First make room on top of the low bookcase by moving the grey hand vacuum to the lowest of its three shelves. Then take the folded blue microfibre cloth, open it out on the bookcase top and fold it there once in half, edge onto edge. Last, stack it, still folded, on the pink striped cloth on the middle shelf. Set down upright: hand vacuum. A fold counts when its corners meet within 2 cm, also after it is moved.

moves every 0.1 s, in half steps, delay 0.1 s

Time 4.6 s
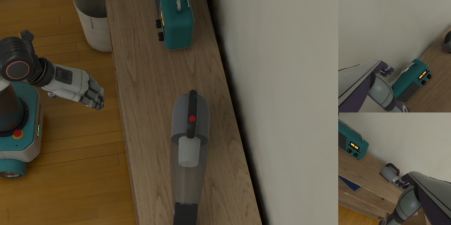C565 R455798396500600500600500502093t515490622i521603619m504605623r487605619l472601598e362782361 L490791497500600500400500498093t515510622i521397619m504395623r487394619l472398598e429778563

hold
Rt500498500i500502499
Rt500491498i500510495m500506497r500503499
Rt499482493i500518489m500513492r500506497l499506496
Rt499478487i500522484m500520487r500519488l499511492
Rt501481485i500518485m500519486r500521485l498517485
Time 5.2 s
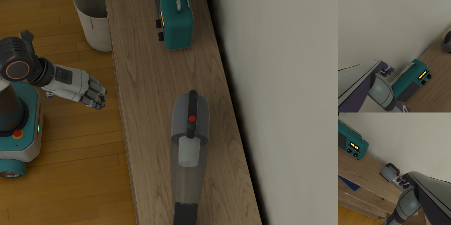C565 R455798396500600500600500502093t514470614i521623607m504621614r487617613l471609593e362782361 L490791497500600500400500498093t515510622i521397619m504395623r487394619l472398598e429778563

Rt499490490i500508492m500512490r500518486l498516484
Rt501496495i500505495m500508492r500508493
Rt500498497i500502497r500505494
Rt501499499i500500499m500501499r500501498
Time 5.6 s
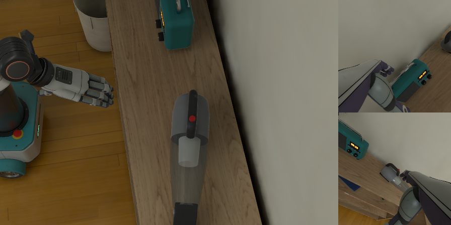C565 R455798396500600500600500502093t515463606i521630600m504631604r487631602l469622579e362782361 L490791497500600500400500498093t515510622i521397619m504395623r487394619l472398598e429778563

R508504498501500498500t500503501i500494504m500495504r500496503l501498503 L490508497t500496500i500503501m500504500r500504500l500502501
R520510493503500495500t500504503 L475524491499498497500t500493500i500506502m500507500r500507500l500505503
R536520488504500493500t500504503i500496504 L457544483500494496500t500490500i500509503m500510500r500510500l500507504
R552530485506500489500t500503502i500500501m500499501r500499501 L442560477501494494500t500489500i500510503m500511500r500511500l500506503
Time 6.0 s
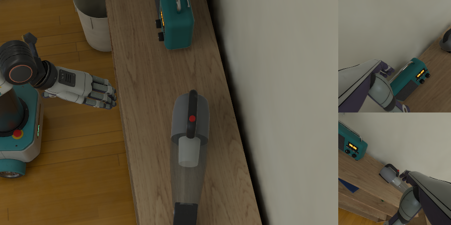C565 R459800394503600501600497502093t515466608i521625604m504626608r487626605l470620582e364783360 L485796495502600500400502496087t515503622i521402621m504401623r488401620l472403601e429780565

R560534483509500487500t500509506i500497502m500497501 L432568474502494492500t500489500i500511502m500511500r500511500l501507503
R561534481509500487500t500501500i500499500m500501500 L429570475501492494500t500488500i500511501m500512500r500511500l501508503
R561532481508500486500t500506504i500496503m500498502 L430570473501492494500t500490500i500511501m500512500r500511500l501509503e505510498
R561534481508500486500t500497498i500501500m500501500 L430570473501492494500t500493500m500511500r500511500l500509503e505502491
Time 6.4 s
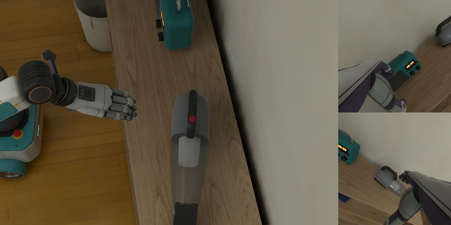C565 R473808391512599508599488502093t515471610i521623605m504626609r487626605l470620582e369787359 L471812490508600501401508490059t515490622i521415623m504416623r488415620l473412605e430783567

R561534481508500486500t500498498 L431572476501492494500t500494500i500506500m500505500r500504500l500508502e500486484
R561534481508500486500 L435576478501494494500t500495500m500504500r500504500l500502501e503488479
R561532481508500486500i500501499 L441580483499494493500t500496500l500502501e503488474
R562534482508500486500 L448586492500492496500t500501500i500502500l500502500e506494472
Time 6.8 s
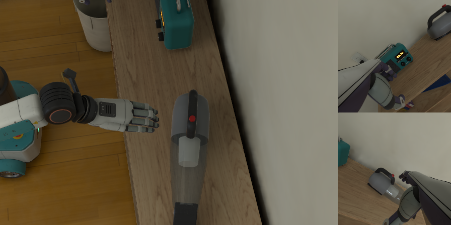C565 R489817386523596514597477501093t515469609i521624605m504626609r487626605l470620582e374788360 L455831485514599502402515484046t515483622i521422623m504423623r488422620l472418606e431781563

R562534482508500486500 L454590500500494496500t500499500l500503501e514512471
R561534481508500486500 L462594507501498494500t500499499i500502500m500501500e521532478
R561532481509500484500 L473596515502500492500t501489497i500507499m500503499e523542483
R562534482509502484500 L482596520502500492500t500499500i500501500m500499500e517528482
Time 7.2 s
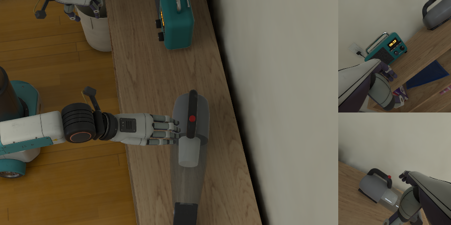C565 R501823383531593520595469500093t515469609i521624605m504626609r487626605l470620582e382790361 L449849487519598504403519483042t515481621i521424623m504424623r488422620l472421607e435786558

R562534482508502486500 L486596522501500494500i500499500m500499500e513520480
R560532483508500486500 L488596525501502494500e516534484
R553528483507500488500 L489598528501502494500e521558487
R542524486507500492500 L489598528501500494500
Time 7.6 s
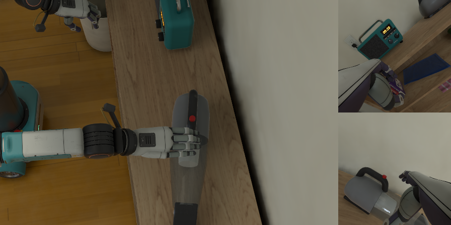C565 R516831379540588525591459497093t515469609i521624605m504626609r487626605l470620582e392794363 L446873493525597504405525484043t515482622i521423623m504423623r488422620l472421607e439795554

R524512493504500493500 L487598527501500494500
L490598526501500494500
L490596526501500494500
L490596526499500493500e502602508
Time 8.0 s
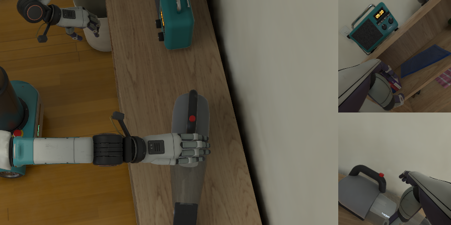C565 R518832378542587526590457497093t515469609i521624605m504626609r487626605l470620582e395796364 L444895498529595505406530484044t515482622i521423623m504423623r488422620l472421607e442812552

L490598526500500491500e498608517
L489598528502500492500e486612526
L489582524501500494500e475600532
L491564520500500496500e474578531
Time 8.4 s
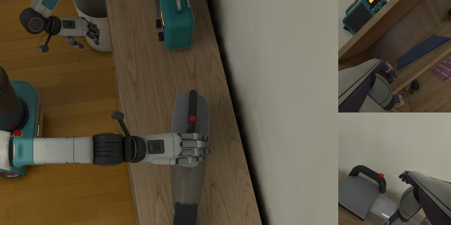C565 R518832378542587526590457497093t515469609i521624605m504626609r487626605l470620582e394797364 L442913503534594506407534484044t515482622i521423623m504423623r488422620l472421607e439836557

L496538511e482546520
L498514504e492518507
Le498502504
hold
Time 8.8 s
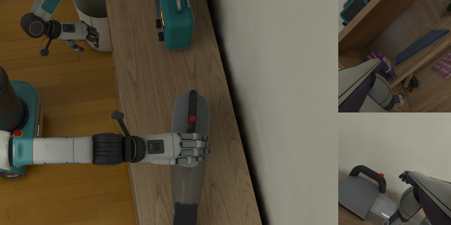C565 R518832378542587526590457497093t515469609i521624605m504626609r487626605l470620582e394797364 L442918505535594505408535485044t515482622i521423623m504423623r488422620l472421607e436842560

hold
hold
hold
R497496501 L500498500
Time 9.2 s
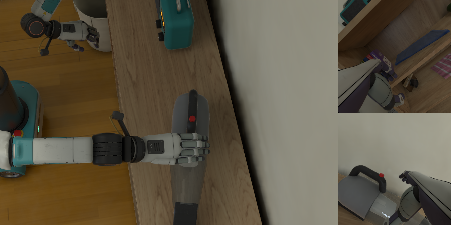C565 R518832378542587526590457497093t515469609i521624605m504626609r487626605l470620582e394797364 L442918505535594505408535484044t515482622i521423623m504423623r488422620l472421607e436842560

hold
hold
R500500500
hold
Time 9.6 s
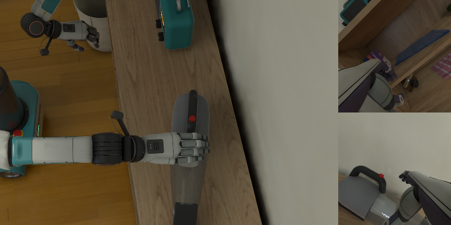C565 R517832378542587526590457497093t515469609i521624605m504626609r487626605l470620582e394797364 L442918505535594505408535485044t515482622i521423623m504423623r488422620l472421607e436842560

Le495508504
Le480532528
Le463554550
Le451564555
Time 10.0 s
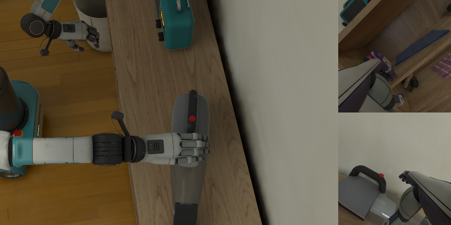C565 R518832378542587526590457497093t515469609i521624605m504626609r487626605l470620582e394797364 L442918505534594506408535484044t515482622i521423623m504423623r488422620l472421607e432848566

Le445564550
Le442564543
Le438564539
Le434562532
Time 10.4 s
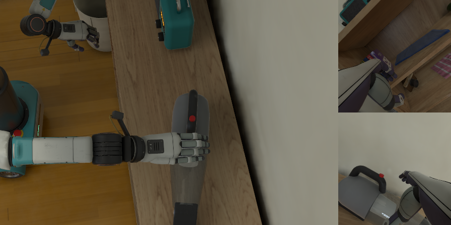C565 R518832378542587526590457497093t515469609i521624605m504626609r487626605l470620582e394797364 L442918505534594506408535484044t515482622i521423623m504423623r488422620l472421607e420862576

L498498499e434558525
Le432556520
L500500500e431554514
Le427554508
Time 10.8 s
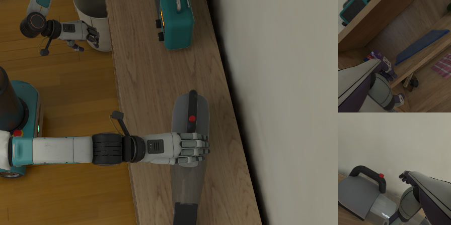C565 R518832378542587526590457497093t515469609i521624605m504626609r487626605l470620582e394797364 L442918505534594506407535485044t515482622i521423623m504423623r488422620l472421607e405874581

Le426552502
Le424548497
Le422546492
Le421546486
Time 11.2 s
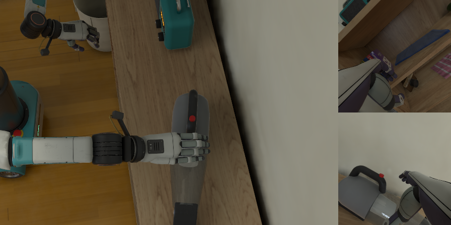C565 R518832378542587526590457497093t515469609i521624605m504626609r487626605l470620582e394797364 L442918505534594506407535485044t515482622i521423623m504423623r488422620l472421607e389885580

Le420544479
Le417540473
Le416536465
Le415532460
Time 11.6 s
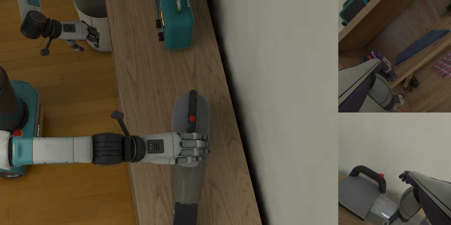C565 R518832378542587526590457497093t515469609i521624605m504626609r487626605l470620582e394797364 L442918505534594505407535485044t515482622i521423623m504423623r488422620l472421607e371894575

Le414530453
Le414526444
Le415522435
Le426514439
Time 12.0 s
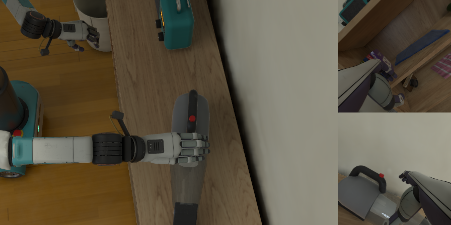C565 R518832378542587526590457497093t515469609i521624605m504626609r487626605l470620582e394797364 L442918505534594505407535485044t515482622i521423623m504423623r488422620l472421607e352900563

L499498502
L499498502501500498500
hold
hold
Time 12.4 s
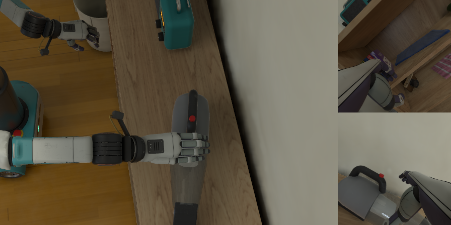C565 R518832378542587526590457497093t515469609i521624605m504626609r487626605l470620582e394797364 L442918505535594506408535485044t515482622i521423623m504423623r488422620l472421607e348900559

R504510505t500502501i500499501m500499501r500498502l501498502
R511526508t500502502r500497502l501498503
R518542512t500510506i500495503m500497501r500497502
R524550515500502500500t500501501i500498502m500498502
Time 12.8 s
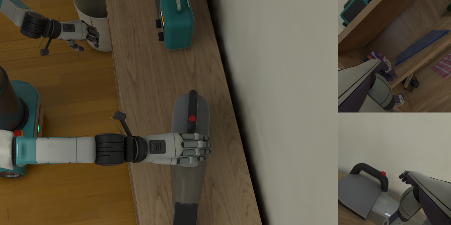C565 R520837380542587526590457497093t515472611i521623606m504625609r487624607l470618585e397798365 L442918505535594506408535485044t515482622i521423623m504423623r488422620l472421607e348900559

R527556517t500506503i500497502m500497501
R527556517t500497498i500501500m500501500 L500500500
R521546512m500500501
R513530509i500501500
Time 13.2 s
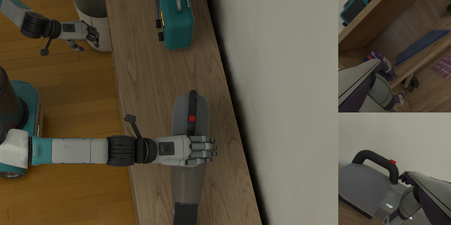C565 R526850383542587526591458496093t515472611i521622607m504624611r487623607l470617585e404803367 L442918505535594506408535485044t515482622i521423623m504423623r488422620l472421607e348900559

R506514506t500498500
hold
hold
R501500503t501501502i500497502m500497502r500499501l501498502
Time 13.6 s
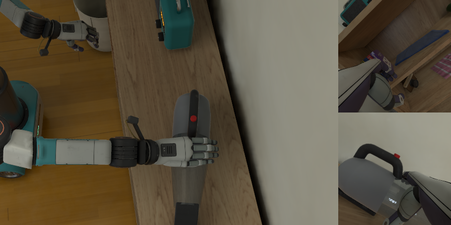C565 R526851383542587526590458496093t515471611i521622607m504623611r487623607l470617585e405804368 L442918505535594506408535485044t515482622i521423623m504423623r488422620l472421607e348900559

R501498503t500505504i500493505m500494504r500496503l501495505
R502498501t500506504m500494504r500496503
Rt500503502i500494504m500495504r500496503l501496504
Rt500498499i500494504m500495504r500496503l500496504
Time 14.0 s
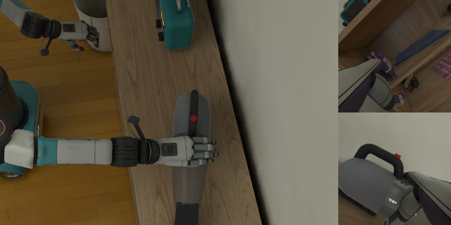C565 R527851384542587526590457496093t515475615i521614613m504616616r488619611l472612590e405804368 L442918505535594506408535485044t515482622i521423623m504423623r488422620l472421607e348900559

R496498498t500497498i500494504m500495504r500496503l500501500
Ri500495503m500494503r500496503
Ri500494503m500494503r500496503
R500500500i500499500m500494503r500496503
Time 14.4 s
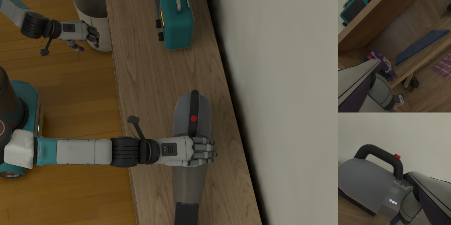C565 R526851384542587526590457496093t512474614i521609616m504609620r488614615l471613590e405804368 L442918505535594506408535485044t515482622i521423623m504423623r488422620l472421607e348900559

Ri500499500m500495503r500495503
Rm500495502r500495503
Ri500501500m500495501r500494503
Rm500495500r500495503
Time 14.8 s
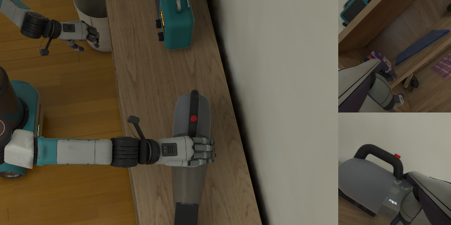C565 R526851384542587526590457496093t512473614i521609616m504604623r488609618l471613590e405804368 L442918505535594506408535485044t515482622i521423623m504423623r488422620l472421607e348900559

Rm500495500r500501500
Rt503512506i500493503m500497501r500497501l500499501
Rt504527509i500486504m500493501r500493502
Rt504538510i500480505m500490501r500491503l500498501
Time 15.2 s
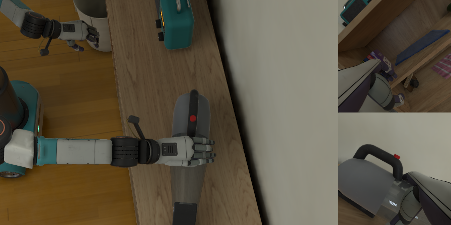C565 R526851383542587526590457496093t514482619i521606617m504600623r488606619l471613590e405804368 L442918505535594506408535485044t515482622i521423623m504423623r488422620l472421607e348900559

Rt502530506i499482504m500488501l500499501
Rt501527503i499479505m500485500r500494502l500499501
Ri499478505l500499501 L500498500
R499504502t499525501r500496501
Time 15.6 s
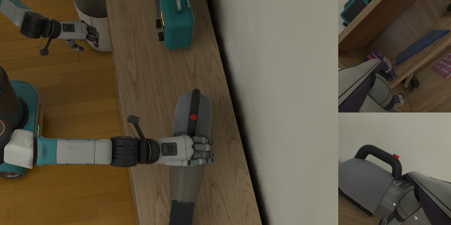C565 R527851384543587526590457496093t515492621i521604619m504595624r488601621l472611592e405804368 L442918505535594506408535485044t515482622i521423623m504423623r488422620l472421607e347900559

R497504501l500499501
hold
R498498499t497524501l500499501
R496490500 L500500500
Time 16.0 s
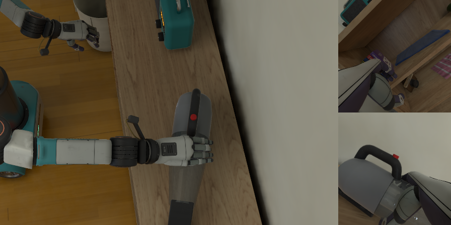C565 R526851384543587526590457496093t516492622i521604618m504596624r488601621l472610592e405804368 L442918505535594506408535485044t515482622i521423623m504423623r488422620l472421607e348900559

R494482499
R493472501
R496464500t496524501i500477505m501487500l500499501
R496462500
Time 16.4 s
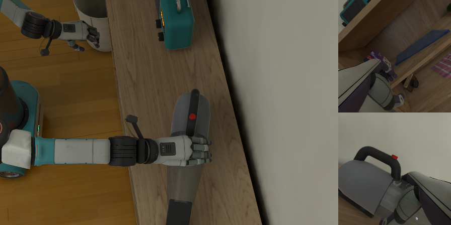C565 R525847383542587526590458496093t513491622i521604619m503595624r488601621l472609593e403801367 L442918505535594506408535485044t515482622i521423623m504423623r488422620l472421607e348900559

R495468502
R496478500
R497486501t500524501i499478504r500497501l500493505
hold
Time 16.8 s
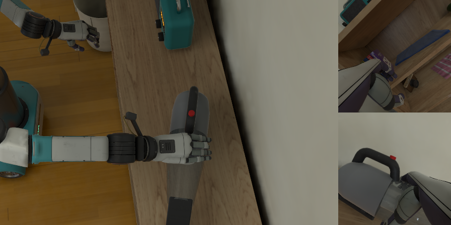C565 R525845383542587526590458496093t512491621i521603619m504595624r488601621l472606596e403800367 L442918505535594506408535485044t515482622i521423623m504423623r488422620l472421607e348900559

hold
hold
R497488501
R496488503t499524501l501500500
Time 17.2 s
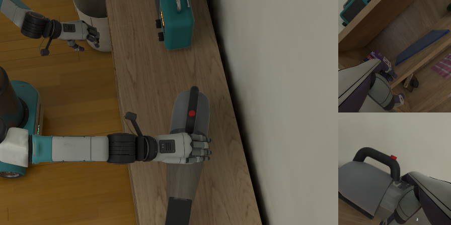C565 R525845383542587526590458496093t513490621i521602619m504594624r488600621l471603598e403800367 L442918505535594506408535485044t515482622i521423623m504423623r488422620l472421607e348900559

hold
hold
hold
R489482499
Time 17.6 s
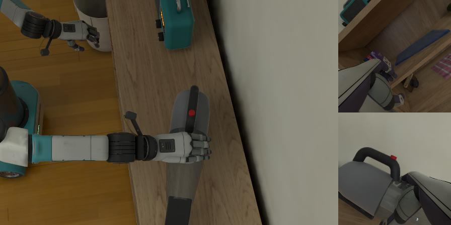C565 R525845384542587526590457496093t513490621i521602619m504594624r488600621l472604597e403800367 L442918505535594506408535485044t515482622i521423623m504423623r488422620l472421607e348900559

R479472497
R463464493
R446464491t498523501i500478504m502487500l499499501
R429470488500494500500
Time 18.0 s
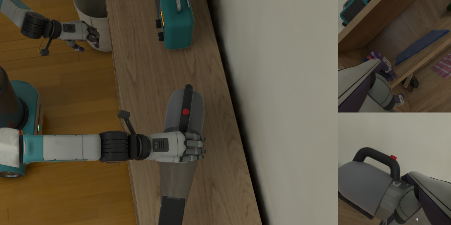C565 R517840382542587526590457496093t513490621i521602619m504594624r488600621l472603597e395796364 L442918505535594506408535485044t515482622i521423623m504423623r488422620l472421607e348900559

R417480489499490502500
R407486486499488502500
R406486485502488501500
R403490485502488501500
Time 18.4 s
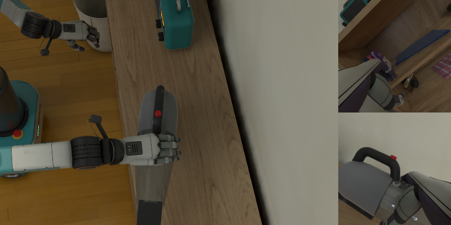C565 R499838379540587529590458503093t513490621i522602620m504594624r488600621l471603597e377806356 L442918505535594506408535485044t515482622i521423623m504423623r488422620l472421607e348900559

R403492485500490500500
R401490484500490500500
R399488484499490502500t499523501r499498501l501500500 L498498499
R401492484499488502500
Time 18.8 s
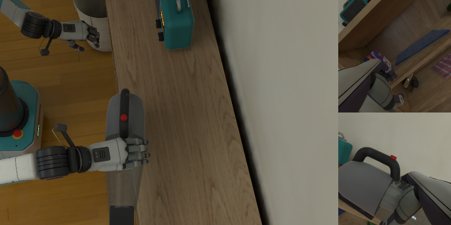C565 R478837375538587532590457509093t513490621i522602620m504594624r488600621l471603597e361832355 L442918505535594506408535485044t515482622i521423623m504423623r488422620l472421607e348900559

R405500486499488502500
R415524497499490502500
R432550508499492502500e451568528
R457572520e453554527
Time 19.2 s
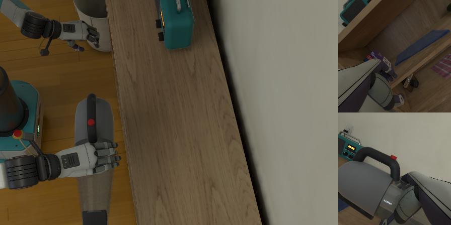C565 R460846375536587534589457515093t514490621i522602620m504594624r488601621l472604597e351850360 L442918505535594506408535485044t515482622i521423623m504423623r488422620l472421607e348900559

R481584526e463544525
R490590531e470538525
R492590532e473536524 L499500502
R491588529e475536525
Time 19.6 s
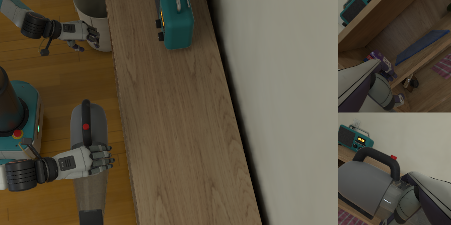C565 R458867382535587534589458516093t514490621i522602620m504594624r487601621l472604597e343860366 L442918505535594506408535485044t515482622i521423623m504423623r488422620l472421607e348900559

R493586530e478534527
R493586530e480534528
R491586529e482534529
R491586529t499522501i498478503r500495501e484534530
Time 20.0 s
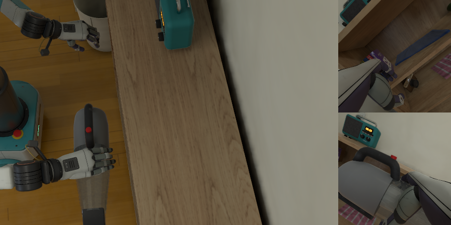C565 R457888388535587534589458516093t514490621i522602620m504594624r487601621l472604597e339868373 L442918505535594506408535485044t515482622i521423623m504423623r488422620l472421607e347900559

R493586530e487532532
R491586529e490530531
R491586529e492532532
R493586530e496536537
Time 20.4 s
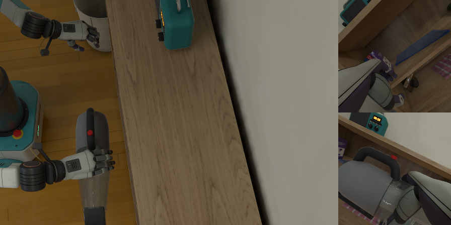C565 R455909395535587534589458516092t514490621i521601620m504594624r488599621l472604597e337876380 L442918505535594506408535485044t515482622i521423623m504423623r488422620l472421607e348900559

R493586533e499536538
R492586532e501534539
R492586532e504534543
R492584532e505534544
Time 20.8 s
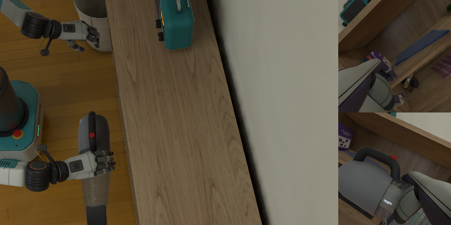C565 R454930402535587534589458516092t514490621i521601619m504594624r488599621l472604597e338884390 L442918505535594506408535485044t515482622i521423623m504423623r488422620l472421607e348900559

R493584533e509534546
R492586532e512534548
R492586532500500500500e516532550
R491586534e519530552
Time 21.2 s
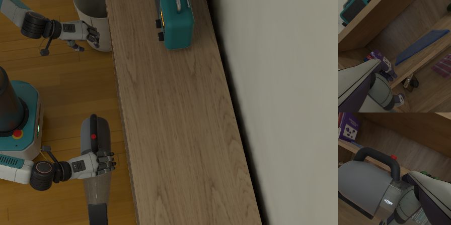C565 R453948408535587534589458516092t514490621i521601619m504594624r488599621l472604597e340892402 L442918505535594506408535485044t515482622i521423623m504423623r488422620l472421607e348900559

R493586533e526528553
R492586532e531528551
R493584530t498523501i500478503r500498500e535524549
R494566524e532518538
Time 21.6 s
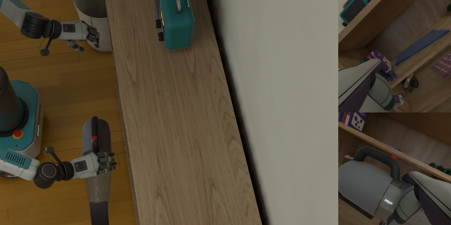C565 R452968416535587535589457516092t514490621i521601619m504594624r488599621l472604597e348899414 L442918505535594506408535485044t515482622i521423623m504423623r488422620l472421607e348900559

R495544518e525512525
R496518507e511506508
R496502503e501502498
R498492499e498500495
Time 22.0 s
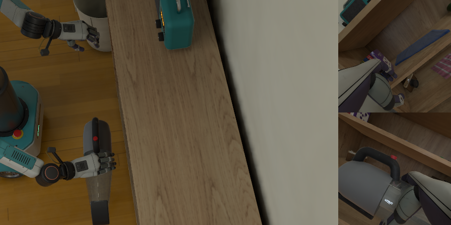C565 R451975418535587534589458516092t514490621i521601620m504594624r488599621l472604597e351900418 L442918505535594506408535485044t515482622i521423623m504423623r488422620l472421607e348900559

Re497500496
hold
R498494499m500487499r500497500
R498498499 L499504502e496506495
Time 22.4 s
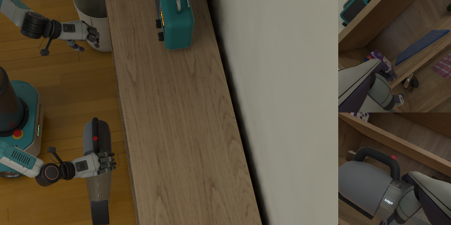C565 R451975418535587534589458516092t514490621i521601620m504594624r488598621l472604597e351900418 L442918505535594506408535485044t515482622i521423623m504423623r488422620l472421607e348900559

R498506499e495514502 L499512502e496514495
R498516499e496524507 L498520499e499522497
R498524499e498530508 L498528499e501530498
R496532498e497538505 L499536502e500536500
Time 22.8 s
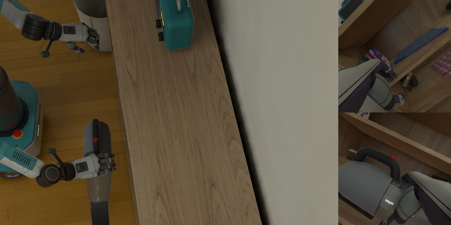C565 R451981418535587534589458516092t514490621i521601619m504594624r488597621l472604597e352905420 L442924505535594506408535485044t515482622i521423623m504423623r488422620l472421607e347905558

R496538498e499542506 L499544502e500540500
R498544499e504544509 L499552502e498540499
R500544500501500503500e507544508 L498552499e498540499
R498538499e500542504 L497544501e500540500
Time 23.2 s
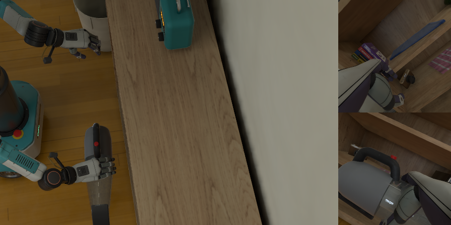C565 R451993418534587534590459516092t514490621i521601619m504594624r488597621l472604597e353915422 L442935505535594506408535485044t515482622i521423623m504423623r488422620l472421607e346913558

R496536498e498542504 L497540501500500500500e500540500
R498538499e498540504 L500542500e501540498
R500534500e496540503 L499540502e503540499
R500532500e496540503 L499538502e502540501
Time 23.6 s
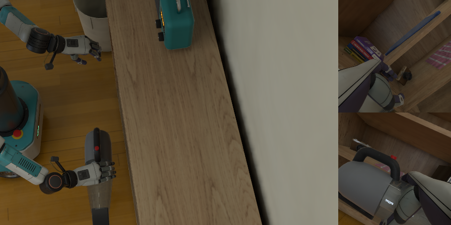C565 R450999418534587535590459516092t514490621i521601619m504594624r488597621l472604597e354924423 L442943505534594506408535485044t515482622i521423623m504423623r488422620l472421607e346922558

R500536500e498540504 L499542502e500540500
R498538499e500542504 L500544500500500500500e501540498
R498534499e496540503 L498540499e501540498
R496534498i499478504m502487500r500497500l499500500e496540503 L498538499e501540498
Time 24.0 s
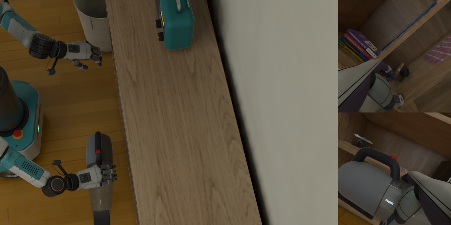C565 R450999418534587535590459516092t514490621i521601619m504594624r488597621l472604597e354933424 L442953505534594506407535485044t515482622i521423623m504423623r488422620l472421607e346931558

R497534496e496540503 L498538499e501540498
R496536498e496540503 L500542500e500540500
R499534497e498540504 L500542500e500538500
R500536500e500540504 L499542502e500538500
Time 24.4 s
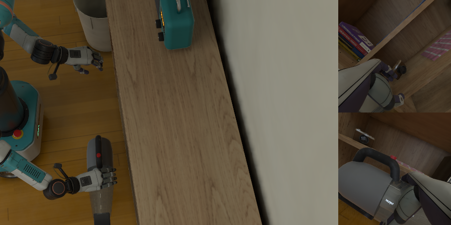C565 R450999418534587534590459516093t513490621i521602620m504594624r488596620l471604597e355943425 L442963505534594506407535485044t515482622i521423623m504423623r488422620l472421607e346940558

R500536500e498540504 L497540501e500538500
R498534499e498540504 L498540499e500538500
R499532497e498538504 L500538500e501538498
R500534500e498538504 L499540502e498536499
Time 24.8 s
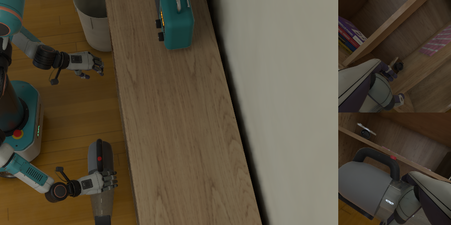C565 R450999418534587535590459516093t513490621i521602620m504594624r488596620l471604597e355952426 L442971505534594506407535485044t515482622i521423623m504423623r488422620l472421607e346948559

R498534499e498538504 L497540501e498536499
R501534498e500538504 L500540500e500536500
R501532498e500538504 L500538500500500500500e503536499
R501532498e500538504 L500538500e503536499
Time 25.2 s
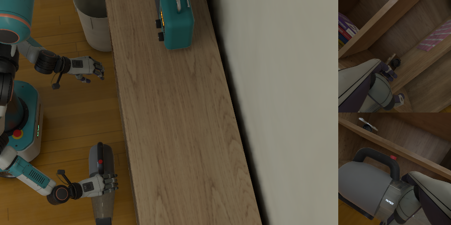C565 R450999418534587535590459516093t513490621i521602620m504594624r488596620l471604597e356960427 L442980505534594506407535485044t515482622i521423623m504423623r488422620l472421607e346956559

R499530497e498538504 L500534500e501536498
R501524498e494536503 L502528501e501536498
R503514499499500497500e493530505 L500520500e500530500
R503506499e500520504 L500512500499500497500e500518500
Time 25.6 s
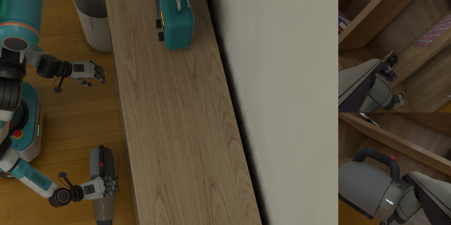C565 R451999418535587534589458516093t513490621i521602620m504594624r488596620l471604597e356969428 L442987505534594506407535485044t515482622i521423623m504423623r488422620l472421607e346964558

R502498501
R500494500
hold
L500502500
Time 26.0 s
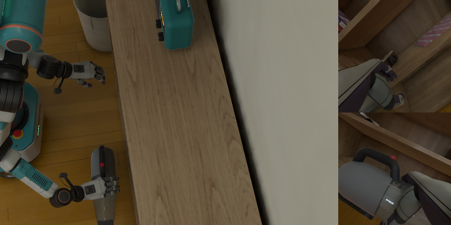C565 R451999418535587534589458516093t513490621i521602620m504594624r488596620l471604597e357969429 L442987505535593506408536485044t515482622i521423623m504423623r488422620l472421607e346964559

hold
R500494500
R515494501e508502486
R537494504502500501500e521502470
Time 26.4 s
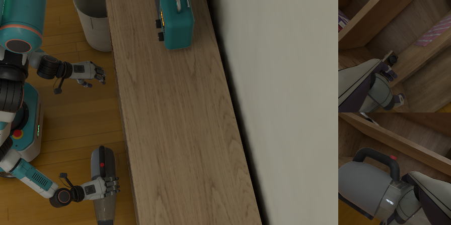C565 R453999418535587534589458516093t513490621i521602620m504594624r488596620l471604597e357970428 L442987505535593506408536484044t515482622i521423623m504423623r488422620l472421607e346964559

R560496508504498500500e539502453
R576496512504498500500t500523501m501487499r500497500l501500500e552504442
R585498512504498502500e567506457
R586498513504498502500e578508479
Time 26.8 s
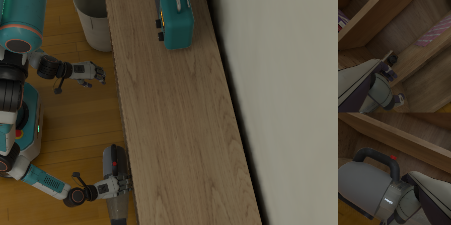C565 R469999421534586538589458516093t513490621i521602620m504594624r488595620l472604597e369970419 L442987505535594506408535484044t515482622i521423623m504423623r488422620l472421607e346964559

R587494511504498500500e584508492
R587496511504498500500e587506495
R587502511504498500500e596500500
R582510513504498500500e606494506
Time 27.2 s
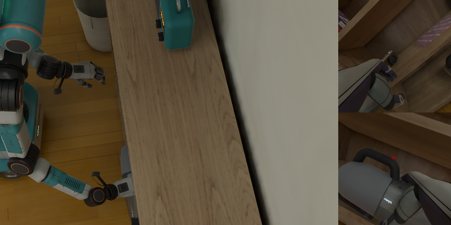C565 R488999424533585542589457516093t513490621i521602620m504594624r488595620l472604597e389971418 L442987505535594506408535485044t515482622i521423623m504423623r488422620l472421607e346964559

R562518511e596490507
R538522505e577488506
R516514500e545494502
Re512500500
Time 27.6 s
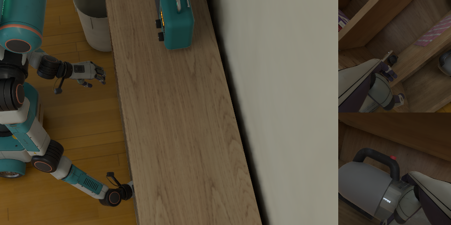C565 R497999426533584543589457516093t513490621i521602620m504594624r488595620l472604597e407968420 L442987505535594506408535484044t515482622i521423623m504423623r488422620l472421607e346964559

hold
R499494497
hold
hold
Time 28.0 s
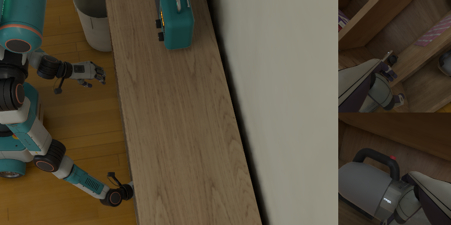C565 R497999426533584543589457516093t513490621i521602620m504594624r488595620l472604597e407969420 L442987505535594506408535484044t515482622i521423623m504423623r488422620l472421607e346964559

Rr500497500l499500500
R502496496
hold
hold
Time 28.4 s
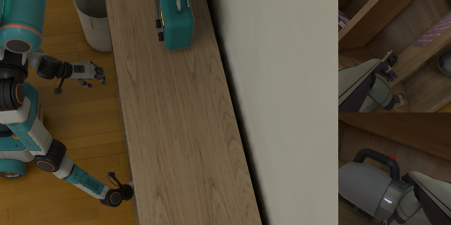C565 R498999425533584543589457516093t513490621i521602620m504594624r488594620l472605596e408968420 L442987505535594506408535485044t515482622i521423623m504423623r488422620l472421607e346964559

hold
hold
R499496497
R498500499
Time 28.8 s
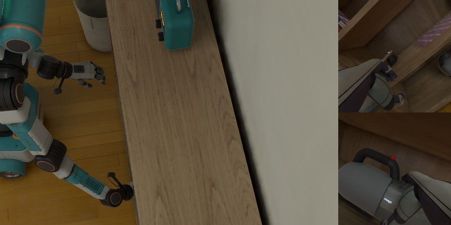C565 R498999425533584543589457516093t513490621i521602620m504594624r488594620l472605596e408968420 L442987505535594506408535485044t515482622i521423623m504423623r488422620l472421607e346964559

R499502497
R500504500
R498508499501500503500
R497494501501500503500t502523502r500498501l499499500 L500500500
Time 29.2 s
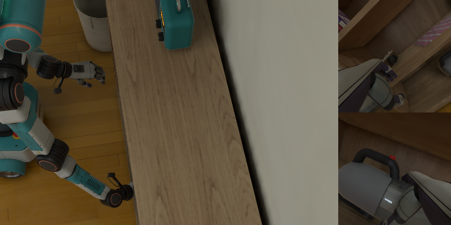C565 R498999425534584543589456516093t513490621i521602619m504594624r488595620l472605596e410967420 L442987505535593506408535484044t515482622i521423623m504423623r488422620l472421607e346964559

R496492498
L500498500
Ri499478504m501489500l501499501
hold
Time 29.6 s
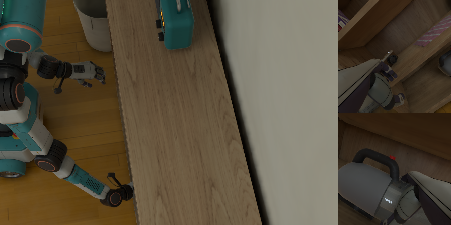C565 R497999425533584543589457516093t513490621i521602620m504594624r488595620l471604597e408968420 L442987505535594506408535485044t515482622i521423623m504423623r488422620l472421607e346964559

hold
R502500501t502515502i499487503m501493500r500499500l499500500
Rt500503501i500498501m500499500r500499500l500499500
Rt499500500i500501500m500501500r500501500
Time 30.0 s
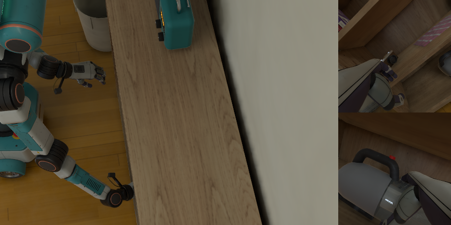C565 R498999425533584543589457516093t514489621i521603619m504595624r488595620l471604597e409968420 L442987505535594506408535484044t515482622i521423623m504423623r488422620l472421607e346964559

Rt499499499r500501500l500499500 L500498500
Ri500499500m500501500r500501500l499503498
Rt500500499i500499500r500501500
Rt500497498i500506497m500504500r500504501l500506496
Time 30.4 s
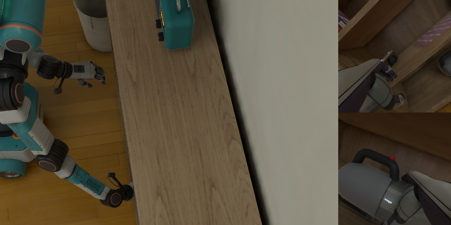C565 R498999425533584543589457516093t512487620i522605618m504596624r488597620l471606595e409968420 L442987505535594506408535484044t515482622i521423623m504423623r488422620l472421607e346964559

Rt503492496i500509494m500512497r500511498l500507495
Rt503487494i499508493m500519492r500518492l500509493
Rt503484490i500512491m500520490r500519489l499508493
Rt497486485i500511491m501517489r500520487l498509491
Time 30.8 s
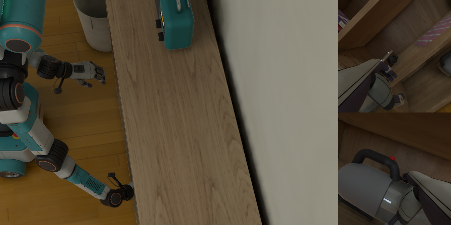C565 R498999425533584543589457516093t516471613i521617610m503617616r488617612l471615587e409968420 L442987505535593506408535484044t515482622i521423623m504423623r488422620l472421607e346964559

Rt498491486i500508494r500510493
Rt499499491r500505496
R500498500i500501500m500502498l500500499
Rt507494491l501499502
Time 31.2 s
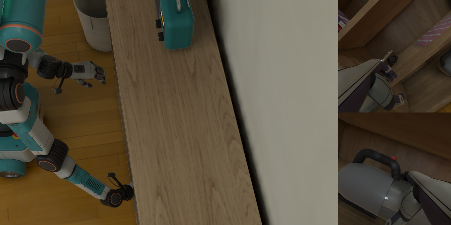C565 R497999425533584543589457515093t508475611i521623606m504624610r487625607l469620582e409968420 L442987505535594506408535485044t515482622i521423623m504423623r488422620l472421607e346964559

R500498500t509491490
Rt508491493
Rt506493496
R500496500t504496498
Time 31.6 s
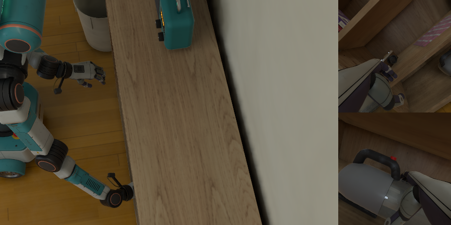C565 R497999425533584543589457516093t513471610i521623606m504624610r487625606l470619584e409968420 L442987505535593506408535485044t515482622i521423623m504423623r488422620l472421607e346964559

R495486497497502501500t502499500
R487474491494502499500
R478462486490504497500
R470454484491506495500
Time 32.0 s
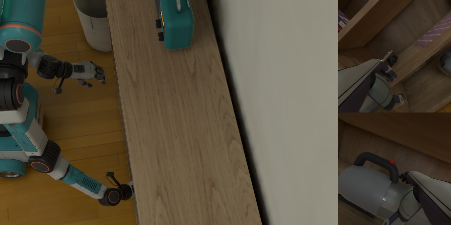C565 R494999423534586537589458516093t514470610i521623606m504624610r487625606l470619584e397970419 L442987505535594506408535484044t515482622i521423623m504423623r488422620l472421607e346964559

R459454484496504486500
R449460485500502475500
R437466486504500468500
R424472485506500469500
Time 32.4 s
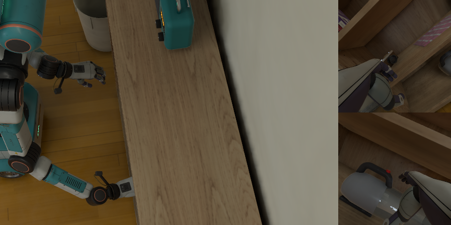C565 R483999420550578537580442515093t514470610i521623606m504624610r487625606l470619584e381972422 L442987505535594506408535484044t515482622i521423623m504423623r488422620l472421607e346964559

R409478482504502480500
R400482482
R396484482e413482500
R405488482e424480497
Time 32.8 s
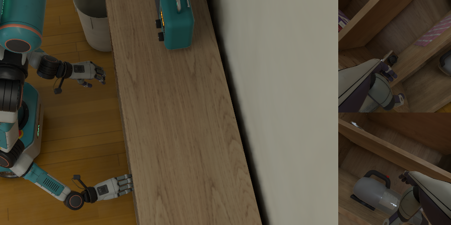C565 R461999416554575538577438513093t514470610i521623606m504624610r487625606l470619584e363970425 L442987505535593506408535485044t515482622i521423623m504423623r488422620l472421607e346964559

R425492486
R450494491
R478496495
R493500501
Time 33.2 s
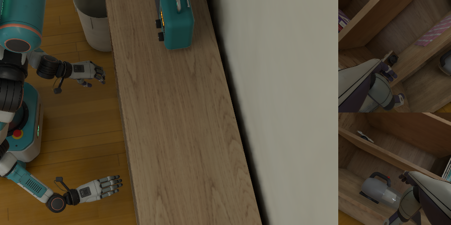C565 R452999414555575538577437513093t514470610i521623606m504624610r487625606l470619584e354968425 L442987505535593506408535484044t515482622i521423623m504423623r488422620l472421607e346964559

R500500500
hold
Rt501501500i500499500
Rt501503504i500496504m500498502r500499501
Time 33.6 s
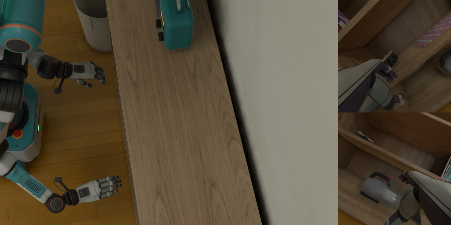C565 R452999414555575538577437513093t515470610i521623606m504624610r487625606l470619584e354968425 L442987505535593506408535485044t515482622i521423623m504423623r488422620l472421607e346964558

Rt502509509i500489509m500493506r500496504l500498502
Rt502515511i500484511m500488509r500489509l500494506
Rt500516509i500485509m500485510r500486510l501487512
Ri500490505m500490506r500486508
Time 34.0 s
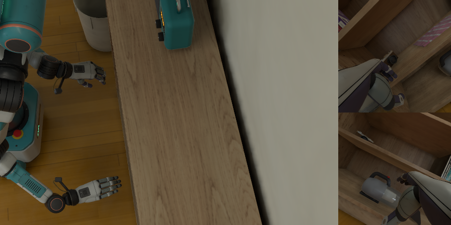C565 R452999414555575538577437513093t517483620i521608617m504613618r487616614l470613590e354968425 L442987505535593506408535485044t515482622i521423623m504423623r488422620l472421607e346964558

Rt501505502m500492504r500491505
Rt501501500r500494503l501495504
Rt500500499l501496503
R499496502t499501499 L497498501
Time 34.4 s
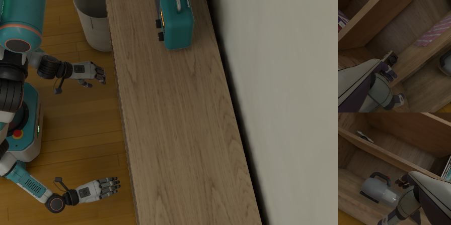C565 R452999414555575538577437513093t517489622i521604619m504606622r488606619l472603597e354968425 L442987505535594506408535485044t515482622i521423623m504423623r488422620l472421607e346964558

R502490501499498497500t498501499l500498501e503496504 L497492501e487492491
R502482501t499501500e506490510 L499482502e478482479
R503474499e507482513 L500472500e473474474
R502466501e505474512 L500466500501500498500e475466475
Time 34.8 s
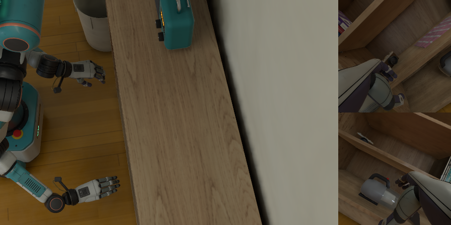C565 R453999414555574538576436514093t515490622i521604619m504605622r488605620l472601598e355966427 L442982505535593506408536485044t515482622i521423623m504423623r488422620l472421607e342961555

R504458502l500499501e503468511 L501460503e477462476
R502452501e499464511 L502452501e479460475
R500446500l500500501e493462508 L500446500e481460472
R500450500l500501500e495462504 L500450500e483462477
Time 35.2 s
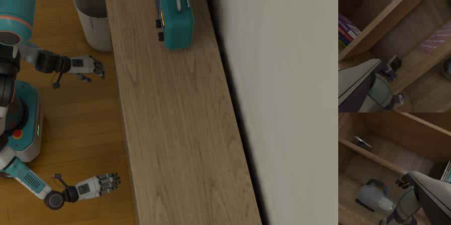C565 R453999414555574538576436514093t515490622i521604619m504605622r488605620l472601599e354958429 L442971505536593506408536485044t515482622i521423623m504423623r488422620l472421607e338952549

R500456500e498462504 L499456502e486462483
R498458499e500462504 L498458499e490462485
R498458499501500498500e498462504 L499458497e490462485
R498462499e499462502 L500460500e492462486
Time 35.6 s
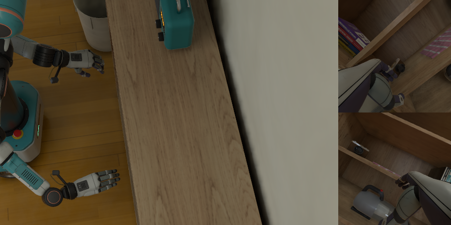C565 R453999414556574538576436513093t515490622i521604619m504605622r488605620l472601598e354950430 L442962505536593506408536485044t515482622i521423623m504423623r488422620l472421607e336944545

R498460499e499462502 L500458500498500499500e491462488
R500458500e498462504 L500460500e491462488
R500458500e496462503 L500458500e492464486
R500458500e496462503 L498458499e493464487
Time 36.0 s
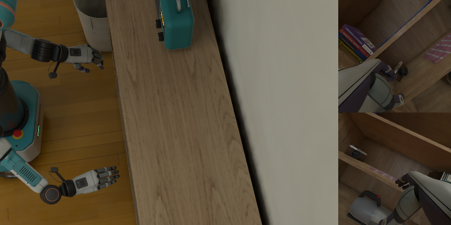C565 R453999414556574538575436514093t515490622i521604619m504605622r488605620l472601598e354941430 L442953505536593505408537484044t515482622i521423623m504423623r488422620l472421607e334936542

R500462500e499462502 L498460499e494464490
R498462499e499462502 L500462500e494464490
R498462499e499462502 L500462500e495464488
R500462500e499462502 L500462500e495464488
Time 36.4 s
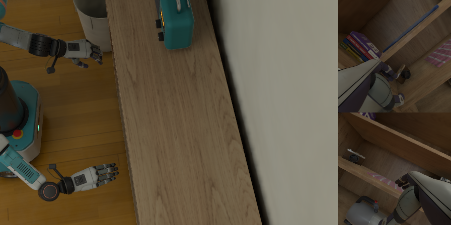C565 R453991414556574538576436513093t515490622i521604619m504605622r488605620l472601598e354933430 L442945505536593505408537485044t515482622i521423623m504423623r488422620l472421607e332928540

R500460500e499462502 L498460499e493464487
R498460499e499462502 L498462499e493462487
R498460499e499460502 L499460502e495462488
R499460502e499460502 L499460502e495462488
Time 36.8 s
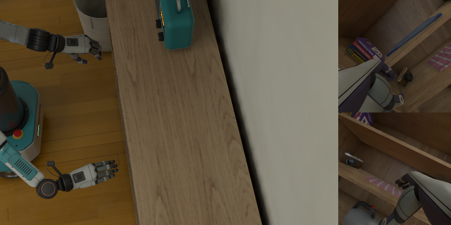C565 R453984414556574538576436513093t515490622i521604619m504605622r488605620l472601598e354925431 L442937505536593505408536485044t515482622i521423623m504423623r488422620l472421607e331920537

R499460502499500502500e499460502 L500460500e494462485
R500462500e500460500 L500462500e494460485
R500462500e500460500 L499460502e493460487
R498462499e500460500 L497462501e493460487
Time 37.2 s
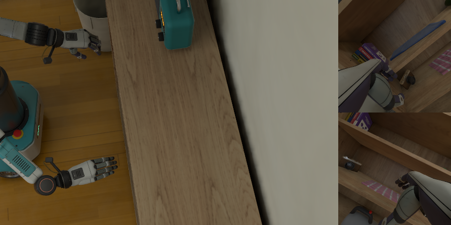C565 R453975414555574538576436514093t515490622i521604619m504605622r488605620l472601598e354916431 L442929505536593505408537485044t515482622i521423623m504423623r488422620l472421607e330911534

R498462499e502460501 L498462499e494460485
R498460499e501460503 L500460500502500501500e494460481
R499462502e502460501 L500462500e493460480
R497468501e504460500 L498468499e492458482
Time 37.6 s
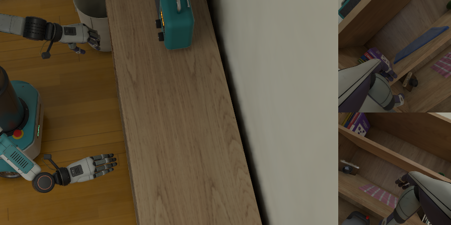C565 R453967414555574538576437514093t515490622i521604619m504605622r488605620l472601598e354907431 L442921505536593506408536485044t515482622i521423623m504423623r488422620l472421607e328902531

R497476501e507464499 L498476499e491462484
R500486500e506478501 L500486500499500502500e492474482
R502496501 L499494502e493490484
R502498501 L499498502
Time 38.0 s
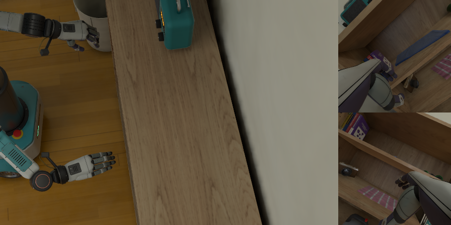C565 R452964414555574538576437514093t515490622i521604619m504605622r488605620l472601598e355902431 L442918505535594506408535485044t515482622i521423623m504423623r488422620l472421607e326896527

hold
hold
hold
R500478504496500507500t500502500i500498501m500497501r500499500l500499501 L502498496e504502505
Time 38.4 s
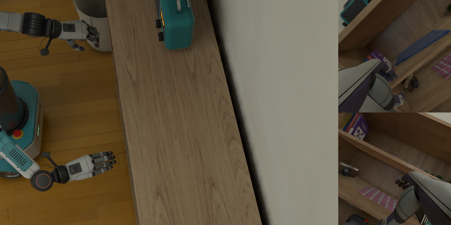C565 R452963414554575538577437514093t515490622i521604619m504605622r488605620l472601598e355902431 L442918505535594506408535485044t515482622i521423623m504423623r488422620l472421607e326897527

R504454509492500511500t500506500i500495502m500493501r500495500l500497502e452496496 L503498495498500499500e509504512
R508426518485498515500t500509500i500492502m500490500r500492500l500494503e429488468 L506498494496498498500e514506517
R511408526483496518500t500510500i500491503m500489500r500490500l500492504e422476430 L511498492496500498500e519508515
R511402538486498517500t500511500i500491502m500489500r500490499l500492504e438472422 L516498491496502498500e525510513
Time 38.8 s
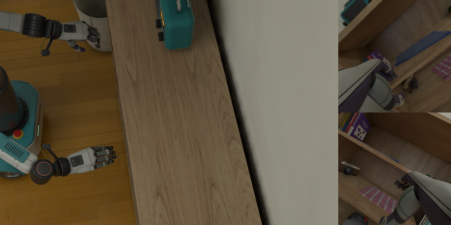C565 R454950417545584530583448521083t515499622i521596621m504596623r488597620l472596601e342900424 L444917504536593504408536484044t515482622i521423623m504423623r488422620l472421607e329898530

R511402542490498515500t500511500i500493502m500489500r500490500l500493503e467482452 L517498489496502500500e529510518
R512404545493500512500t500511500i500493501m500489500r500490500l500493503e490496492 L523498487493504501500e542514528
R515410547498502512500t500509500i500491501m500489500r500489500l500492503e506502501 L529498484490506501500e552514538
R524418552499504513500t500507500i500490500m500495500r500489500l500490503e524506502 L543498485489508503500e574516548
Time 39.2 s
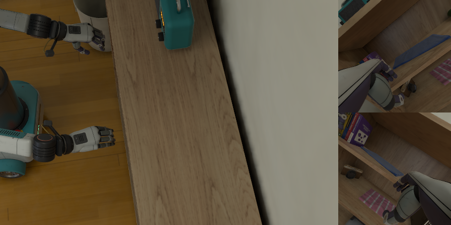C565 R456930427536590525588458524059t516511622i521587623m504582623r488585620l472587605e338898419 L449917500536593498408535485044t515482622i521423623m504423623r488422620l472421607e338901536

R536426552500504512500t499505500i500495500m500495500r500496500l500495501e546510500 L559498484489508503500e595514552
R550446550503508511500t499505500i500497500r500496500l500496501e563512505 L578500486489506503500e617508557
R563470544505510512500t500501500i500496500e576510503 L593500489486504504500e629496560
R569488533507510513500t500503499i500493500m500497499e579508502 L600500493487504502500e630484553
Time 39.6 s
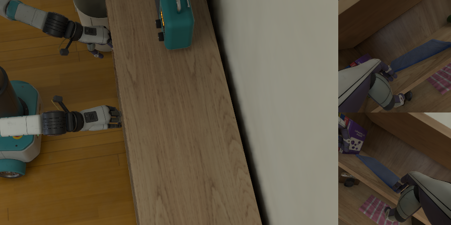C565 R466918438529592525592466518047t515517622i521580623m504578623r488578620l472580607e351900419 L465918497533594489406531486044t515482622i521423623m504423623r488422620l472421607e362902548

R568498526506510510500t500497500i500499500m500499500e579504509 L599502495489504503500e612480532
R568504521506508510500t500501500i500499500e575498500 L594502495491504504500e602474522
R566506518505506512500t500507499i500496500m500498500e574494498 L587504495490502506500e588472510
R563506510500504512500t502519496i500489499m500495499e573492504 L577506497492500507500e572476494
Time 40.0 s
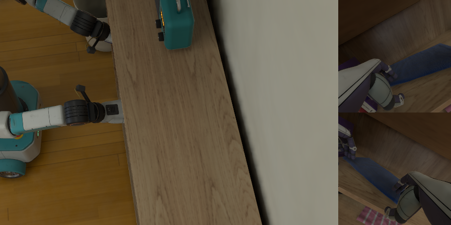C565 R481919443522594527596474511044t515518622i521577623m504577623r488577620l472580607e369900420 L486919496529594481405527486044t515482622i521423623m504423623r488422620l472421607e385897553

R558508507499502511500t500501500i500499500m499500500 L564506496495500509500e566474493
R546506503500500509500t500494501i500504500 L549504495498500508500e558472502
R532506499499500506500 L533504498500500509500e543478501
R517502498m500502500 L516502500e522490498
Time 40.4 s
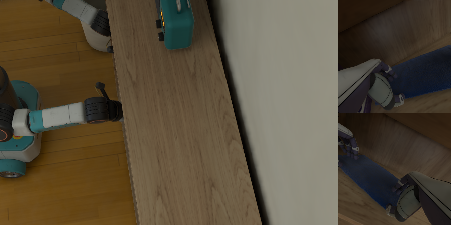C565 R492921443515595526598481511042t515519622i521576623m504576623r488577620l472580607e381898421 L498920495522595479403519485044t515482622i521423623m504423623r488422620l472421607e397891552

R505498498500500500500
R498498499
hold
L500500500
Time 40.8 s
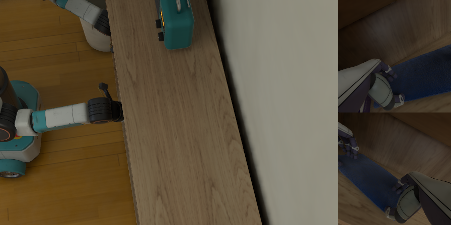C565 R492921443516595526598481510044t515518622i521577623m504577623r488577620l472580607e381898421 L497920494522595479403519485044t515482622i521423623m504423623r488422620l472421607e398891552

L502500501
R504502502501500507500 L504502502499500506500
R507510499499500518500 L509508500498500517500
R508514498497500521500 L510514499496500520500
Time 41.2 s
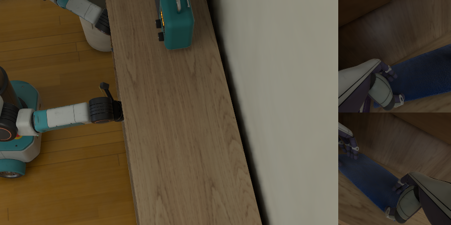C565 R493922443509596526599487511044t515518622i521577623m504577623r488577620l472580607e385897421 L498922495516596478402513485044t515482622i521423623m504423623r488422620l472421607e400890551

R505512498497500519500 L505512498498500517500
R501506498499500511500 L501506498499500511500
R499502497500500504500 L499502497
hold
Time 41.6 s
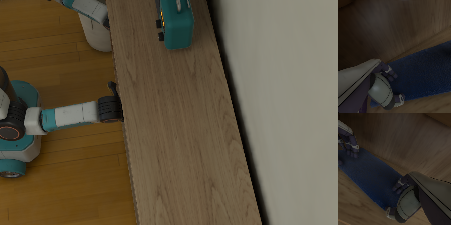C565 R493924443500597525599497511044t515518622i521577623m504577623r488577620l472580607e389895421 L499924494508597477401504485044t515482622i521423623m504423623r488422620l472421607e403888550

hold
hold
L500498500
hold
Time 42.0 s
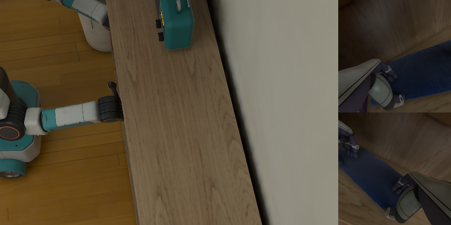C565 R493924443500597525599497511044t515518622i521577623m504577623r488577620l472580607e389895421 L499924495508597477401505485044t515482622i521423623m504423623r488422620l472421607e403888550

R499500497
R499500497
hold
hold
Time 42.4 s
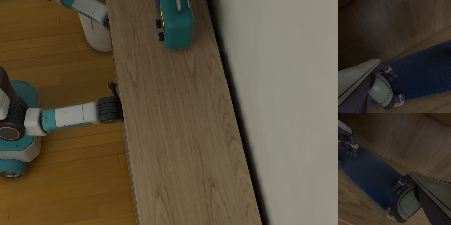C565 R493924442500597525599497511044t515518622i521577623m504577623r488577620l472580607e389895421 L499924494508597477401505485044t515482622i521423623m504423623r488422620l472421607e403888550

hold
R499500502 L500500500
R501504503 L500502500
R501506503 L498504499
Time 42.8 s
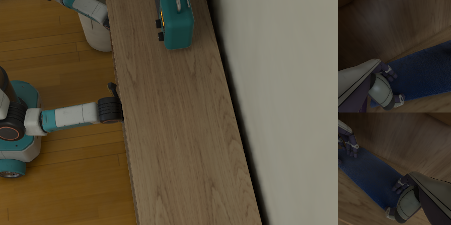C565 R493925443500597525599497511044t515518622i521577623m504577623r488577620l472580607e389895421 L499924494508597477401505485044t515482622i521423623m504423623r488422620l472421607e403888549

R499506502 L498506499
R499506502 L501506498
R499506502r500501500 L501504498
R501506503t500504500i500497500m500497500r500497500l500497501 L501504498t500497500i500503500m500503500r500504500l500503500
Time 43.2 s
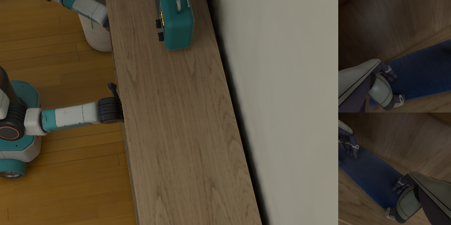C565 R494926443501597525599496511044t515518622i521577623m504576622r488577619l472580607e389895421 L499925494508597477401505485043t515482622i521423623m504423623r488422620l472421607e403888549

R503506504t500505500i500495500m500496500r500495500l500495501 L502504501t500495500i500505500m500505500r500506500l500505501
Rt500505500m500496500 L504504500i500504500l500505501
R504506502t500504500i500495500m500496500r500495500l500495500 L506504501t500495500i500504500m500505500r500506500l500507501
R506506501t500504500i500495500m500496500r499495500l500495500 L506502501t500496500i500504500m500505500r500506500
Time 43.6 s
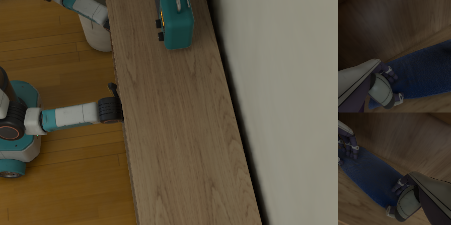C565 R494926443501597525599496511033t515523622i521571623m504571622r488572619l472573608e390895421 L500925494508597477401505485033t516477622i521429623m504429623r488428620l472428608e403888548

R507506504t500504500i500495500m500496500r499495500l500495500 L508504502499500502500t500496500i500504500m500505500r500506500l500503500
R505506503t500504500i500495500m500496501r499495500l500493500 L508504502t499495500i500504500m500505500r500506500
R505508503t500504500i500495500m500497501r500496500l500493500 L506504501t499495500i500504500m500504500r500506500
R505508503t499505500i500495500m500497501r500496500l500494500 L506504501t499495499i500504500m500504500r500506500
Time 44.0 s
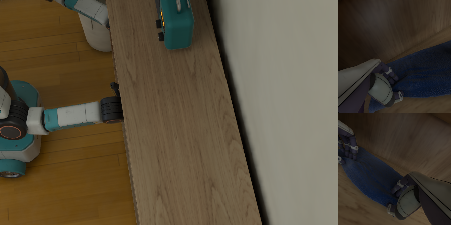C565 R496926443501597524599496511024t516527622i521565623m504566622r487566619l472567608e391894422 L502925494508597477401505485024t515473622i521433623m504434622r488434620l472430608e405887548

R504506502t499505500i500495500m500496501r500496500l500496500 L506506501t500495500i500504500m500504501r500506500l500495500
R504506500t499505500i500495499m500496501l500496500 L504506500t500495500i500504500m500504501r500506500
R504508500t500505500i500495499m500496501r500497501l500496500 L503506499t500495500i500505500m500504501r500506500
R504508502t500506500i500496499m500495500r500497501l500496500 L504508500t500495500i500505499m500505500r500506500
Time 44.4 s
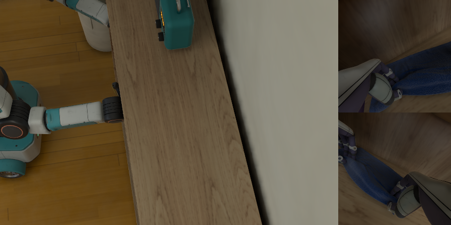C565 R497925443501597525599496511012t515532622i521559622m504560623r488560619l472561608e393894422 L503925494508597477401505485013t516468622i521439623m504441623r488441620l472425608e406887548

R504508502t500506500i500499500m500495500r500497501l500496500 L504508500t499495500i500505499m500505500r500507499
R504508502t500506499i500497499m500495500r500496500l500496500 L504508500t499494499i500504499m500505500r500507499
R504508502t500507499i499500500m500495500r500496500l500496499 Lt499493499m500505500r500506499
Rt500508499i500497499m500495500r500496500l500495499 L502508501t500497499i500503499m500505500r500505500
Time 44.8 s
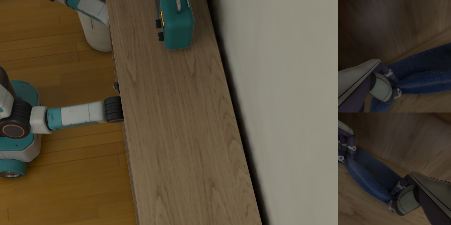C565 R499925443501597525599496511008t515534623i521558622m504555623r488556619l472556607e394893422 L504925494508597477401505485008t515467623i521442622m504445623r488447619l472425608e407886547

Rt500503499i500501500m500495500r500496501 Li500499501m500506500r500505500
Ri500499500m500499500r500496501l500499500 Lm500506499r500505500
Ri500501500r500495500 L497508501m500501499
Rr500495499l500499500 Li500502500
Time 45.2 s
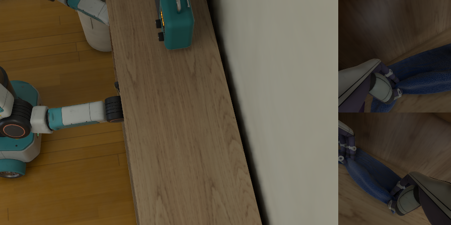C565 R499925444501597525599496511009t515533623i521560622m504554623r488551620l472554607e394893422 L504925495508597477401505485009t515468623i521441622m504447624r487451620l472425608e407886547

Ri500499500r500498499l500496499 Li500504499
Ri500496499 L498508499i500505499
Ri500495499
R494506499500500496500 L494502499500500496500i500504499
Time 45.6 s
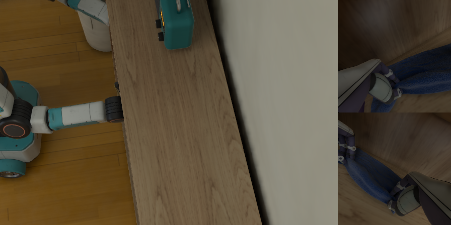C565 R499925444502597525599495511008t515533623i521558622m504554623r488551619l472550606e394893422 L504925494508597477401505485008t515468623i521444621m504447623r488452620l472425608e407886547

R488498498501500489500 L489496499501500489500i500505499
R480488498502500483500i500496499 L485488499503500481500
R479480497504500477500i500495499r500499500 L480480498504498477500i500505499
R473474499503500474500 L475472500505498475500i500505498e469514524
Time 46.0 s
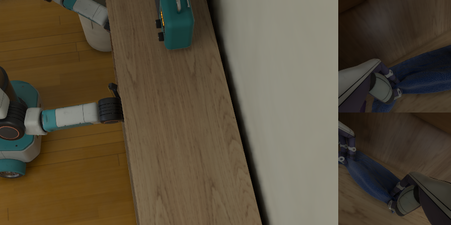C565 R496923443513596526598483511008t515533623i521556621m504555624r488550619l472550606e386896421 L502923494520596479403517485007t515468623i522447621m504446624r488452620l472425608e401890549

R470472501500500475500i500495499 L470470500507500474500t500494498i500501499m500502499e468512526
R462470502497502473500 L461470501510498474500t501481493i499507497m500506497r500502499e458518518
R457468504495504472500i500495499 L456468501512498475500t503469485i498514494m501510495r501504498l500501500
R459472505496504477500i500495498 L462472502509498480500t505462480i498520492m501512494r501505498
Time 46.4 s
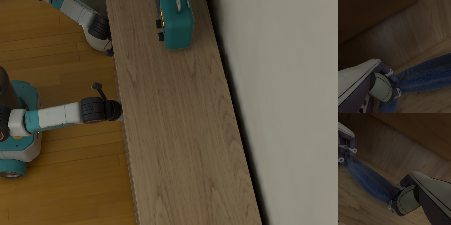C565 R489916444533592523593464510007t515532623i522554621m504555624r488550620l472550606e372900421 L495916494538591486408537486004t515466622i522446620m504446624r488453619l472425608e393893554

R469478503498502483500i500495498e454504493 L470480501508498486500l500502500
R486490501499500490500t500512496i499496498m501496498r500499499e477500487 L486492501504498493500l500503500
Rt502525490i498489496m501492496r500497499e495500493 L496498503m500513494l500503500
Rt504536482i498483493m501488495r501496498 Li499519491l501503500
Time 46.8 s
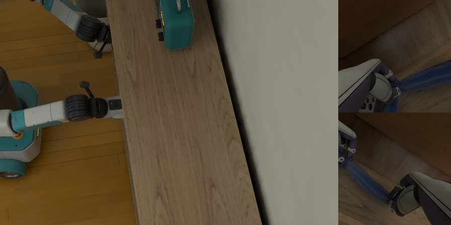C565 R485914444540589522590457510005t516534623i522554621m504555624r488549619l472550606e365900420 L491913495545589489411543486003t515464622i520447620m504446624r488456618l472429608e389895554

R502500501t505538479i498480491m501487494 Lt505464480l501503500
R500500500r501497499 Li499520491l500503500
L502500501t505463479m502514493
Ri499480491r500499499 Ll500502500
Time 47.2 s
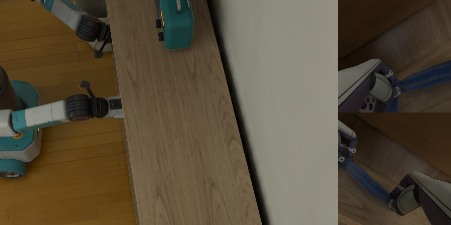C565 R485914444540589522590457510004t516536623i521554621m506555624r489546618l472550606e366900420 L491913495544589489411543486002t515464622i521447621m503447624r488456618l472432608e389895554

Rr500499499 Ll500502500
L498498499i498521490l500502500
R490496492498502499500t504537479m499486493r499500500 L486496492501506498500
R478492486498504499500i497479490 L469494485504514497500l500501500
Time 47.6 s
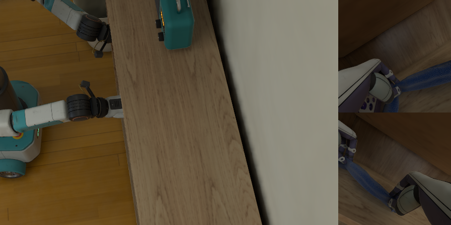C565 R484913443541589521590457510003t516536623i522554621m503554624r488546617l472550606e365901420 L489913494545589488411544489002t515464622i522447621m502448624r488456618l472434608e388895555

R463490475496506500500 L449490477505524498500l501502500
R450488466494510499500t505538479 L431486467505532498500
R445484463492512498500r501500500 L424484463505536498500r500500499e483492548
R449482465492512498500m504487494 L424484465507536499500l500501500e490486547
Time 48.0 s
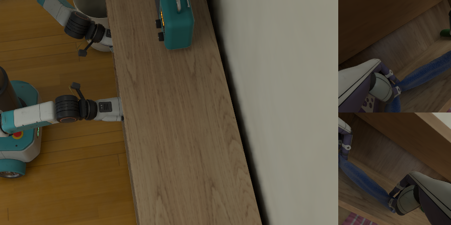C565 R473910436543589514590456505002t516537623i522554621m501553623r488546618l472550606e354901420 L475910487542589482411545513001t516464622i522447621m502448623r488457617l473436608e384894563

R453476470492506502500 L427476467509524505500l500501500e495492525
R456466471491498509500 L427466467512508511500e501504489
R463456473489490512500t504538478i497478490m501486493 L433456468513492518500m503512494l500501500e512512454
R471448475487486516500 L441446470515482522500l500501500
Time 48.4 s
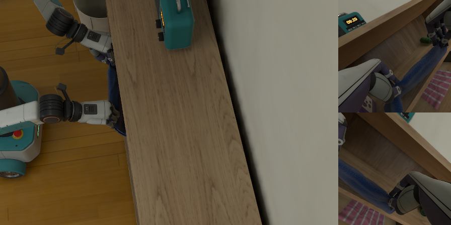C565 R464902430537593508592462511002t516536623i522553621m502553624r489546618l472550606e349898414 L459902480533594489408534518001t517464623i522447621m502449623r488457617l473437608e384895562

R481438464491488513500 L457436458514484519500
R493428446494494506500 L475426443509490512500t504462479l500501500
R503424433497496501500 L492424432r500499500l500501500
R509422425499498497500 L506424428502500501500m503512494e558474407
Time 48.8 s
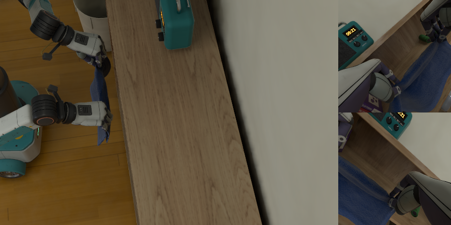C565 R463887418533594506593466517002t516536623i521553621m501553624r489546618l472550606e355892399 L454887467526596496405527514001t517464623i522447621m502449623r488456617l473438608e393895540

R514424421500500496500 L512424424500504500500l500501500e576456423
R517426420501500494500 L516424422m502513494l500501500e595436440
R515426419502500492500e526468457 L516426422499504490500e597424457
R515426419501500489500 L511428422496504477500r500499500l500502500e589418471
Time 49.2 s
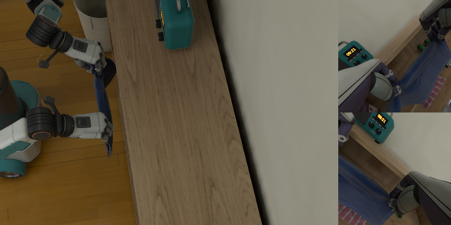C565 R466871400538592507591461516002t516536623i521554621m501553624r489546618l472550606e361885387 L458870450532595495407532517001t517464623i522447621m504448624r488456617l472439608e412882526

R515428419502500488500 L510430423493504471500t503462478i497522490m501514493e580414475
R515430419503500486500 L513430423492502468500e573408472
R516434422502502483500 L515434424492502468500l500502500e565402469
R520438426502502483500 L519440428492504468500r500499501e555400471
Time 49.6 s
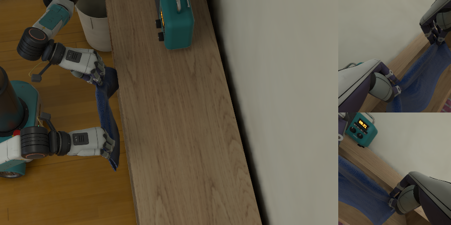C565 R469857385547588509587453515002t516537623i521554621m501553624r489546618l472550606e364879380 L460857435550586491416551516000t517464623i522447621m502450624r488455617l472441608e428862518

R539456446502500480500 L538458448494496469500l500502500e542408477
R560476469504500472500 L560478469496486475500l501502500e529422480
R571500491506500473500 L574498490496482482500r500501500l501502500e521440491
R571516505504502480500 L574514506496484486500e512470502
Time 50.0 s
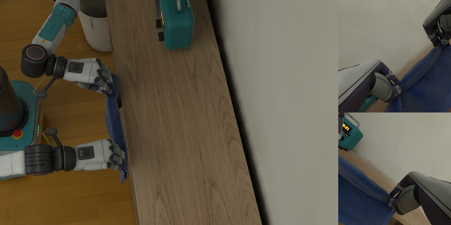C565 R482851377561579512577438514002t516537623i521554621m501553624r489546618l472550606e372878381 L472851427566575494426566509000t517463623i522447621m501449624r488454618l473443607e435845513

R562520511501502487500 L567520512498492492500l500501500e506494510
R554520509m504486493 L559522512e503504515
R544516508 L549520511l500501500e503504515
R531514506 L535516510e502504513
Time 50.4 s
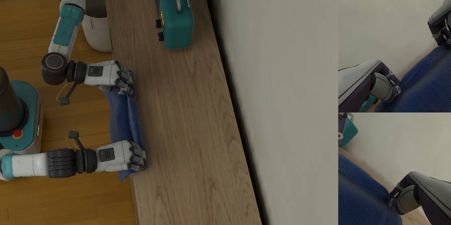C565 R495856379565575512574434513002t517538622i521555621m504554625r489546618l472550606e380880385 L486855429569572496428569505000t517463623i522447621m501449624r488455618l473444607e436844515

R519510503 L521512507l500501500
R508506502 Ll500501500
hold
Ll500501500
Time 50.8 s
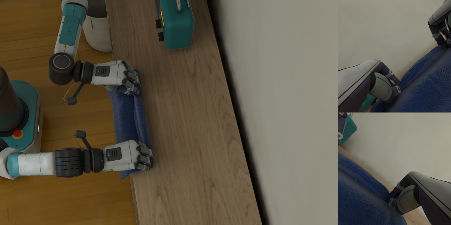C565 R497856379565575512574434513002t517538622i521555621m505554625r489546618l472550606e382880386 L487856429569572495428569505000t517463623i522447621m501449624r488455618l473445607e436844516

Ll500501500
hold
Ll500501500
Ll500501500
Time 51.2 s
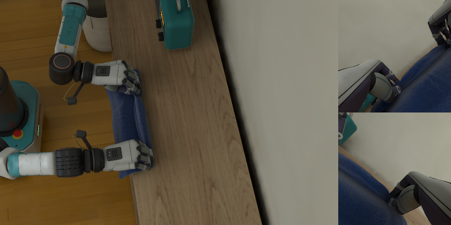C565 R497856380565575512574434513002t517538622i521555621m505554625r489546618l472550606e382880386 L487856430569572495428569505000t517463623i522447621m501449624r488455618l473446607e436844516

R500504500 L504506502
R498504499 Ll500501500
Ll500501500
hold
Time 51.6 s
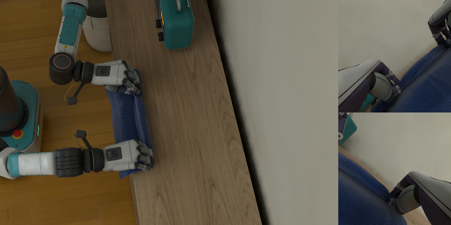C565 R497856380565575512574434513002t517538622i521555621m505554625r489546618l472550606e382880386 L488856429569572495428569505000t517463623i522447621m501449624r488455618l473448607e436844516

Ll500501500
Ll500501500
R504504502 L505506503
R508504502 L511506504l500501500
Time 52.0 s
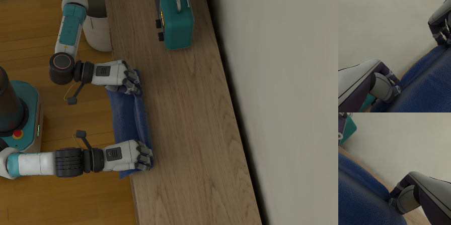C565 R497856380565575512574434513002t517538622i521555621m505554625r489546618l472550606e382880386 L488856429569572495428569505000t517463623i522447621m501449624r488455618l472449606e436844516

R515504501 L519506506l500501500
R523504504 L526506507
R525504505 L528506506l501501500
R521504503 L526506507l501501500
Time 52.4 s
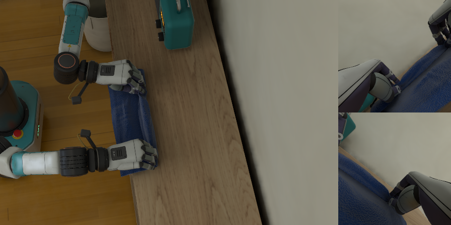C565 R502856380565575512574434513002t517538622i521555621m505554625r489546618l472550606e385879386 L493856430569572495428569505000t517463623i522447621m501449624r488455618l473450606e436844517

R514506503 L518504505
hold
L505506503
hold
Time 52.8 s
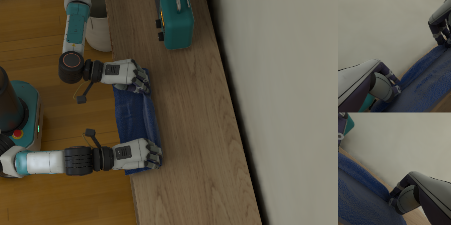C565 R503856381565575512574434513002t517538622i521555621m505554625r489546618l472550606e387878386 L494856430569572495428569505000t517463623i522447621m501449624r488455618l473450606e436843517

hold
R500500500 L500500500
hold
hold
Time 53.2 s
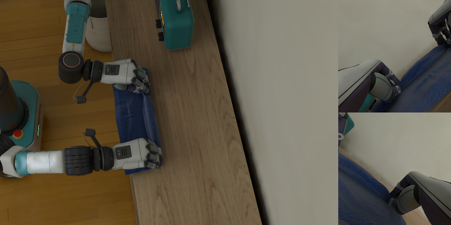C565 R503856381565575512574434513002t517538622i521555621m505554625r489546618l472550606e387878386 L494855430569572495428569505000t517463623i522447621m501449624r488455618l473450606e436843517

hold
R500502500
R500500500 L500500500
hold
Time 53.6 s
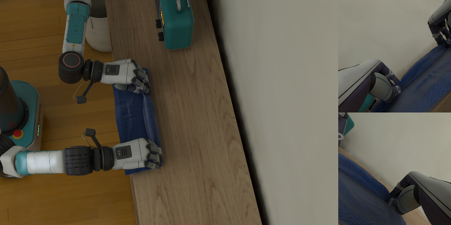C565 R503856381565575512574434513002t517538622i521555621m505554625r489546618l472550606e387878386 L494855430569573495428569505000t517463623i522447621m501449624r488455618l473450606e436843517

hold
R498500499
hold
R500502500 L500500500
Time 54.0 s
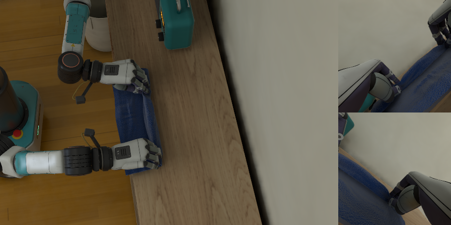C565 R503856380565575512574434513002t517538622i521555621m505554625r489546618l472550606e387878386 L494855430569573495428569505000t517463623i522447621m501449624r488455618l473450606e436843517

R502500501 L502500501
hold
Rt504535480i498479490m500486493r500501500 Lt504464480i497521490m504512493l499499500
Rt501520490i499491497m499497497r499508502l498508502 L498500499t501479490i499508497m502502497r499490502l498493502
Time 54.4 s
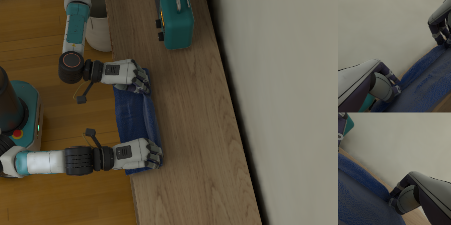C565 R503856381565575512574434513002t517538622i521555621m505554625r489546618l472550606e387878386 L494855430569573495428569505000t517463623i522447621m501449624r488455618l473450606e436843517

Rt499496498i500511501m499516500r498523503l498520502 Lt499503498i499488502m502486499r498473504l497481502
Rt498481500i499518502m500518499r499526502l501523501 Lt498519500i499477502m502477499r499472502l500474501
Rt498478500i499518501m501520498l501519500 Lt497523500i498480501m501478499r500476501
Rt498479500i499518500r501508499l501509499 Lt498524500i499483500m502485499r501490498
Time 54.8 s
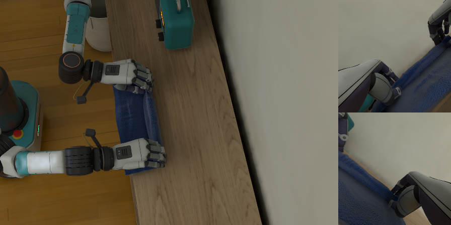C565 R503856381565575512574434513027t516529621i521570623m504572624r487571620l472572608e387878386 L494855430569572495428569505029t516472621i521428623m503429623r487427621l471426608e436843517

Rt499482500i500508500m500506499r500506499l500507499 Lt498518499i500494500r501495499l501494499
Rt499484501i500502500 L498502499t499517500i500499500m501498500r500499499
Rt499484501 L498504499t499516500
Lt499515501
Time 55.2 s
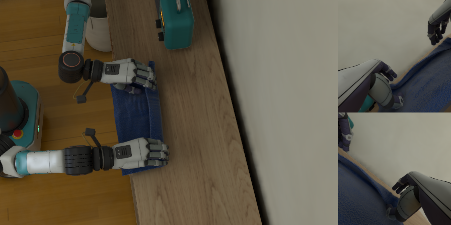C565 R503855381566575511573433513042t515521620i521578623m504578623r487577619l472579607e387878386 L494854430569572495428569505043t515480620i521422623m504422623r487423620l472421607e436843517

Lt500512502i500503500m500502500r500502500l500502500
Rt500487501 Lt501493501i500510499m500506499r500505500l500505501
Rt500487501 Lt500513502i501500500m500501500r500499500l500499500
Rt500486501 Lt500511501m500499500r500498500l500498500
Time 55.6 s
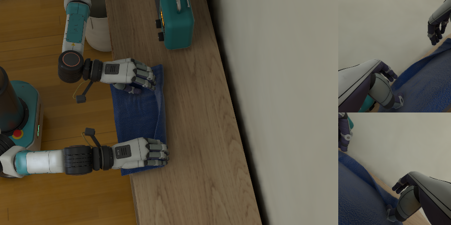C565 R503855380566575511574433513043t515520620i521577623m504578623r487577619l472579607e387878386 L494855430569573495428569505037t515478621i521427623m504425623r487425620l472423607e436843517

Rt500487501 Lt500509501
Rt500489501 Li500498500
Rt500491500 Lt500507501
Rt501492499 Lt500505501
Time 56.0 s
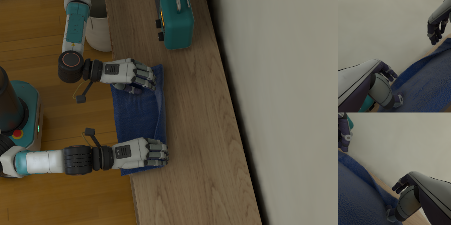C565 R503855380565575511574434513043t515520620i521577623m504578623r487577619l472579607e387878386 L494855430569573495428569505040t515478621i521423623m504423623r487423620l472421607e436843517

Rt500490499 Lt500504501
Lt500505501
Rt500488501 Lt500505501
Rt500487502
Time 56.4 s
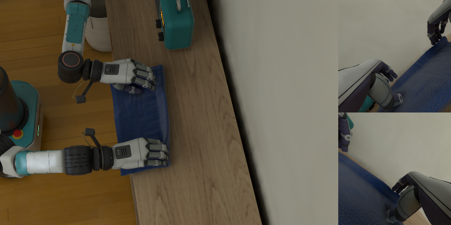C565 R503855380565575511574434513043t515519618i521577623m504578623r487577619l472579607e387878386 L494855430569573495428569505039t515477621i521423623m504423623r487423620l472421607e436843517

Rt500496503i500493499m500496499r500497500l500497501 Lt500507502
Rt500485503i501500500m500499500r500498500l500499500 Lt500508502
Rt500489503r500501500l500501500 Lt500509502
Rt500492502r500502500 Lt500510502
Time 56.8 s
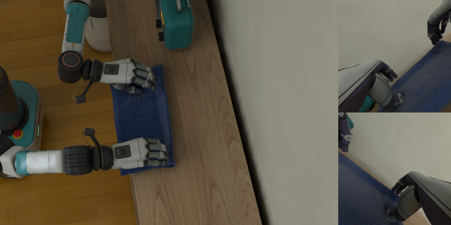C565 R503854380565575511574434513043t516519621i521576623m504576623r487576619l472578607e387878386 L494855430569572495428569505039t515478621i521423623m504423623r487423620l472421607e436843517

Rt499496501m500501500 Lt500511502
Rt499494501
R504510502t500496501 Lt500512501
Rt500497501 Lt499513501
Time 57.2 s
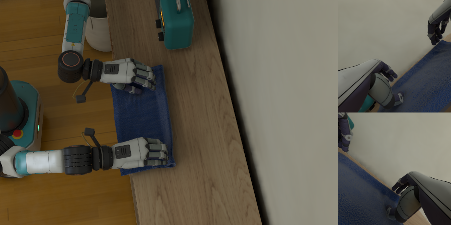C565 R503855381565575511574434513041t515521621i521577623m504577623r487577619l472579607e387878386 L494854430569572495428569505040t516478622i521423623m504423623r487423620l472421607e436843517

hold
R503508499t501506499i499492499m500495499r500497500l500497501 Lt500514501
Rt500495501i499500500m500501500r501500500l501500500
Rt500493502i500501500m500501500r500501500 Lt500514501
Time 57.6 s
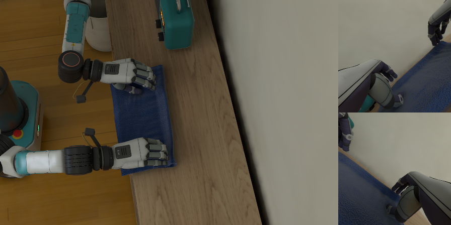C565 R503855380565575511574434513033t515525620i521573622m504574622r487576619l472578607e387878386 L494854430569572495428569505041t515480621i521423623m504423623r487423620l472421607e436843517

Rt500490503l500501500 Lt500514501
R501504503t499489502 L499508502t500515501
Rt499488502
Rt499487501 L500508500t500514501
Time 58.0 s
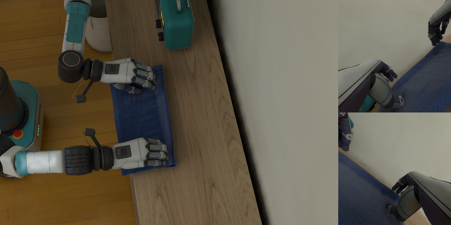C565 R503855381565575511574434513038t515524621i521577623m504577623r487578619l472579607e387878386 L494854430569572495428569505042t515480621i521423623m504423623r487423620l472421607e436843517

Rt500486502 Lt500513500
Rt500485502 Lt500512500
Rt500485502 Lt501511500
Rt500484501 Lt501510499
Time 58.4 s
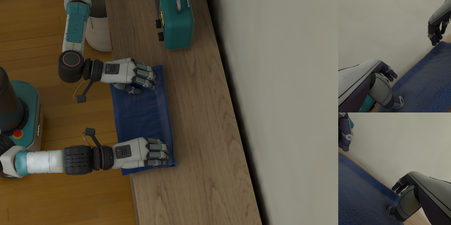C565 R503855381566575511573433513040t515522622i521577623m504577623r487578619l472579607e387878386 L494854430569572495428569505042t515480621i521423623m504423623r487423620l472421607e436843517

Lt501509499
Rt501483501
hold
Rt501483501 Lt500510500
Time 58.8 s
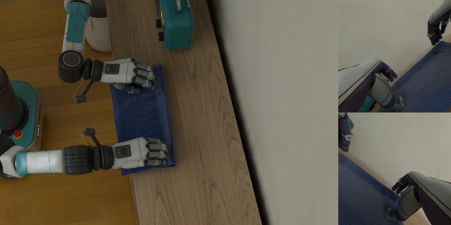C565 R503854381566575511573433513042t515520621i521577623m504577623r487578619l472579607e387878386 L494854431569572495428569505042t516480619i521423623m504423623r487423620l472421607e436843517

Lt500511500
Rt501484500 Lt500512500
Rt501487500 Lt500512500
Rt502488500 Lt500512500
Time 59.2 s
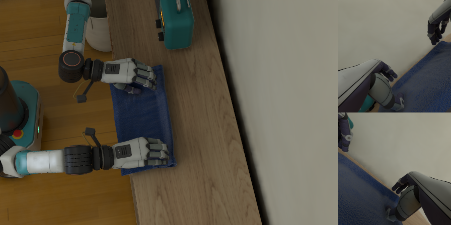C565 R502854380566575511573433513043t516519621i521577623m504577623r487578619l472579607e387878386 L494854430569573495428569505044t515482618i521423623m504423623r487423620l472421607e436843517

R501512498t501489499 L500510500t500512500
R504514500t501490499 L504512502
R504514502t501491499 L504514505
R504512502t500490500
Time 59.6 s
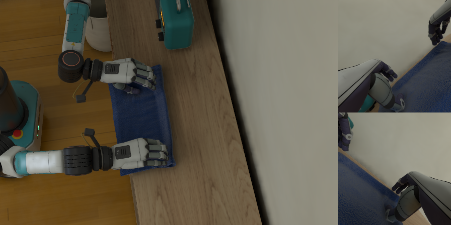C565 R503855380565575511574434513043t516519619i521577623m504577623r487578619l472579607e387878386 L494854431569573495428569505045t517483618i521423623m504423623r487423620l472421607e436843517

R502508501t500489500 L504508502
R497498501 L497498501t498510500
R487484499t500488500 L489486499t497510500e509474500
R472470496501500498500t500489500 L473472499t497509500e512460502
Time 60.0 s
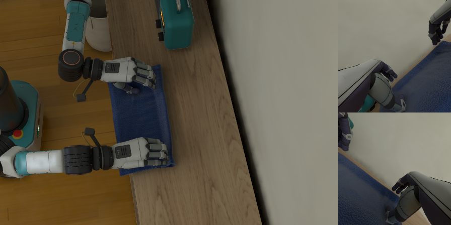C565 R501852380565575512574434513051t516511619i521577623m504577623r487578619l472579607e387877385 L493852431568573496427569505052t515490618i521423623m504423623r487423620l472421607e437841517

R453466495501500494500 L452466501499502493500t497507500e509474505
R426480498503500486500t499502502 L423482508498506487500t499496502e503500515
R406504501505500478500t499508503 L403504515498510483500t500492503e495532522
R401526498505500475500t499511502 L397526509497510480500t501489503e481566514
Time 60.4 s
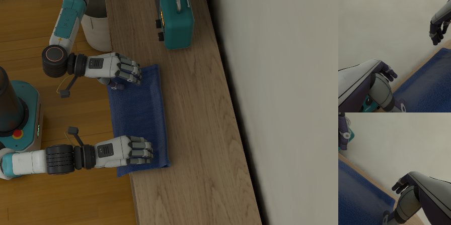C565 R487849380572568513567427511052t515510620i521577623m504577623r487578619l472579607e374883387 L478849432574567491433574507052t514490620i521423623m504423623r487423620l472421607e438841520

R408544493503500479500t500509501 L405544503498508478500t501491501e469590503
R428558490503500481500t500504500 L427560496497506480500e459596500
R455564494503500486500 L455566494499504486500t500498500e455586503
R484554496 L484554496499502493500e462566507
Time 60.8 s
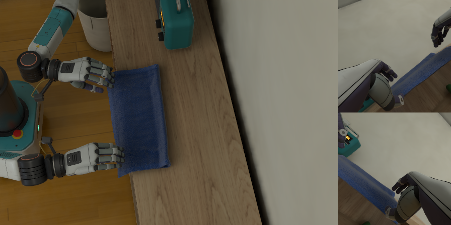C565 R472860379581557514556418510044t515518621i521577623m504577623r487578619l472579607e357892399 L463860432582556487445583509043t515481621i521423623m504423623r487423620l472421607e430860521

R503536499 L503536499499502497500e473544508
R506518501 L506518501e487522507
hold
hold
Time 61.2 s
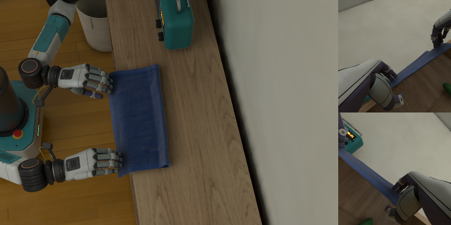C565 R472865378581557514556418510044t515518621i521577623m504577623r487578619l472579607e357894401 L463865432582555486446584509043t515482622i521423623m504423623r487423620l472421607e426866522

R501498503
L501500503
hold
R501498503
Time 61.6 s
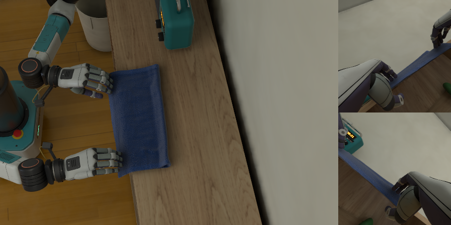C565 R473865379581557515556418510044t515518621i521577623m504577623r487578619l472579607e357894401 L463865432582555486446584509043t515482622i521423623m504423623r487423620l472421607e426866523

R500498504 L499500502
R500498504
hold
L500500500
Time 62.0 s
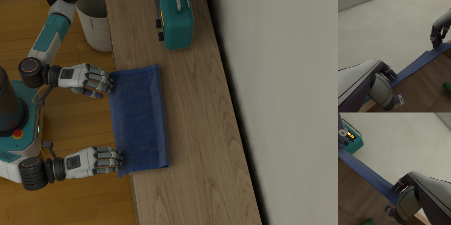C565 R473865380581557515556418510044t515518621i521577623m504577623r487578619l472579607e357894401 L464865432582555486446584509043t515482622i521423623m504423623r487423620l472421607e426866523

hold
Rt500497500i500504500m500503500r500503500l500503499 Lt500503500i500498500m500497500r500498500l500498500
R502498501501500498500t500494500i500507500m500507500r500506500l500507498 L502496501i500497500r500497500l500497499e496506500
R505498503500500496500t500494500r500506500 L506494501m500497500e493510501
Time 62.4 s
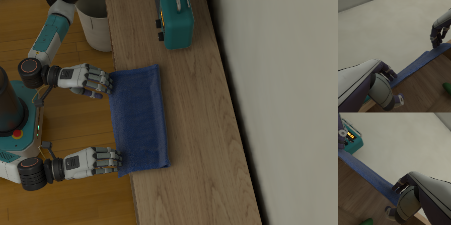C565 R473865379582556515555417509052t515514621i521581623m504581623r487582619l473583606e357894401 L463865432582555486446584509048t515484622i521421623m504421623r487421620l472419607e426866523

R510496503 L511492501501500498500e492510502
R515496501499500497500 L515492501e494508503
R521496503 L521494503
R525498505501500498500 L525498505
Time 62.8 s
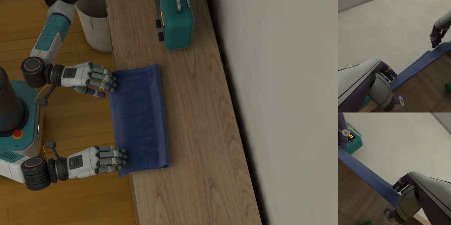C565 R477864380583554515554416510057t515512621i521583623m504584622r487584619l473586605e360894402 L468864433583555486446584510049t515484622i521420623m504420623r487420620l472418606e425868523

R525502505 L525502505
R521506503 L521506503
R514506503 L514506503
R508506502 L508506502
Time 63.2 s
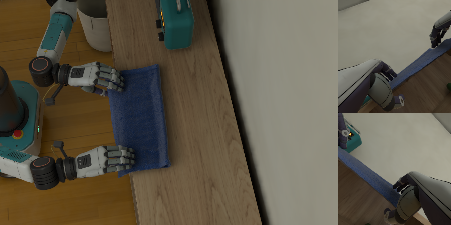C565 R481865381583554515553416509057t515512621i521583623m504584622r487584619l473586605e364894402 L472865433583554486446584509049t515484622i521420623m504420623r487420620l472418606e425867525

hold
hold
hold
hold
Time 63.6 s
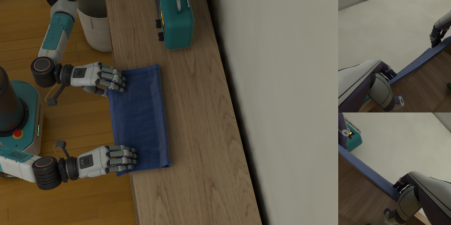C565 R481866381583554515553416509057t515512621i521584623m504584622r487584619l473586605e364894402 L472865433583554486446584509049t515484622i521420623m504420623r487420620l472418606e425867525

R500500500 L500500500
R498500499
L499500497
L499500497
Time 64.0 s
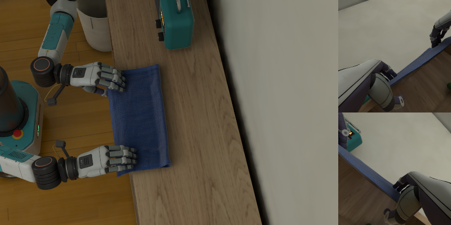C565 R481866381583554515553416509057t515512621i521584623m504584622r487584619l473586605e364894402 L472865433583554486446584509049t515484622i521420623m504420623r487420620l472418606e425867525

hold
hold
hold
R500502500
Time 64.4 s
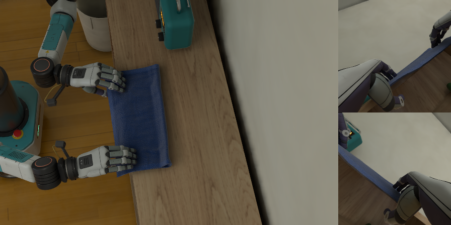C565 R481866381583554515553416509057t515512621i521584623m504584622r487584619l473586605e364894402 L472865433583554486446584509049t515484622i521420623m504420623r487420620l472418606e425867525

R500506500 L499502502
R500510500 L500506500
R500512500 L500506500
R504512502t500499501 L502506501
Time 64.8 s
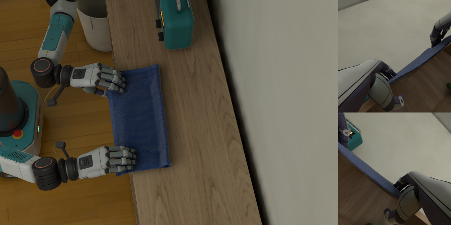C565 R481867381583554515553416509059t515512621i521585623m504585622r487585619l473586605e364894403 L472866433583554486447584509050t515484622i521419623m504419623r487419620l472418606e425868525

R510512503 L506504501
R519512503m501497501 L512504502
R525512505i499496501 L517504502m500502500
R528510506m500495501 L519504503
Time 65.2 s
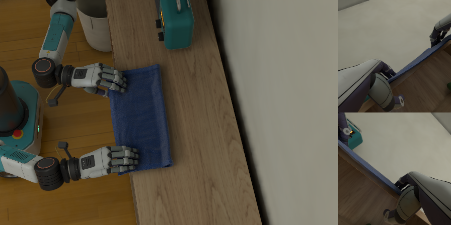C565 R484868381584553514552415509062t515511622i521587623m504587623r487586619l473586605e366894403 L474866433583554486447584509051t515484622i521419623m504419623r487419620l472418606e425868525

R528510506i499495501 L519504503i499502501r500500499
R525512505i500494501m500494500r500498500 L517504502
R519512503i500494500m501493499 L512504502i499503500m500503500
R511512501i500493500r500497500 L506504501i500504500
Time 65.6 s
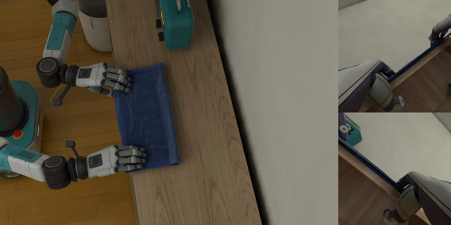C565 R488868382584553514552415509061t515511622i521586623m504587623r487586619l473586605e369894403 L476866434583554486447584510051t515485622i521418623m504419623r487419619l472418606e425867526

Rm500492499 Lr501501500
Ri500493500 Li500504500m500504500
Ri500493500 Li500505500
Ri500495500m500496500r500497501l500499500 Li500499500r500501501l500501500
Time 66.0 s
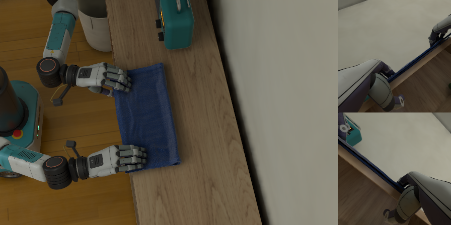C565 R488867382584552514552415509060t515511622i521585623m504586623r487585619l473586605e370894403 L476866434583554486447584509050t515485622i521419623m504419623r488419619l472418606e426867526

R508506502501500507500t500504500i500498500m500499500r500495500l500496501 L505500503t500497501i500501500m500505500r499504501l500504501
R508496502500500509500t500507499i500499500m500500501r500495500l500493502 L505492503500498504500i500504500m500506500r499505500
R502490501t500510499m500500501l500492502 L504488500t500497500i500508499r500505500l500502500
R496488500500498504500t500505499i500493500m500498500r500496500l500498501 L498486499499500502500t500498500i500507500r500504500l500503500
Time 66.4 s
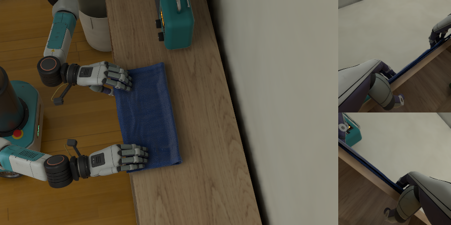C565 R489866382582555514554417509054t515517622i521585623m504586623r487582619l473579607e370893401 L477865434582555487446583509045t515482622i521422623m504423623r487423619l472422607e426867526

R489490499t500495500i500497500m500499499r500499500 L494488499t500498500i500501500
R483492498t500496500i500494500m500496499r500497500l500498500 L492492498i500502500l500502500
R481494497t500499501i500493501m500493500r500495500 L489496499t500500499i500502500m500502500r500501500l500501500
R481494497i500493500m500490500 L488498498t500498500i500501500m500501500r500499500l501502501
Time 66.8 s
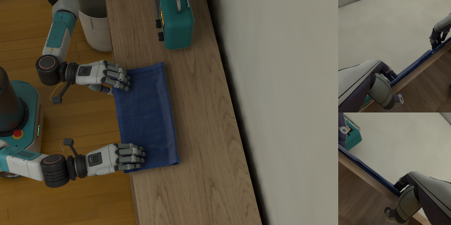C565 R486865382581556515555417510048t515516622i521578623m504580623r487577619l473576607e368893400 L475863434582555486446583509040t515481622i521426623m504426623r487426620l472424607e426867526

R488496498t500503500m500495500r500496500 L491500500r500499500
Rt500503500m500496500 Lr500499500l501501500
Rt500503500 Ll500498500
Rt500503500 Lr500501500
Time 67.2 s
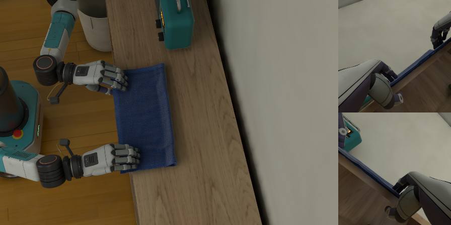C565 R485864381581556515555417510042t515518622i521575623m504576623r487575619l473576607e367893400 L474863434582555486446583509038t515479622i521425623m504426623r487425620l473425608e426867525

Rt500507499i500496500m500497500r500498500l500498501 L500500500
Rt501519495i500489499m500493499r500494500l500495501
Rt500501500i500499500m500499500r500501500l500501500
R498502499t500495501i500501500r500502500l500502500 Li500501500
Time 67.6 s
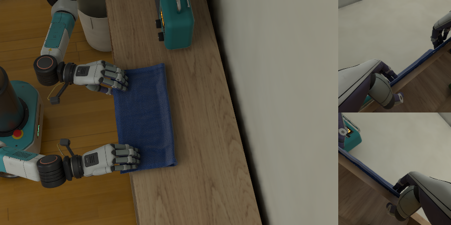C565 R485864382581556515555417510030t515528621i521572623m504573623r487573620l473574608e367893400 L474863434582555486446583509038t515479622i521425623m504426623r487426620l473423607e425867525

R500504500t499490502i500503500
R500502500t500495501m500501500
hold
hold
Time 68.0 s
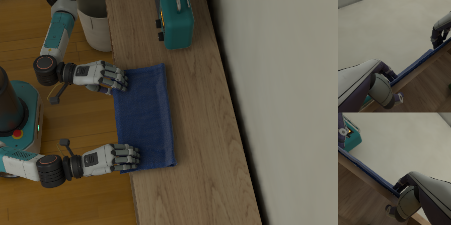C565 R485864381581556515555417510040t515520622i521575623m504575623r487575620l473576607e367893400 L474863434582555486446583509038t515479622i521426623m504426623r487426620l473423607e425867525

R492496498t500504500i500498500m500496500r500497500l500497500 L500496500t500496500i500504500m500504500r500503500l500503500
R486490497t500506500i500496500m500494500r500495500l500495500 L499494502t500494500i500507500m500506500r500506500l500505500
R489490499t500506500r500495500 L496494503m500506500l500504500
R493492501t500505500i500496500m500494500r500495500l500494500 L497494501t500495500i500507500m500506500r500506500l500505500
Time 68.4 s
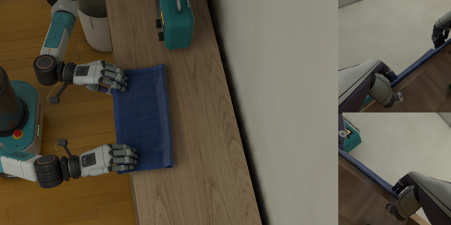C565 R483863381581556515555417510031t515525622i521572623m504571623r487571620l473572607e365892399 L474863434582555486446583509028t515474622i521432623m504431623r487431620l473428607e426867525

R495492502t500504500i500496500m500494500r500495500l500493500 L496494500t500495499i500507499m500506499r500506500l500507500
R496492500t500504500i500496500m500494500r500495500 L494492499t500495499i500507499m500506499r500506500l500507500
R496494500t500504500i500496500m500494500r500495500l500494500 L496492500t500495500i500506499m500506500r500506500l500506500
R496494500t500505500i500496500m500493499r500495500 L496494500m500505500r500506500l500504500
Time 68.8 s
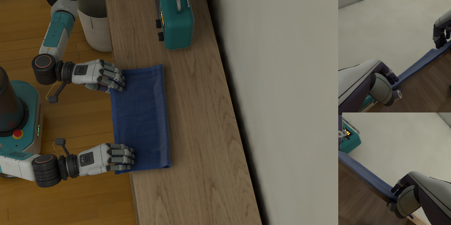C565 R482862381581556515555417510021t515530622i521568623m504565624r487565620l473565608e365892399 L474861434582555486445583509016t515469622i521439622m504437623r487437620l472435607e426867525

R496494500t500505500i500496500m500493499r500495500l500496500 L496494500t500497500m500505500r500506500l500503500e505492498
R496494500t500505500i500496500m500493500r500495500l500497500 L496494500t500496500i500502500m500506500r500506500l500503500
R496492498t500505500i500495500m500494500r500495500l500497500 L496494500t500495500i500503499m500505500r500506500l500503500
R496492498t500504500i500495500m500494500r500495500l500497500 L496494500i500504499m500505500r500506500l500503500
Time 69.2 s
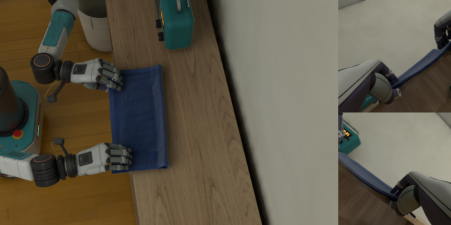C565 R481860381581556515555417510009t516536622i521562623m504557624r487558620l473560608e364892398 L473860433582555486446583509006t515464622i521442622m504444623r487445620l472439608e426866525

R496494500t499505499i500496499m500493499r500495500l500497500 Lt500495500m500506500r500506500l500503500
Rt499505500i500495499m500493499r500494500l500496500 Lt500495500i500498501m500506500r500506500l500503500
Rt500505500m500493499r500494500l500496500 Lt500494499m500507499l500503500
Rt500506500i500500501m500493499r500494500l500496499 Lt500493499i500501500m500507499l500503500
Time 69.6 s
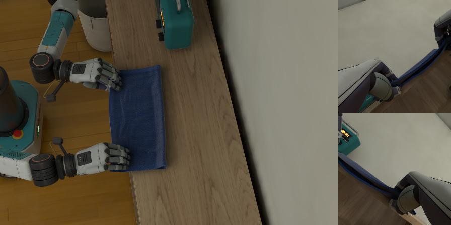C565 R481860381581556515555417510003t515538623i521558622m503553625r487551620l473556607e364892398 L472860433582555486446583509004t515463623i521441622m504447625r487450620l472443608e426866525

Rt500504499i500498500r500495500l500496499 Lt500492499i500504499m500505498l500504499
Rt500503499i500495499m501496498l499496499 Lt500496499l500505499
Rt500503498i500495499l499501500 Li500504499l500505499
Ri500495499 L500500500i500504499l501500500
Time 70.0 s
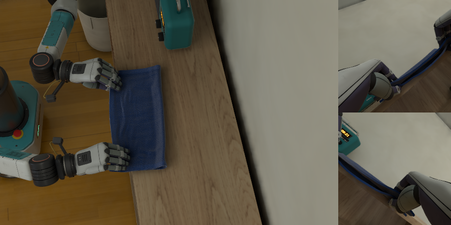C565 R481860381581556515555417510003t515537624i521556621m504553625r487548620l472552606e364892398 L473860433582555486446583509003t515463624i521443622m503446625r487451620l472448607e426866525

Ri500495498l500499500 Ll500502500
R498498499l500502501 Li500505499
hold
R500498500i499505501l500499500 Li500505498
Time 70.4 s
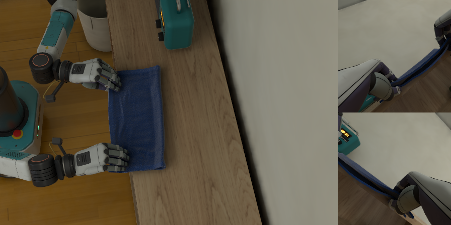C565 R480860380581556515555417510002t515536623i522555621m504553624r487547620l472555607e364892398 L472860433582555486446583509002t515463624i522446621m504447625r487451620l472450606e426866524

R500496500l500495499
hold
Li499498501
Ri500503501 Li499494501
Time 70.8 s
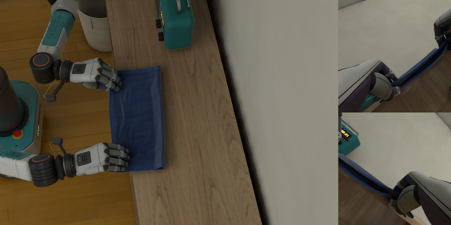C565 R480860381581556515555417510004t515537623i521560622m504553624r487547620l472550606e364892398 L473859433582555486446583509002t515463624i522445621m504447625r487451620l472450606e426866525

Rt502517494i500498500m500493497r500504500l500504501
Rt504529485i500490497m501489494 L498500499i500499500
Rt505537478i499484494m501486492l500503501 Li500504499
Rt505535479i499485495m502484492r500500499l501500500 Li500503499
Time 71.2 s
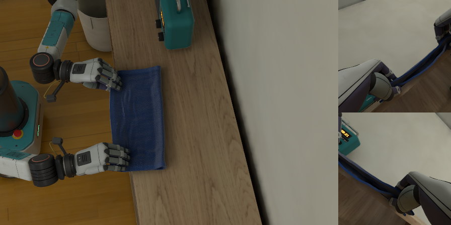C565 R480860380581556515555417510000t516541622i521559622m505553624r487551620l472553607e364892398 L472860433582555486446583509003t515463624i521442622m504447625r487451620l472450606e426866524

R500500500r500499500l500499500 Li500499500
hold
hold
Ri500484495l500499500 Li500498500
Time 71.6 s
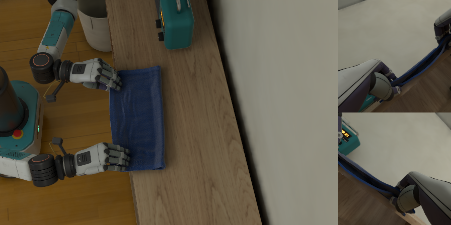C565 R480860381581556515555417510000t516543621i520560622m501552624r487550620l472553607e364892398 L472860433582555486446583509004t515463624i521441622m504447625r487451620l472450606e426866524

hold
R500500500t505533479i500483494r500499500l500499500
Rt504534479i499483494l500499500 Li500498501
Lt501486495m501507497r500497499l501496501
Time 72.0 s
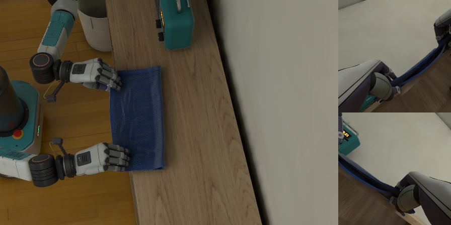C565 R481860381581556515555417510000t517543621i521559622m501552624r487549620l472552607e364892398 L473860433582555486446583509005t515463624i521439622m504447625r487451620l472450606e426866524

Rr500499500 Lt503473487i499506498m501511495
Lt506462478i499515495m502515492l501497501
R500500500 Lt505464478i499515495m502517492
hold
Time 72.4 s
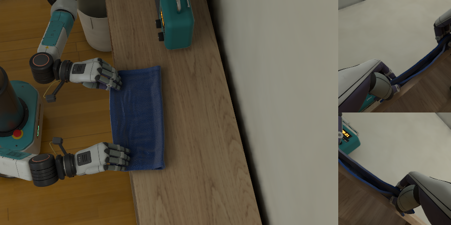C565 R480860381581556515555417510000t516544621i520560622m501552624r487548620l472551606e364892398 L472860433582555486446583509000t515456622i520440622m501446625r487448619l473446607e426866524

Lm505516492
Rt504533480m504485493 Lm504517491r500501500l500501500
R500498500t503524487i500487496m503491495r500504500l500503501 Li500515495
R502496501t500505496i500496499m502502497r500508501l499506501
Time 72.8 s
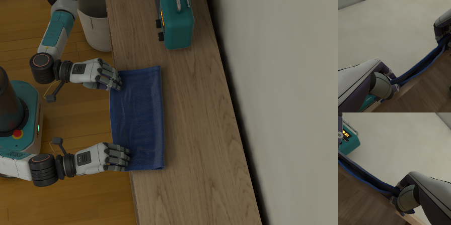C565 R480860381581556515555417510000t517544622i521560622m502552625r487549620l472551607e364892398 L472860433582555486446583509000t516456622i520440622m504446626r487449619l473447607e426866524

R504494502t498491500i500502500m501510499r500514500l500512501
R506492501t498488500i500502500m501513500
R504492500t498488501i500503500m502509499
R502492501t499493501i500502501m501503499l500504500
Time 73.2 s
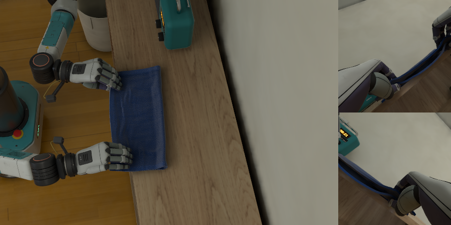C565 R482858381581556515555417510017t515532622i521563622m504565623r487563620l472563608e365891397 L472860433582555486446583509000t517456622i521440622m505446626r487449619l473447607e426866524

R496494500t500498500m501499499l500504500
R489496499t500501500m500498500
R483500498i500499500
R481502497
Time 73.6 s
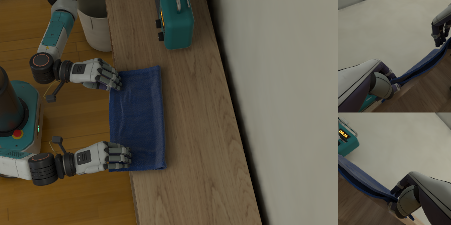C565 R479858380581556515555417510016t515532622i521563623m504563623r487563620l472567608e364891397 L472860433582555486446583509000t517456622i521440622m505446626r487449619l473447607e426866524

R480502498l499501500
R482500499
R489500499
hold
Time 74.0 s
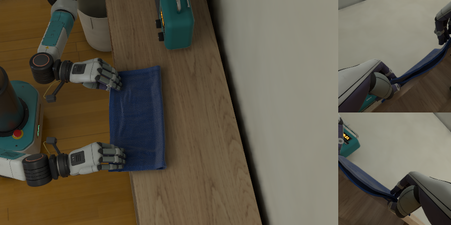C565 R476858380581556515555417510016t515532622i521563623m504563623r487563620l472567608e361892397 L472860433582555486446583509000t517456622i521440622m505446626r487449619l473447607e426866524

R500500500
hold
hold
hold
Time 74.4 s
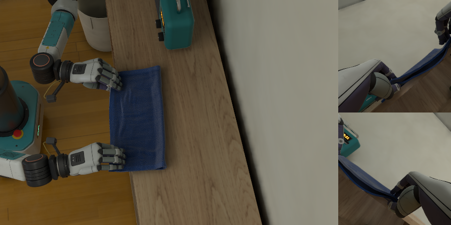C565 R476858380581556515555417510016t515532622i521563623m504563623r487563620l472567608e361892397 L472859433582555486446583509000t517456622i521440622m505446626r487449619l473447607e426866524

hold
hold
hold
hold
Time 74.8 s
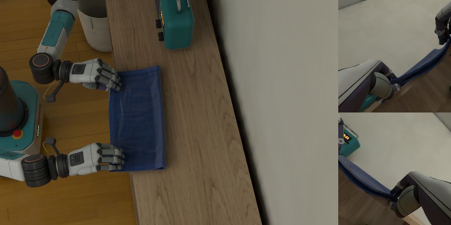C565 R476858380581556515555417510016t515532622i521563623m504563623r487563620l472567608e361892397 L472860433582555486446583509000t517456622i521440622m505446626r487449619l473447607e426866524

hold
R496496500
R489492499
R483490498
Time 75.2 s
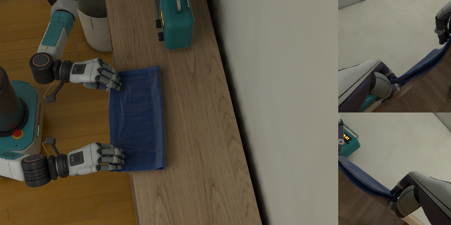C565 R475857380581556515555417510016t515532622i521563623m504563623r487563620l472567608e360892397 L472860433582555486446583509000t517456622i521440622m505446626r487449619l473447607e426866524

R485492499
R492494498
hold
hold
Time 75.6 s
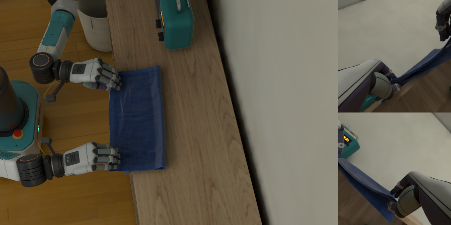C565 R473856379581556515555417510016t515532622i521563623m504563623r487563620l472567608e359891397 L472860433582555486446583509000t517456622i521440622m505446626r487449619l473447607e426866524

hold
hold
hold
hold
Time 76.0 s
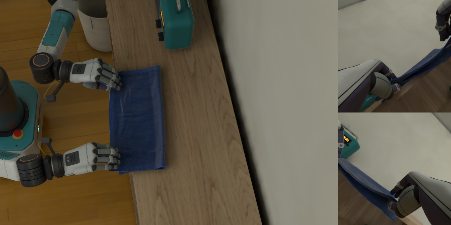C565 R473856379581556515555417510016t515532622i521563623m504563623r487563620l472567608e359891397 L472860433582555486446583509000t517456622i521440622m505446626r487449619l473447607e426866524

hold
hold
R497498501
hold
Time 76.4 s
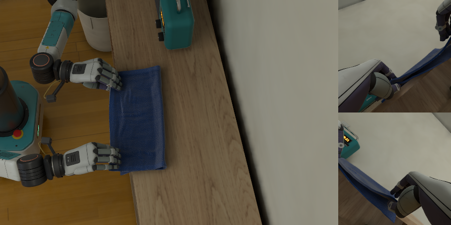C565 R473856380581556515555417510016t515532622i521563623m504563623r487563620l472567608e359891397 L472859434582555486446583509000t517456622i521440622m505446626r487449619l473447607e426866525

R500500500
hold
hold
hold
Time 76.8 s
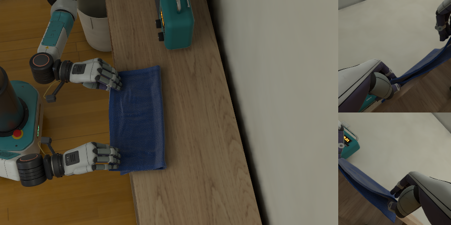C565 R473856379581556515555417510016t515532622i521563623m504563623r487563620l472567608e359891397 L472860433582555486446583509000t517456622i521440622m505446626r487449619l473447607e426866524

hold
R498500499t500503500i500497499m500497500r500496500l501489499
R499502502t500505500i500495499m500495500r500494500l501487499 L499500502
R499504502i500497499r500494500l501489499
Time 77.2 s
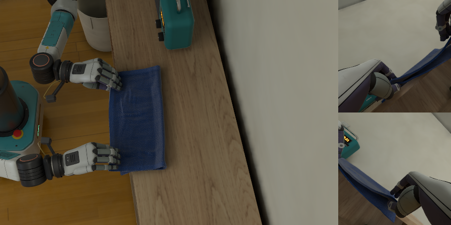C565 R473857379581556515555417510009t515535622i521559622m504559623r487559620l472557608e359891397 L472860433582555486446583509000t517456622i521440622m505446626r487449619l473447607e426866524

R500504500t500504500m500495500r500494500 Lt504468480
R498504499t500504500m500495500r500494500l500496499 L500498500t502477487i500511497m500512494r500497500l499497501
R498504499t500504500i500502501m500495500r500494500l500495499 Lt499495496i500503499m499501496r500493500l499493501
R500504500t500504500m500495500r500494500 L503496499t498509500i500498500m499495497r501492500l500491501
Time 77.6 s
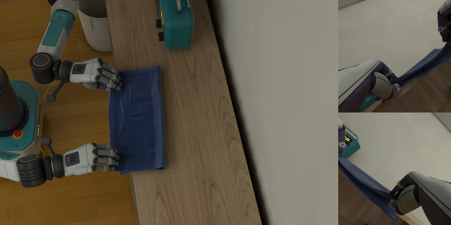C565 R473858379581556515555417510003t515539622i521560622m504554623r487552620l472551606e358892398 L473859433582555486446583509000t517457621i521440622m504444625r487445619l472443608e426866524

R500502500t500505500m500495500r500495499 L504492500t498512501i500498501m500493498r501493500
Rt500505500i500498500m500494500 L504490500t498512501i500498501m501492499r500494500l501495500
Rt500506499i500496499 L504490500t499507501m500495500l500496500
Rt500507499i500495499 L503494499t500501500m500499500l499496500
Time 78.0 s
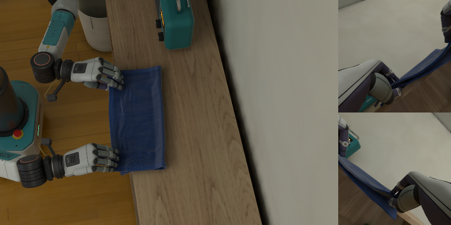C565 R473858379581556515555417510001t515540623i521559622m504552625r487548619l472550606e358892398 L474858433582555486445583509016t515468622i521437623m504437623r488438619l473437608e427865524

Rt500503499 L501496498i500501500l499496500
L496494500l500498500
Ri500496499 L489492499l501501500
Ri500495499 L488492498
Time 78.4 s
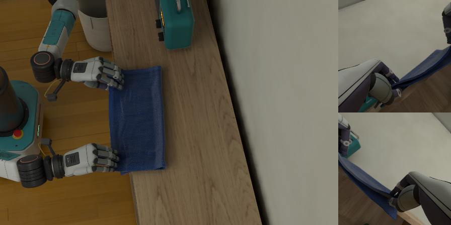C565 R473858379581556515555417510000t515539624i521556621m504552625r487548619l472550606e358892398 L473857433582555486445583509014t515467622i521438623m504438623r487437619l472434608e427865524

L488492498
Ri500495499m500496498
hold
Ri500495498
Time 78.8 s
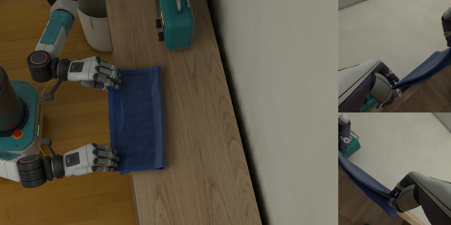C565 R473858379581556515555417510000t515539624i522554621m504551625r487548619l472550606e358892398 L472856433582555486446583509014t515467622i521438623m504438623r487437619l473435608e427865523

Ri500495498
R497498501
Ri499499499 L500500500
Ri499506501 L499500502
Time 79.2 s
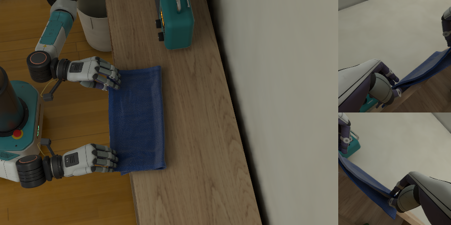C565 R473858379581556515555417510000t515539624i522554621m504551624r487548619l472550606e358892398 L471856432582555486446583509014t515467622i521438623m504438623r487437619l473435608e427865523

L499498502
Ri500505501
Rt500507497i500506501m500496498r500503501l500502500
Rt502520491i500498500m501492496r500504500l500503501
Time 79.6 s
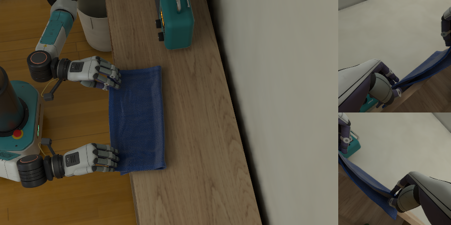C565 R473858379581556515555417510001t516540623i521562622m503551624r487549619l473551606e358892398 L471856433582555486445583509014t515467622i521438623m504438623r487437619l473435608e427865523

Rt504532483i499490497m502488494
Rt505535478i499485495m502486492
Rt504531480
Ri499485495m503487493
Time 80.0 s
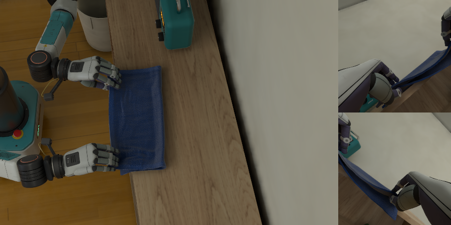C565 R473858379581556515555417510000t517547621i521562622m503550624r487551619l473553607e358892398 L472856433582555486446583509014t515467622i521438623m504438623r487437619l473435608e427865523

hold
hold
hold
L493496496
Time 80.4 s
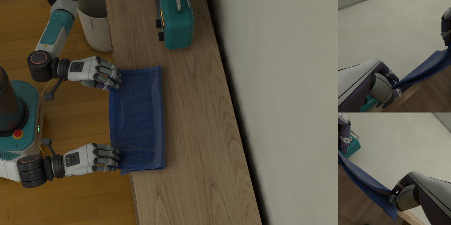C565 R473858379581556515555417510000t519547620i520562622m505551624r487551619l473553607e358892398 L472856433582555486446583509014t515467622i521438623m504438623r487437619l473435608e427865523

L489492496
L486490497
L488492500e504494497
L491494500
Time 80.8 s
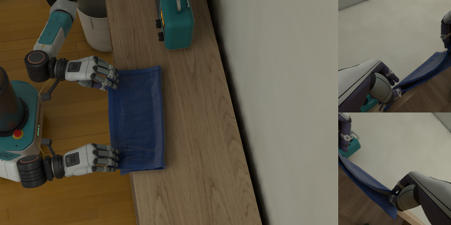C565 R473858379581556515555417510000t519547620i520562622m505551624r487551619l473553607e358892398 L469854432582555486446583509014t515467622i521438623m504438623r487437619l473435608e427865522

R500500500
hold
hold
hold
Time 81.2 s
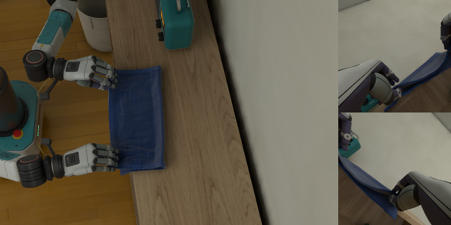C565 R473858379581556515555417510000t519547620i520562622m505551624r487551619l473553607e358892398 L469854432582555486446583509014t515467622i521438623m504438623r487437619l473435608e427864522

L504502502
R500498500 L510506503t500498500i500502500m500502500r500502500l500507500
L511506504t500495500i500505499m500506500r500505500l500510499
L507506504
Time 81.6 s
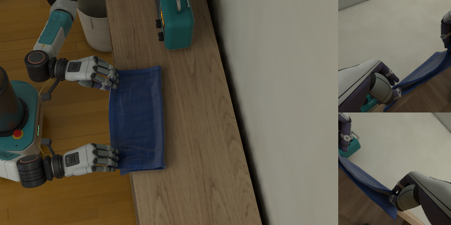C565 R473858379581556515555417510000t519547620i520562622m505551624r487551619l473553607e358892398 L471855432582555486446583509011t515466622i521440622m504440623r487439619l472441608e427864523

L502506501t500495500i500505499m500506500r500505500l500506499
L497504501t500496500i500505499m500506500r500505500l500504499
L496504500t500496500i500505499m500506500r500505500l500504499
L496504503t500495500i500505499m500506500r500505500l500504499
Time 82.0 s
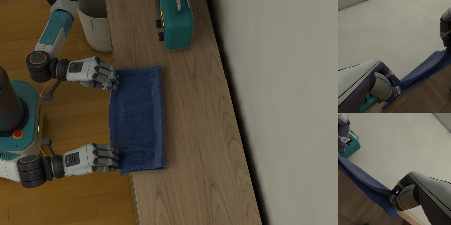C565 R473858379581556515555417510000t519547620i520562622m505551624r487551619l473553607e358892398 L470856433582555486446583509001t515462622i521445621m504447623r487446620l472448606e427865523

L497502501t500494499i500505498m500506499r500505500
Lt500493499i500505498r500505500l500501500
L498500499t501491497i499504499
Lt503478490i498510497m501508496
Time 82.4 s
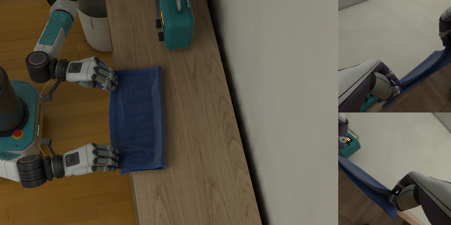C565 R473858379581556515555417510000t519547620i520562622m505551624r487551619l473553607e358892398 L470857433582555486446583509000t514461623i522447620m503448624r487451620l472450606e426865523

Lt506466481i498516493m502512494
Lt507463477i498519491m502514492
hold
Lm499514493
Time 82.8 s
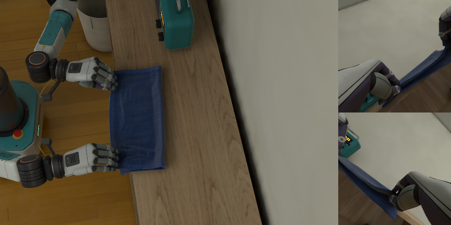C565 R473858379581556515555417510000t519547620i520562622m505551624r487551619l473553607e358892398 L470857433582555486446583509000t515460623i522448620m504449624r487452620l472450606e426865523

Lt506463477
Lm502514493
Lt506462477
R500498500 Li497519490
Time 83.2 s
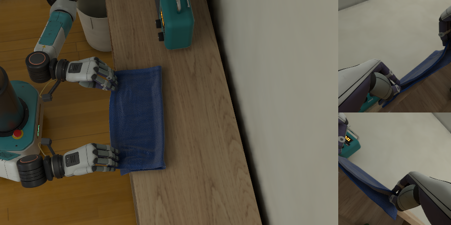C565 R473858379581556515555417510000t519547620i520562622m505551624r487551619l473553607e358892398 L470857433582555486446583509000t515460623i522448620m503450624r487452620l472450606e426865523

R502488501500500504500 L497488501500500504500e508488498
R506474501499500511500 L495476502501500510500e516474495
R513456501496500516500e527472455 L493460501504500518500i497520491e524460490
R516446500496502520500e537462445 L490450501505500523500e527452485
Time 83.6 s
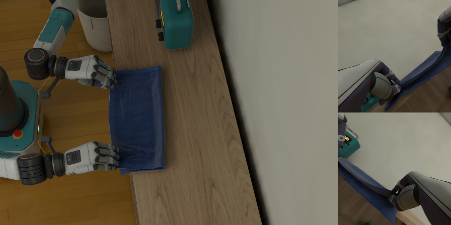C565 R475853379577562514561422511000t519547620i520562622m505551624r487551619l473553607e361888392 L469852433578561487439579510000t515460623i522448620m504450624r487452620l472450606e429860522

R513450501496502520500e533460448 L490454501505500521500e522454485
R508462502497500514500 L491466500503500515500e516464488
R503478499499500506500 L494480499e508480493
L497492501501500503500
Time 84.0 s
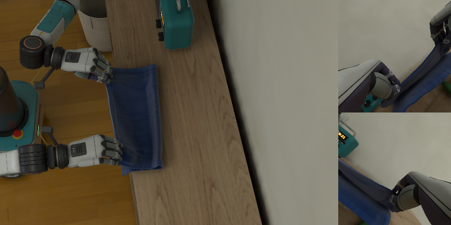C565 R476845379570570512569429512000t519547620i520562622m505551624r487551619l473553607e366881383 L467845433570570488431571512000t515460623i522449620m504450624r487452620l472450606e433853519

L501498503
R501498503500500500500 L501498503
hold
hold
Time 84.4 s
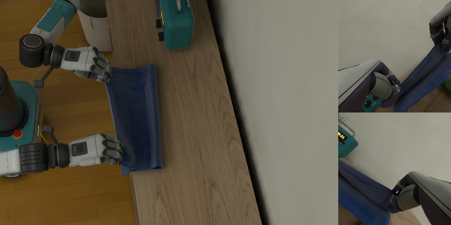C565 R477845379570571512570429512000t519547620i520562622m505551624r487551619l473553607e367881383 L467845433570571488430571512000t515460623i522449620m504450624r487452620l472450606e433853520

hold
R496476503499500502500 L497478501500502500500e511476504
R494450503500500504500 L494450503499504497500e524446506
R490420506498498508500 L492422507499506497500e534412512
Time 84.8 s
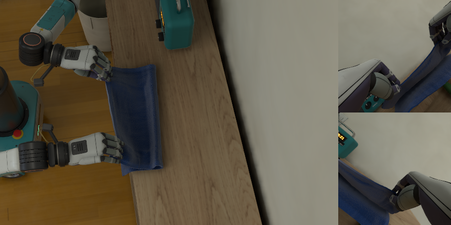C565 R476838380568572512571431512000t519547620i520562622m505551624r487551619l473553607e369879380 L467838433570570487431572513000t515460623i522448620m504450624r487452620l472450606e436847520

R491402509497498510500 L489404508499508497500e535388515
R492392510499498511500 L489392508499510497500e529374518
R491390509500498509500 L489392508499510497500e520370522
R491390509498498508500 L491392509499508497500e509366525
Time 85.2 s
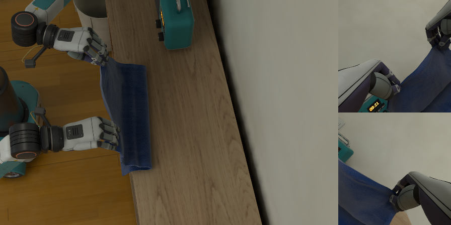C565 R474815382562577512576437515000t519547620i520562622m505551624r487551619l473553607e376861368 L465815435571568481434573517000t515460623i522448620m504450624r487452620l472450606e442821524

R492392511497498510500 L491392509499508497500e498368529
R492390511499498511500 L490390510499510497500e488376530
R491400509500498509500 L489402508499508497500
R494454499500500504500 L493456501499506497500e494468511
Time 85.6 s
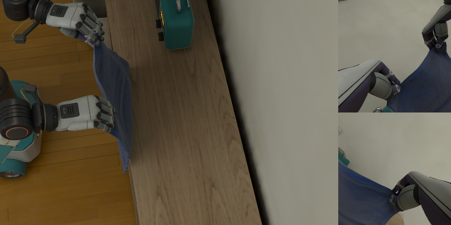C565 R473795384556582512580442516000t519547620i520562622m505551624r487551619l473553607e378834357 L463795437571567478437575520000t515460623i522448620m504450624r487452620l472450606e440796530

R505520491499500502500e501496503 L505520491499506497500e502506505
R525572488e507560516 L525570488e506536506
R536590492 L539590492499498502500e511552501
R550590500501500494500 L551588498500486504500e507544488
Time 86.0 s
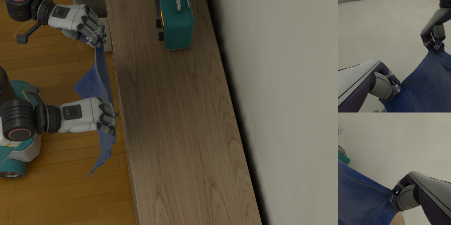C565 R477807382555582512581443517000t519547620i520562622m505551624r487551619l473553607e379842360 L467807435571566476437575521000t515460623i522448620m504450624r487452620l472450606e441802531

R561584506501502489500 L560582503501476507500e503530479
R568582510504502489500 L569580508502474508500e501526478
R570578513501502489500 L574576511502474508500
R574574515501502489500 L575572514501474510500
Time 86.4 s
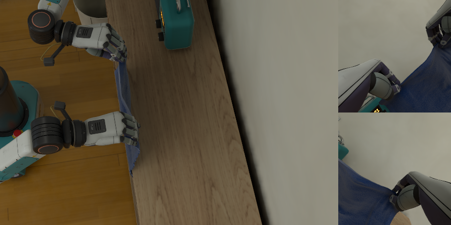C565 R494827384562577512576436515000t519547620i520562622m505551624r487551619l473553607e382855366 L484827437570571492429570508000t515460623i522449620m504450624r487452620l472450606e442809526

R576572515501502489500 L576570512500476509500
R576566515502502492500 L577564513502480505500e498532483
R575558516501500494500 L577556513501486503500e498524483
R576548515500500496500 L577546513499492502500e497538496
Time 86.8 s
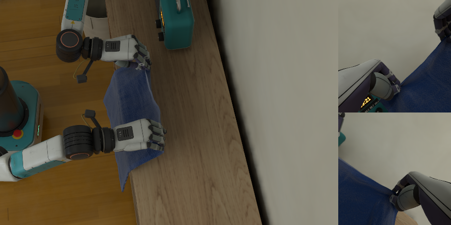C565 R509839387566574513573433514000t519548620i520562622m505551624r487551619l473553607e391863374 L499839440567574501426567499000t515460623i521449620m504450624r487452620l472450606e442817522

R576542515 L576542515e498548499
R578536516 L578540516
R578534516 L578534516
R577532513 L577532513
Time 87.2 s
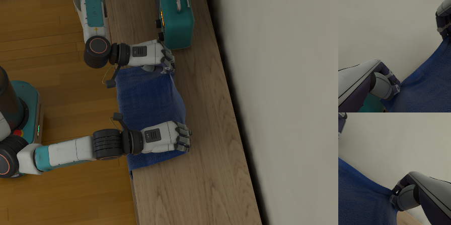C565 R526849390567574512572432514000t519548620i520562622m505551624r487551619l473553607e403863382 L517848442567575502425567498000t515460623i521449620m504450624r487452620l472450606e441825521

R577532513 L576532515
R566528513 L565528515
R544518511 L544518511e495502484
R520506504501502498500 L520506504
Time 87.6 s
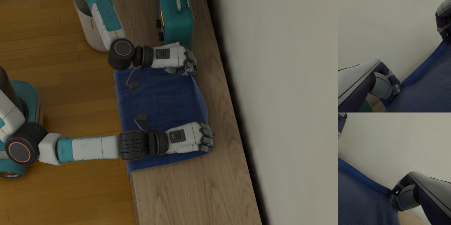C565 R541855393567573513572432514000t519548620i520562622m505551624r487551619l473553607e414860390 L531855446567574502426567498000t515460623i521449620m504450624r487452620l472450606e440828516

hold
hold
R498498499 L498498499
R497498496 L499498497
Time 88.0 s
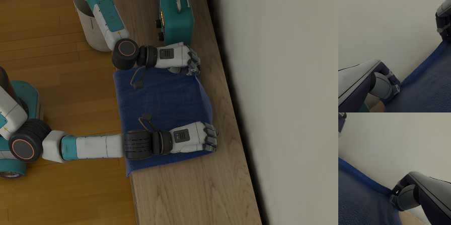C565 R541855393567573512572432513000t519548620i520562622m505551624r487551619l473553607e415860391 L532855446567574502426567498000t515460623i521449620m504450624r487452620l472450606e440827516

hold
R498498499
hold
hold
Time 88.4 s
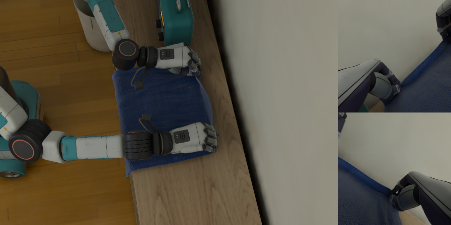C565 R541855393567573513572432513000t519548620i520562622m505551624r487551619l473553607e415860391 L532855445567574502426567498000t515460623i521449620m504450624r487452620l472450606e439827516

L497498501
R500500500
R498500499
hold
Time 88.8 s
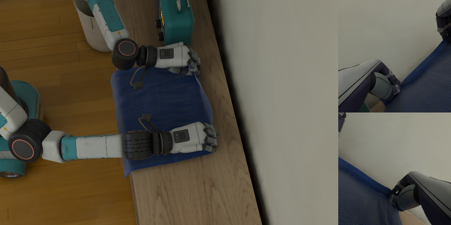C565 R541855393567573512572432513000t519548620i520562622m505551624r487551619l473553607e415860391 L532855445567574501426567498000t515460623i521449620m504450624r487452620l472450606e439827516

hold
hold
hold
R501498503
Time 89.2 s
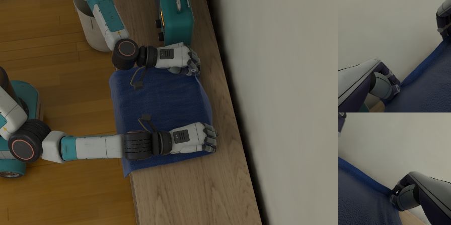C565 R541855392567573512572432513000t519548620i520562622m505551624r487551619l473553607e415860391 L532855445567574501426567498000t515460623i521449620m504450624r487452620l472450606e439827516

hold
hold
L500500500
hold
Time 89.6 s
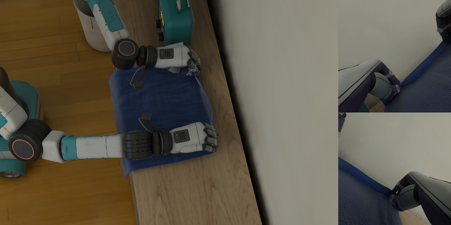C565 R541855393567573512572432513000t519548620i520562622m505551624r487551619l473553607e415860391 L532855445567574502426567498000t515460623i521449620m504450624r487452620l472450606e440827516

hold
hold
hold
hold
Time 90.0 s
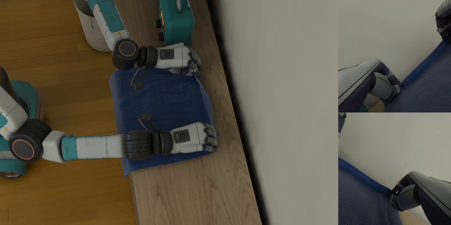C565 R541855392567573512572432513000t519548620i520562622m505551624r487551619l473553607e415860391 L531855445567574501426567498000t515460623i521449620m504450624r487452620l472450606e439828516

R498498499
R501500503 L501498503
L499498502
hold
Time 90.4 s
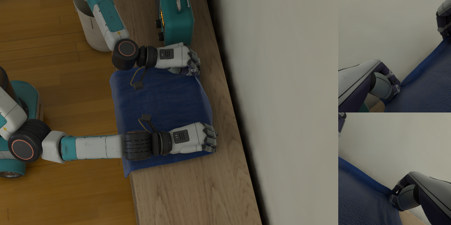C565 R541855393567573512572432513000t519548620i520562622m505551624r487551619l473553607e415860391 L532855445567574502426567498000t515460623i521449620m504450624r487452620l472450606e440828516

R500498500
hold
hold
R496498498
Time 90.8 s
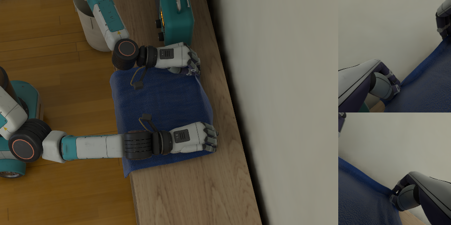C565 R541855393567573512572432513000t519548620i520562622m505551624r487551619l473553607e415860391 L532855445567574502426567498000t515460623i521449620m504450624r487452620l472450606e440828516

hold
R503500499498500504500 L504500500
R512500502498500508500 L513500501502500501500
R520500504499500515500 L524502502501498503500
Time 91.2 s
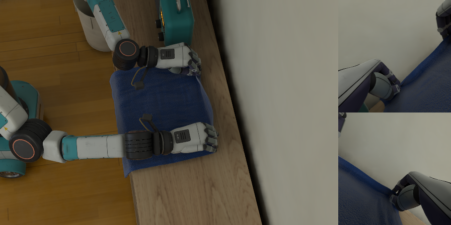C565 R542855393565575512574434514000t519548620i520562622m505551624r487551619l473553607e417859392 L533855446567575502426567498000t515460623i521449620m504450624r487452620l472450606e439828515

R529504505496502523500 L535504503500496504500
R530504503496502523500 L535506503
R524500502497502519500 L527502501499498502500
R513498501496500511500t501524485i500487496m500489494r500502501l499503501 L515498501499498502500t504467481i498515493m501510494r500498500l499498501
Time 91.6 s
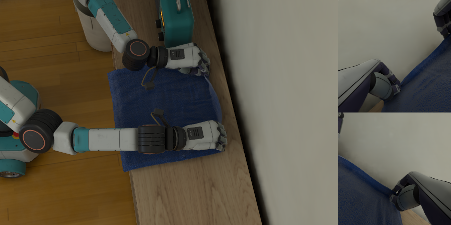C565 R548857394552585510583447514000t519547620i520562622m505551624r487551619l473553607e425849396 L540856446565576503424565496000t515460623i521449620m504450624r487452620l472450606e436828507

R506494501t498504495i500498499m499504498r500512502l498508501 L506496501t502487492i499500500m500493500r500491501l498489502
R504490502t496480502i500511501m499518499r500521502l498518501 L504490502t500512499i501481503m500481500r499473502l499478502
R503488504t495470503i500515501m497524499r500522500l500520500 L504486502t499522500i499475503m500477500r500477500l500478501
R505482503t495466503i500515501m498522500 L505482503t500526500i499476502m500482499r501481499l502482499
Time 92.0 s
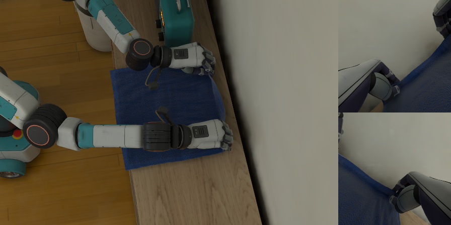C565 R549855394551586509584448515028t516528622i521573623m505570624r487572621l471572608e427847397 L542854446564577503424564496027t515472622i522430624m504431624r487429621l471429608e436827505

R505474503t498482500i500507500m499513499l501509499 L505476503t500516500i499487500m500488499r501491498l502490499
R497466501t499494499i500502500m500505499r500503499l501506499 L497466501t500506499i500496499l501494499
R483458498t500501500m500501500 L483458498
R464458494502500496500 L464458494500502500500t500499500i500501500m500499500
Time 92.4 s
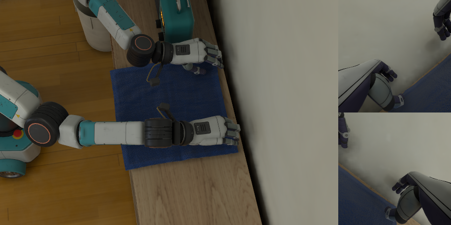C565 R547847393551585509584448515045t515517622i521577623m504577623r487577619l472579607e428845396 L540847446564577503423564496045t515483622i521422623m504422623r487422619l472421607e437824507

R447468489503500490500 L442468489500504500500e519482549
R446482491501500489500 L440480490500504500500e516486545
R459488496501500489500 L451488494500504500500e511492534
R475492500 L470492497
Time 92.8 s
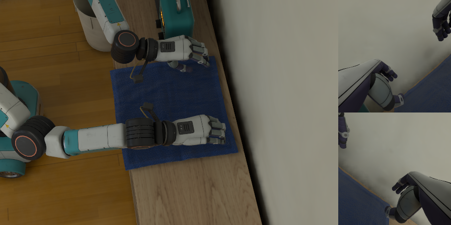C565 R537843392558581510580442514044t515518622i521577623m504577623r487577619l472579607e418852388 L528843444565576501424565498044t515482622i521423623m504422623r487422619l472421607e440821517

R488494500
hold
hold
hold
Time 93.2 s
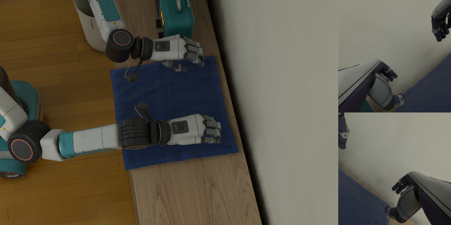C565 R537843392557581510580442514044t515518622i521577623m504577623r487577619l472579607e417853387 L528843444564577501423564498044t515482622i521423623m504422623r487422619l472421607e441821517

R496498498 L496498498
R495500497501500498500t500502500i500497500m500498500r500498500l500498500 L495498497t500498500i500505500m500503500r500502500l500502500
R478500495t500506500i500494500m500494500r500495500l500495501 L477498496501502498500t500495500i500507500m500506500r500505500l500505501
R455498494500500496500i500494500 L455500494501504498500l500505501
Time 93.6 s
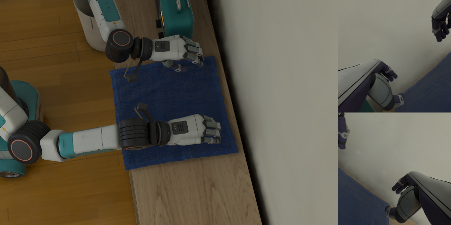C565 R535843392558581510579441514040t515520622i521575623m504575623r487576619l472577607e415854386 L526843443565576501424565499039t515480622i521427623m504425623r488424619l472423607e441821518

R431502489500500496500t500505500i500495500m500495500r500495500l500495501 L432502490499506497500t500496500m500505500r500505500l500505501
R411504483501500494500t500504499i500496500m500498500e418538457 L412502486499508497500t499500500i500502500m500501500e505502528
R402502483501500494500t501512497i500492499m500496499e409536457 L403504485499508497500t500494499i500504499m500503499r500502500e505500523
R401504484501500494500t500501500i500499500m500499500e406528460 L403504485500508496500t500500501i500500499m500501500r500501500l501499500e503502515
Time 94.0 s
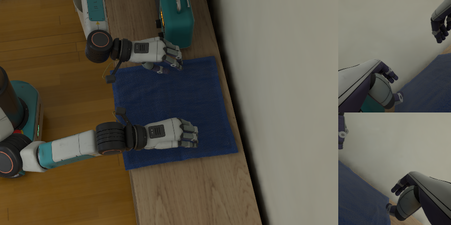C565 R515844388562577510576437513023t516529621i521567623m504569623r487571619l472573608e399861377 L506844440567574497426567503029t515475621i521432623m504430623r488429619l472428608e442822525

R403504485501498494500i500502500e403520465 L403504485502508496500t500499500i500500499l501500500e500506509
R401502484504498493500m500501500 L402502487501508498500i500498500e499506502
R403504485504500493500m500501500 L402504487499508497500t500499500e499506497
R405510486502500492500 L404510488500508496500e498526492
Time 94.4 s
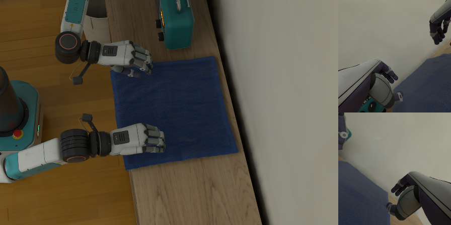C565 R496844385566574512573433513029t515526622i521570623m504570623r487571619l472572608e377866372 L487844437568573493428569507030t515476622i521430622m504430623r488429619l473427608e442823526

R405518486502500488500t500499500 L405518486499508490500e491562488
R407528486502500483500 L409528487497506485500e483588481
R417542484504498477500 L418542487496504477500e476594482
R433552486505500475500e413554559 L433552488497504473500e470590484
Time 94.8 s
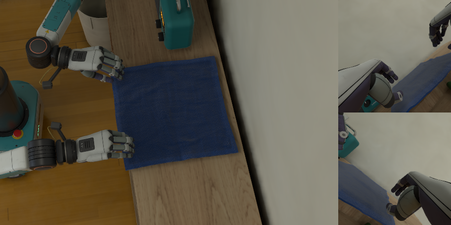C565 R476852382577563514562422512030t515525622i521570623m504570623r487571619l472572608e355876377 L466851434577562488439578510029t515475622i521430623m504430623r488429619l473427608e439840522

R465554490504502480500 L464554494497504476500e473576499
R496552498502500488500 L496552500499502486500e476562510
R515540501 L514540503498502495500e481550514
R517526502501500498500 L516526504e483540514
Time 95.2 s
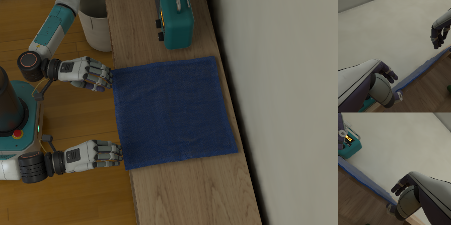C565 R475861382582556514555417510030t515525622i521570623m504570623r487571619l472572608e349883386 L465861434583554485446584510029t515475622i521430623m504430623r488429619l473428608e433854523

R511512501 L510512503500500500500e489524508
hold
R498500499
L497498501
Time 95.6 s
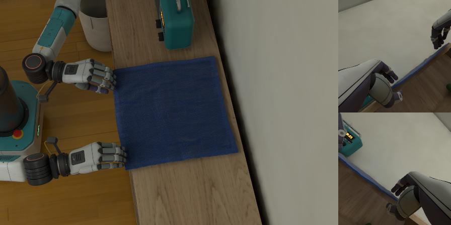C565 R475862382582556514555417510030t515525622i521570623m504570623r487571619l472572608e350884387 L466862434583554485446584510029t515475622i521430623m504430623r488429619l473428608e432857524

hold
R502500501
R505498503 L508498502
R516496504 L517496502e498506508
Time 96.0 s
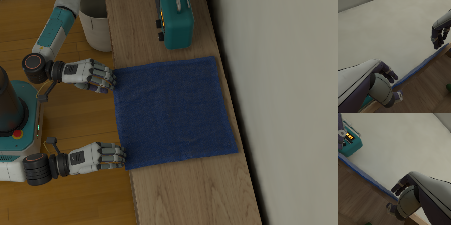C565 R477862382582556514555417510030t515525622i521570623m504570623r487571619l472572608e350884387 L467862434583554486446584509029t515475622i521430623m504430623r488429619l473428608e432857525

R527498506 L527498506e493514512
R531498506 L531498506e491522513
R526498503t500503500i500496500m500497500r500497500 L525498505t500496500m500505500r500503500e492520510
R513498501t500505500i500495500m500495500r500495500l500498500 L515498501t500495500i500502501m500506500r500505500l500502500e497508505
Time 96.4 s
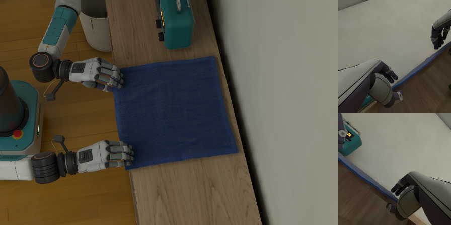C565 R482862383582556515555417510029t515525622i521570623m504569623r487570619l472572608e356884385 L473862435582555486446584510029t515474622i521430623m504431623r488430619l473428608e430861527

Ri500494500m500495500 Lt500495500m500506500r500505500
R497496501t500504500i500494499m500495500r500495500l500498500 L497498501t500495500i500504500m500506500r500505500
R496498500t500504500i500494499m500495500r500495500l500497500 L496498500t500496500i500506499m500506500r500505500l500503500
R496496500t500504500i500495499m500495500r500495500l500497500 L496498500t500496500i500508499m500506500r500505500l500503500
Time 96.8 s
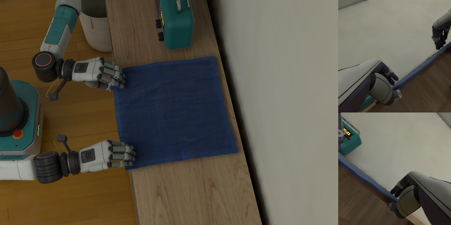C565 R483862383582556514555417510017t515531622i521562622m504563623r487564619l473570608e356883385 L474861435583555486446584510016t515468622i521434623m504439623r488436619l473430608e430861527

R496496500t500504500i500498500m500495500r500495500l500497500 L494496499t500496500m500506500r500505500l500503500
R496498500t500504500m500495500r500495500l500497500 L494496499t500496500m500506500r500505500l500503500
R494498499t500504500m500495500r500495500l500496500 Lt500496500i500502500m500506500r500505500l500504500
R494496499t500504500i500498500m500495500r500495500l500494500 L494496499t500496500i500504499m500507499r500505500l500505500
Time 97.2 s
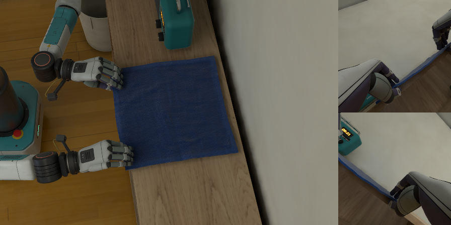C565 R482861383582556515555417510007t515536622i521560622m504556623r487557619l473565608e355883385 L472861435583555486446584509005t515463622i521440622m504446624r488443619l473435608e430861527

R496498500t500504500i500496499m500495500r500495500l500493500 Lt500496500i500505499m500507499r500505500l500506500
R496498498t500504500i500496499m500494500r500495500l500493500 L498498499t500495500m500506499r500505500l500506500
Rt500504500i500496499m500494500r500495500l500493499 Lt500495500r500505500l500507499
Rt500505500i500499500m500493499r500495500l500494499 Lt500494499i500504499r500505500l500507499
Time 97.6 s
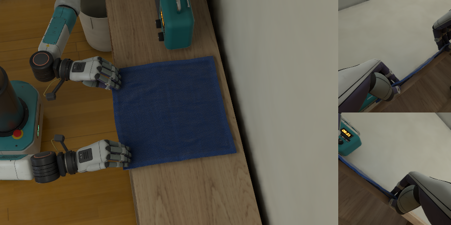C565 R481861383582556514555417510001t515539622i521556621m504553624r487552620l472558608e355883385 L472860435583555486446584510000t515461623i521444621m503448625r488448620l472441608e430861527

Rt500505500i500499500r500496500 Lt500493499r500504500
R500500500t500507499i500497499m500497498 Lt500496499l500502500
Rt500508499 Lt500497499i500505499l500501500
Rt500503498 Ll500504499
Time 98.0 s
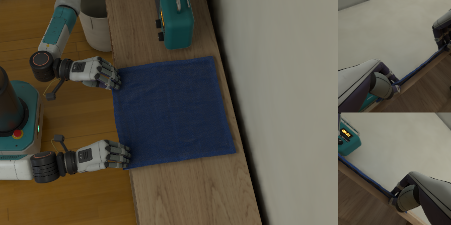C565 R481861383582556514555417510000t515540624i521556621m503552624r487548620l472554607e355883385 L472860435583554486446584510000t515460624i521445621m503448625r487451620l472446607e430861527

Ri500499500
Ri500503501 Li500505498
Rt500503499i500503501m501497499l500504501
Rt500502499i500499500
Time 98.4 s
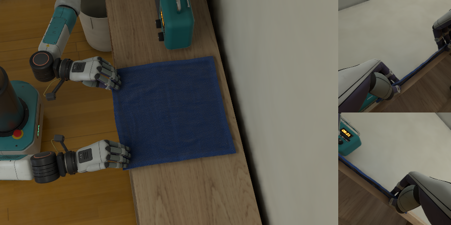C565 R481861383582556514555417510000t515540623i521558622m503552624r487548620l472556607e355883385 L472860435583554486446584510000t515461623i522446621m503449625r487451620l472450606e430861527

Ri500496499 Li499502499
Li499495501
Ri500496499
Ri500496499 Li500492502r500500499l500499500
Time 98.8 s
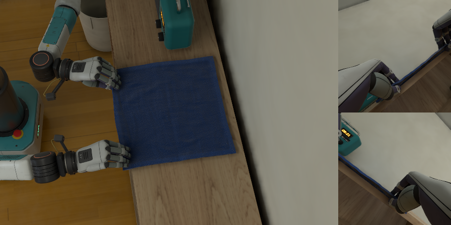C565 R481861383582556514555417510000t515539623i521555621m504552624r487548620l472558608e355883385 L472860435583554486446584510000t515460623i521441622m503448625r487451620l472450606e430861527

Ri500496499 Lt501483493i499500500m501508496r500498499l500497501
Rt500502499i500496499 Lt504471484i499509497m502512494
Ri500495498 Lt505464477i499517494m502515492r500499500
Lt504467479
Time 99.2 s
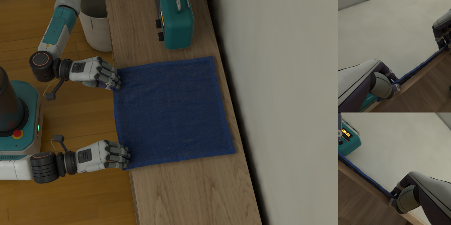C565 R481861383582556514555417510000t516538623i521553621m504552624r487548620l472558608e355883385 L472860435583555485446584510000t517455621i521441622m506447625r487449619l472447607e430861527

L501500503
Rt500502499i500499500
Ri499506502
hold
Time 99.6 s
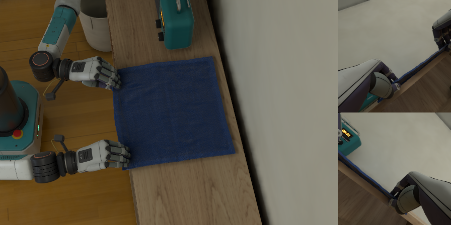C565 R481861383582556514555417510000t515538622i522554621m504551624r487548620l472558608e355883385 L472860435583554486446584510000t517455621i521441622m504448625r487450619l472447607e430861527

Ri500502500
Ri500496499
R498500499i500497499
R498498499i500503501 L499498497
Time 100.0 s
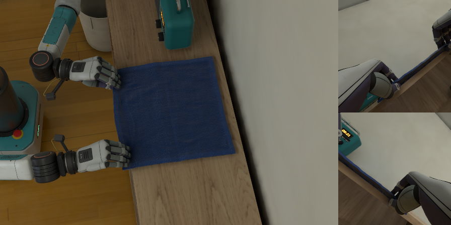C565 R481861383582556514555417510000t516538622i521555621m504551624r487548620l472558608e355883385 L472860435583555486446584510000t517455621i521441622m504448625r487450619l472447607e430861527

R500496500i500502500 L501496498
R500492500i500498499 L500492500
R500490500i500497499 L500490500
R500490500i500503501 L500490500
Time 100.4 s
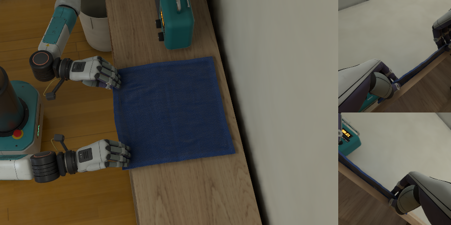C565 R481859383582556514555417510000t516538622i521555621m504551624r487548620l472558608e355883384 L472859435583555486446584510000t517455621i521441622m504449625r487450619l472447607e430860527

R502490501 L502492501
hold
R500496500i500499500 L499496502
Ri500496499 L500498500
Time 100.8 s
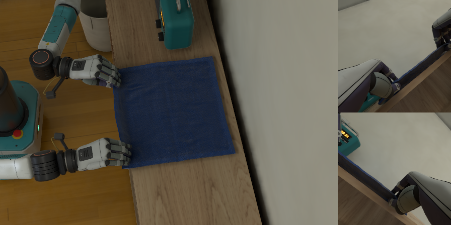C565 R482858383582556515555417510002t516538622i521559622m504551624r487548620l472558608e356882384 L472858435583555486446584510000t517455621i521441622m504449625r487450619l472447607e430860527

Ri500495499
R498500499i500496499 L499498497
Ri500497499
Ri500496499
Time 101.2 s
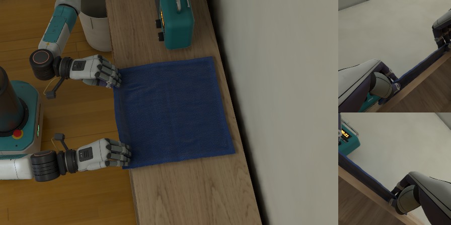C565 R482858383582556514555417510000t516538622i521555621m504551624r487548620l472558608e356882384 L472858435583555486446584510000t517455621i521441622m504449625r487450619l472447607e431860527

hold
R501496503i500498499 L501498503
R507488504500500504500i500496499 L507490504501498503500
R516478504500500509500i500495498 L513478505501498507500
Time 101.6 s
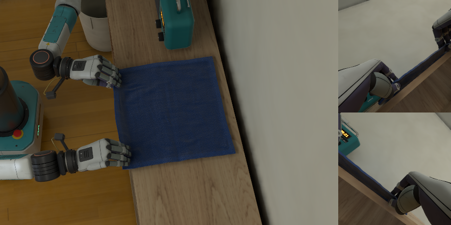C565 R483857383580558514557418510000t516538622i521553621m504551624r487548620l472558608e357882383 L474857435582556486445583509000t517455621i521441622m504449625r487450619l472447607e431860527

R525468505497500514500 L522466505501498514500e514474496
R528462504496500516500t500509497m500496499l500499500 L528460506502496517500e521456495
R523466504497500514500t502522490i498490496m501493496 L525466505502496513500e521456495
R517476502499500511500t504533482i498483493m501489494l501498500 L514476503502498508500e515468497
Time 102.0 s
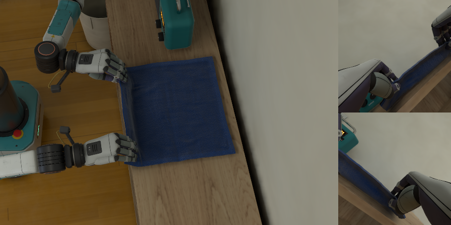C565 R488850384574566513565425512000t516539622i521553620m504550623r487548620l472557608e365876378 L479850436576564489436577509000t517455621i521441622m504449625r487450619l472447607e435852526

R508486502t505534480i498482492l501498500 L506488501502498505500e507484499
Ri499482492
R497500501t505534480m499489494 L499500502500500500500
R502502501m499488494l500499500 L503500504
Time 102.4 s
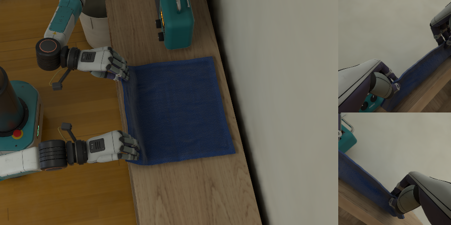C565 R488849384573567513566426511000t517540622i522552620m507550623r487548620l473556607e367875376 L479849436575566489435576509000t517455621i521441622m504449625r487450619l472447607e435850525

Rt504535480i498482492
R501498503i498482491l500499500
R499498502i498481491m500487494l500499500
R498498499l500499500
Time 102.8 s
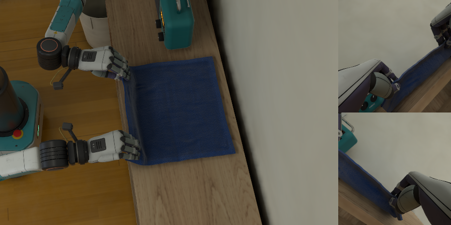C565 R489849384573567513566426512000t516540622i521552620m504549623r487548620l473555607e367875377 L479849437575565489435576509000t517455621i521441622m504449625r487450619l472447607e435850526

Rl500499500
R505494498499500502500t505535479m501488493l500499500 L506496501499498502500e505490498
R523486504500500504500l500498500 L525486505500494504500e513468498
R545474509498500508500 L546474507501492507500e520442497
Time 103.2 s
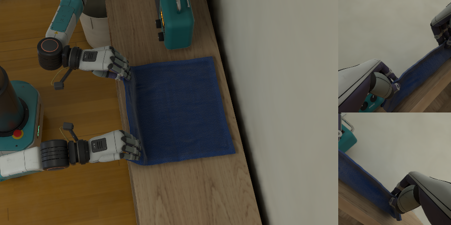C565 R491848385572568513567427512000t516540622i521552620m503548624r487548620l472553607e370873376 L482848437574567491434575508000t517455621i521441622m504449625r487450619l472447607e437847526

R563460514497500514500 L562462511501488510500e525416496
R576456515497500519500l501498500 L576458515501486514500e523402492
R584460514497502519500 L585460512500484516500e515410485
R584470514496502516500 L585470512499486513500e508424482
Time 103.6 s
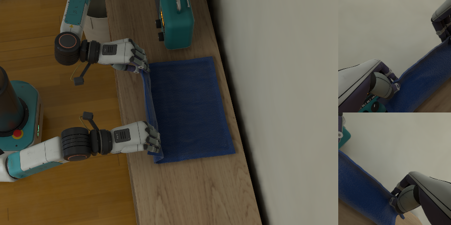C565 R509840388561578511577438513000t516541622i521552620m503548623r487548620l473551606e390862373 L500839440567574500426567500000t517455621i521441622m504449625r487450619l472447607e441828524

R585486515498500512500 L585486512500490509500e502454483
R587502516499500506500l500499500 L585500515500494504500e500482488
R586516518499500502500 L583518516e498504492
R583528518 L582530518e497514489
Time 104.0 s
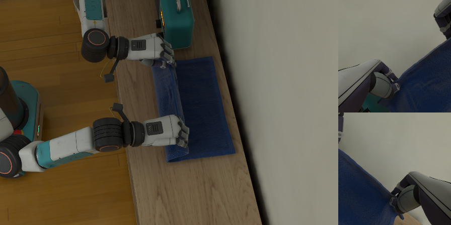C565 R528841391557581510580442514000t516541622i521552620m503548623r487548620l473550606e408856381 L519841443564577502423564497000t517454621i521441622m504449625r487450619l472447607e441822521

R579534518 L579536518e496518482
R571536516l500499500 L572536514e494516478
R559532512 L558534511
R542524507 L539528508
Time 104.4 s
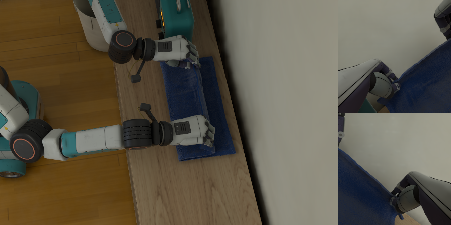C565 R541848393557581510580442514000t516541622i521552620m503548623r487548620l473549606e419853390 L532847446564577502423564497000t517454621i521441622m504449625r487450619l472447607e440825516

R527516506l500499500 L525522505
R518512505 L519516503
R511508506 L511508506
R504500502
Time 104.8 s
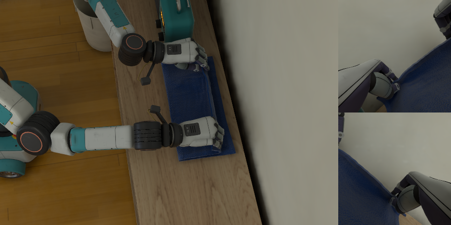C565 R546851394558581510580441514000t516541622i521552620m503548623r487548620l472549606e422852394 L537851447565576502424565497000t517454621i521441622m504449625r487450619l472447607e439827513

hold
hold
hold
hold
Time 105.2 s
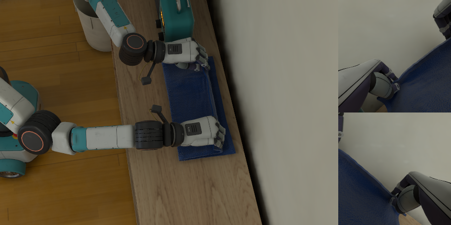C565 R546851395558581510580441514000t516541622i521552620m503548623r487548620l472549606e423852394 L537851447565576502424565497000t517454621i521441622m504449625r487450619l472447607e439827514

R496498495 L495500497
hold
L496498498
R498498499
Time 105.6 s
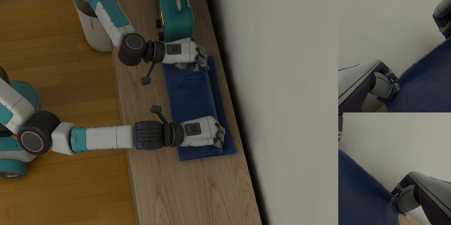C565 R546851394558581510580441514000t516541622i521552620m503548623r487548620l472549606e423852394 L536851447565576502424565497000t517454621i521441622m504449625r487450619l472447607e439827514

R498498499
hold
R498498499
hold
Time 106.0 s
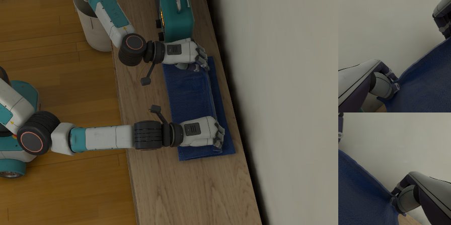C565 R545851394558581510580441514000t516541622i521552620m503548623r487548620l472549606e422852393 L536851447565576502424565497000t517454621i521441622m504449625r487450619l472447607e439827513

hold
hold
hold
R504502502501500503500 L503502504501500503500
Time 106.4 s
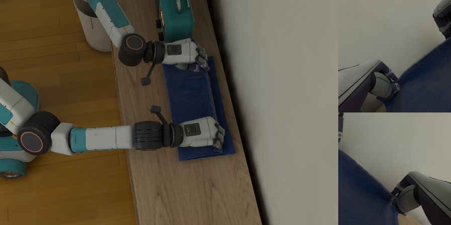C565 R545851394558581510580442514000t516541622i521552620m503548623r487548620l472549606e422852393 L536851446564576502424564497000t517454621i521441622m504449625r487450619l472447607e439827513

R507506504500500504500 L507506504
R513510505498500508500 L511510504500500504500
R514512503497500510500 L512512502499500506500
R512510502498500508500 L511510504500500504500
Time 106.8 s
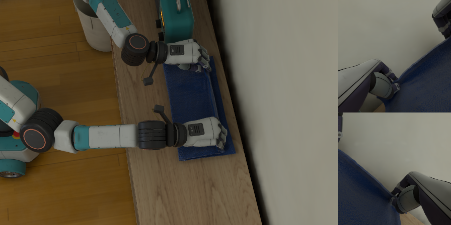C565 R548854395553584509583446515000t516541622i521552620m503548623r487548620l472549606e426849396 L539853447562579502421562497000t517454621i521441622m504449625r487450619l472447607e438827511

R508506502499500506500t505533481i499481491m502489494 L508508502500500504500t503470480i499514495m501514492
R506500501t503521489i500492497m501500498r499508501l498507502 L504500500t501483490i500505498m500503496r499492501l498493501
R502496501t500495498i500510502m500520501r498522502l497521502 L502492501t498510499i500489501m499483499r500482502l498482501
R502488501t499474500i501528503m500531500r499534501l499530501 L504488502t498531501i500478501m500473499r499471501l499473500
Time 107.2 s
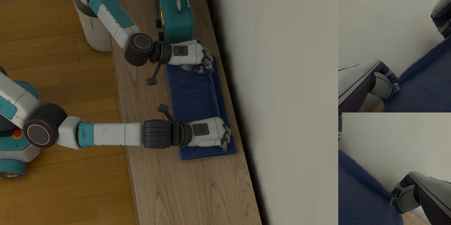C565 R549854395551586509584448515000t516541622i522554621m504553623r486555621l470556607e427847397 L540854447560580502420560497000t518453620i521438622m504446623r487443620l471440608e438827509

R504484502t499469500i499526502m500531499r500526499l501528499 L504486502t497538502i500477501m500468500r500475499l501479499
R504478502i499522501m501517499r502515498 L502478501t498529501i500484500m501482499r501484498
R502472501t500488500m500508499r502506498l502509498 L500470500t499512500i500495500m500492499r501493498l502492498
R489462499t500498500i500504500m500502500 L489462499t500502500
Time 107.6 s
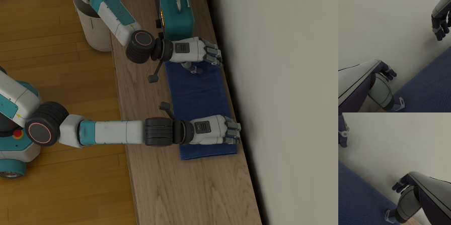C565 R550850395551586509584448515056t515511622i521582623m504582623r487582620l471583606e429844397 L541850448560580502420560497057t515489622i521416623m504417623r487418619l472419607e438825509

R474458497499500502500 L475458495499500502500r500499500
R460472494498500508500 L463470496499502513500e511478522
R453488495499500515500 L455488494500504525500e509468525
R450498495498500517500 L452496496501504530500e507466520
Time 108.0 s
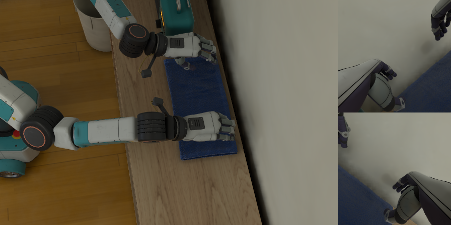C565 R542844394546589508587454515056t515512622i521583623m504583623r488583619l472585606e425845392 L533844446552585501415552498056t515488622i521417623m504417623r487417619l473415606e440820514

R450502495497498519500 L450502495501504532500e506474510
R453506495495498525500 L454506493500504534500e501476503
R457512495496500532500 L457512490500504534500e498476499
R457514490495500534500 L456516489500504534500e498484495
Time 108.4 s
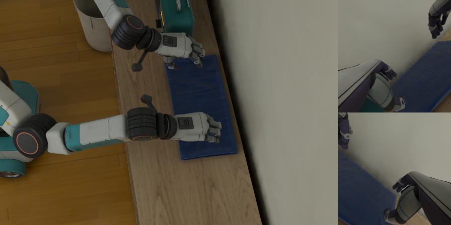C565 R530847392526597505595474517056t515512622i521583623m504583623r488583619l472585606e422843388 L521847444527596499404527501056t515488622i521417623m504417623r487417619l473415606e440814516

R457518490494500531500 L457518490501504532500e498488487
R464514494495500525500 L465514492502504526500e497488489
R475508495497500519500 L475510495501502519500e498488492
R487506499 L488506500
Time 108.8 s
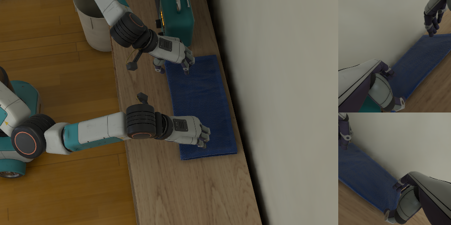C565 R523850391509600501598491517056t515512622i521583623m504583623r488583619l472585606e423840386 L514850443510600500401510503056t515488622i521417623m504417623r487417619l473415606e440812514

L497500501501500503500
hold
R500498500
hold
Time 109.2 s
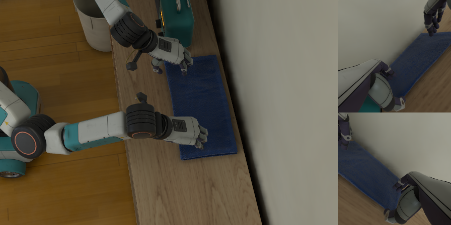C565 R523850391509600501598491517056t515512622i521583623m504583623r488583619l472585606e422841386 L514850443509600500400509503056t515488622i521417623m504417623r487417619l473415606e440812514

hold
R501498503
R503500504 L501498503
hold
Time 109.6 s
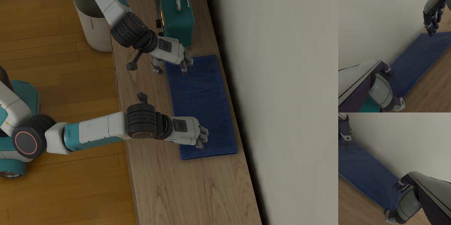C565 R523851391509600502598491517056t515512622i521583623m504583623r488583619l472585606e423841387 L514850443509600500400509503056t515488622i521417623m504417623r487417619l473415606e440812514

R499498502 L499498502
hold
hold
R504514502499502506500 L506514501500502504500
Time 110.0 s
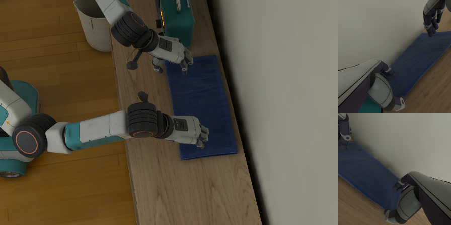C565 R523851391509600501598491517056t515512622i521583623m504583623r488583619l472585606e423841387 L514850444509600500400509503056t515488622i521417623m504417623r487417619l473415606e440812514

R508528502500502509500 L513530505500502509500
R508532502499502506500 L513534505500502509500
R504526502498500504500 L508526502
R501518503499500502500 L500516500
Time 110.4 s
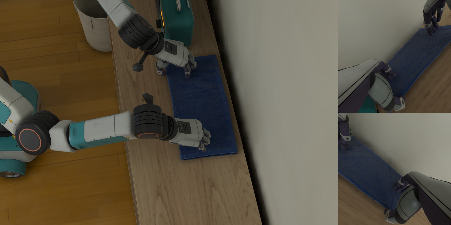C565 R525857392504600501599496516056t515512622i521583623m504583623r488583619l472585606e425841389 L516857444504600500400504505056t515488622i521417623m504417623r487417619l473415606e439815511

R501512503 L501510503
L501506503
R499502502
hold
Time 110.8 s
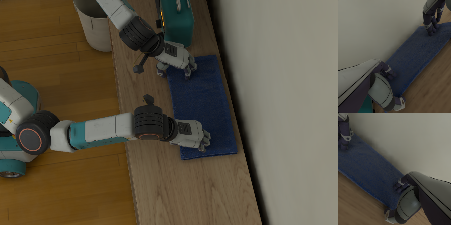C565 R525858392504600501599496516056t515512622i521583623m504583623r488583619l472585606e424842389 L516858444504600500400504505056t515488622i521417623m504417623r487417619l473415606e439816512

hold
Ri500500499m500501500
L499502502
R500504500
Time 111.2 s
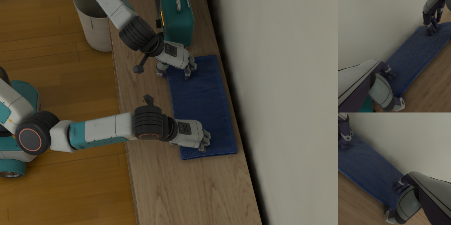C565 R525859392504600501599496516056t515512622i521583622m504583623r488583619l472585606e424842389 L516858444504600500400504505056t515488622i521417623m504417623r487417619l473415606e439816512

L500502500i501500500
R499504502i501500500 L500504500
hold
R497506501i501500501m501501500
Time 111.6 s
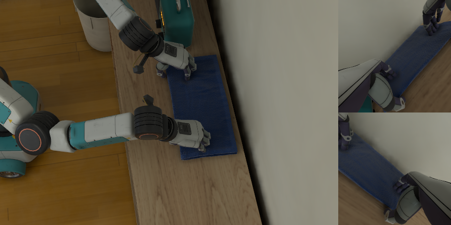C565 R525859392504600501599496516056t515512622i521583622m504583623r488583619l472585606e424842389 L516859444504600500400504505056t515488622i521417623m504417623r487417619l473415606e439816512

R489506499 L489504499
R480506496 L479504497
R467506493i500499500 L464504494
R457506490 L457506490i500501500m500502501
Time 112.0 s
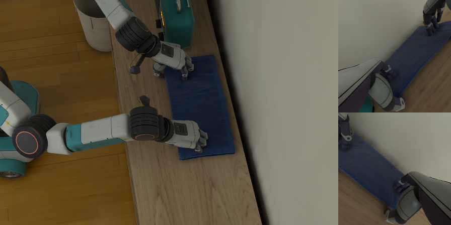C565 R521859391505600501599495516058t515513622i522585623m505585623r488584619l472585606e421844386 L512859443505600500400505505057t515488622i521416623m504416623r487417619l473415606e440817515

R454508493i499497500 L455506491
R454508493m500498500 L452506492m500503500
R454508493t500498500m499497500 L450508491i500502500
R453508490i500497500 L450508491
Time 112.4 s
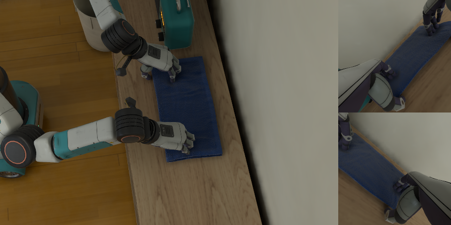C565 R510859390505600500599495516056t515514622i521584623m504585623r488584619l472585606e413848380 L502859442505600500400505505055t515486622i521416623m504416623r487417619l473415606e441817519

R451510489500498504500i500496500 L448508490501498503500i500502500m500503500
R449510488 L449508488t500502500i500502500m500503500
R449508488t500497501m500497501 L449508488t500503500
R451510489 L451508489
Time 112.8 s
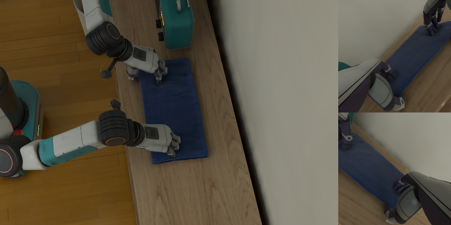C565 R501859388505600500598495517056t515513622i521583623m504584623r488584619l472585606e404850374 L493859440505600500400505504055t515486622i521417623m504416623r487417619l473415606e441818521

R453510490t500497501m500497501 L450508491i499502500m500503500
R453510490m500497500 L450508491t500503500
R450510491 L451508489m500504499
R451510489t500497500 L449508488
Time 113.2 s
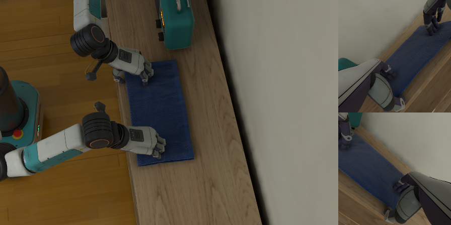C565 R492859386505600500598495517057t515511622i521583623m504584623r488584619l472585606e395850369 L483859438505600500400505503057t515488622i521417623m504416623r487417619l473415606e442819521

R453508490t500499500m500496500 L448508490
R455508491t500501500 L450508491500500504500t500499500i500503500m501503500
R461508492m501496500 L461508492
R472508494 L470508493
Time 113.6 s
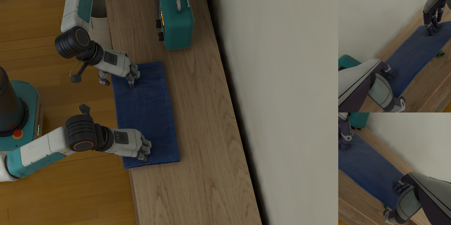C565 R482859385505600500598495517057t515511623i521583623m504583623r488584619l472585606e385849364 L473859437505600500400505503056t515488622i521417623m504417622r487417619l473415606e441820520

R484508496 L481508497i501503501m500503501
hold
Rt500501499
R496508498
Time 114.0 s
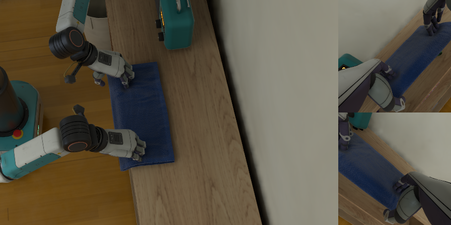C565 R481859385505600500598495517056t515511622i521582623m504583623r488583619l472585606e384848363 L472859437505600500400505503056t515488622i521417624m504417623r487417619l473415606e441820520

R496508498
Rm500497499 Li500502499
Lm500502500
R498504499502498501500t500502500m499498500r500498500l500498501 L496506498501500503500t500498500i500498499r500502500l500502500
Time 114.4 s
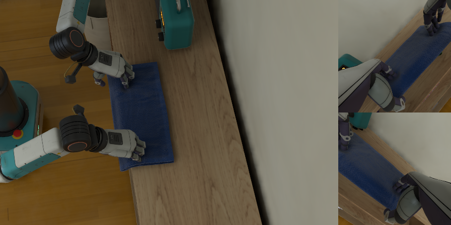C565 R481859384505600500598495517055t515512622i521582623m504582622r488583619l472585606e384848363 L472859436505600500400505503055t515488622i521418623m504418623r487417619l473415606e441820520

R496496498501498498500t500504500i500496500r500495500l500495501 L496498500501500498500i500501500e501484503
R496490498502500492500t500499500i500499500m500499500r500499500l500499500 L494490499500502491500t500496500i500504500r500505500l500504501e501476503
R494484499503500481500t500501500i500498500r500499500l500499500 L491484500498502483500t500500501i500502500m500501500r500501500l500496499e501482507
R489486499506500473500i500501500r500501500l500501500 L488486498497504476500t500500501l500499500e501488507
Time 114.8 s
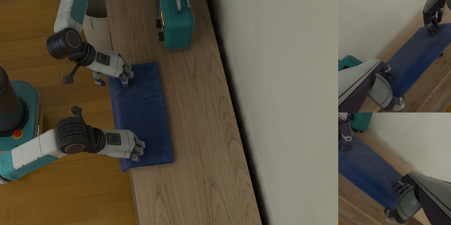C565 R480857384512599502598488518052t515513622i521580623m504581623r488581619l472582606e380849363 L471857436512599500401512504051t515485622i521420623m504419623r487420619l472418606e441816521

R488496498506500469500t500501500l500499500 L485496499499506470500t500501500r500498500
R488504498506500469500l501500500 L488504498498504467500
R486506497506500469500l500501500 L488506498497504469500
R488508498506500469500l501500500 L487508499497506469500l500501500e500522500
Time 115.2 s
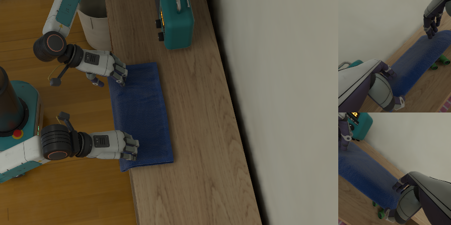C565 R478857384538592507591461516052t515514622i521581623m504581622r488581619l473583606e369861366 L469857436538592497408538507052t515486622i521419623m504419623r487419619l473416606e441816521

R489510499506500469500l500501500 L488510500498506467500e499538497
R492512498506500469500 L491512500498504467500e498544499
R492514498506500469500 L491512500497504469500e496542498
R489512499506500469500 L489512499495506468500e495544502
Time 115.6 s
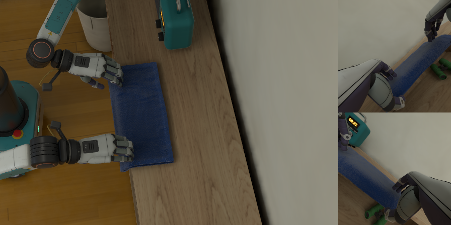C565 R476859383559580511579440514052t515514622i521581623m504581622r488581619l473583606e360874375 L467859435560580493421560510052t515486622i521419623m504419623r487419619l473417606e441825521

R493514501506500469500 L495516502495506468500e494546503
R497516501506500469500 L496518503495504468500e494546503
R499518502506500469500 L496516503495504468500e494546503
R497514501506500473500 L497514501496504470500e493540505
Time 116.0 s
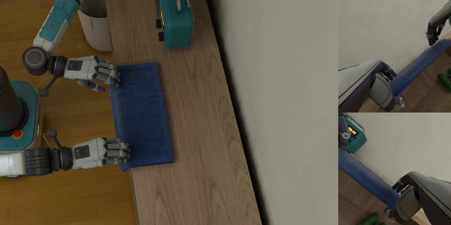C565 R477862384576564514563423511052t515514622i521581623m504581622r488581619l473583606e354884386 L467862435577563488438578510052t515486622i521419623m504419623r487419619l473417606e440835521

R497510501504502480500 L497510501496504477500e493530505
R498506499502502488500 L497506501499502486500e496518503
R496504498501500494500 L498504499
L498500499
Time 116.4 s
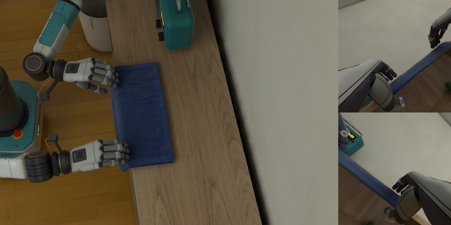C565 R476863383581557515556418510052t515514622i521581623m504581622r488581619l473583606e353887391 L467863435582556486445583510052t515486622i521419623m504419623r487419619l473417606e439839522

hold
hold
R502500501
Rt500498500i500502500m500502500r500502500l500501500 L500500500t500501500i500498500m500498500r500498500l500498500
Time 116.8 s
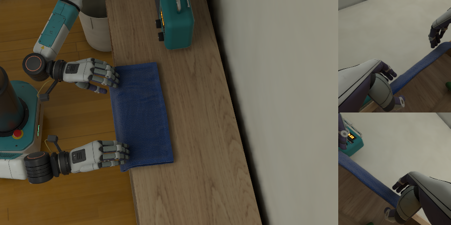C565 R477863383581557515556418510052t515514622i521581623m504581622r488581619l473583606e353887391 L467863435582556486445583510052t515486622i521419623m504419623r487419619l473417606e439839521

R505500503 L504500500498502499500t500502500
R511502504499500497500r500502500 L512500502497502496500e498516512
R522502505 L522500505e494528519
R530500507 L530502507e495528522
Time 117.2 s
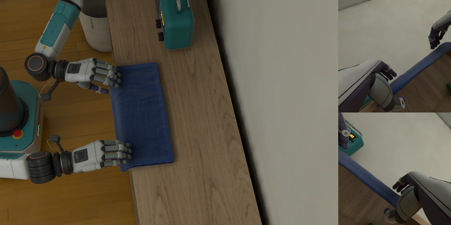C565 R479864384582556515555417510055t515513622i521583623m504583622r488583619l473584606e355888391 L470863436582555485446584510056t515488622i521417623m504417623r487417619l472415606e438842524

R532498508 L533500507e497520519
R527498506i500497500m500499500r500498500l500499500 L527498506t500499500i500504500m500502500r500502500l500501500e497516514
R513496501t500504500i500494500m500495500r500495500l500495501 L514494503t500495500i500507500m500505500r500505500l500505501e496514511
R502494501l500496501 L502494501m500505500l500504501e495516504
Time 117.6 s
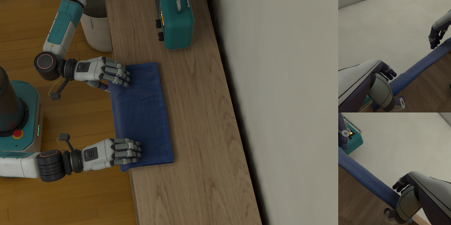C565 R485863385581556515555417510051t515514622i521579623m504580622r488580619l472582606e360887390 L475863437582555485446584510050t515486622i521422623m504420623r487420619l472418606e437846527

R496492500i500495500r500495500l500499500 L496492500i500506500m500505500r500505500l500501500e495516502
R494492499t500502500i500495500m500496500r500495500l500499500 L494492499t500498500i500505500m500505500r500505500l500501500e495514502
R493492501t500502500i500495500m500496500r500495500l500496501 L493492501m500505500r500505500l500502500e493514501
R491494500t500502500i500495500r500495500l500496501 L493494501t500498500i500503500m500505500r500505500l500501500e493516501
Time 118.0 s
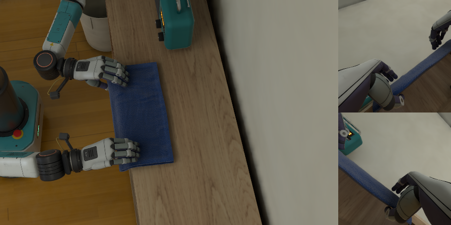C565 R484862385581556515555417510043t515517622i521574623m504576622r488575619l472580607e360887390 L474861437582554485446584510041t515483622i521427623m504425623r487425619l472420606e436849528

R491492500t500503500i500495500m500496500r500495500l500498500 L494494499t500497500i500503500m500505500r500505500l500503501e494516499
R492492498t500503500i500495500m500496500r500495500l500497500 L492494498t500496500m500506500r500505500l500506501e494516499
R494492499t500504500i500495500r500495500l500495500 L492492498t500495500i500503500m500505500r500505500l500509501e492516498
R493492501t499504500i500495500m500496500r500495500 L493492501t500495500m500505500r500505500l500510501e491516500
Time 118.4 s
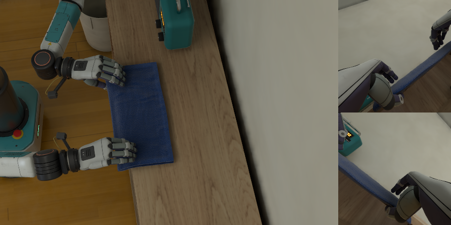C565 R482860385581556515555417510034t516521622i521567623m504571622r488568619l472574607e358887390 L473860436582555485446584510032t515478622i521431623m504432623r487431619l472427608e435853528

R491494500t499504500i500495500m500496500r500495500l500494500 L493494501t500495500i500503500m500505500r500505500l500508500e491516500
R492494498t500504500i500495499r500495500l500493500 L491494500t500495500i500503500m500505500r500505500l500506500e492516498
R494496499t500505500i500495499m500496500r500495500l500493500 L492496498t500495500m500506500r500505500l500502500e492518498
R494496499t500505500i500496499m500496500r500495500l500493500 L494496499t500495500i500503500m500506500r500505500l500503500e490518497
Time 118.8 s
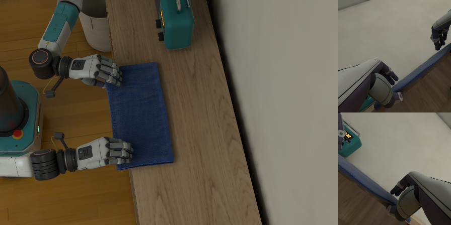C565 R481859385581556515555417510025t515525622i521562622m504567622r488563619l472567607e357887389 L471859436582555485446584510023t515474622i521434623m504438623r487437619l472434608e433856528

R491494500t500505500i500499500r500495500 L493496501t500495500i500503500m500506500r500505500l500505500e489518499
R494496499t500505500m500496500r500495500 L494498499t500495500i500503500m500506500r500505500l500506500e489516499
R495500497t500505500m500496500r500495500l500497500 L496500498t500495500i500503500m500506500r500505500l501506500e490518497
R495502497t500505500i500499500r500495500 L496500498t500495500i500503500m500506500r500505500l501506500e490518497
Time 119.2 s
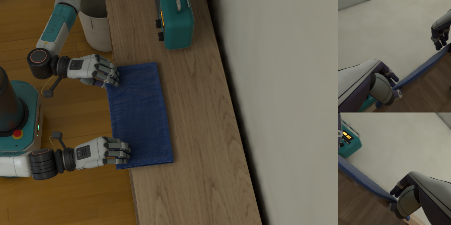C565 R480859384581556515555417510016t515530622i521561622m504562622r488557619l472562607e356886389 L470859436582554485446584509012t515468622i521437623m504445623r487443620l472440608e430860528

R496500500t500505500m500496501r500495500 L496500500t500495500i500503500m500506500r500505500l500506499e489518499
Rt500505500m500496501r500495500l500498500 Lt500495500i500504500m500506500r500505500l500506499e489516499
Rt500505500i500497499m500496500r500495500l500498500 Lt500494500i500504499m500505499r500506500
R499500502t500505500i500496499m500494500r500495500 Lt500493499i500505499r500505500l500501500
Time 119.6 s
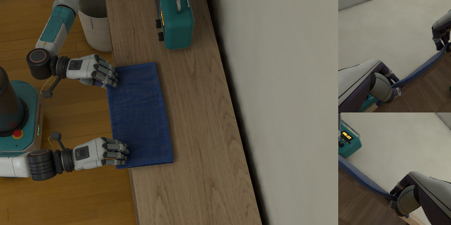C565 R479859384581556515555417510008t515536622i521559622m504558623r488551619l472559607e356887389 L470859436582555485446584510005t515465623i521441622m504449625r487449620l472447607e429863528

Rt500505500m500494500l501498500 Lt500492499l500503499
Rt500505500i500502501l501498500 Lt500495499
Rt500506499i500502500m500493499 Lt500496499i500504499
Rt500507499i500501500m500493499l500497500 Ll500501500
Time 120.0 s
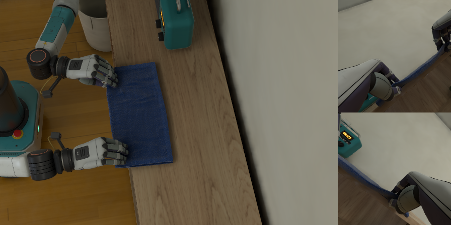C565 R479859384581556515555417510003t515538623i521559622m504554625r488548620l473557607e356887389 L470859436582554485446584510002t515464624i521444621m504448625r487452620l472450606e429863528

Rt500508499l500497500 Li500504499
Rt500503499i500501500m500497498l500497500 Li500504498
Rl500496499
R498498499l500496499 Li500503499
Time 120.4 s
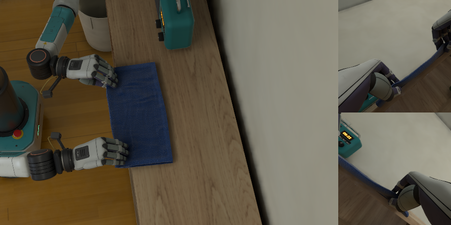C565 R479859384581556515555417510004t515539623i521560622m504554625r488548619l472553607e356887389 L470859436582554485446584510002t515464624i521445621m504448625r487452620l472450606e429863528

Rl500496499 Li500495501
Rt500504499i500503501r500501500l500499500
Rt502517494i500498500m501493497r500505500l500504501
Rt504529485i499491497m501489494 Li500498501
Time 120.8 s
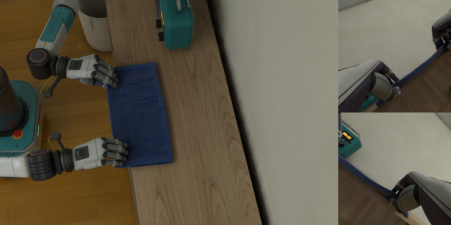C565 R479859384581556515555417510003t515540623i521562623m504554624r488549619l472551606e356887389 L470859436582554485446584510004t515464623i521441622m504448625r487452620l472450606e429863528

Rt506537477i499483494m501485492r500503500l500503501 Li500498501
Rt505535478 Li500499500
Rt505533479l500499500 Li500502499
hold
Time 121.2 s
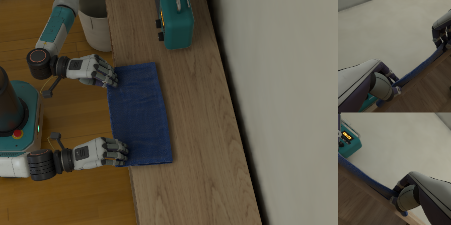C565 R479859384581556515555417510000t517544622i521559622m508555625r488552619l472554607e356887389 L470859436582554485446584510004t515464623i521440622m504448625r487452620l472450606e429863528

Rm497484492 Li500500501
R497494501 L498494499i500498501
R496486500 L496486500499500502500
R494478499499500502500 L491476500i500502499
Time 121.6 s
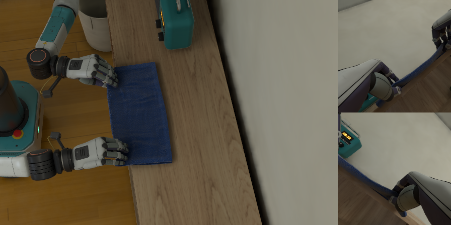C565 R479858384581556515555417510000t518544622i522559622m509556625r488552619l472553607e356886389 L470858436582555485446584509005t515464623i521439622m504449625r487452620l472450606e429863527

R489470499 L489470499501500503500i500504499
R489466499 L492468498501502503500i500502499
R493468501 L493468501501502503500i500499500
R495472502499500502500 L493470501
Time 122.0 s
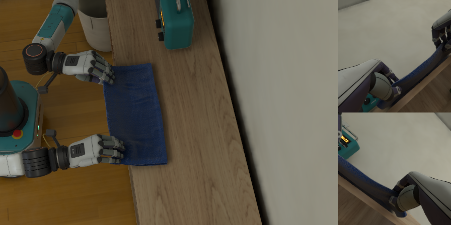C565 R476851384581557515556418510000t518544622i522559622m509556625r488552619l472553607e356884386 L467851436581557484444582510003t515464623i521441622m504449625r487452620l472450606e430861526

R496478500 L494478499i500498501e507486495
R496486498 L496488500499500502500
hold
R496500500 L498498499i500502499
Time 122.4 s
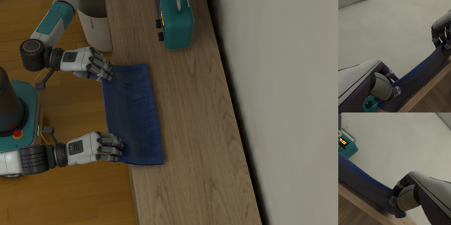C565 R476848384581557514557418511000t518544622i522559622m509555625r488552619l472553607e356883385 L467848436580557484443582510005t515464623i521439622m504449625r487452620l472450606e431859526

Li500505499
R498498499 Li500502499
R500498500 Li500499500
Li500499500
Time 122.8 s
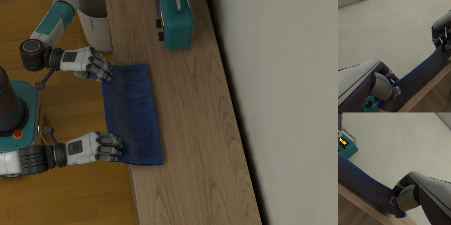C565 R476848383581557514556418511000t518544622i522559622m509555625r488552619l472553607e356883385 L467848435580557484443582510003t515464623i521442622m504449625r487452620l472450606e431859525

Li500498500
R500496500 L499496502
R497484501 L499484502502502501500
R495468502501500503500 L497468501501502503500i500498501e518468501
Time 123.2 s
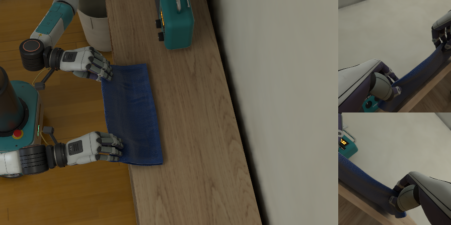C565 R476846383580558514557418510000t518544622i522559622m509555625r488552619l472553607e356883384 L467846435580558484443581511004t515464623i521440622m504449625r487452620l472450606e431859525

R494448503500500504500 L495450502500502504500e531436497
R493436501500500504500 L492436502502502505500t501487495i499498500m501506497r500496500l500496501e536418497
R492432502500500504500 L491430504502504505500t503474488i499507498m501510495r500497500l500497501e533412498
R492434502498500504500 L490434501502504505500t505463480i499514495m502514493e528414499
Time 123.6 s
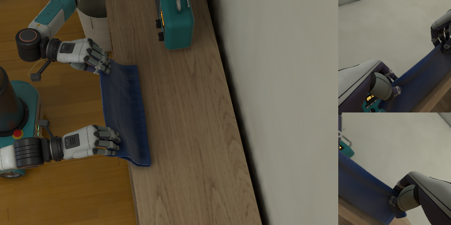C565 R474835384579560514559420511000t518544622i522559622m509555625r488552619l472553607e360877378 L465835436578561482441580513001t516460622i521439622m504448625r487450620l472447607e438843525

R493446501498500504500 L494448503502502505500t505464479i499515495m502515492e519426499
R493462501 L493462501e512444500
R496480503 L497480501501500503500e506470501
R500494500
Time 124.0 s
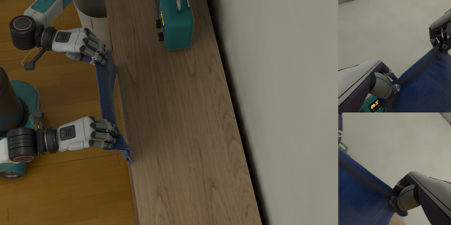C565 R473826384578562514561421511000t518544622i522559622m509555625r488552619l472553607e363872374 L464827436575563482438577514000t516457622i520440622m501448625r487449620l472447607e441831525

hold
hold
hold
hold
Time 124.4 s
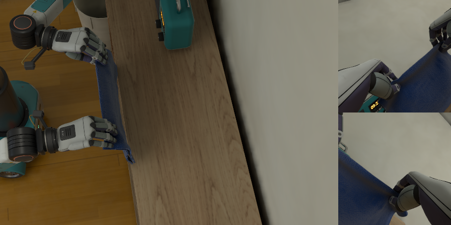C565 R473826384578562514561421511000t518544622i522559622m509555625r488552619l472553607e363872374 L464826436575563482438577514000t516457622i520440622m501448625r487449620l472447607e441831525

hold
hold
hold
hold
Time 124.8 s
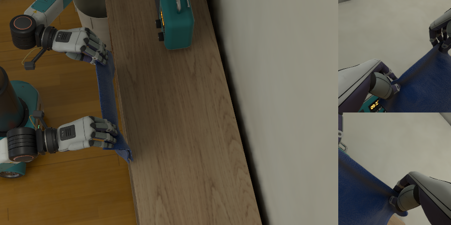C565 R473826384578562513561421511000t518544622i522559622m509555625r488552619l472553607e363872374 L464827436575563482438578514000t516457622i520440622m501448625r487449620l472447607e441831525

hold
hold
hold
hold
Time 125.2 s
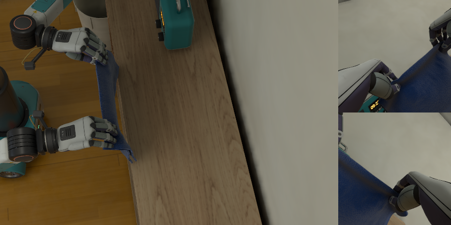C565 R473826384578562513561421511000t518544622i522559622m509555625r488552619l472553607e363872374 L464827436575563482438578514000t516457622i520440622m501448625r487449620l472447607e441831525

hold
hold
hold
hold
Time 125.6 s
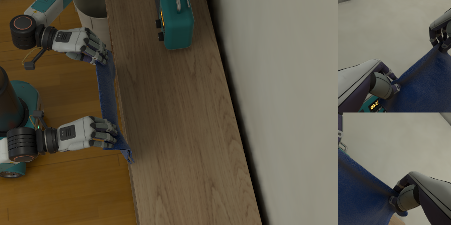C565 R473826384578562514561421511000t518544622i522559622m509555625r488552619l472553607e363872374 L464827436575563482438578514000t516457622i520440622m501448625r487449620l472447607e441831525

hold
hold
hold
hold
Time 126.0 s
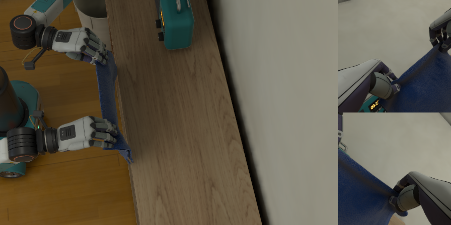C565 R473826384578562514561421511000t518544622i522559622m509555625r488552619l472553607e363872374 L464827436575563482438578514000t516457622i520440622m501448625r487449620l472447607e441831525

hold
hold
hold
hold
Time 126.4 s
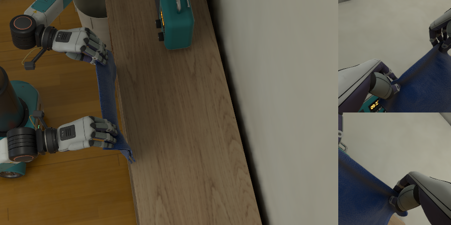C565 R473826384578562514561421511000t518544622i522559622m509555625r488552619l472553607e363872374 L464827436575563482438577514000t516457622i520440622m501448625r487449620l472447607e441831525

hold
hold
R499498502
L499498502
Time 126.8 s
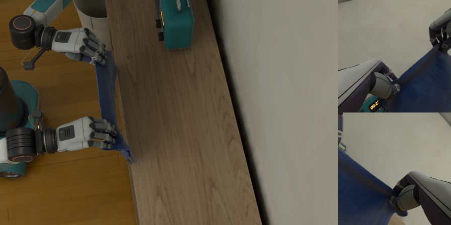C565 R473826384578562513561421511000t518544622i522559622m509555625r488552619l472553607e363872374 L464826436575563482438578514000t516457622i520440622m501448625r487449620l472447607e441831525

L501498503
hold
hold
hold
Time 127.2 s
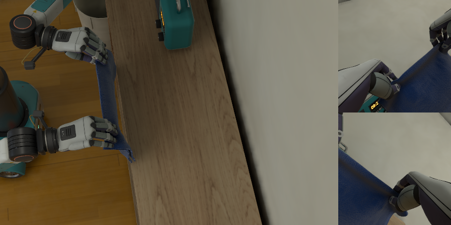C565 R474826384578562514561421511000t518544622i522559622m509555625r488552619l472553607e363872374 L464826436575563482438578514000t516457622i520440622m501448625r487449620l472447607e441831525

L498500499
hold
hold
hold
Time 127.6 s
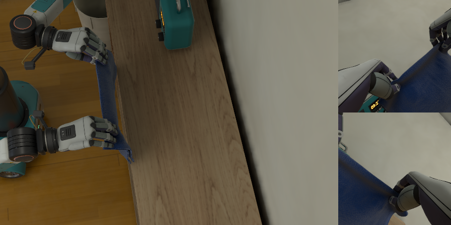C565 R473826384578562514561421511000t518544622i522559622m509555625r488552619l472553607e363872374 L464826436575563482438578514000t516457622i520440622m501448625r487449620l472447607e441831525

hold
hold
hold
hold
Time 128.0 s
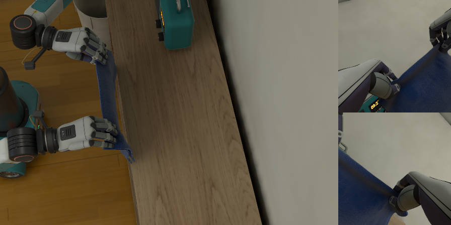C565 R473826384578562514561421511000t518544622i522559622m509555625r488552619l472553607e363872374 L464826436575563482438578514000t516457622i520440622m501448625r487449620l472447607e441831525

hold
hold
hold
hold
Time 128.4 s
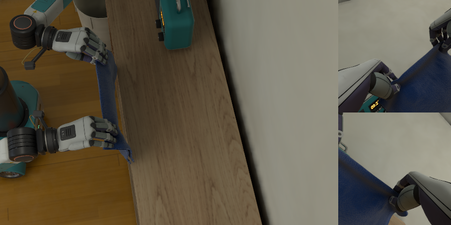C565 R473826384578562514561421511000t518544622i522559622m509555625r488552619l472553607e363872374 L464826436575563482438577514000t516457622i520440622m501448625r487449620l472447607e441831525

hold
hold
hold
hold
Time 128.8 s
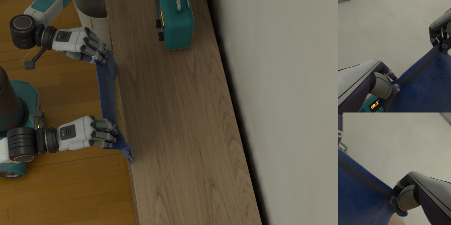C565 R473826384578562514561421511000t518544622i522559622m509555625r488552619l472553607e363872374 L464826436576563483438578514000t516457622i520440622m501448625r487449620l472447607e441831525

hold
hold
hold
hold
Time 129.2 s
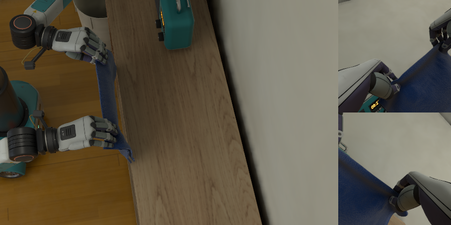C565 R473826384578562514561421511000t518544622i522559622m509555625r488552619l472553607e363872374 L464826436576563482438578514000t516457622i520440622m501448625r487449620l472447607e441831525

hold
R498498499
hold
hold
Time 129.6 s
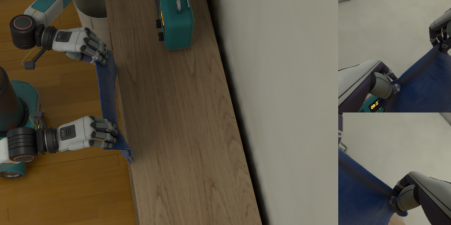C565 R473826384578562514561421511000t518544622i522559622m509555625r488552619l472553607e363872374 L464826436575563482438578514000t516457622i520440622m501448625r487449620l472447607e441831525

hold
hold
R486500501 L486498501500502500500e504482502
R471502502 L471500502500504500500e504470500
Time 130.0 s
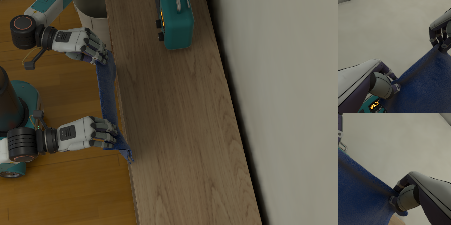C565 R471827384578562514561421511000t518544622i522559622m509555625r488552619l472553607e362873374 L462826436575563482439578515000t516457622i520440622m501448625r487449620l472447607e441829525

R457508504 L459508505499504502500e503482499
R453522506 L455524507501504503500
R467556509 L466554511e494542503
R486584513501500498500 L483584514499502497500e487580516
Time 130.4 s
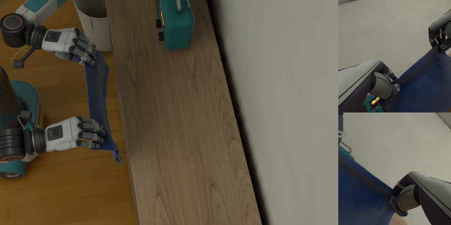C565 R464833385578561513560421511000t518544622i522559622m509555625r488552619l472553607e354879380 L455833437574564480438577516000t516457622i520440622m501448625r487449620l472447607e441831525

R496598516 L494600515e478604527
R496600516501500498500 L496600516499502497500e476588528
R494598515502500496500 L496598516499500497500e472578530
R496598516 L497598514499500497500e459594532
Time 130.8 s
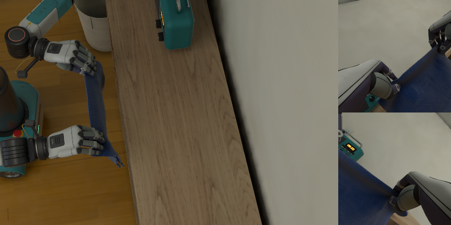C565 R463857389579559514558419510000t518544622i522559622m509555625r488552619l472553607e344888394 L454857441576562479440579516000t516456622i520440622m501448625r487449620l472447607e436850531

R497598514499500497500 L497600514497500496500e445608538
R496598516 L496600516e445592538
R496598516501500498500 L495598518500502496500
R494598515501500498500 L494598515500502496500
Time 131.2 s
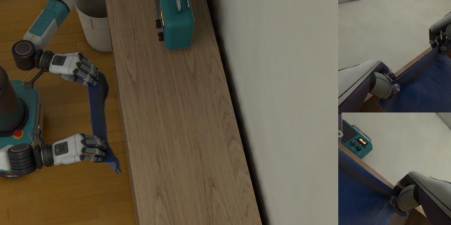C565 R462879392580558514557418510000t518544622i522559622m509556625r488552619l472553607e338893406 L453879444577559478443581516000t516456622i520440622m501448625r487449620l472447607e425869539

R495598513499500497500 L497598514499500497500e474532518
R498596517499500497500e502522558 L499596515499500497500e476526514
R500576516e500510534 L499576515e480522512
R499554511e497502510 L497554510498500499500e484516507
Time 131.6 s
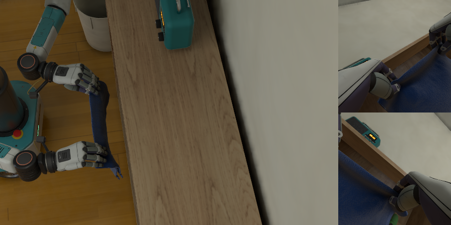C565 R462897396581556514556417510000t518544622i522559622m509556625r488552619l472553607e337897417 L453898447579558477445582516000t516456622i520440622m501448625r487449620l472447607e419876542

R498528504500500500500e496500500 L498528504
Re498500499
R498500499
L498498499
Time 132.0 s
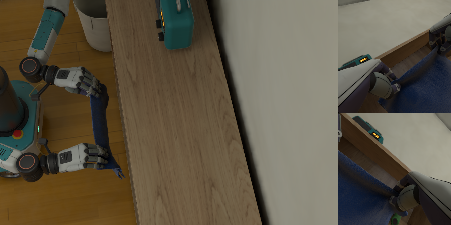C565 R461900396581556514556417510000t518544622i522559622m509556625r488552619l472553607e337897417 L452900448579557477445582515000t516456622i520440622m501448625r487449620l472447607e418877542

hold
hold
L500500500
R498506499 L500506500e482524508
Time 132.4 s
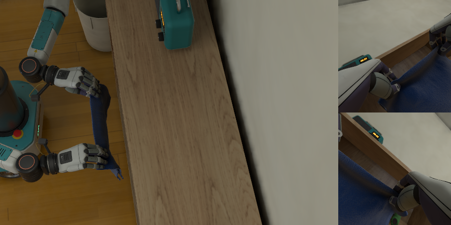C565 R461900396581556514556417510000t518544622i522559622m509556625r488552619l472553607e337897417 L452900448578558477445582515000t516456622i520440622m501448625r487449620l472447607e418877542

R498516499e507520513 L500516500e464552516
R500526500e511532517 L499528502e457568515
R500534500e509540516 L497534501e459574512
R500542500e509544516 L500542500e458578509
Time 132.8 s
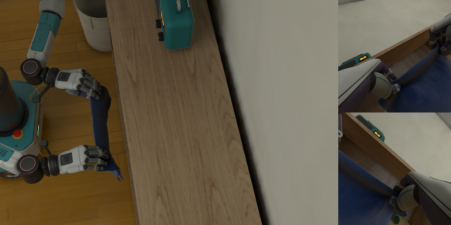C565 R461907396581557514556418510000t518544622i522559622m509556625r488552619l472553607e338903420 L452908448578558477444581515000t516456622i520440622m501448625r487449620l472447607e410890545

R500550500e511546517 L500550500e456580505
R498550499e509544516 L498550499e460574503
R499544497e508542511 L498544499500500500500e470566501
R500538500e505540507 L500538500e477560501
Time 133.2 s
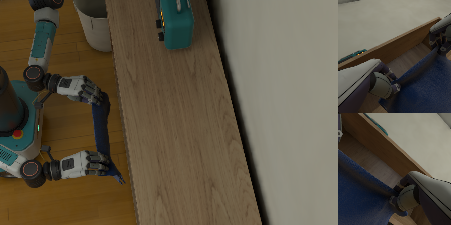C565 R461917396581557514556418510000t518544622i522559622m509556625r488552619l472553607e340913424 L452917447578558477444581516000t516456622i520440622m501448625r487449620l472447607e402907546

R500540500e505540507 L499540502e478558502
R500538500e503540506 L499538502e481556501
R499538502e503540506 L499540502e479556500
R499538502e503540506 L500538500e479556500
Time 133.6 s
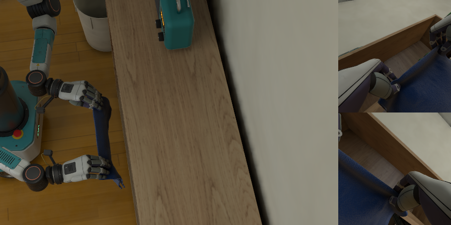C565 R461927396581557514556418510000t518544622i522559622m509556625r488552619l472553607e341921425 L452927448578558477444581516000t516456622i520440622m501448625r487449620l472447607e397919546

R500540500e505540507 L500540500e479556500
R500538500499500502500e506540506 L500538500e480554498
R500540500e505540507 L498540499e480554498
R500542500e505540507 L500540500e479554497
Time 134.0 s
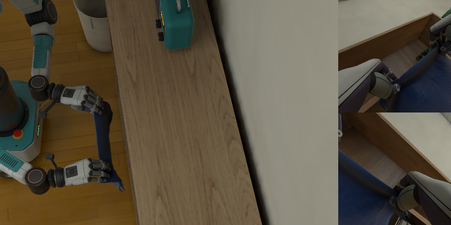C565 R461936396581557514556418510000t518544622i522559622m509556625r488552619l472553607e342930427 L452936448578558477444581516000t516456622i520440622m501448625r487449620l472447607e393931545

R500540500e503540506 L500540500e480552498
R497536501e503540506 L498538499e481550497
R497538501e505540507 L497538501e480550496
R500538500e506540506 L499538502e479550497
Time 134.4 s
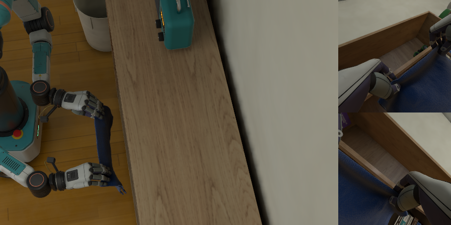C565 R461944396581557514556418510000t518544622i522559622m509556625r488552619l472553607e343939429 L452944447578558477444581516000t516456622i520440622m501448625r487449620l472447607e388943545

R502538501e508540507 L502538501e479550497
R502540501e507540508 L502538501e478548495
R502540501e507540508 L500538500e478548495
R500538500501500498500e507540508 L498540499e473548494
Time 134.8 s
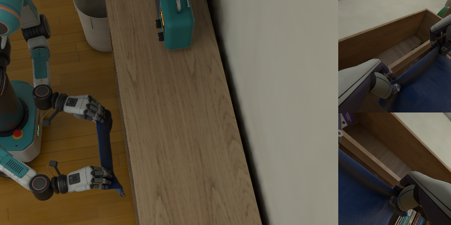C565 R461953396581557514556418510000t518544622i522559622m509556625r488552619l472553607e344948430 L452953448578558477444581516000t516456622i520440622m501448625r487449620l472447607e383953544

R500536500e507540508 L500538500e472546494
R498530499e507538508 L500530500e473544492
R498522499e505534507 L498520499e474540490
R500512500e506524506 L500512500499500497500e474526490
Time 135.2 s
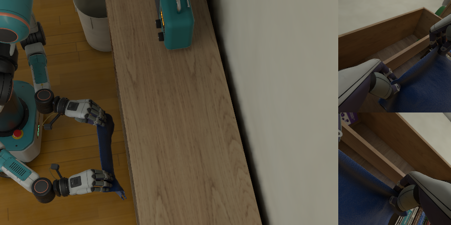C565 R461960396581557514556418510000t518544622i522559622m509556625r488552619l472553607e346956432 L452960447578558477444582516000t516456622i520440622m501448625r487449620l472447607e377963542

R500502500501500498500 Le477508492
hold
hold
hold
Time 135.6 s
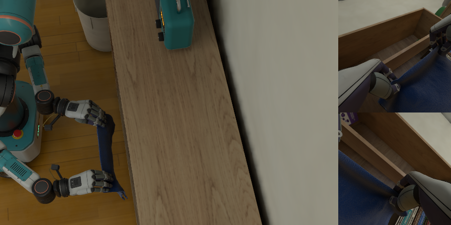C565 R461960396582556514555417509000t518544622i522559622m509556625r488552619l472553607e347957433 L453960447579557477445582515000t516456622i520440622m501448625r487449620l472447607e375964541

hold
hold
R500500500 L500500500
R498500499
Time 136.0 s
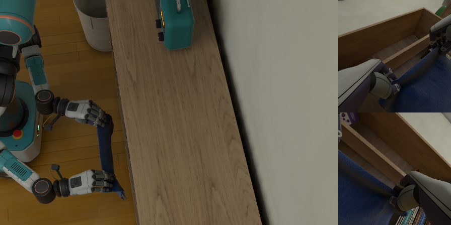C565 R461960396581556515555417510000t518544622i522559622m509556625r488552619l472553607e346957433 L452960448579557477445582515000t516456622i520440622m501448625r487449620l472447607e374964541

hold
hold
hold
hold
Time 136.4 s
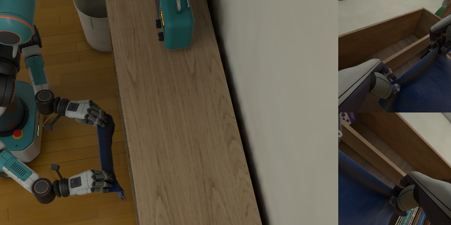C565 R461960396582556514555417509000t518544622i522559622m509556625r488552619l472553607e346957433 L453960448579557477445582516000t516456622i520440622m501448625r487449620l472447607e375964541

R500498500
hold
hold
hold
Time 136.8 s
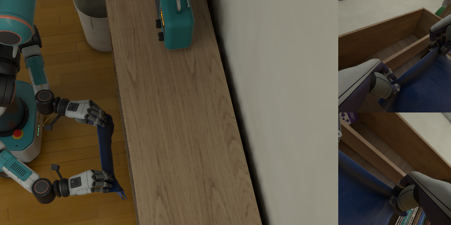C565 R461960396581556515555417509000t518544622i522559622m509556625r488552619l472553607e346957433 L453960448579557477445582515000t516456622i520440622m501448625r487449620l472447607e375964541

R519500503499500497500e503500486 L517498502501496498500
R537498507e509500471 L536498506499492497500
R558498511500502496500e519502460 L556498510498488495500
R572496514501502494500e531504456 L570498513499484490500
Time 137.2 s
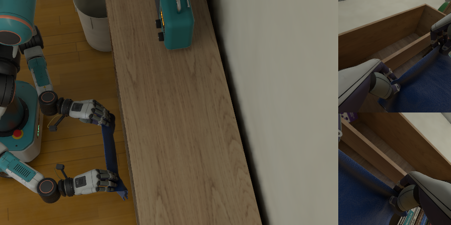C565 R471960398583554514553416509000t518544622i522559622m509556625r488552619l472553607e349957427 L462960449582554482447584511000t516456622i520440622m501448625r487449620l472447607e378964538

R578498516502502492500e541506454 L579498514499482490500
R580498517500502491500e547506455 L578498511500482491500
R581498515499504493500e556508469 L579496514500482491500
R579496514501504494500e566512488 L579496514498484492500
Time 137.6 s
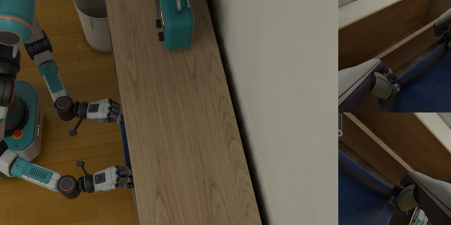C565 R489959401586549513548413508000t518544622i522560622m509556625r488552619l472553607e359959418 L480959453588548494452588504000t516456621i520440622m501448625r487449620l472447607e388963532

R575496514 L574498511499486493500e554490477
R570500513499500497500 L569500511500486496500e568486485
R566498513 L565500511500486496500e577480492
R564500512 L565500511499486497500e580474492
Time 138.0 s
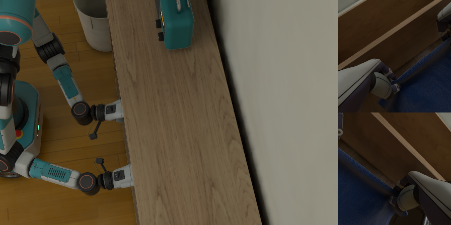C565 R504959403587547512547412508000t518544622i522560622m509556625r488552619l472553607e374961417 L495959455590544503456590499000t516456621i520440622m501448625r487449620l472447607e402960529

R564500512 L564500512499486497500e576470490
R566500513 L564500512501486498500e573466488
R566500513500498500500 L565502511501486498500e570464484
R562500511 L565500511501488498500e566460479
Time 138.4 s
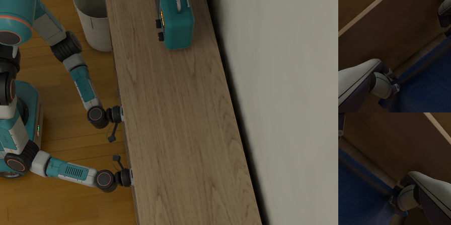C565 R517959406587547513546412508000t518544622i522560622m509556625r488552619l472553607e388961417 L508959458590543511458590495000t516456621i520440622m501448625r487449620l472447607e418953526

R563500510 L563500510501488498500e562456475
R560498510 L561500509499488497500e558454470
R549500506 L550502505500490500500e546460470
R534498505 L534498505500492500500e530470478
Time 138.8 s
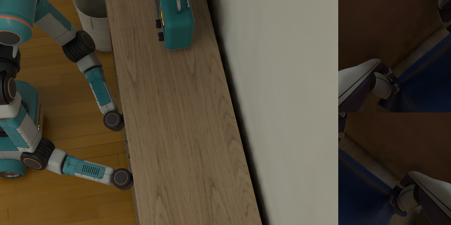C565 R530960408587547514546412508000t518544622i522560622m509556625r488552619l472553607e401959419 L521960460589541519460591492000t516456621i520440622m501448625r487449620l472447607e431943520

R517498502e516494495 L517498502e516484488
L505500503500498500500
L500498500
hold
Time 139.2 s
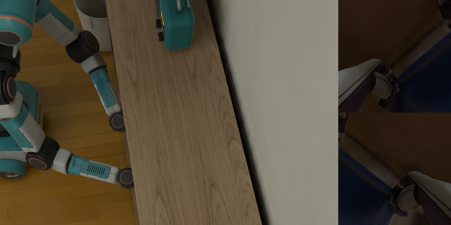C565 R533960409587547513547412508000t518544622i522560622m509556625r488552619l472553607e403958419 L523960460589541521460591491000t516456621i520440622m501448625r487449620l472447607e433941518

hold
hold
R500498500
L499500502
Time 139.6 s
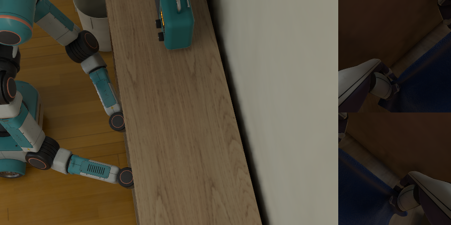C565 R533960409587547513547412508000t518544622i522560622m509556625r488552619l472553607e403958419 L523960461589541521460591491000t516456621i520440622m501448625r487449620l472447607e432941518

R499498497 L498498499
hold
hold
hold
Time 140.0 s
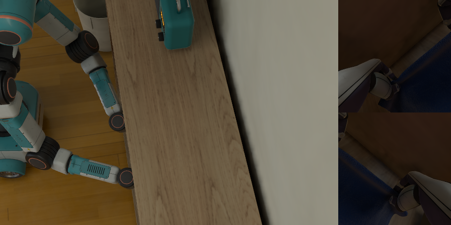C565 R533960408587547513547412508000t518544622i522560622m509556625r488552619l472553607e403958419 L523960460589541521460591491000t516456621i520440622m501448625r487449620l472447607e432941518

hold
R499498502
hold
L501500503
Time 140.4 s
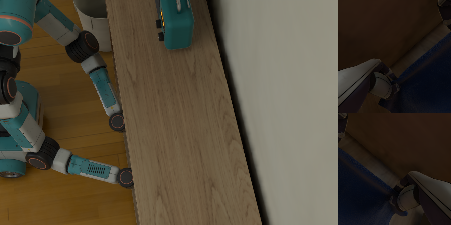C565 R533960409587547513547412508000t518544622i522560622m509556625r488552619l472553607e403958419 L523960460589541521460591491000t516456621i520440622m501448625r487449620l472447607e432941518

hold
L500498500
hold
hold
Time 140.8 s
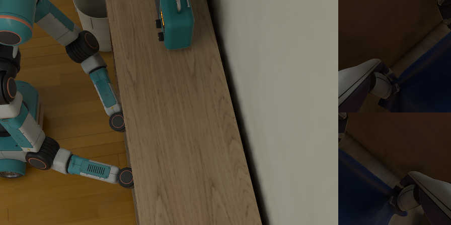C565 R533960409587547513547412508000t518544622i522560622m509556625r488552619l472553607e403958419 L523960460589541521460591491000t516456621i520440622m501448625r487449620l472447607e432941518

hold
hold
R500498500
hold
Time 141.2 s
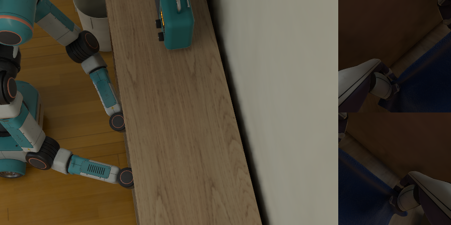C565 R532960408587547513547412508000t518544622i522560622m509556625r488552619l472553607e402958419 L523960460589541521460591491000t516456621i520440622m501448625r487449620l472447607e432941518

R500498500
R502498501
L499498502
R500498500
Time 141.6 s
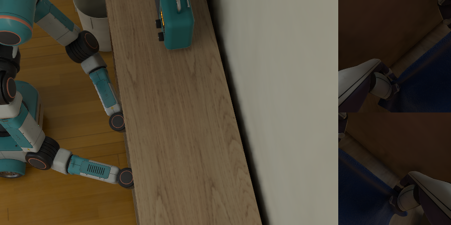C565 R533960409587547513547412508000t518544622i522560622m509556625r488552619l472553607e403958419 L523960460589541521460591491000t516456621i520440622m501448625r487449620l472447607e432941518

hold
hold
L500500500
hold
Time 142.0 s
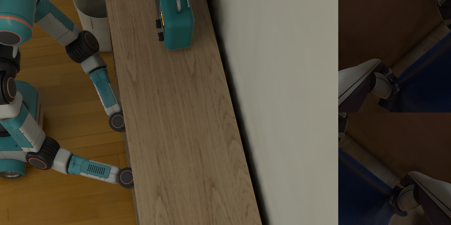C565 R533960409587547513547412508000t518544622i522560622m509556625r488552619l472553607e403958419 L523960460589541521460591491000t516456621i520440622m501448625r487449620l472447607e432941518

L498498499
hold
hold
hold
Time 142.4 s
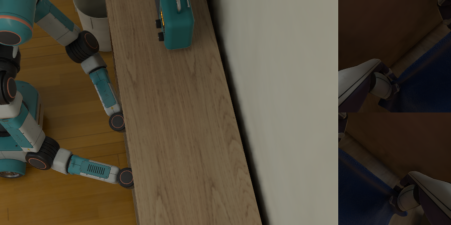C565 R533960409587547513547412508000t518544622i522560622m509556625r488552619l472553607e403958419 L523960460589541521460591491000t516456621i520440622m501448625r487449620l472447607e432941518

R492506498 L491504500499502502500
R481512497501500503500 L483512498499504502500e500504512
R471520495500498504500 L472520496500506504500e504502518
R465528492500498504500 L465526497499508506500e503504524
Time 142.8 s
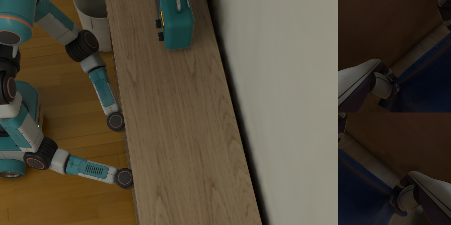C565 R528963408586549514548413509000t518544622i522560622m509556625r488552619l472553607e399959418 L519963460588543518457590492000t516456621i520440622m501448625r487449620l472447607e432942521

R459528491500500504500 L460528494498510508500e502506526
R457528490499500506500 L456530492500510509500e495510525
R456530489499498506500 L455530494499510511500
R456532492499498506500 L455534494499512511500
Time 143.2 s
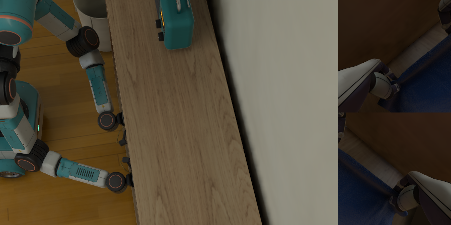C565 R520969406584552514552415509000t518544622i522560622m509556625r488552619l472553607e391960417 L511969458587549511452587494000t516456621i520440622m501448625r487449620l472447607e431944527

R458536493498498508500 L457536495499512511500
R462536495498498508500 L460536498499512511500
R463538496500498509500 L462538498499514511500
R466540495500498509500 L467538498499512511500
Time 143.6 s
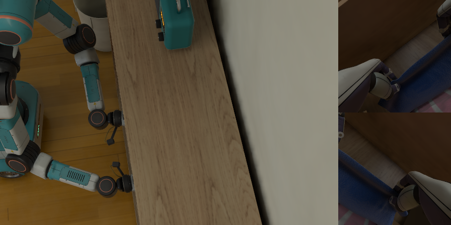C565 R511978405580558515557418511000t518544622i522559622m509556625r488552619l472553607e384961417 L502978457583556502444583499000t516456621i520440622m501448625r487449620l472447607e427948532

R472536494499500506500 L472536496500510509500
R478532495500500504500 L479532497501510507500
R481530497500498504500e489500496 L483530498501510507500
R483530498499498506500 L483528498501508507500
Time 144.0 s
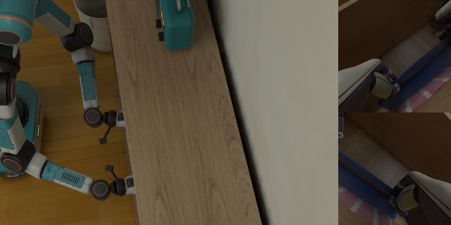C565 R506986404578561515560421512000t518544622i522559622m509556625r488552619l472553607e380961417 L496986456579561496439580503000t516456621i520440622m501448625r487449620l472447607e425950535

R486524497 L485522499499506506500
R492514498499500502500 L489516499500504504500
R496508500 L496508500
hold
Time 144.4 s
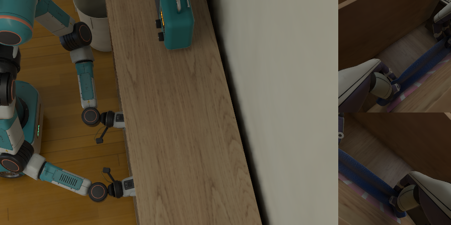C565 R504990403576563515562422513000t518544622i522559622m509556625r488552619l472553607e379961417 L494990455577563494437577506000t516456621i520440622m501448625r487449620l472447607e424951536

hold
hold
hold
R500500500 L500500500
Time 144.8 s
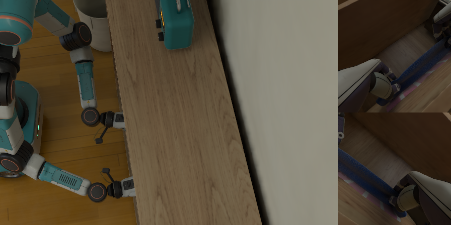C565 R503990403576563515562422512000t518544622i522559622m509556625r488552619l472553607e379961417 L494990455577563493437577506000t516456621i520440622m501448625r487449620l472447607e424951536

R505498503 L503498504
R507498504
L503498504
hold
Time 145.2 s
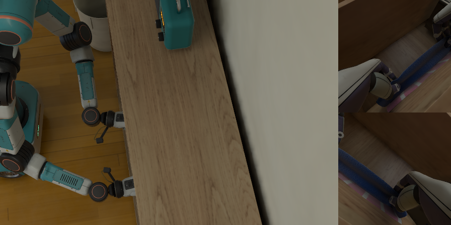C565 R504990404576563515562422513000t518544622i522559622m509556625r488552619l472553607e380961417 L494990456577563494437577506000t516456621i520440622m501448625r487449620l472447607e424951536

hold
R496498498 L499498497
Rt502531481i499487496m496486494r500501500l500501500 L496498498t504470482i500513496m504513493r500499500
R496498498t500516491i499495499m496493496r500507501l499507501 L494498499t502485491i501506498m503503496r500493501l499493501
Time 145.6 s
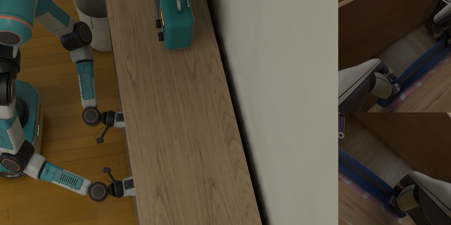C565 R504990404576563515562422512000t517544622i521560622m506555625r488553619l472554607e379961417 L494990456577563494437577505000t516456621i520440622m501448625r487449620l472447607e424951536

R494496499t498493498i499505500m497507498r500516501l500515501 L494498499t499507498i501495500m502489499r499488501l499486501
R492496498t498481500i500510501m499514498r500517500l500515501 L494496499t499519500i501491501m502486498r500483500l500483501
R494494499t498479501i500511501m499515499r500513500l501508500 L494494499t497522501i500491501m502485499r501489499l501488500
R496494500t498483502i500507501m499511500r500505499l501505500 L496494500t498518502m501488499r501493499l501493500
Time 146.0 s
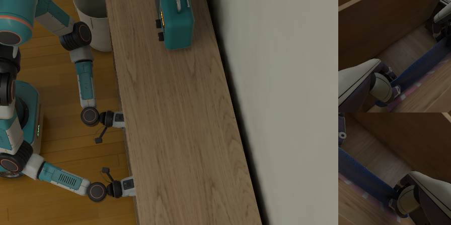C565 R503989403576563515562422512022t516530621i521568623m504567623r488569620l472568608e378961417 L493989456577563494437577506021t516470621i521432623m503435623r487434620l472431608e423951536

R497494501t499494501m500504500l500504500 L496494500t499506501m501494500r500496499l501497500
R497494501l500504500 L496492498t500500501m500498500r500497500
R496492500t500502500i500499500m500499500 L496492498i500501500m500501500
R494492499 L494492499
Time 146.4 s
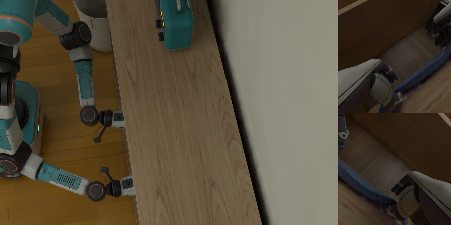C565 R502988403576563515562422513031t515524622i521570623m504570623r487570619l472572608e377961417 L492988456577563494437577505031t515476622i521430623m504430623r488430620l473428608e423951537

R489494496 L488494498
R476494494 L478494495
R463496493 L464496491
R448494492 L446496491
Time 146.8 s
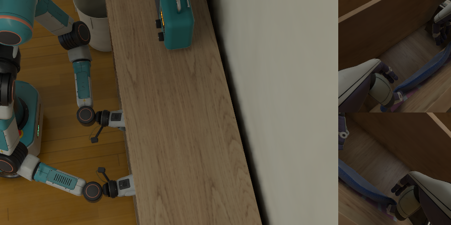C565 R497987402576563515562422513030t515525622i521570623m504570623r487570619l472572608e372961416 L487987454577563494437577506030t515475622i521430623m504430623r488430620l473428608e421952537

R432492487e438490500 L431492489500502500500e477512504
R416486486501500498500e426486502 L418486487499508497500e479510513
R412480486500500496500e424484510 L413480489500514496500e479510521
R414478487500500496500 L413478489500516496500e479510522
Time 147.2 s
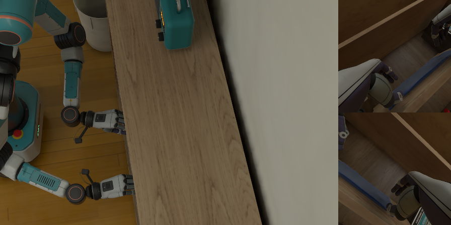C565 R478983399577562515560421512030t515525622i521570623m504570623r487570619l472572608e357958417 L468983451578562488439579510030t515475622i521430623m504430623r488430620l473428608e416955540

R424478485 L423478487499514497500e481508514
R442484489501500498500 L441484491499510497500e486506508
R463490493 L464490494
R483496498 L486494497
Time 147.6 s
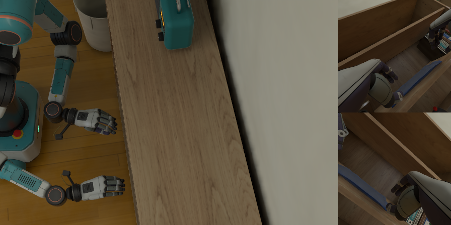C565 R467980397578561515560421512030t515525622i521570623m504570623r487570619l472572608e346955420 L457980449578561483441580513030t515475622i521431623m504430623r488430620l473428608e413956542

L496498500500502500500
hold
L500498500
hold
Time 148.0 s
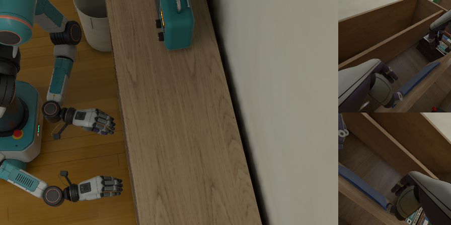C565 R466980397578561515560421512030t515525622i521570623m504570623r487570619l472572608e346955420 L457980449578561482441580514030t515475622i521431623m504430623r488430620l473428608e413956543

hold
R496498498 L497498496
R496498495 L497498494
R498498499 L499498497
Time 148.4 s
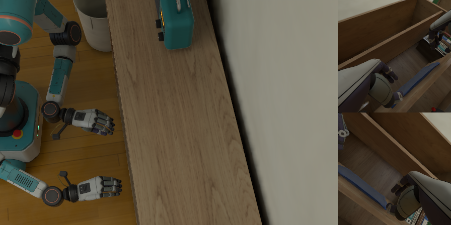C565 R465980396578561515560421512030t515525622i521570623m504570623r487570619l472572608e345954420 L456980448578561482441580514030t515475622i521431623m504430623r488430620l473428608e413956542

hold
L501500503
R500500500501500498500
hold
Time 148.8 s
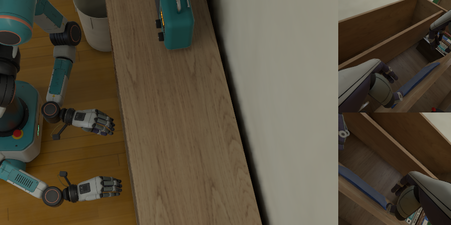C565 R466980397578560515559420512030t515525622i521570623m504570623r487570619l472572608e345955420 L456980449578561482441580514030t515475622i521431623m504430623r488430620l473428608e413956542

hold
R498498499
hold
hold
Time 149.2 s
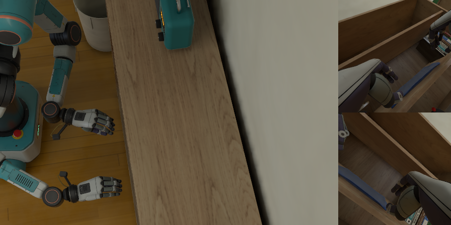C565 R466980396578560515559420512030t515525622i521570623m504570623r487570619l472572608e345955420 L456980449578561482441580514030t515475622i521431623m504430623r488430620l473428608e413956542

hold
hold
hold
hold
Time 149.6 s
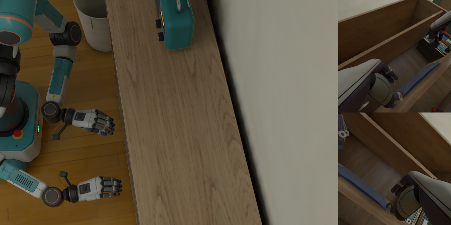C565 R466980397578560515559420512030t515525622i521570623m504570623r487570619l472572608e345955420 L456980449578561482441580514030t515475622i521431623m504430623r488430620l473428608e413956542

R498498499
hold
hold
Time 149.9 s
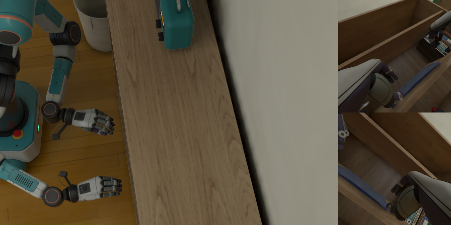C565 R466980397578560515559420512030t515525622i521570623m504570623r487570619l472572608e345955420 L456980449578561482441580514030t515475622i521431623m504430623r488430620l473428608e412956542

hold
hold
hold
hold
hold
hold
hold
hold
hold
hold
hold
hold
R500498500
hold
R500500500 L500500500
R502500501 L502500501
hold
hold
R499498502
hold
hold
R497500496
hold
hold
hold
R499498502 L500498500
hold
hold
L500498500
hold
L500500500
hold
hold
hold
R501498503
hold
hold
hold
hold
hold
hold
hold
hold
hold
R500500500
R502500501
hold
hold
hold
hold
hold
hold
hold
hold
hold
hold
hold
hold
L496498498
hold
hold
hold
hold
hold
hold
hold
hold
hold
hold
hold
hold
hold
hold
hold
R500498500
hold
hold
hold
hold
hold
hold
hold
hold
R500500500
hold
hold
hold
hold
hold
hold
hold
R500498500
hold
hold
hold
hold
hold
hold
hold
hold
hold
hold
hold
hold
hold
hold
hold
hold
hold
hold
R501500503
hold
hold
R500498500
done
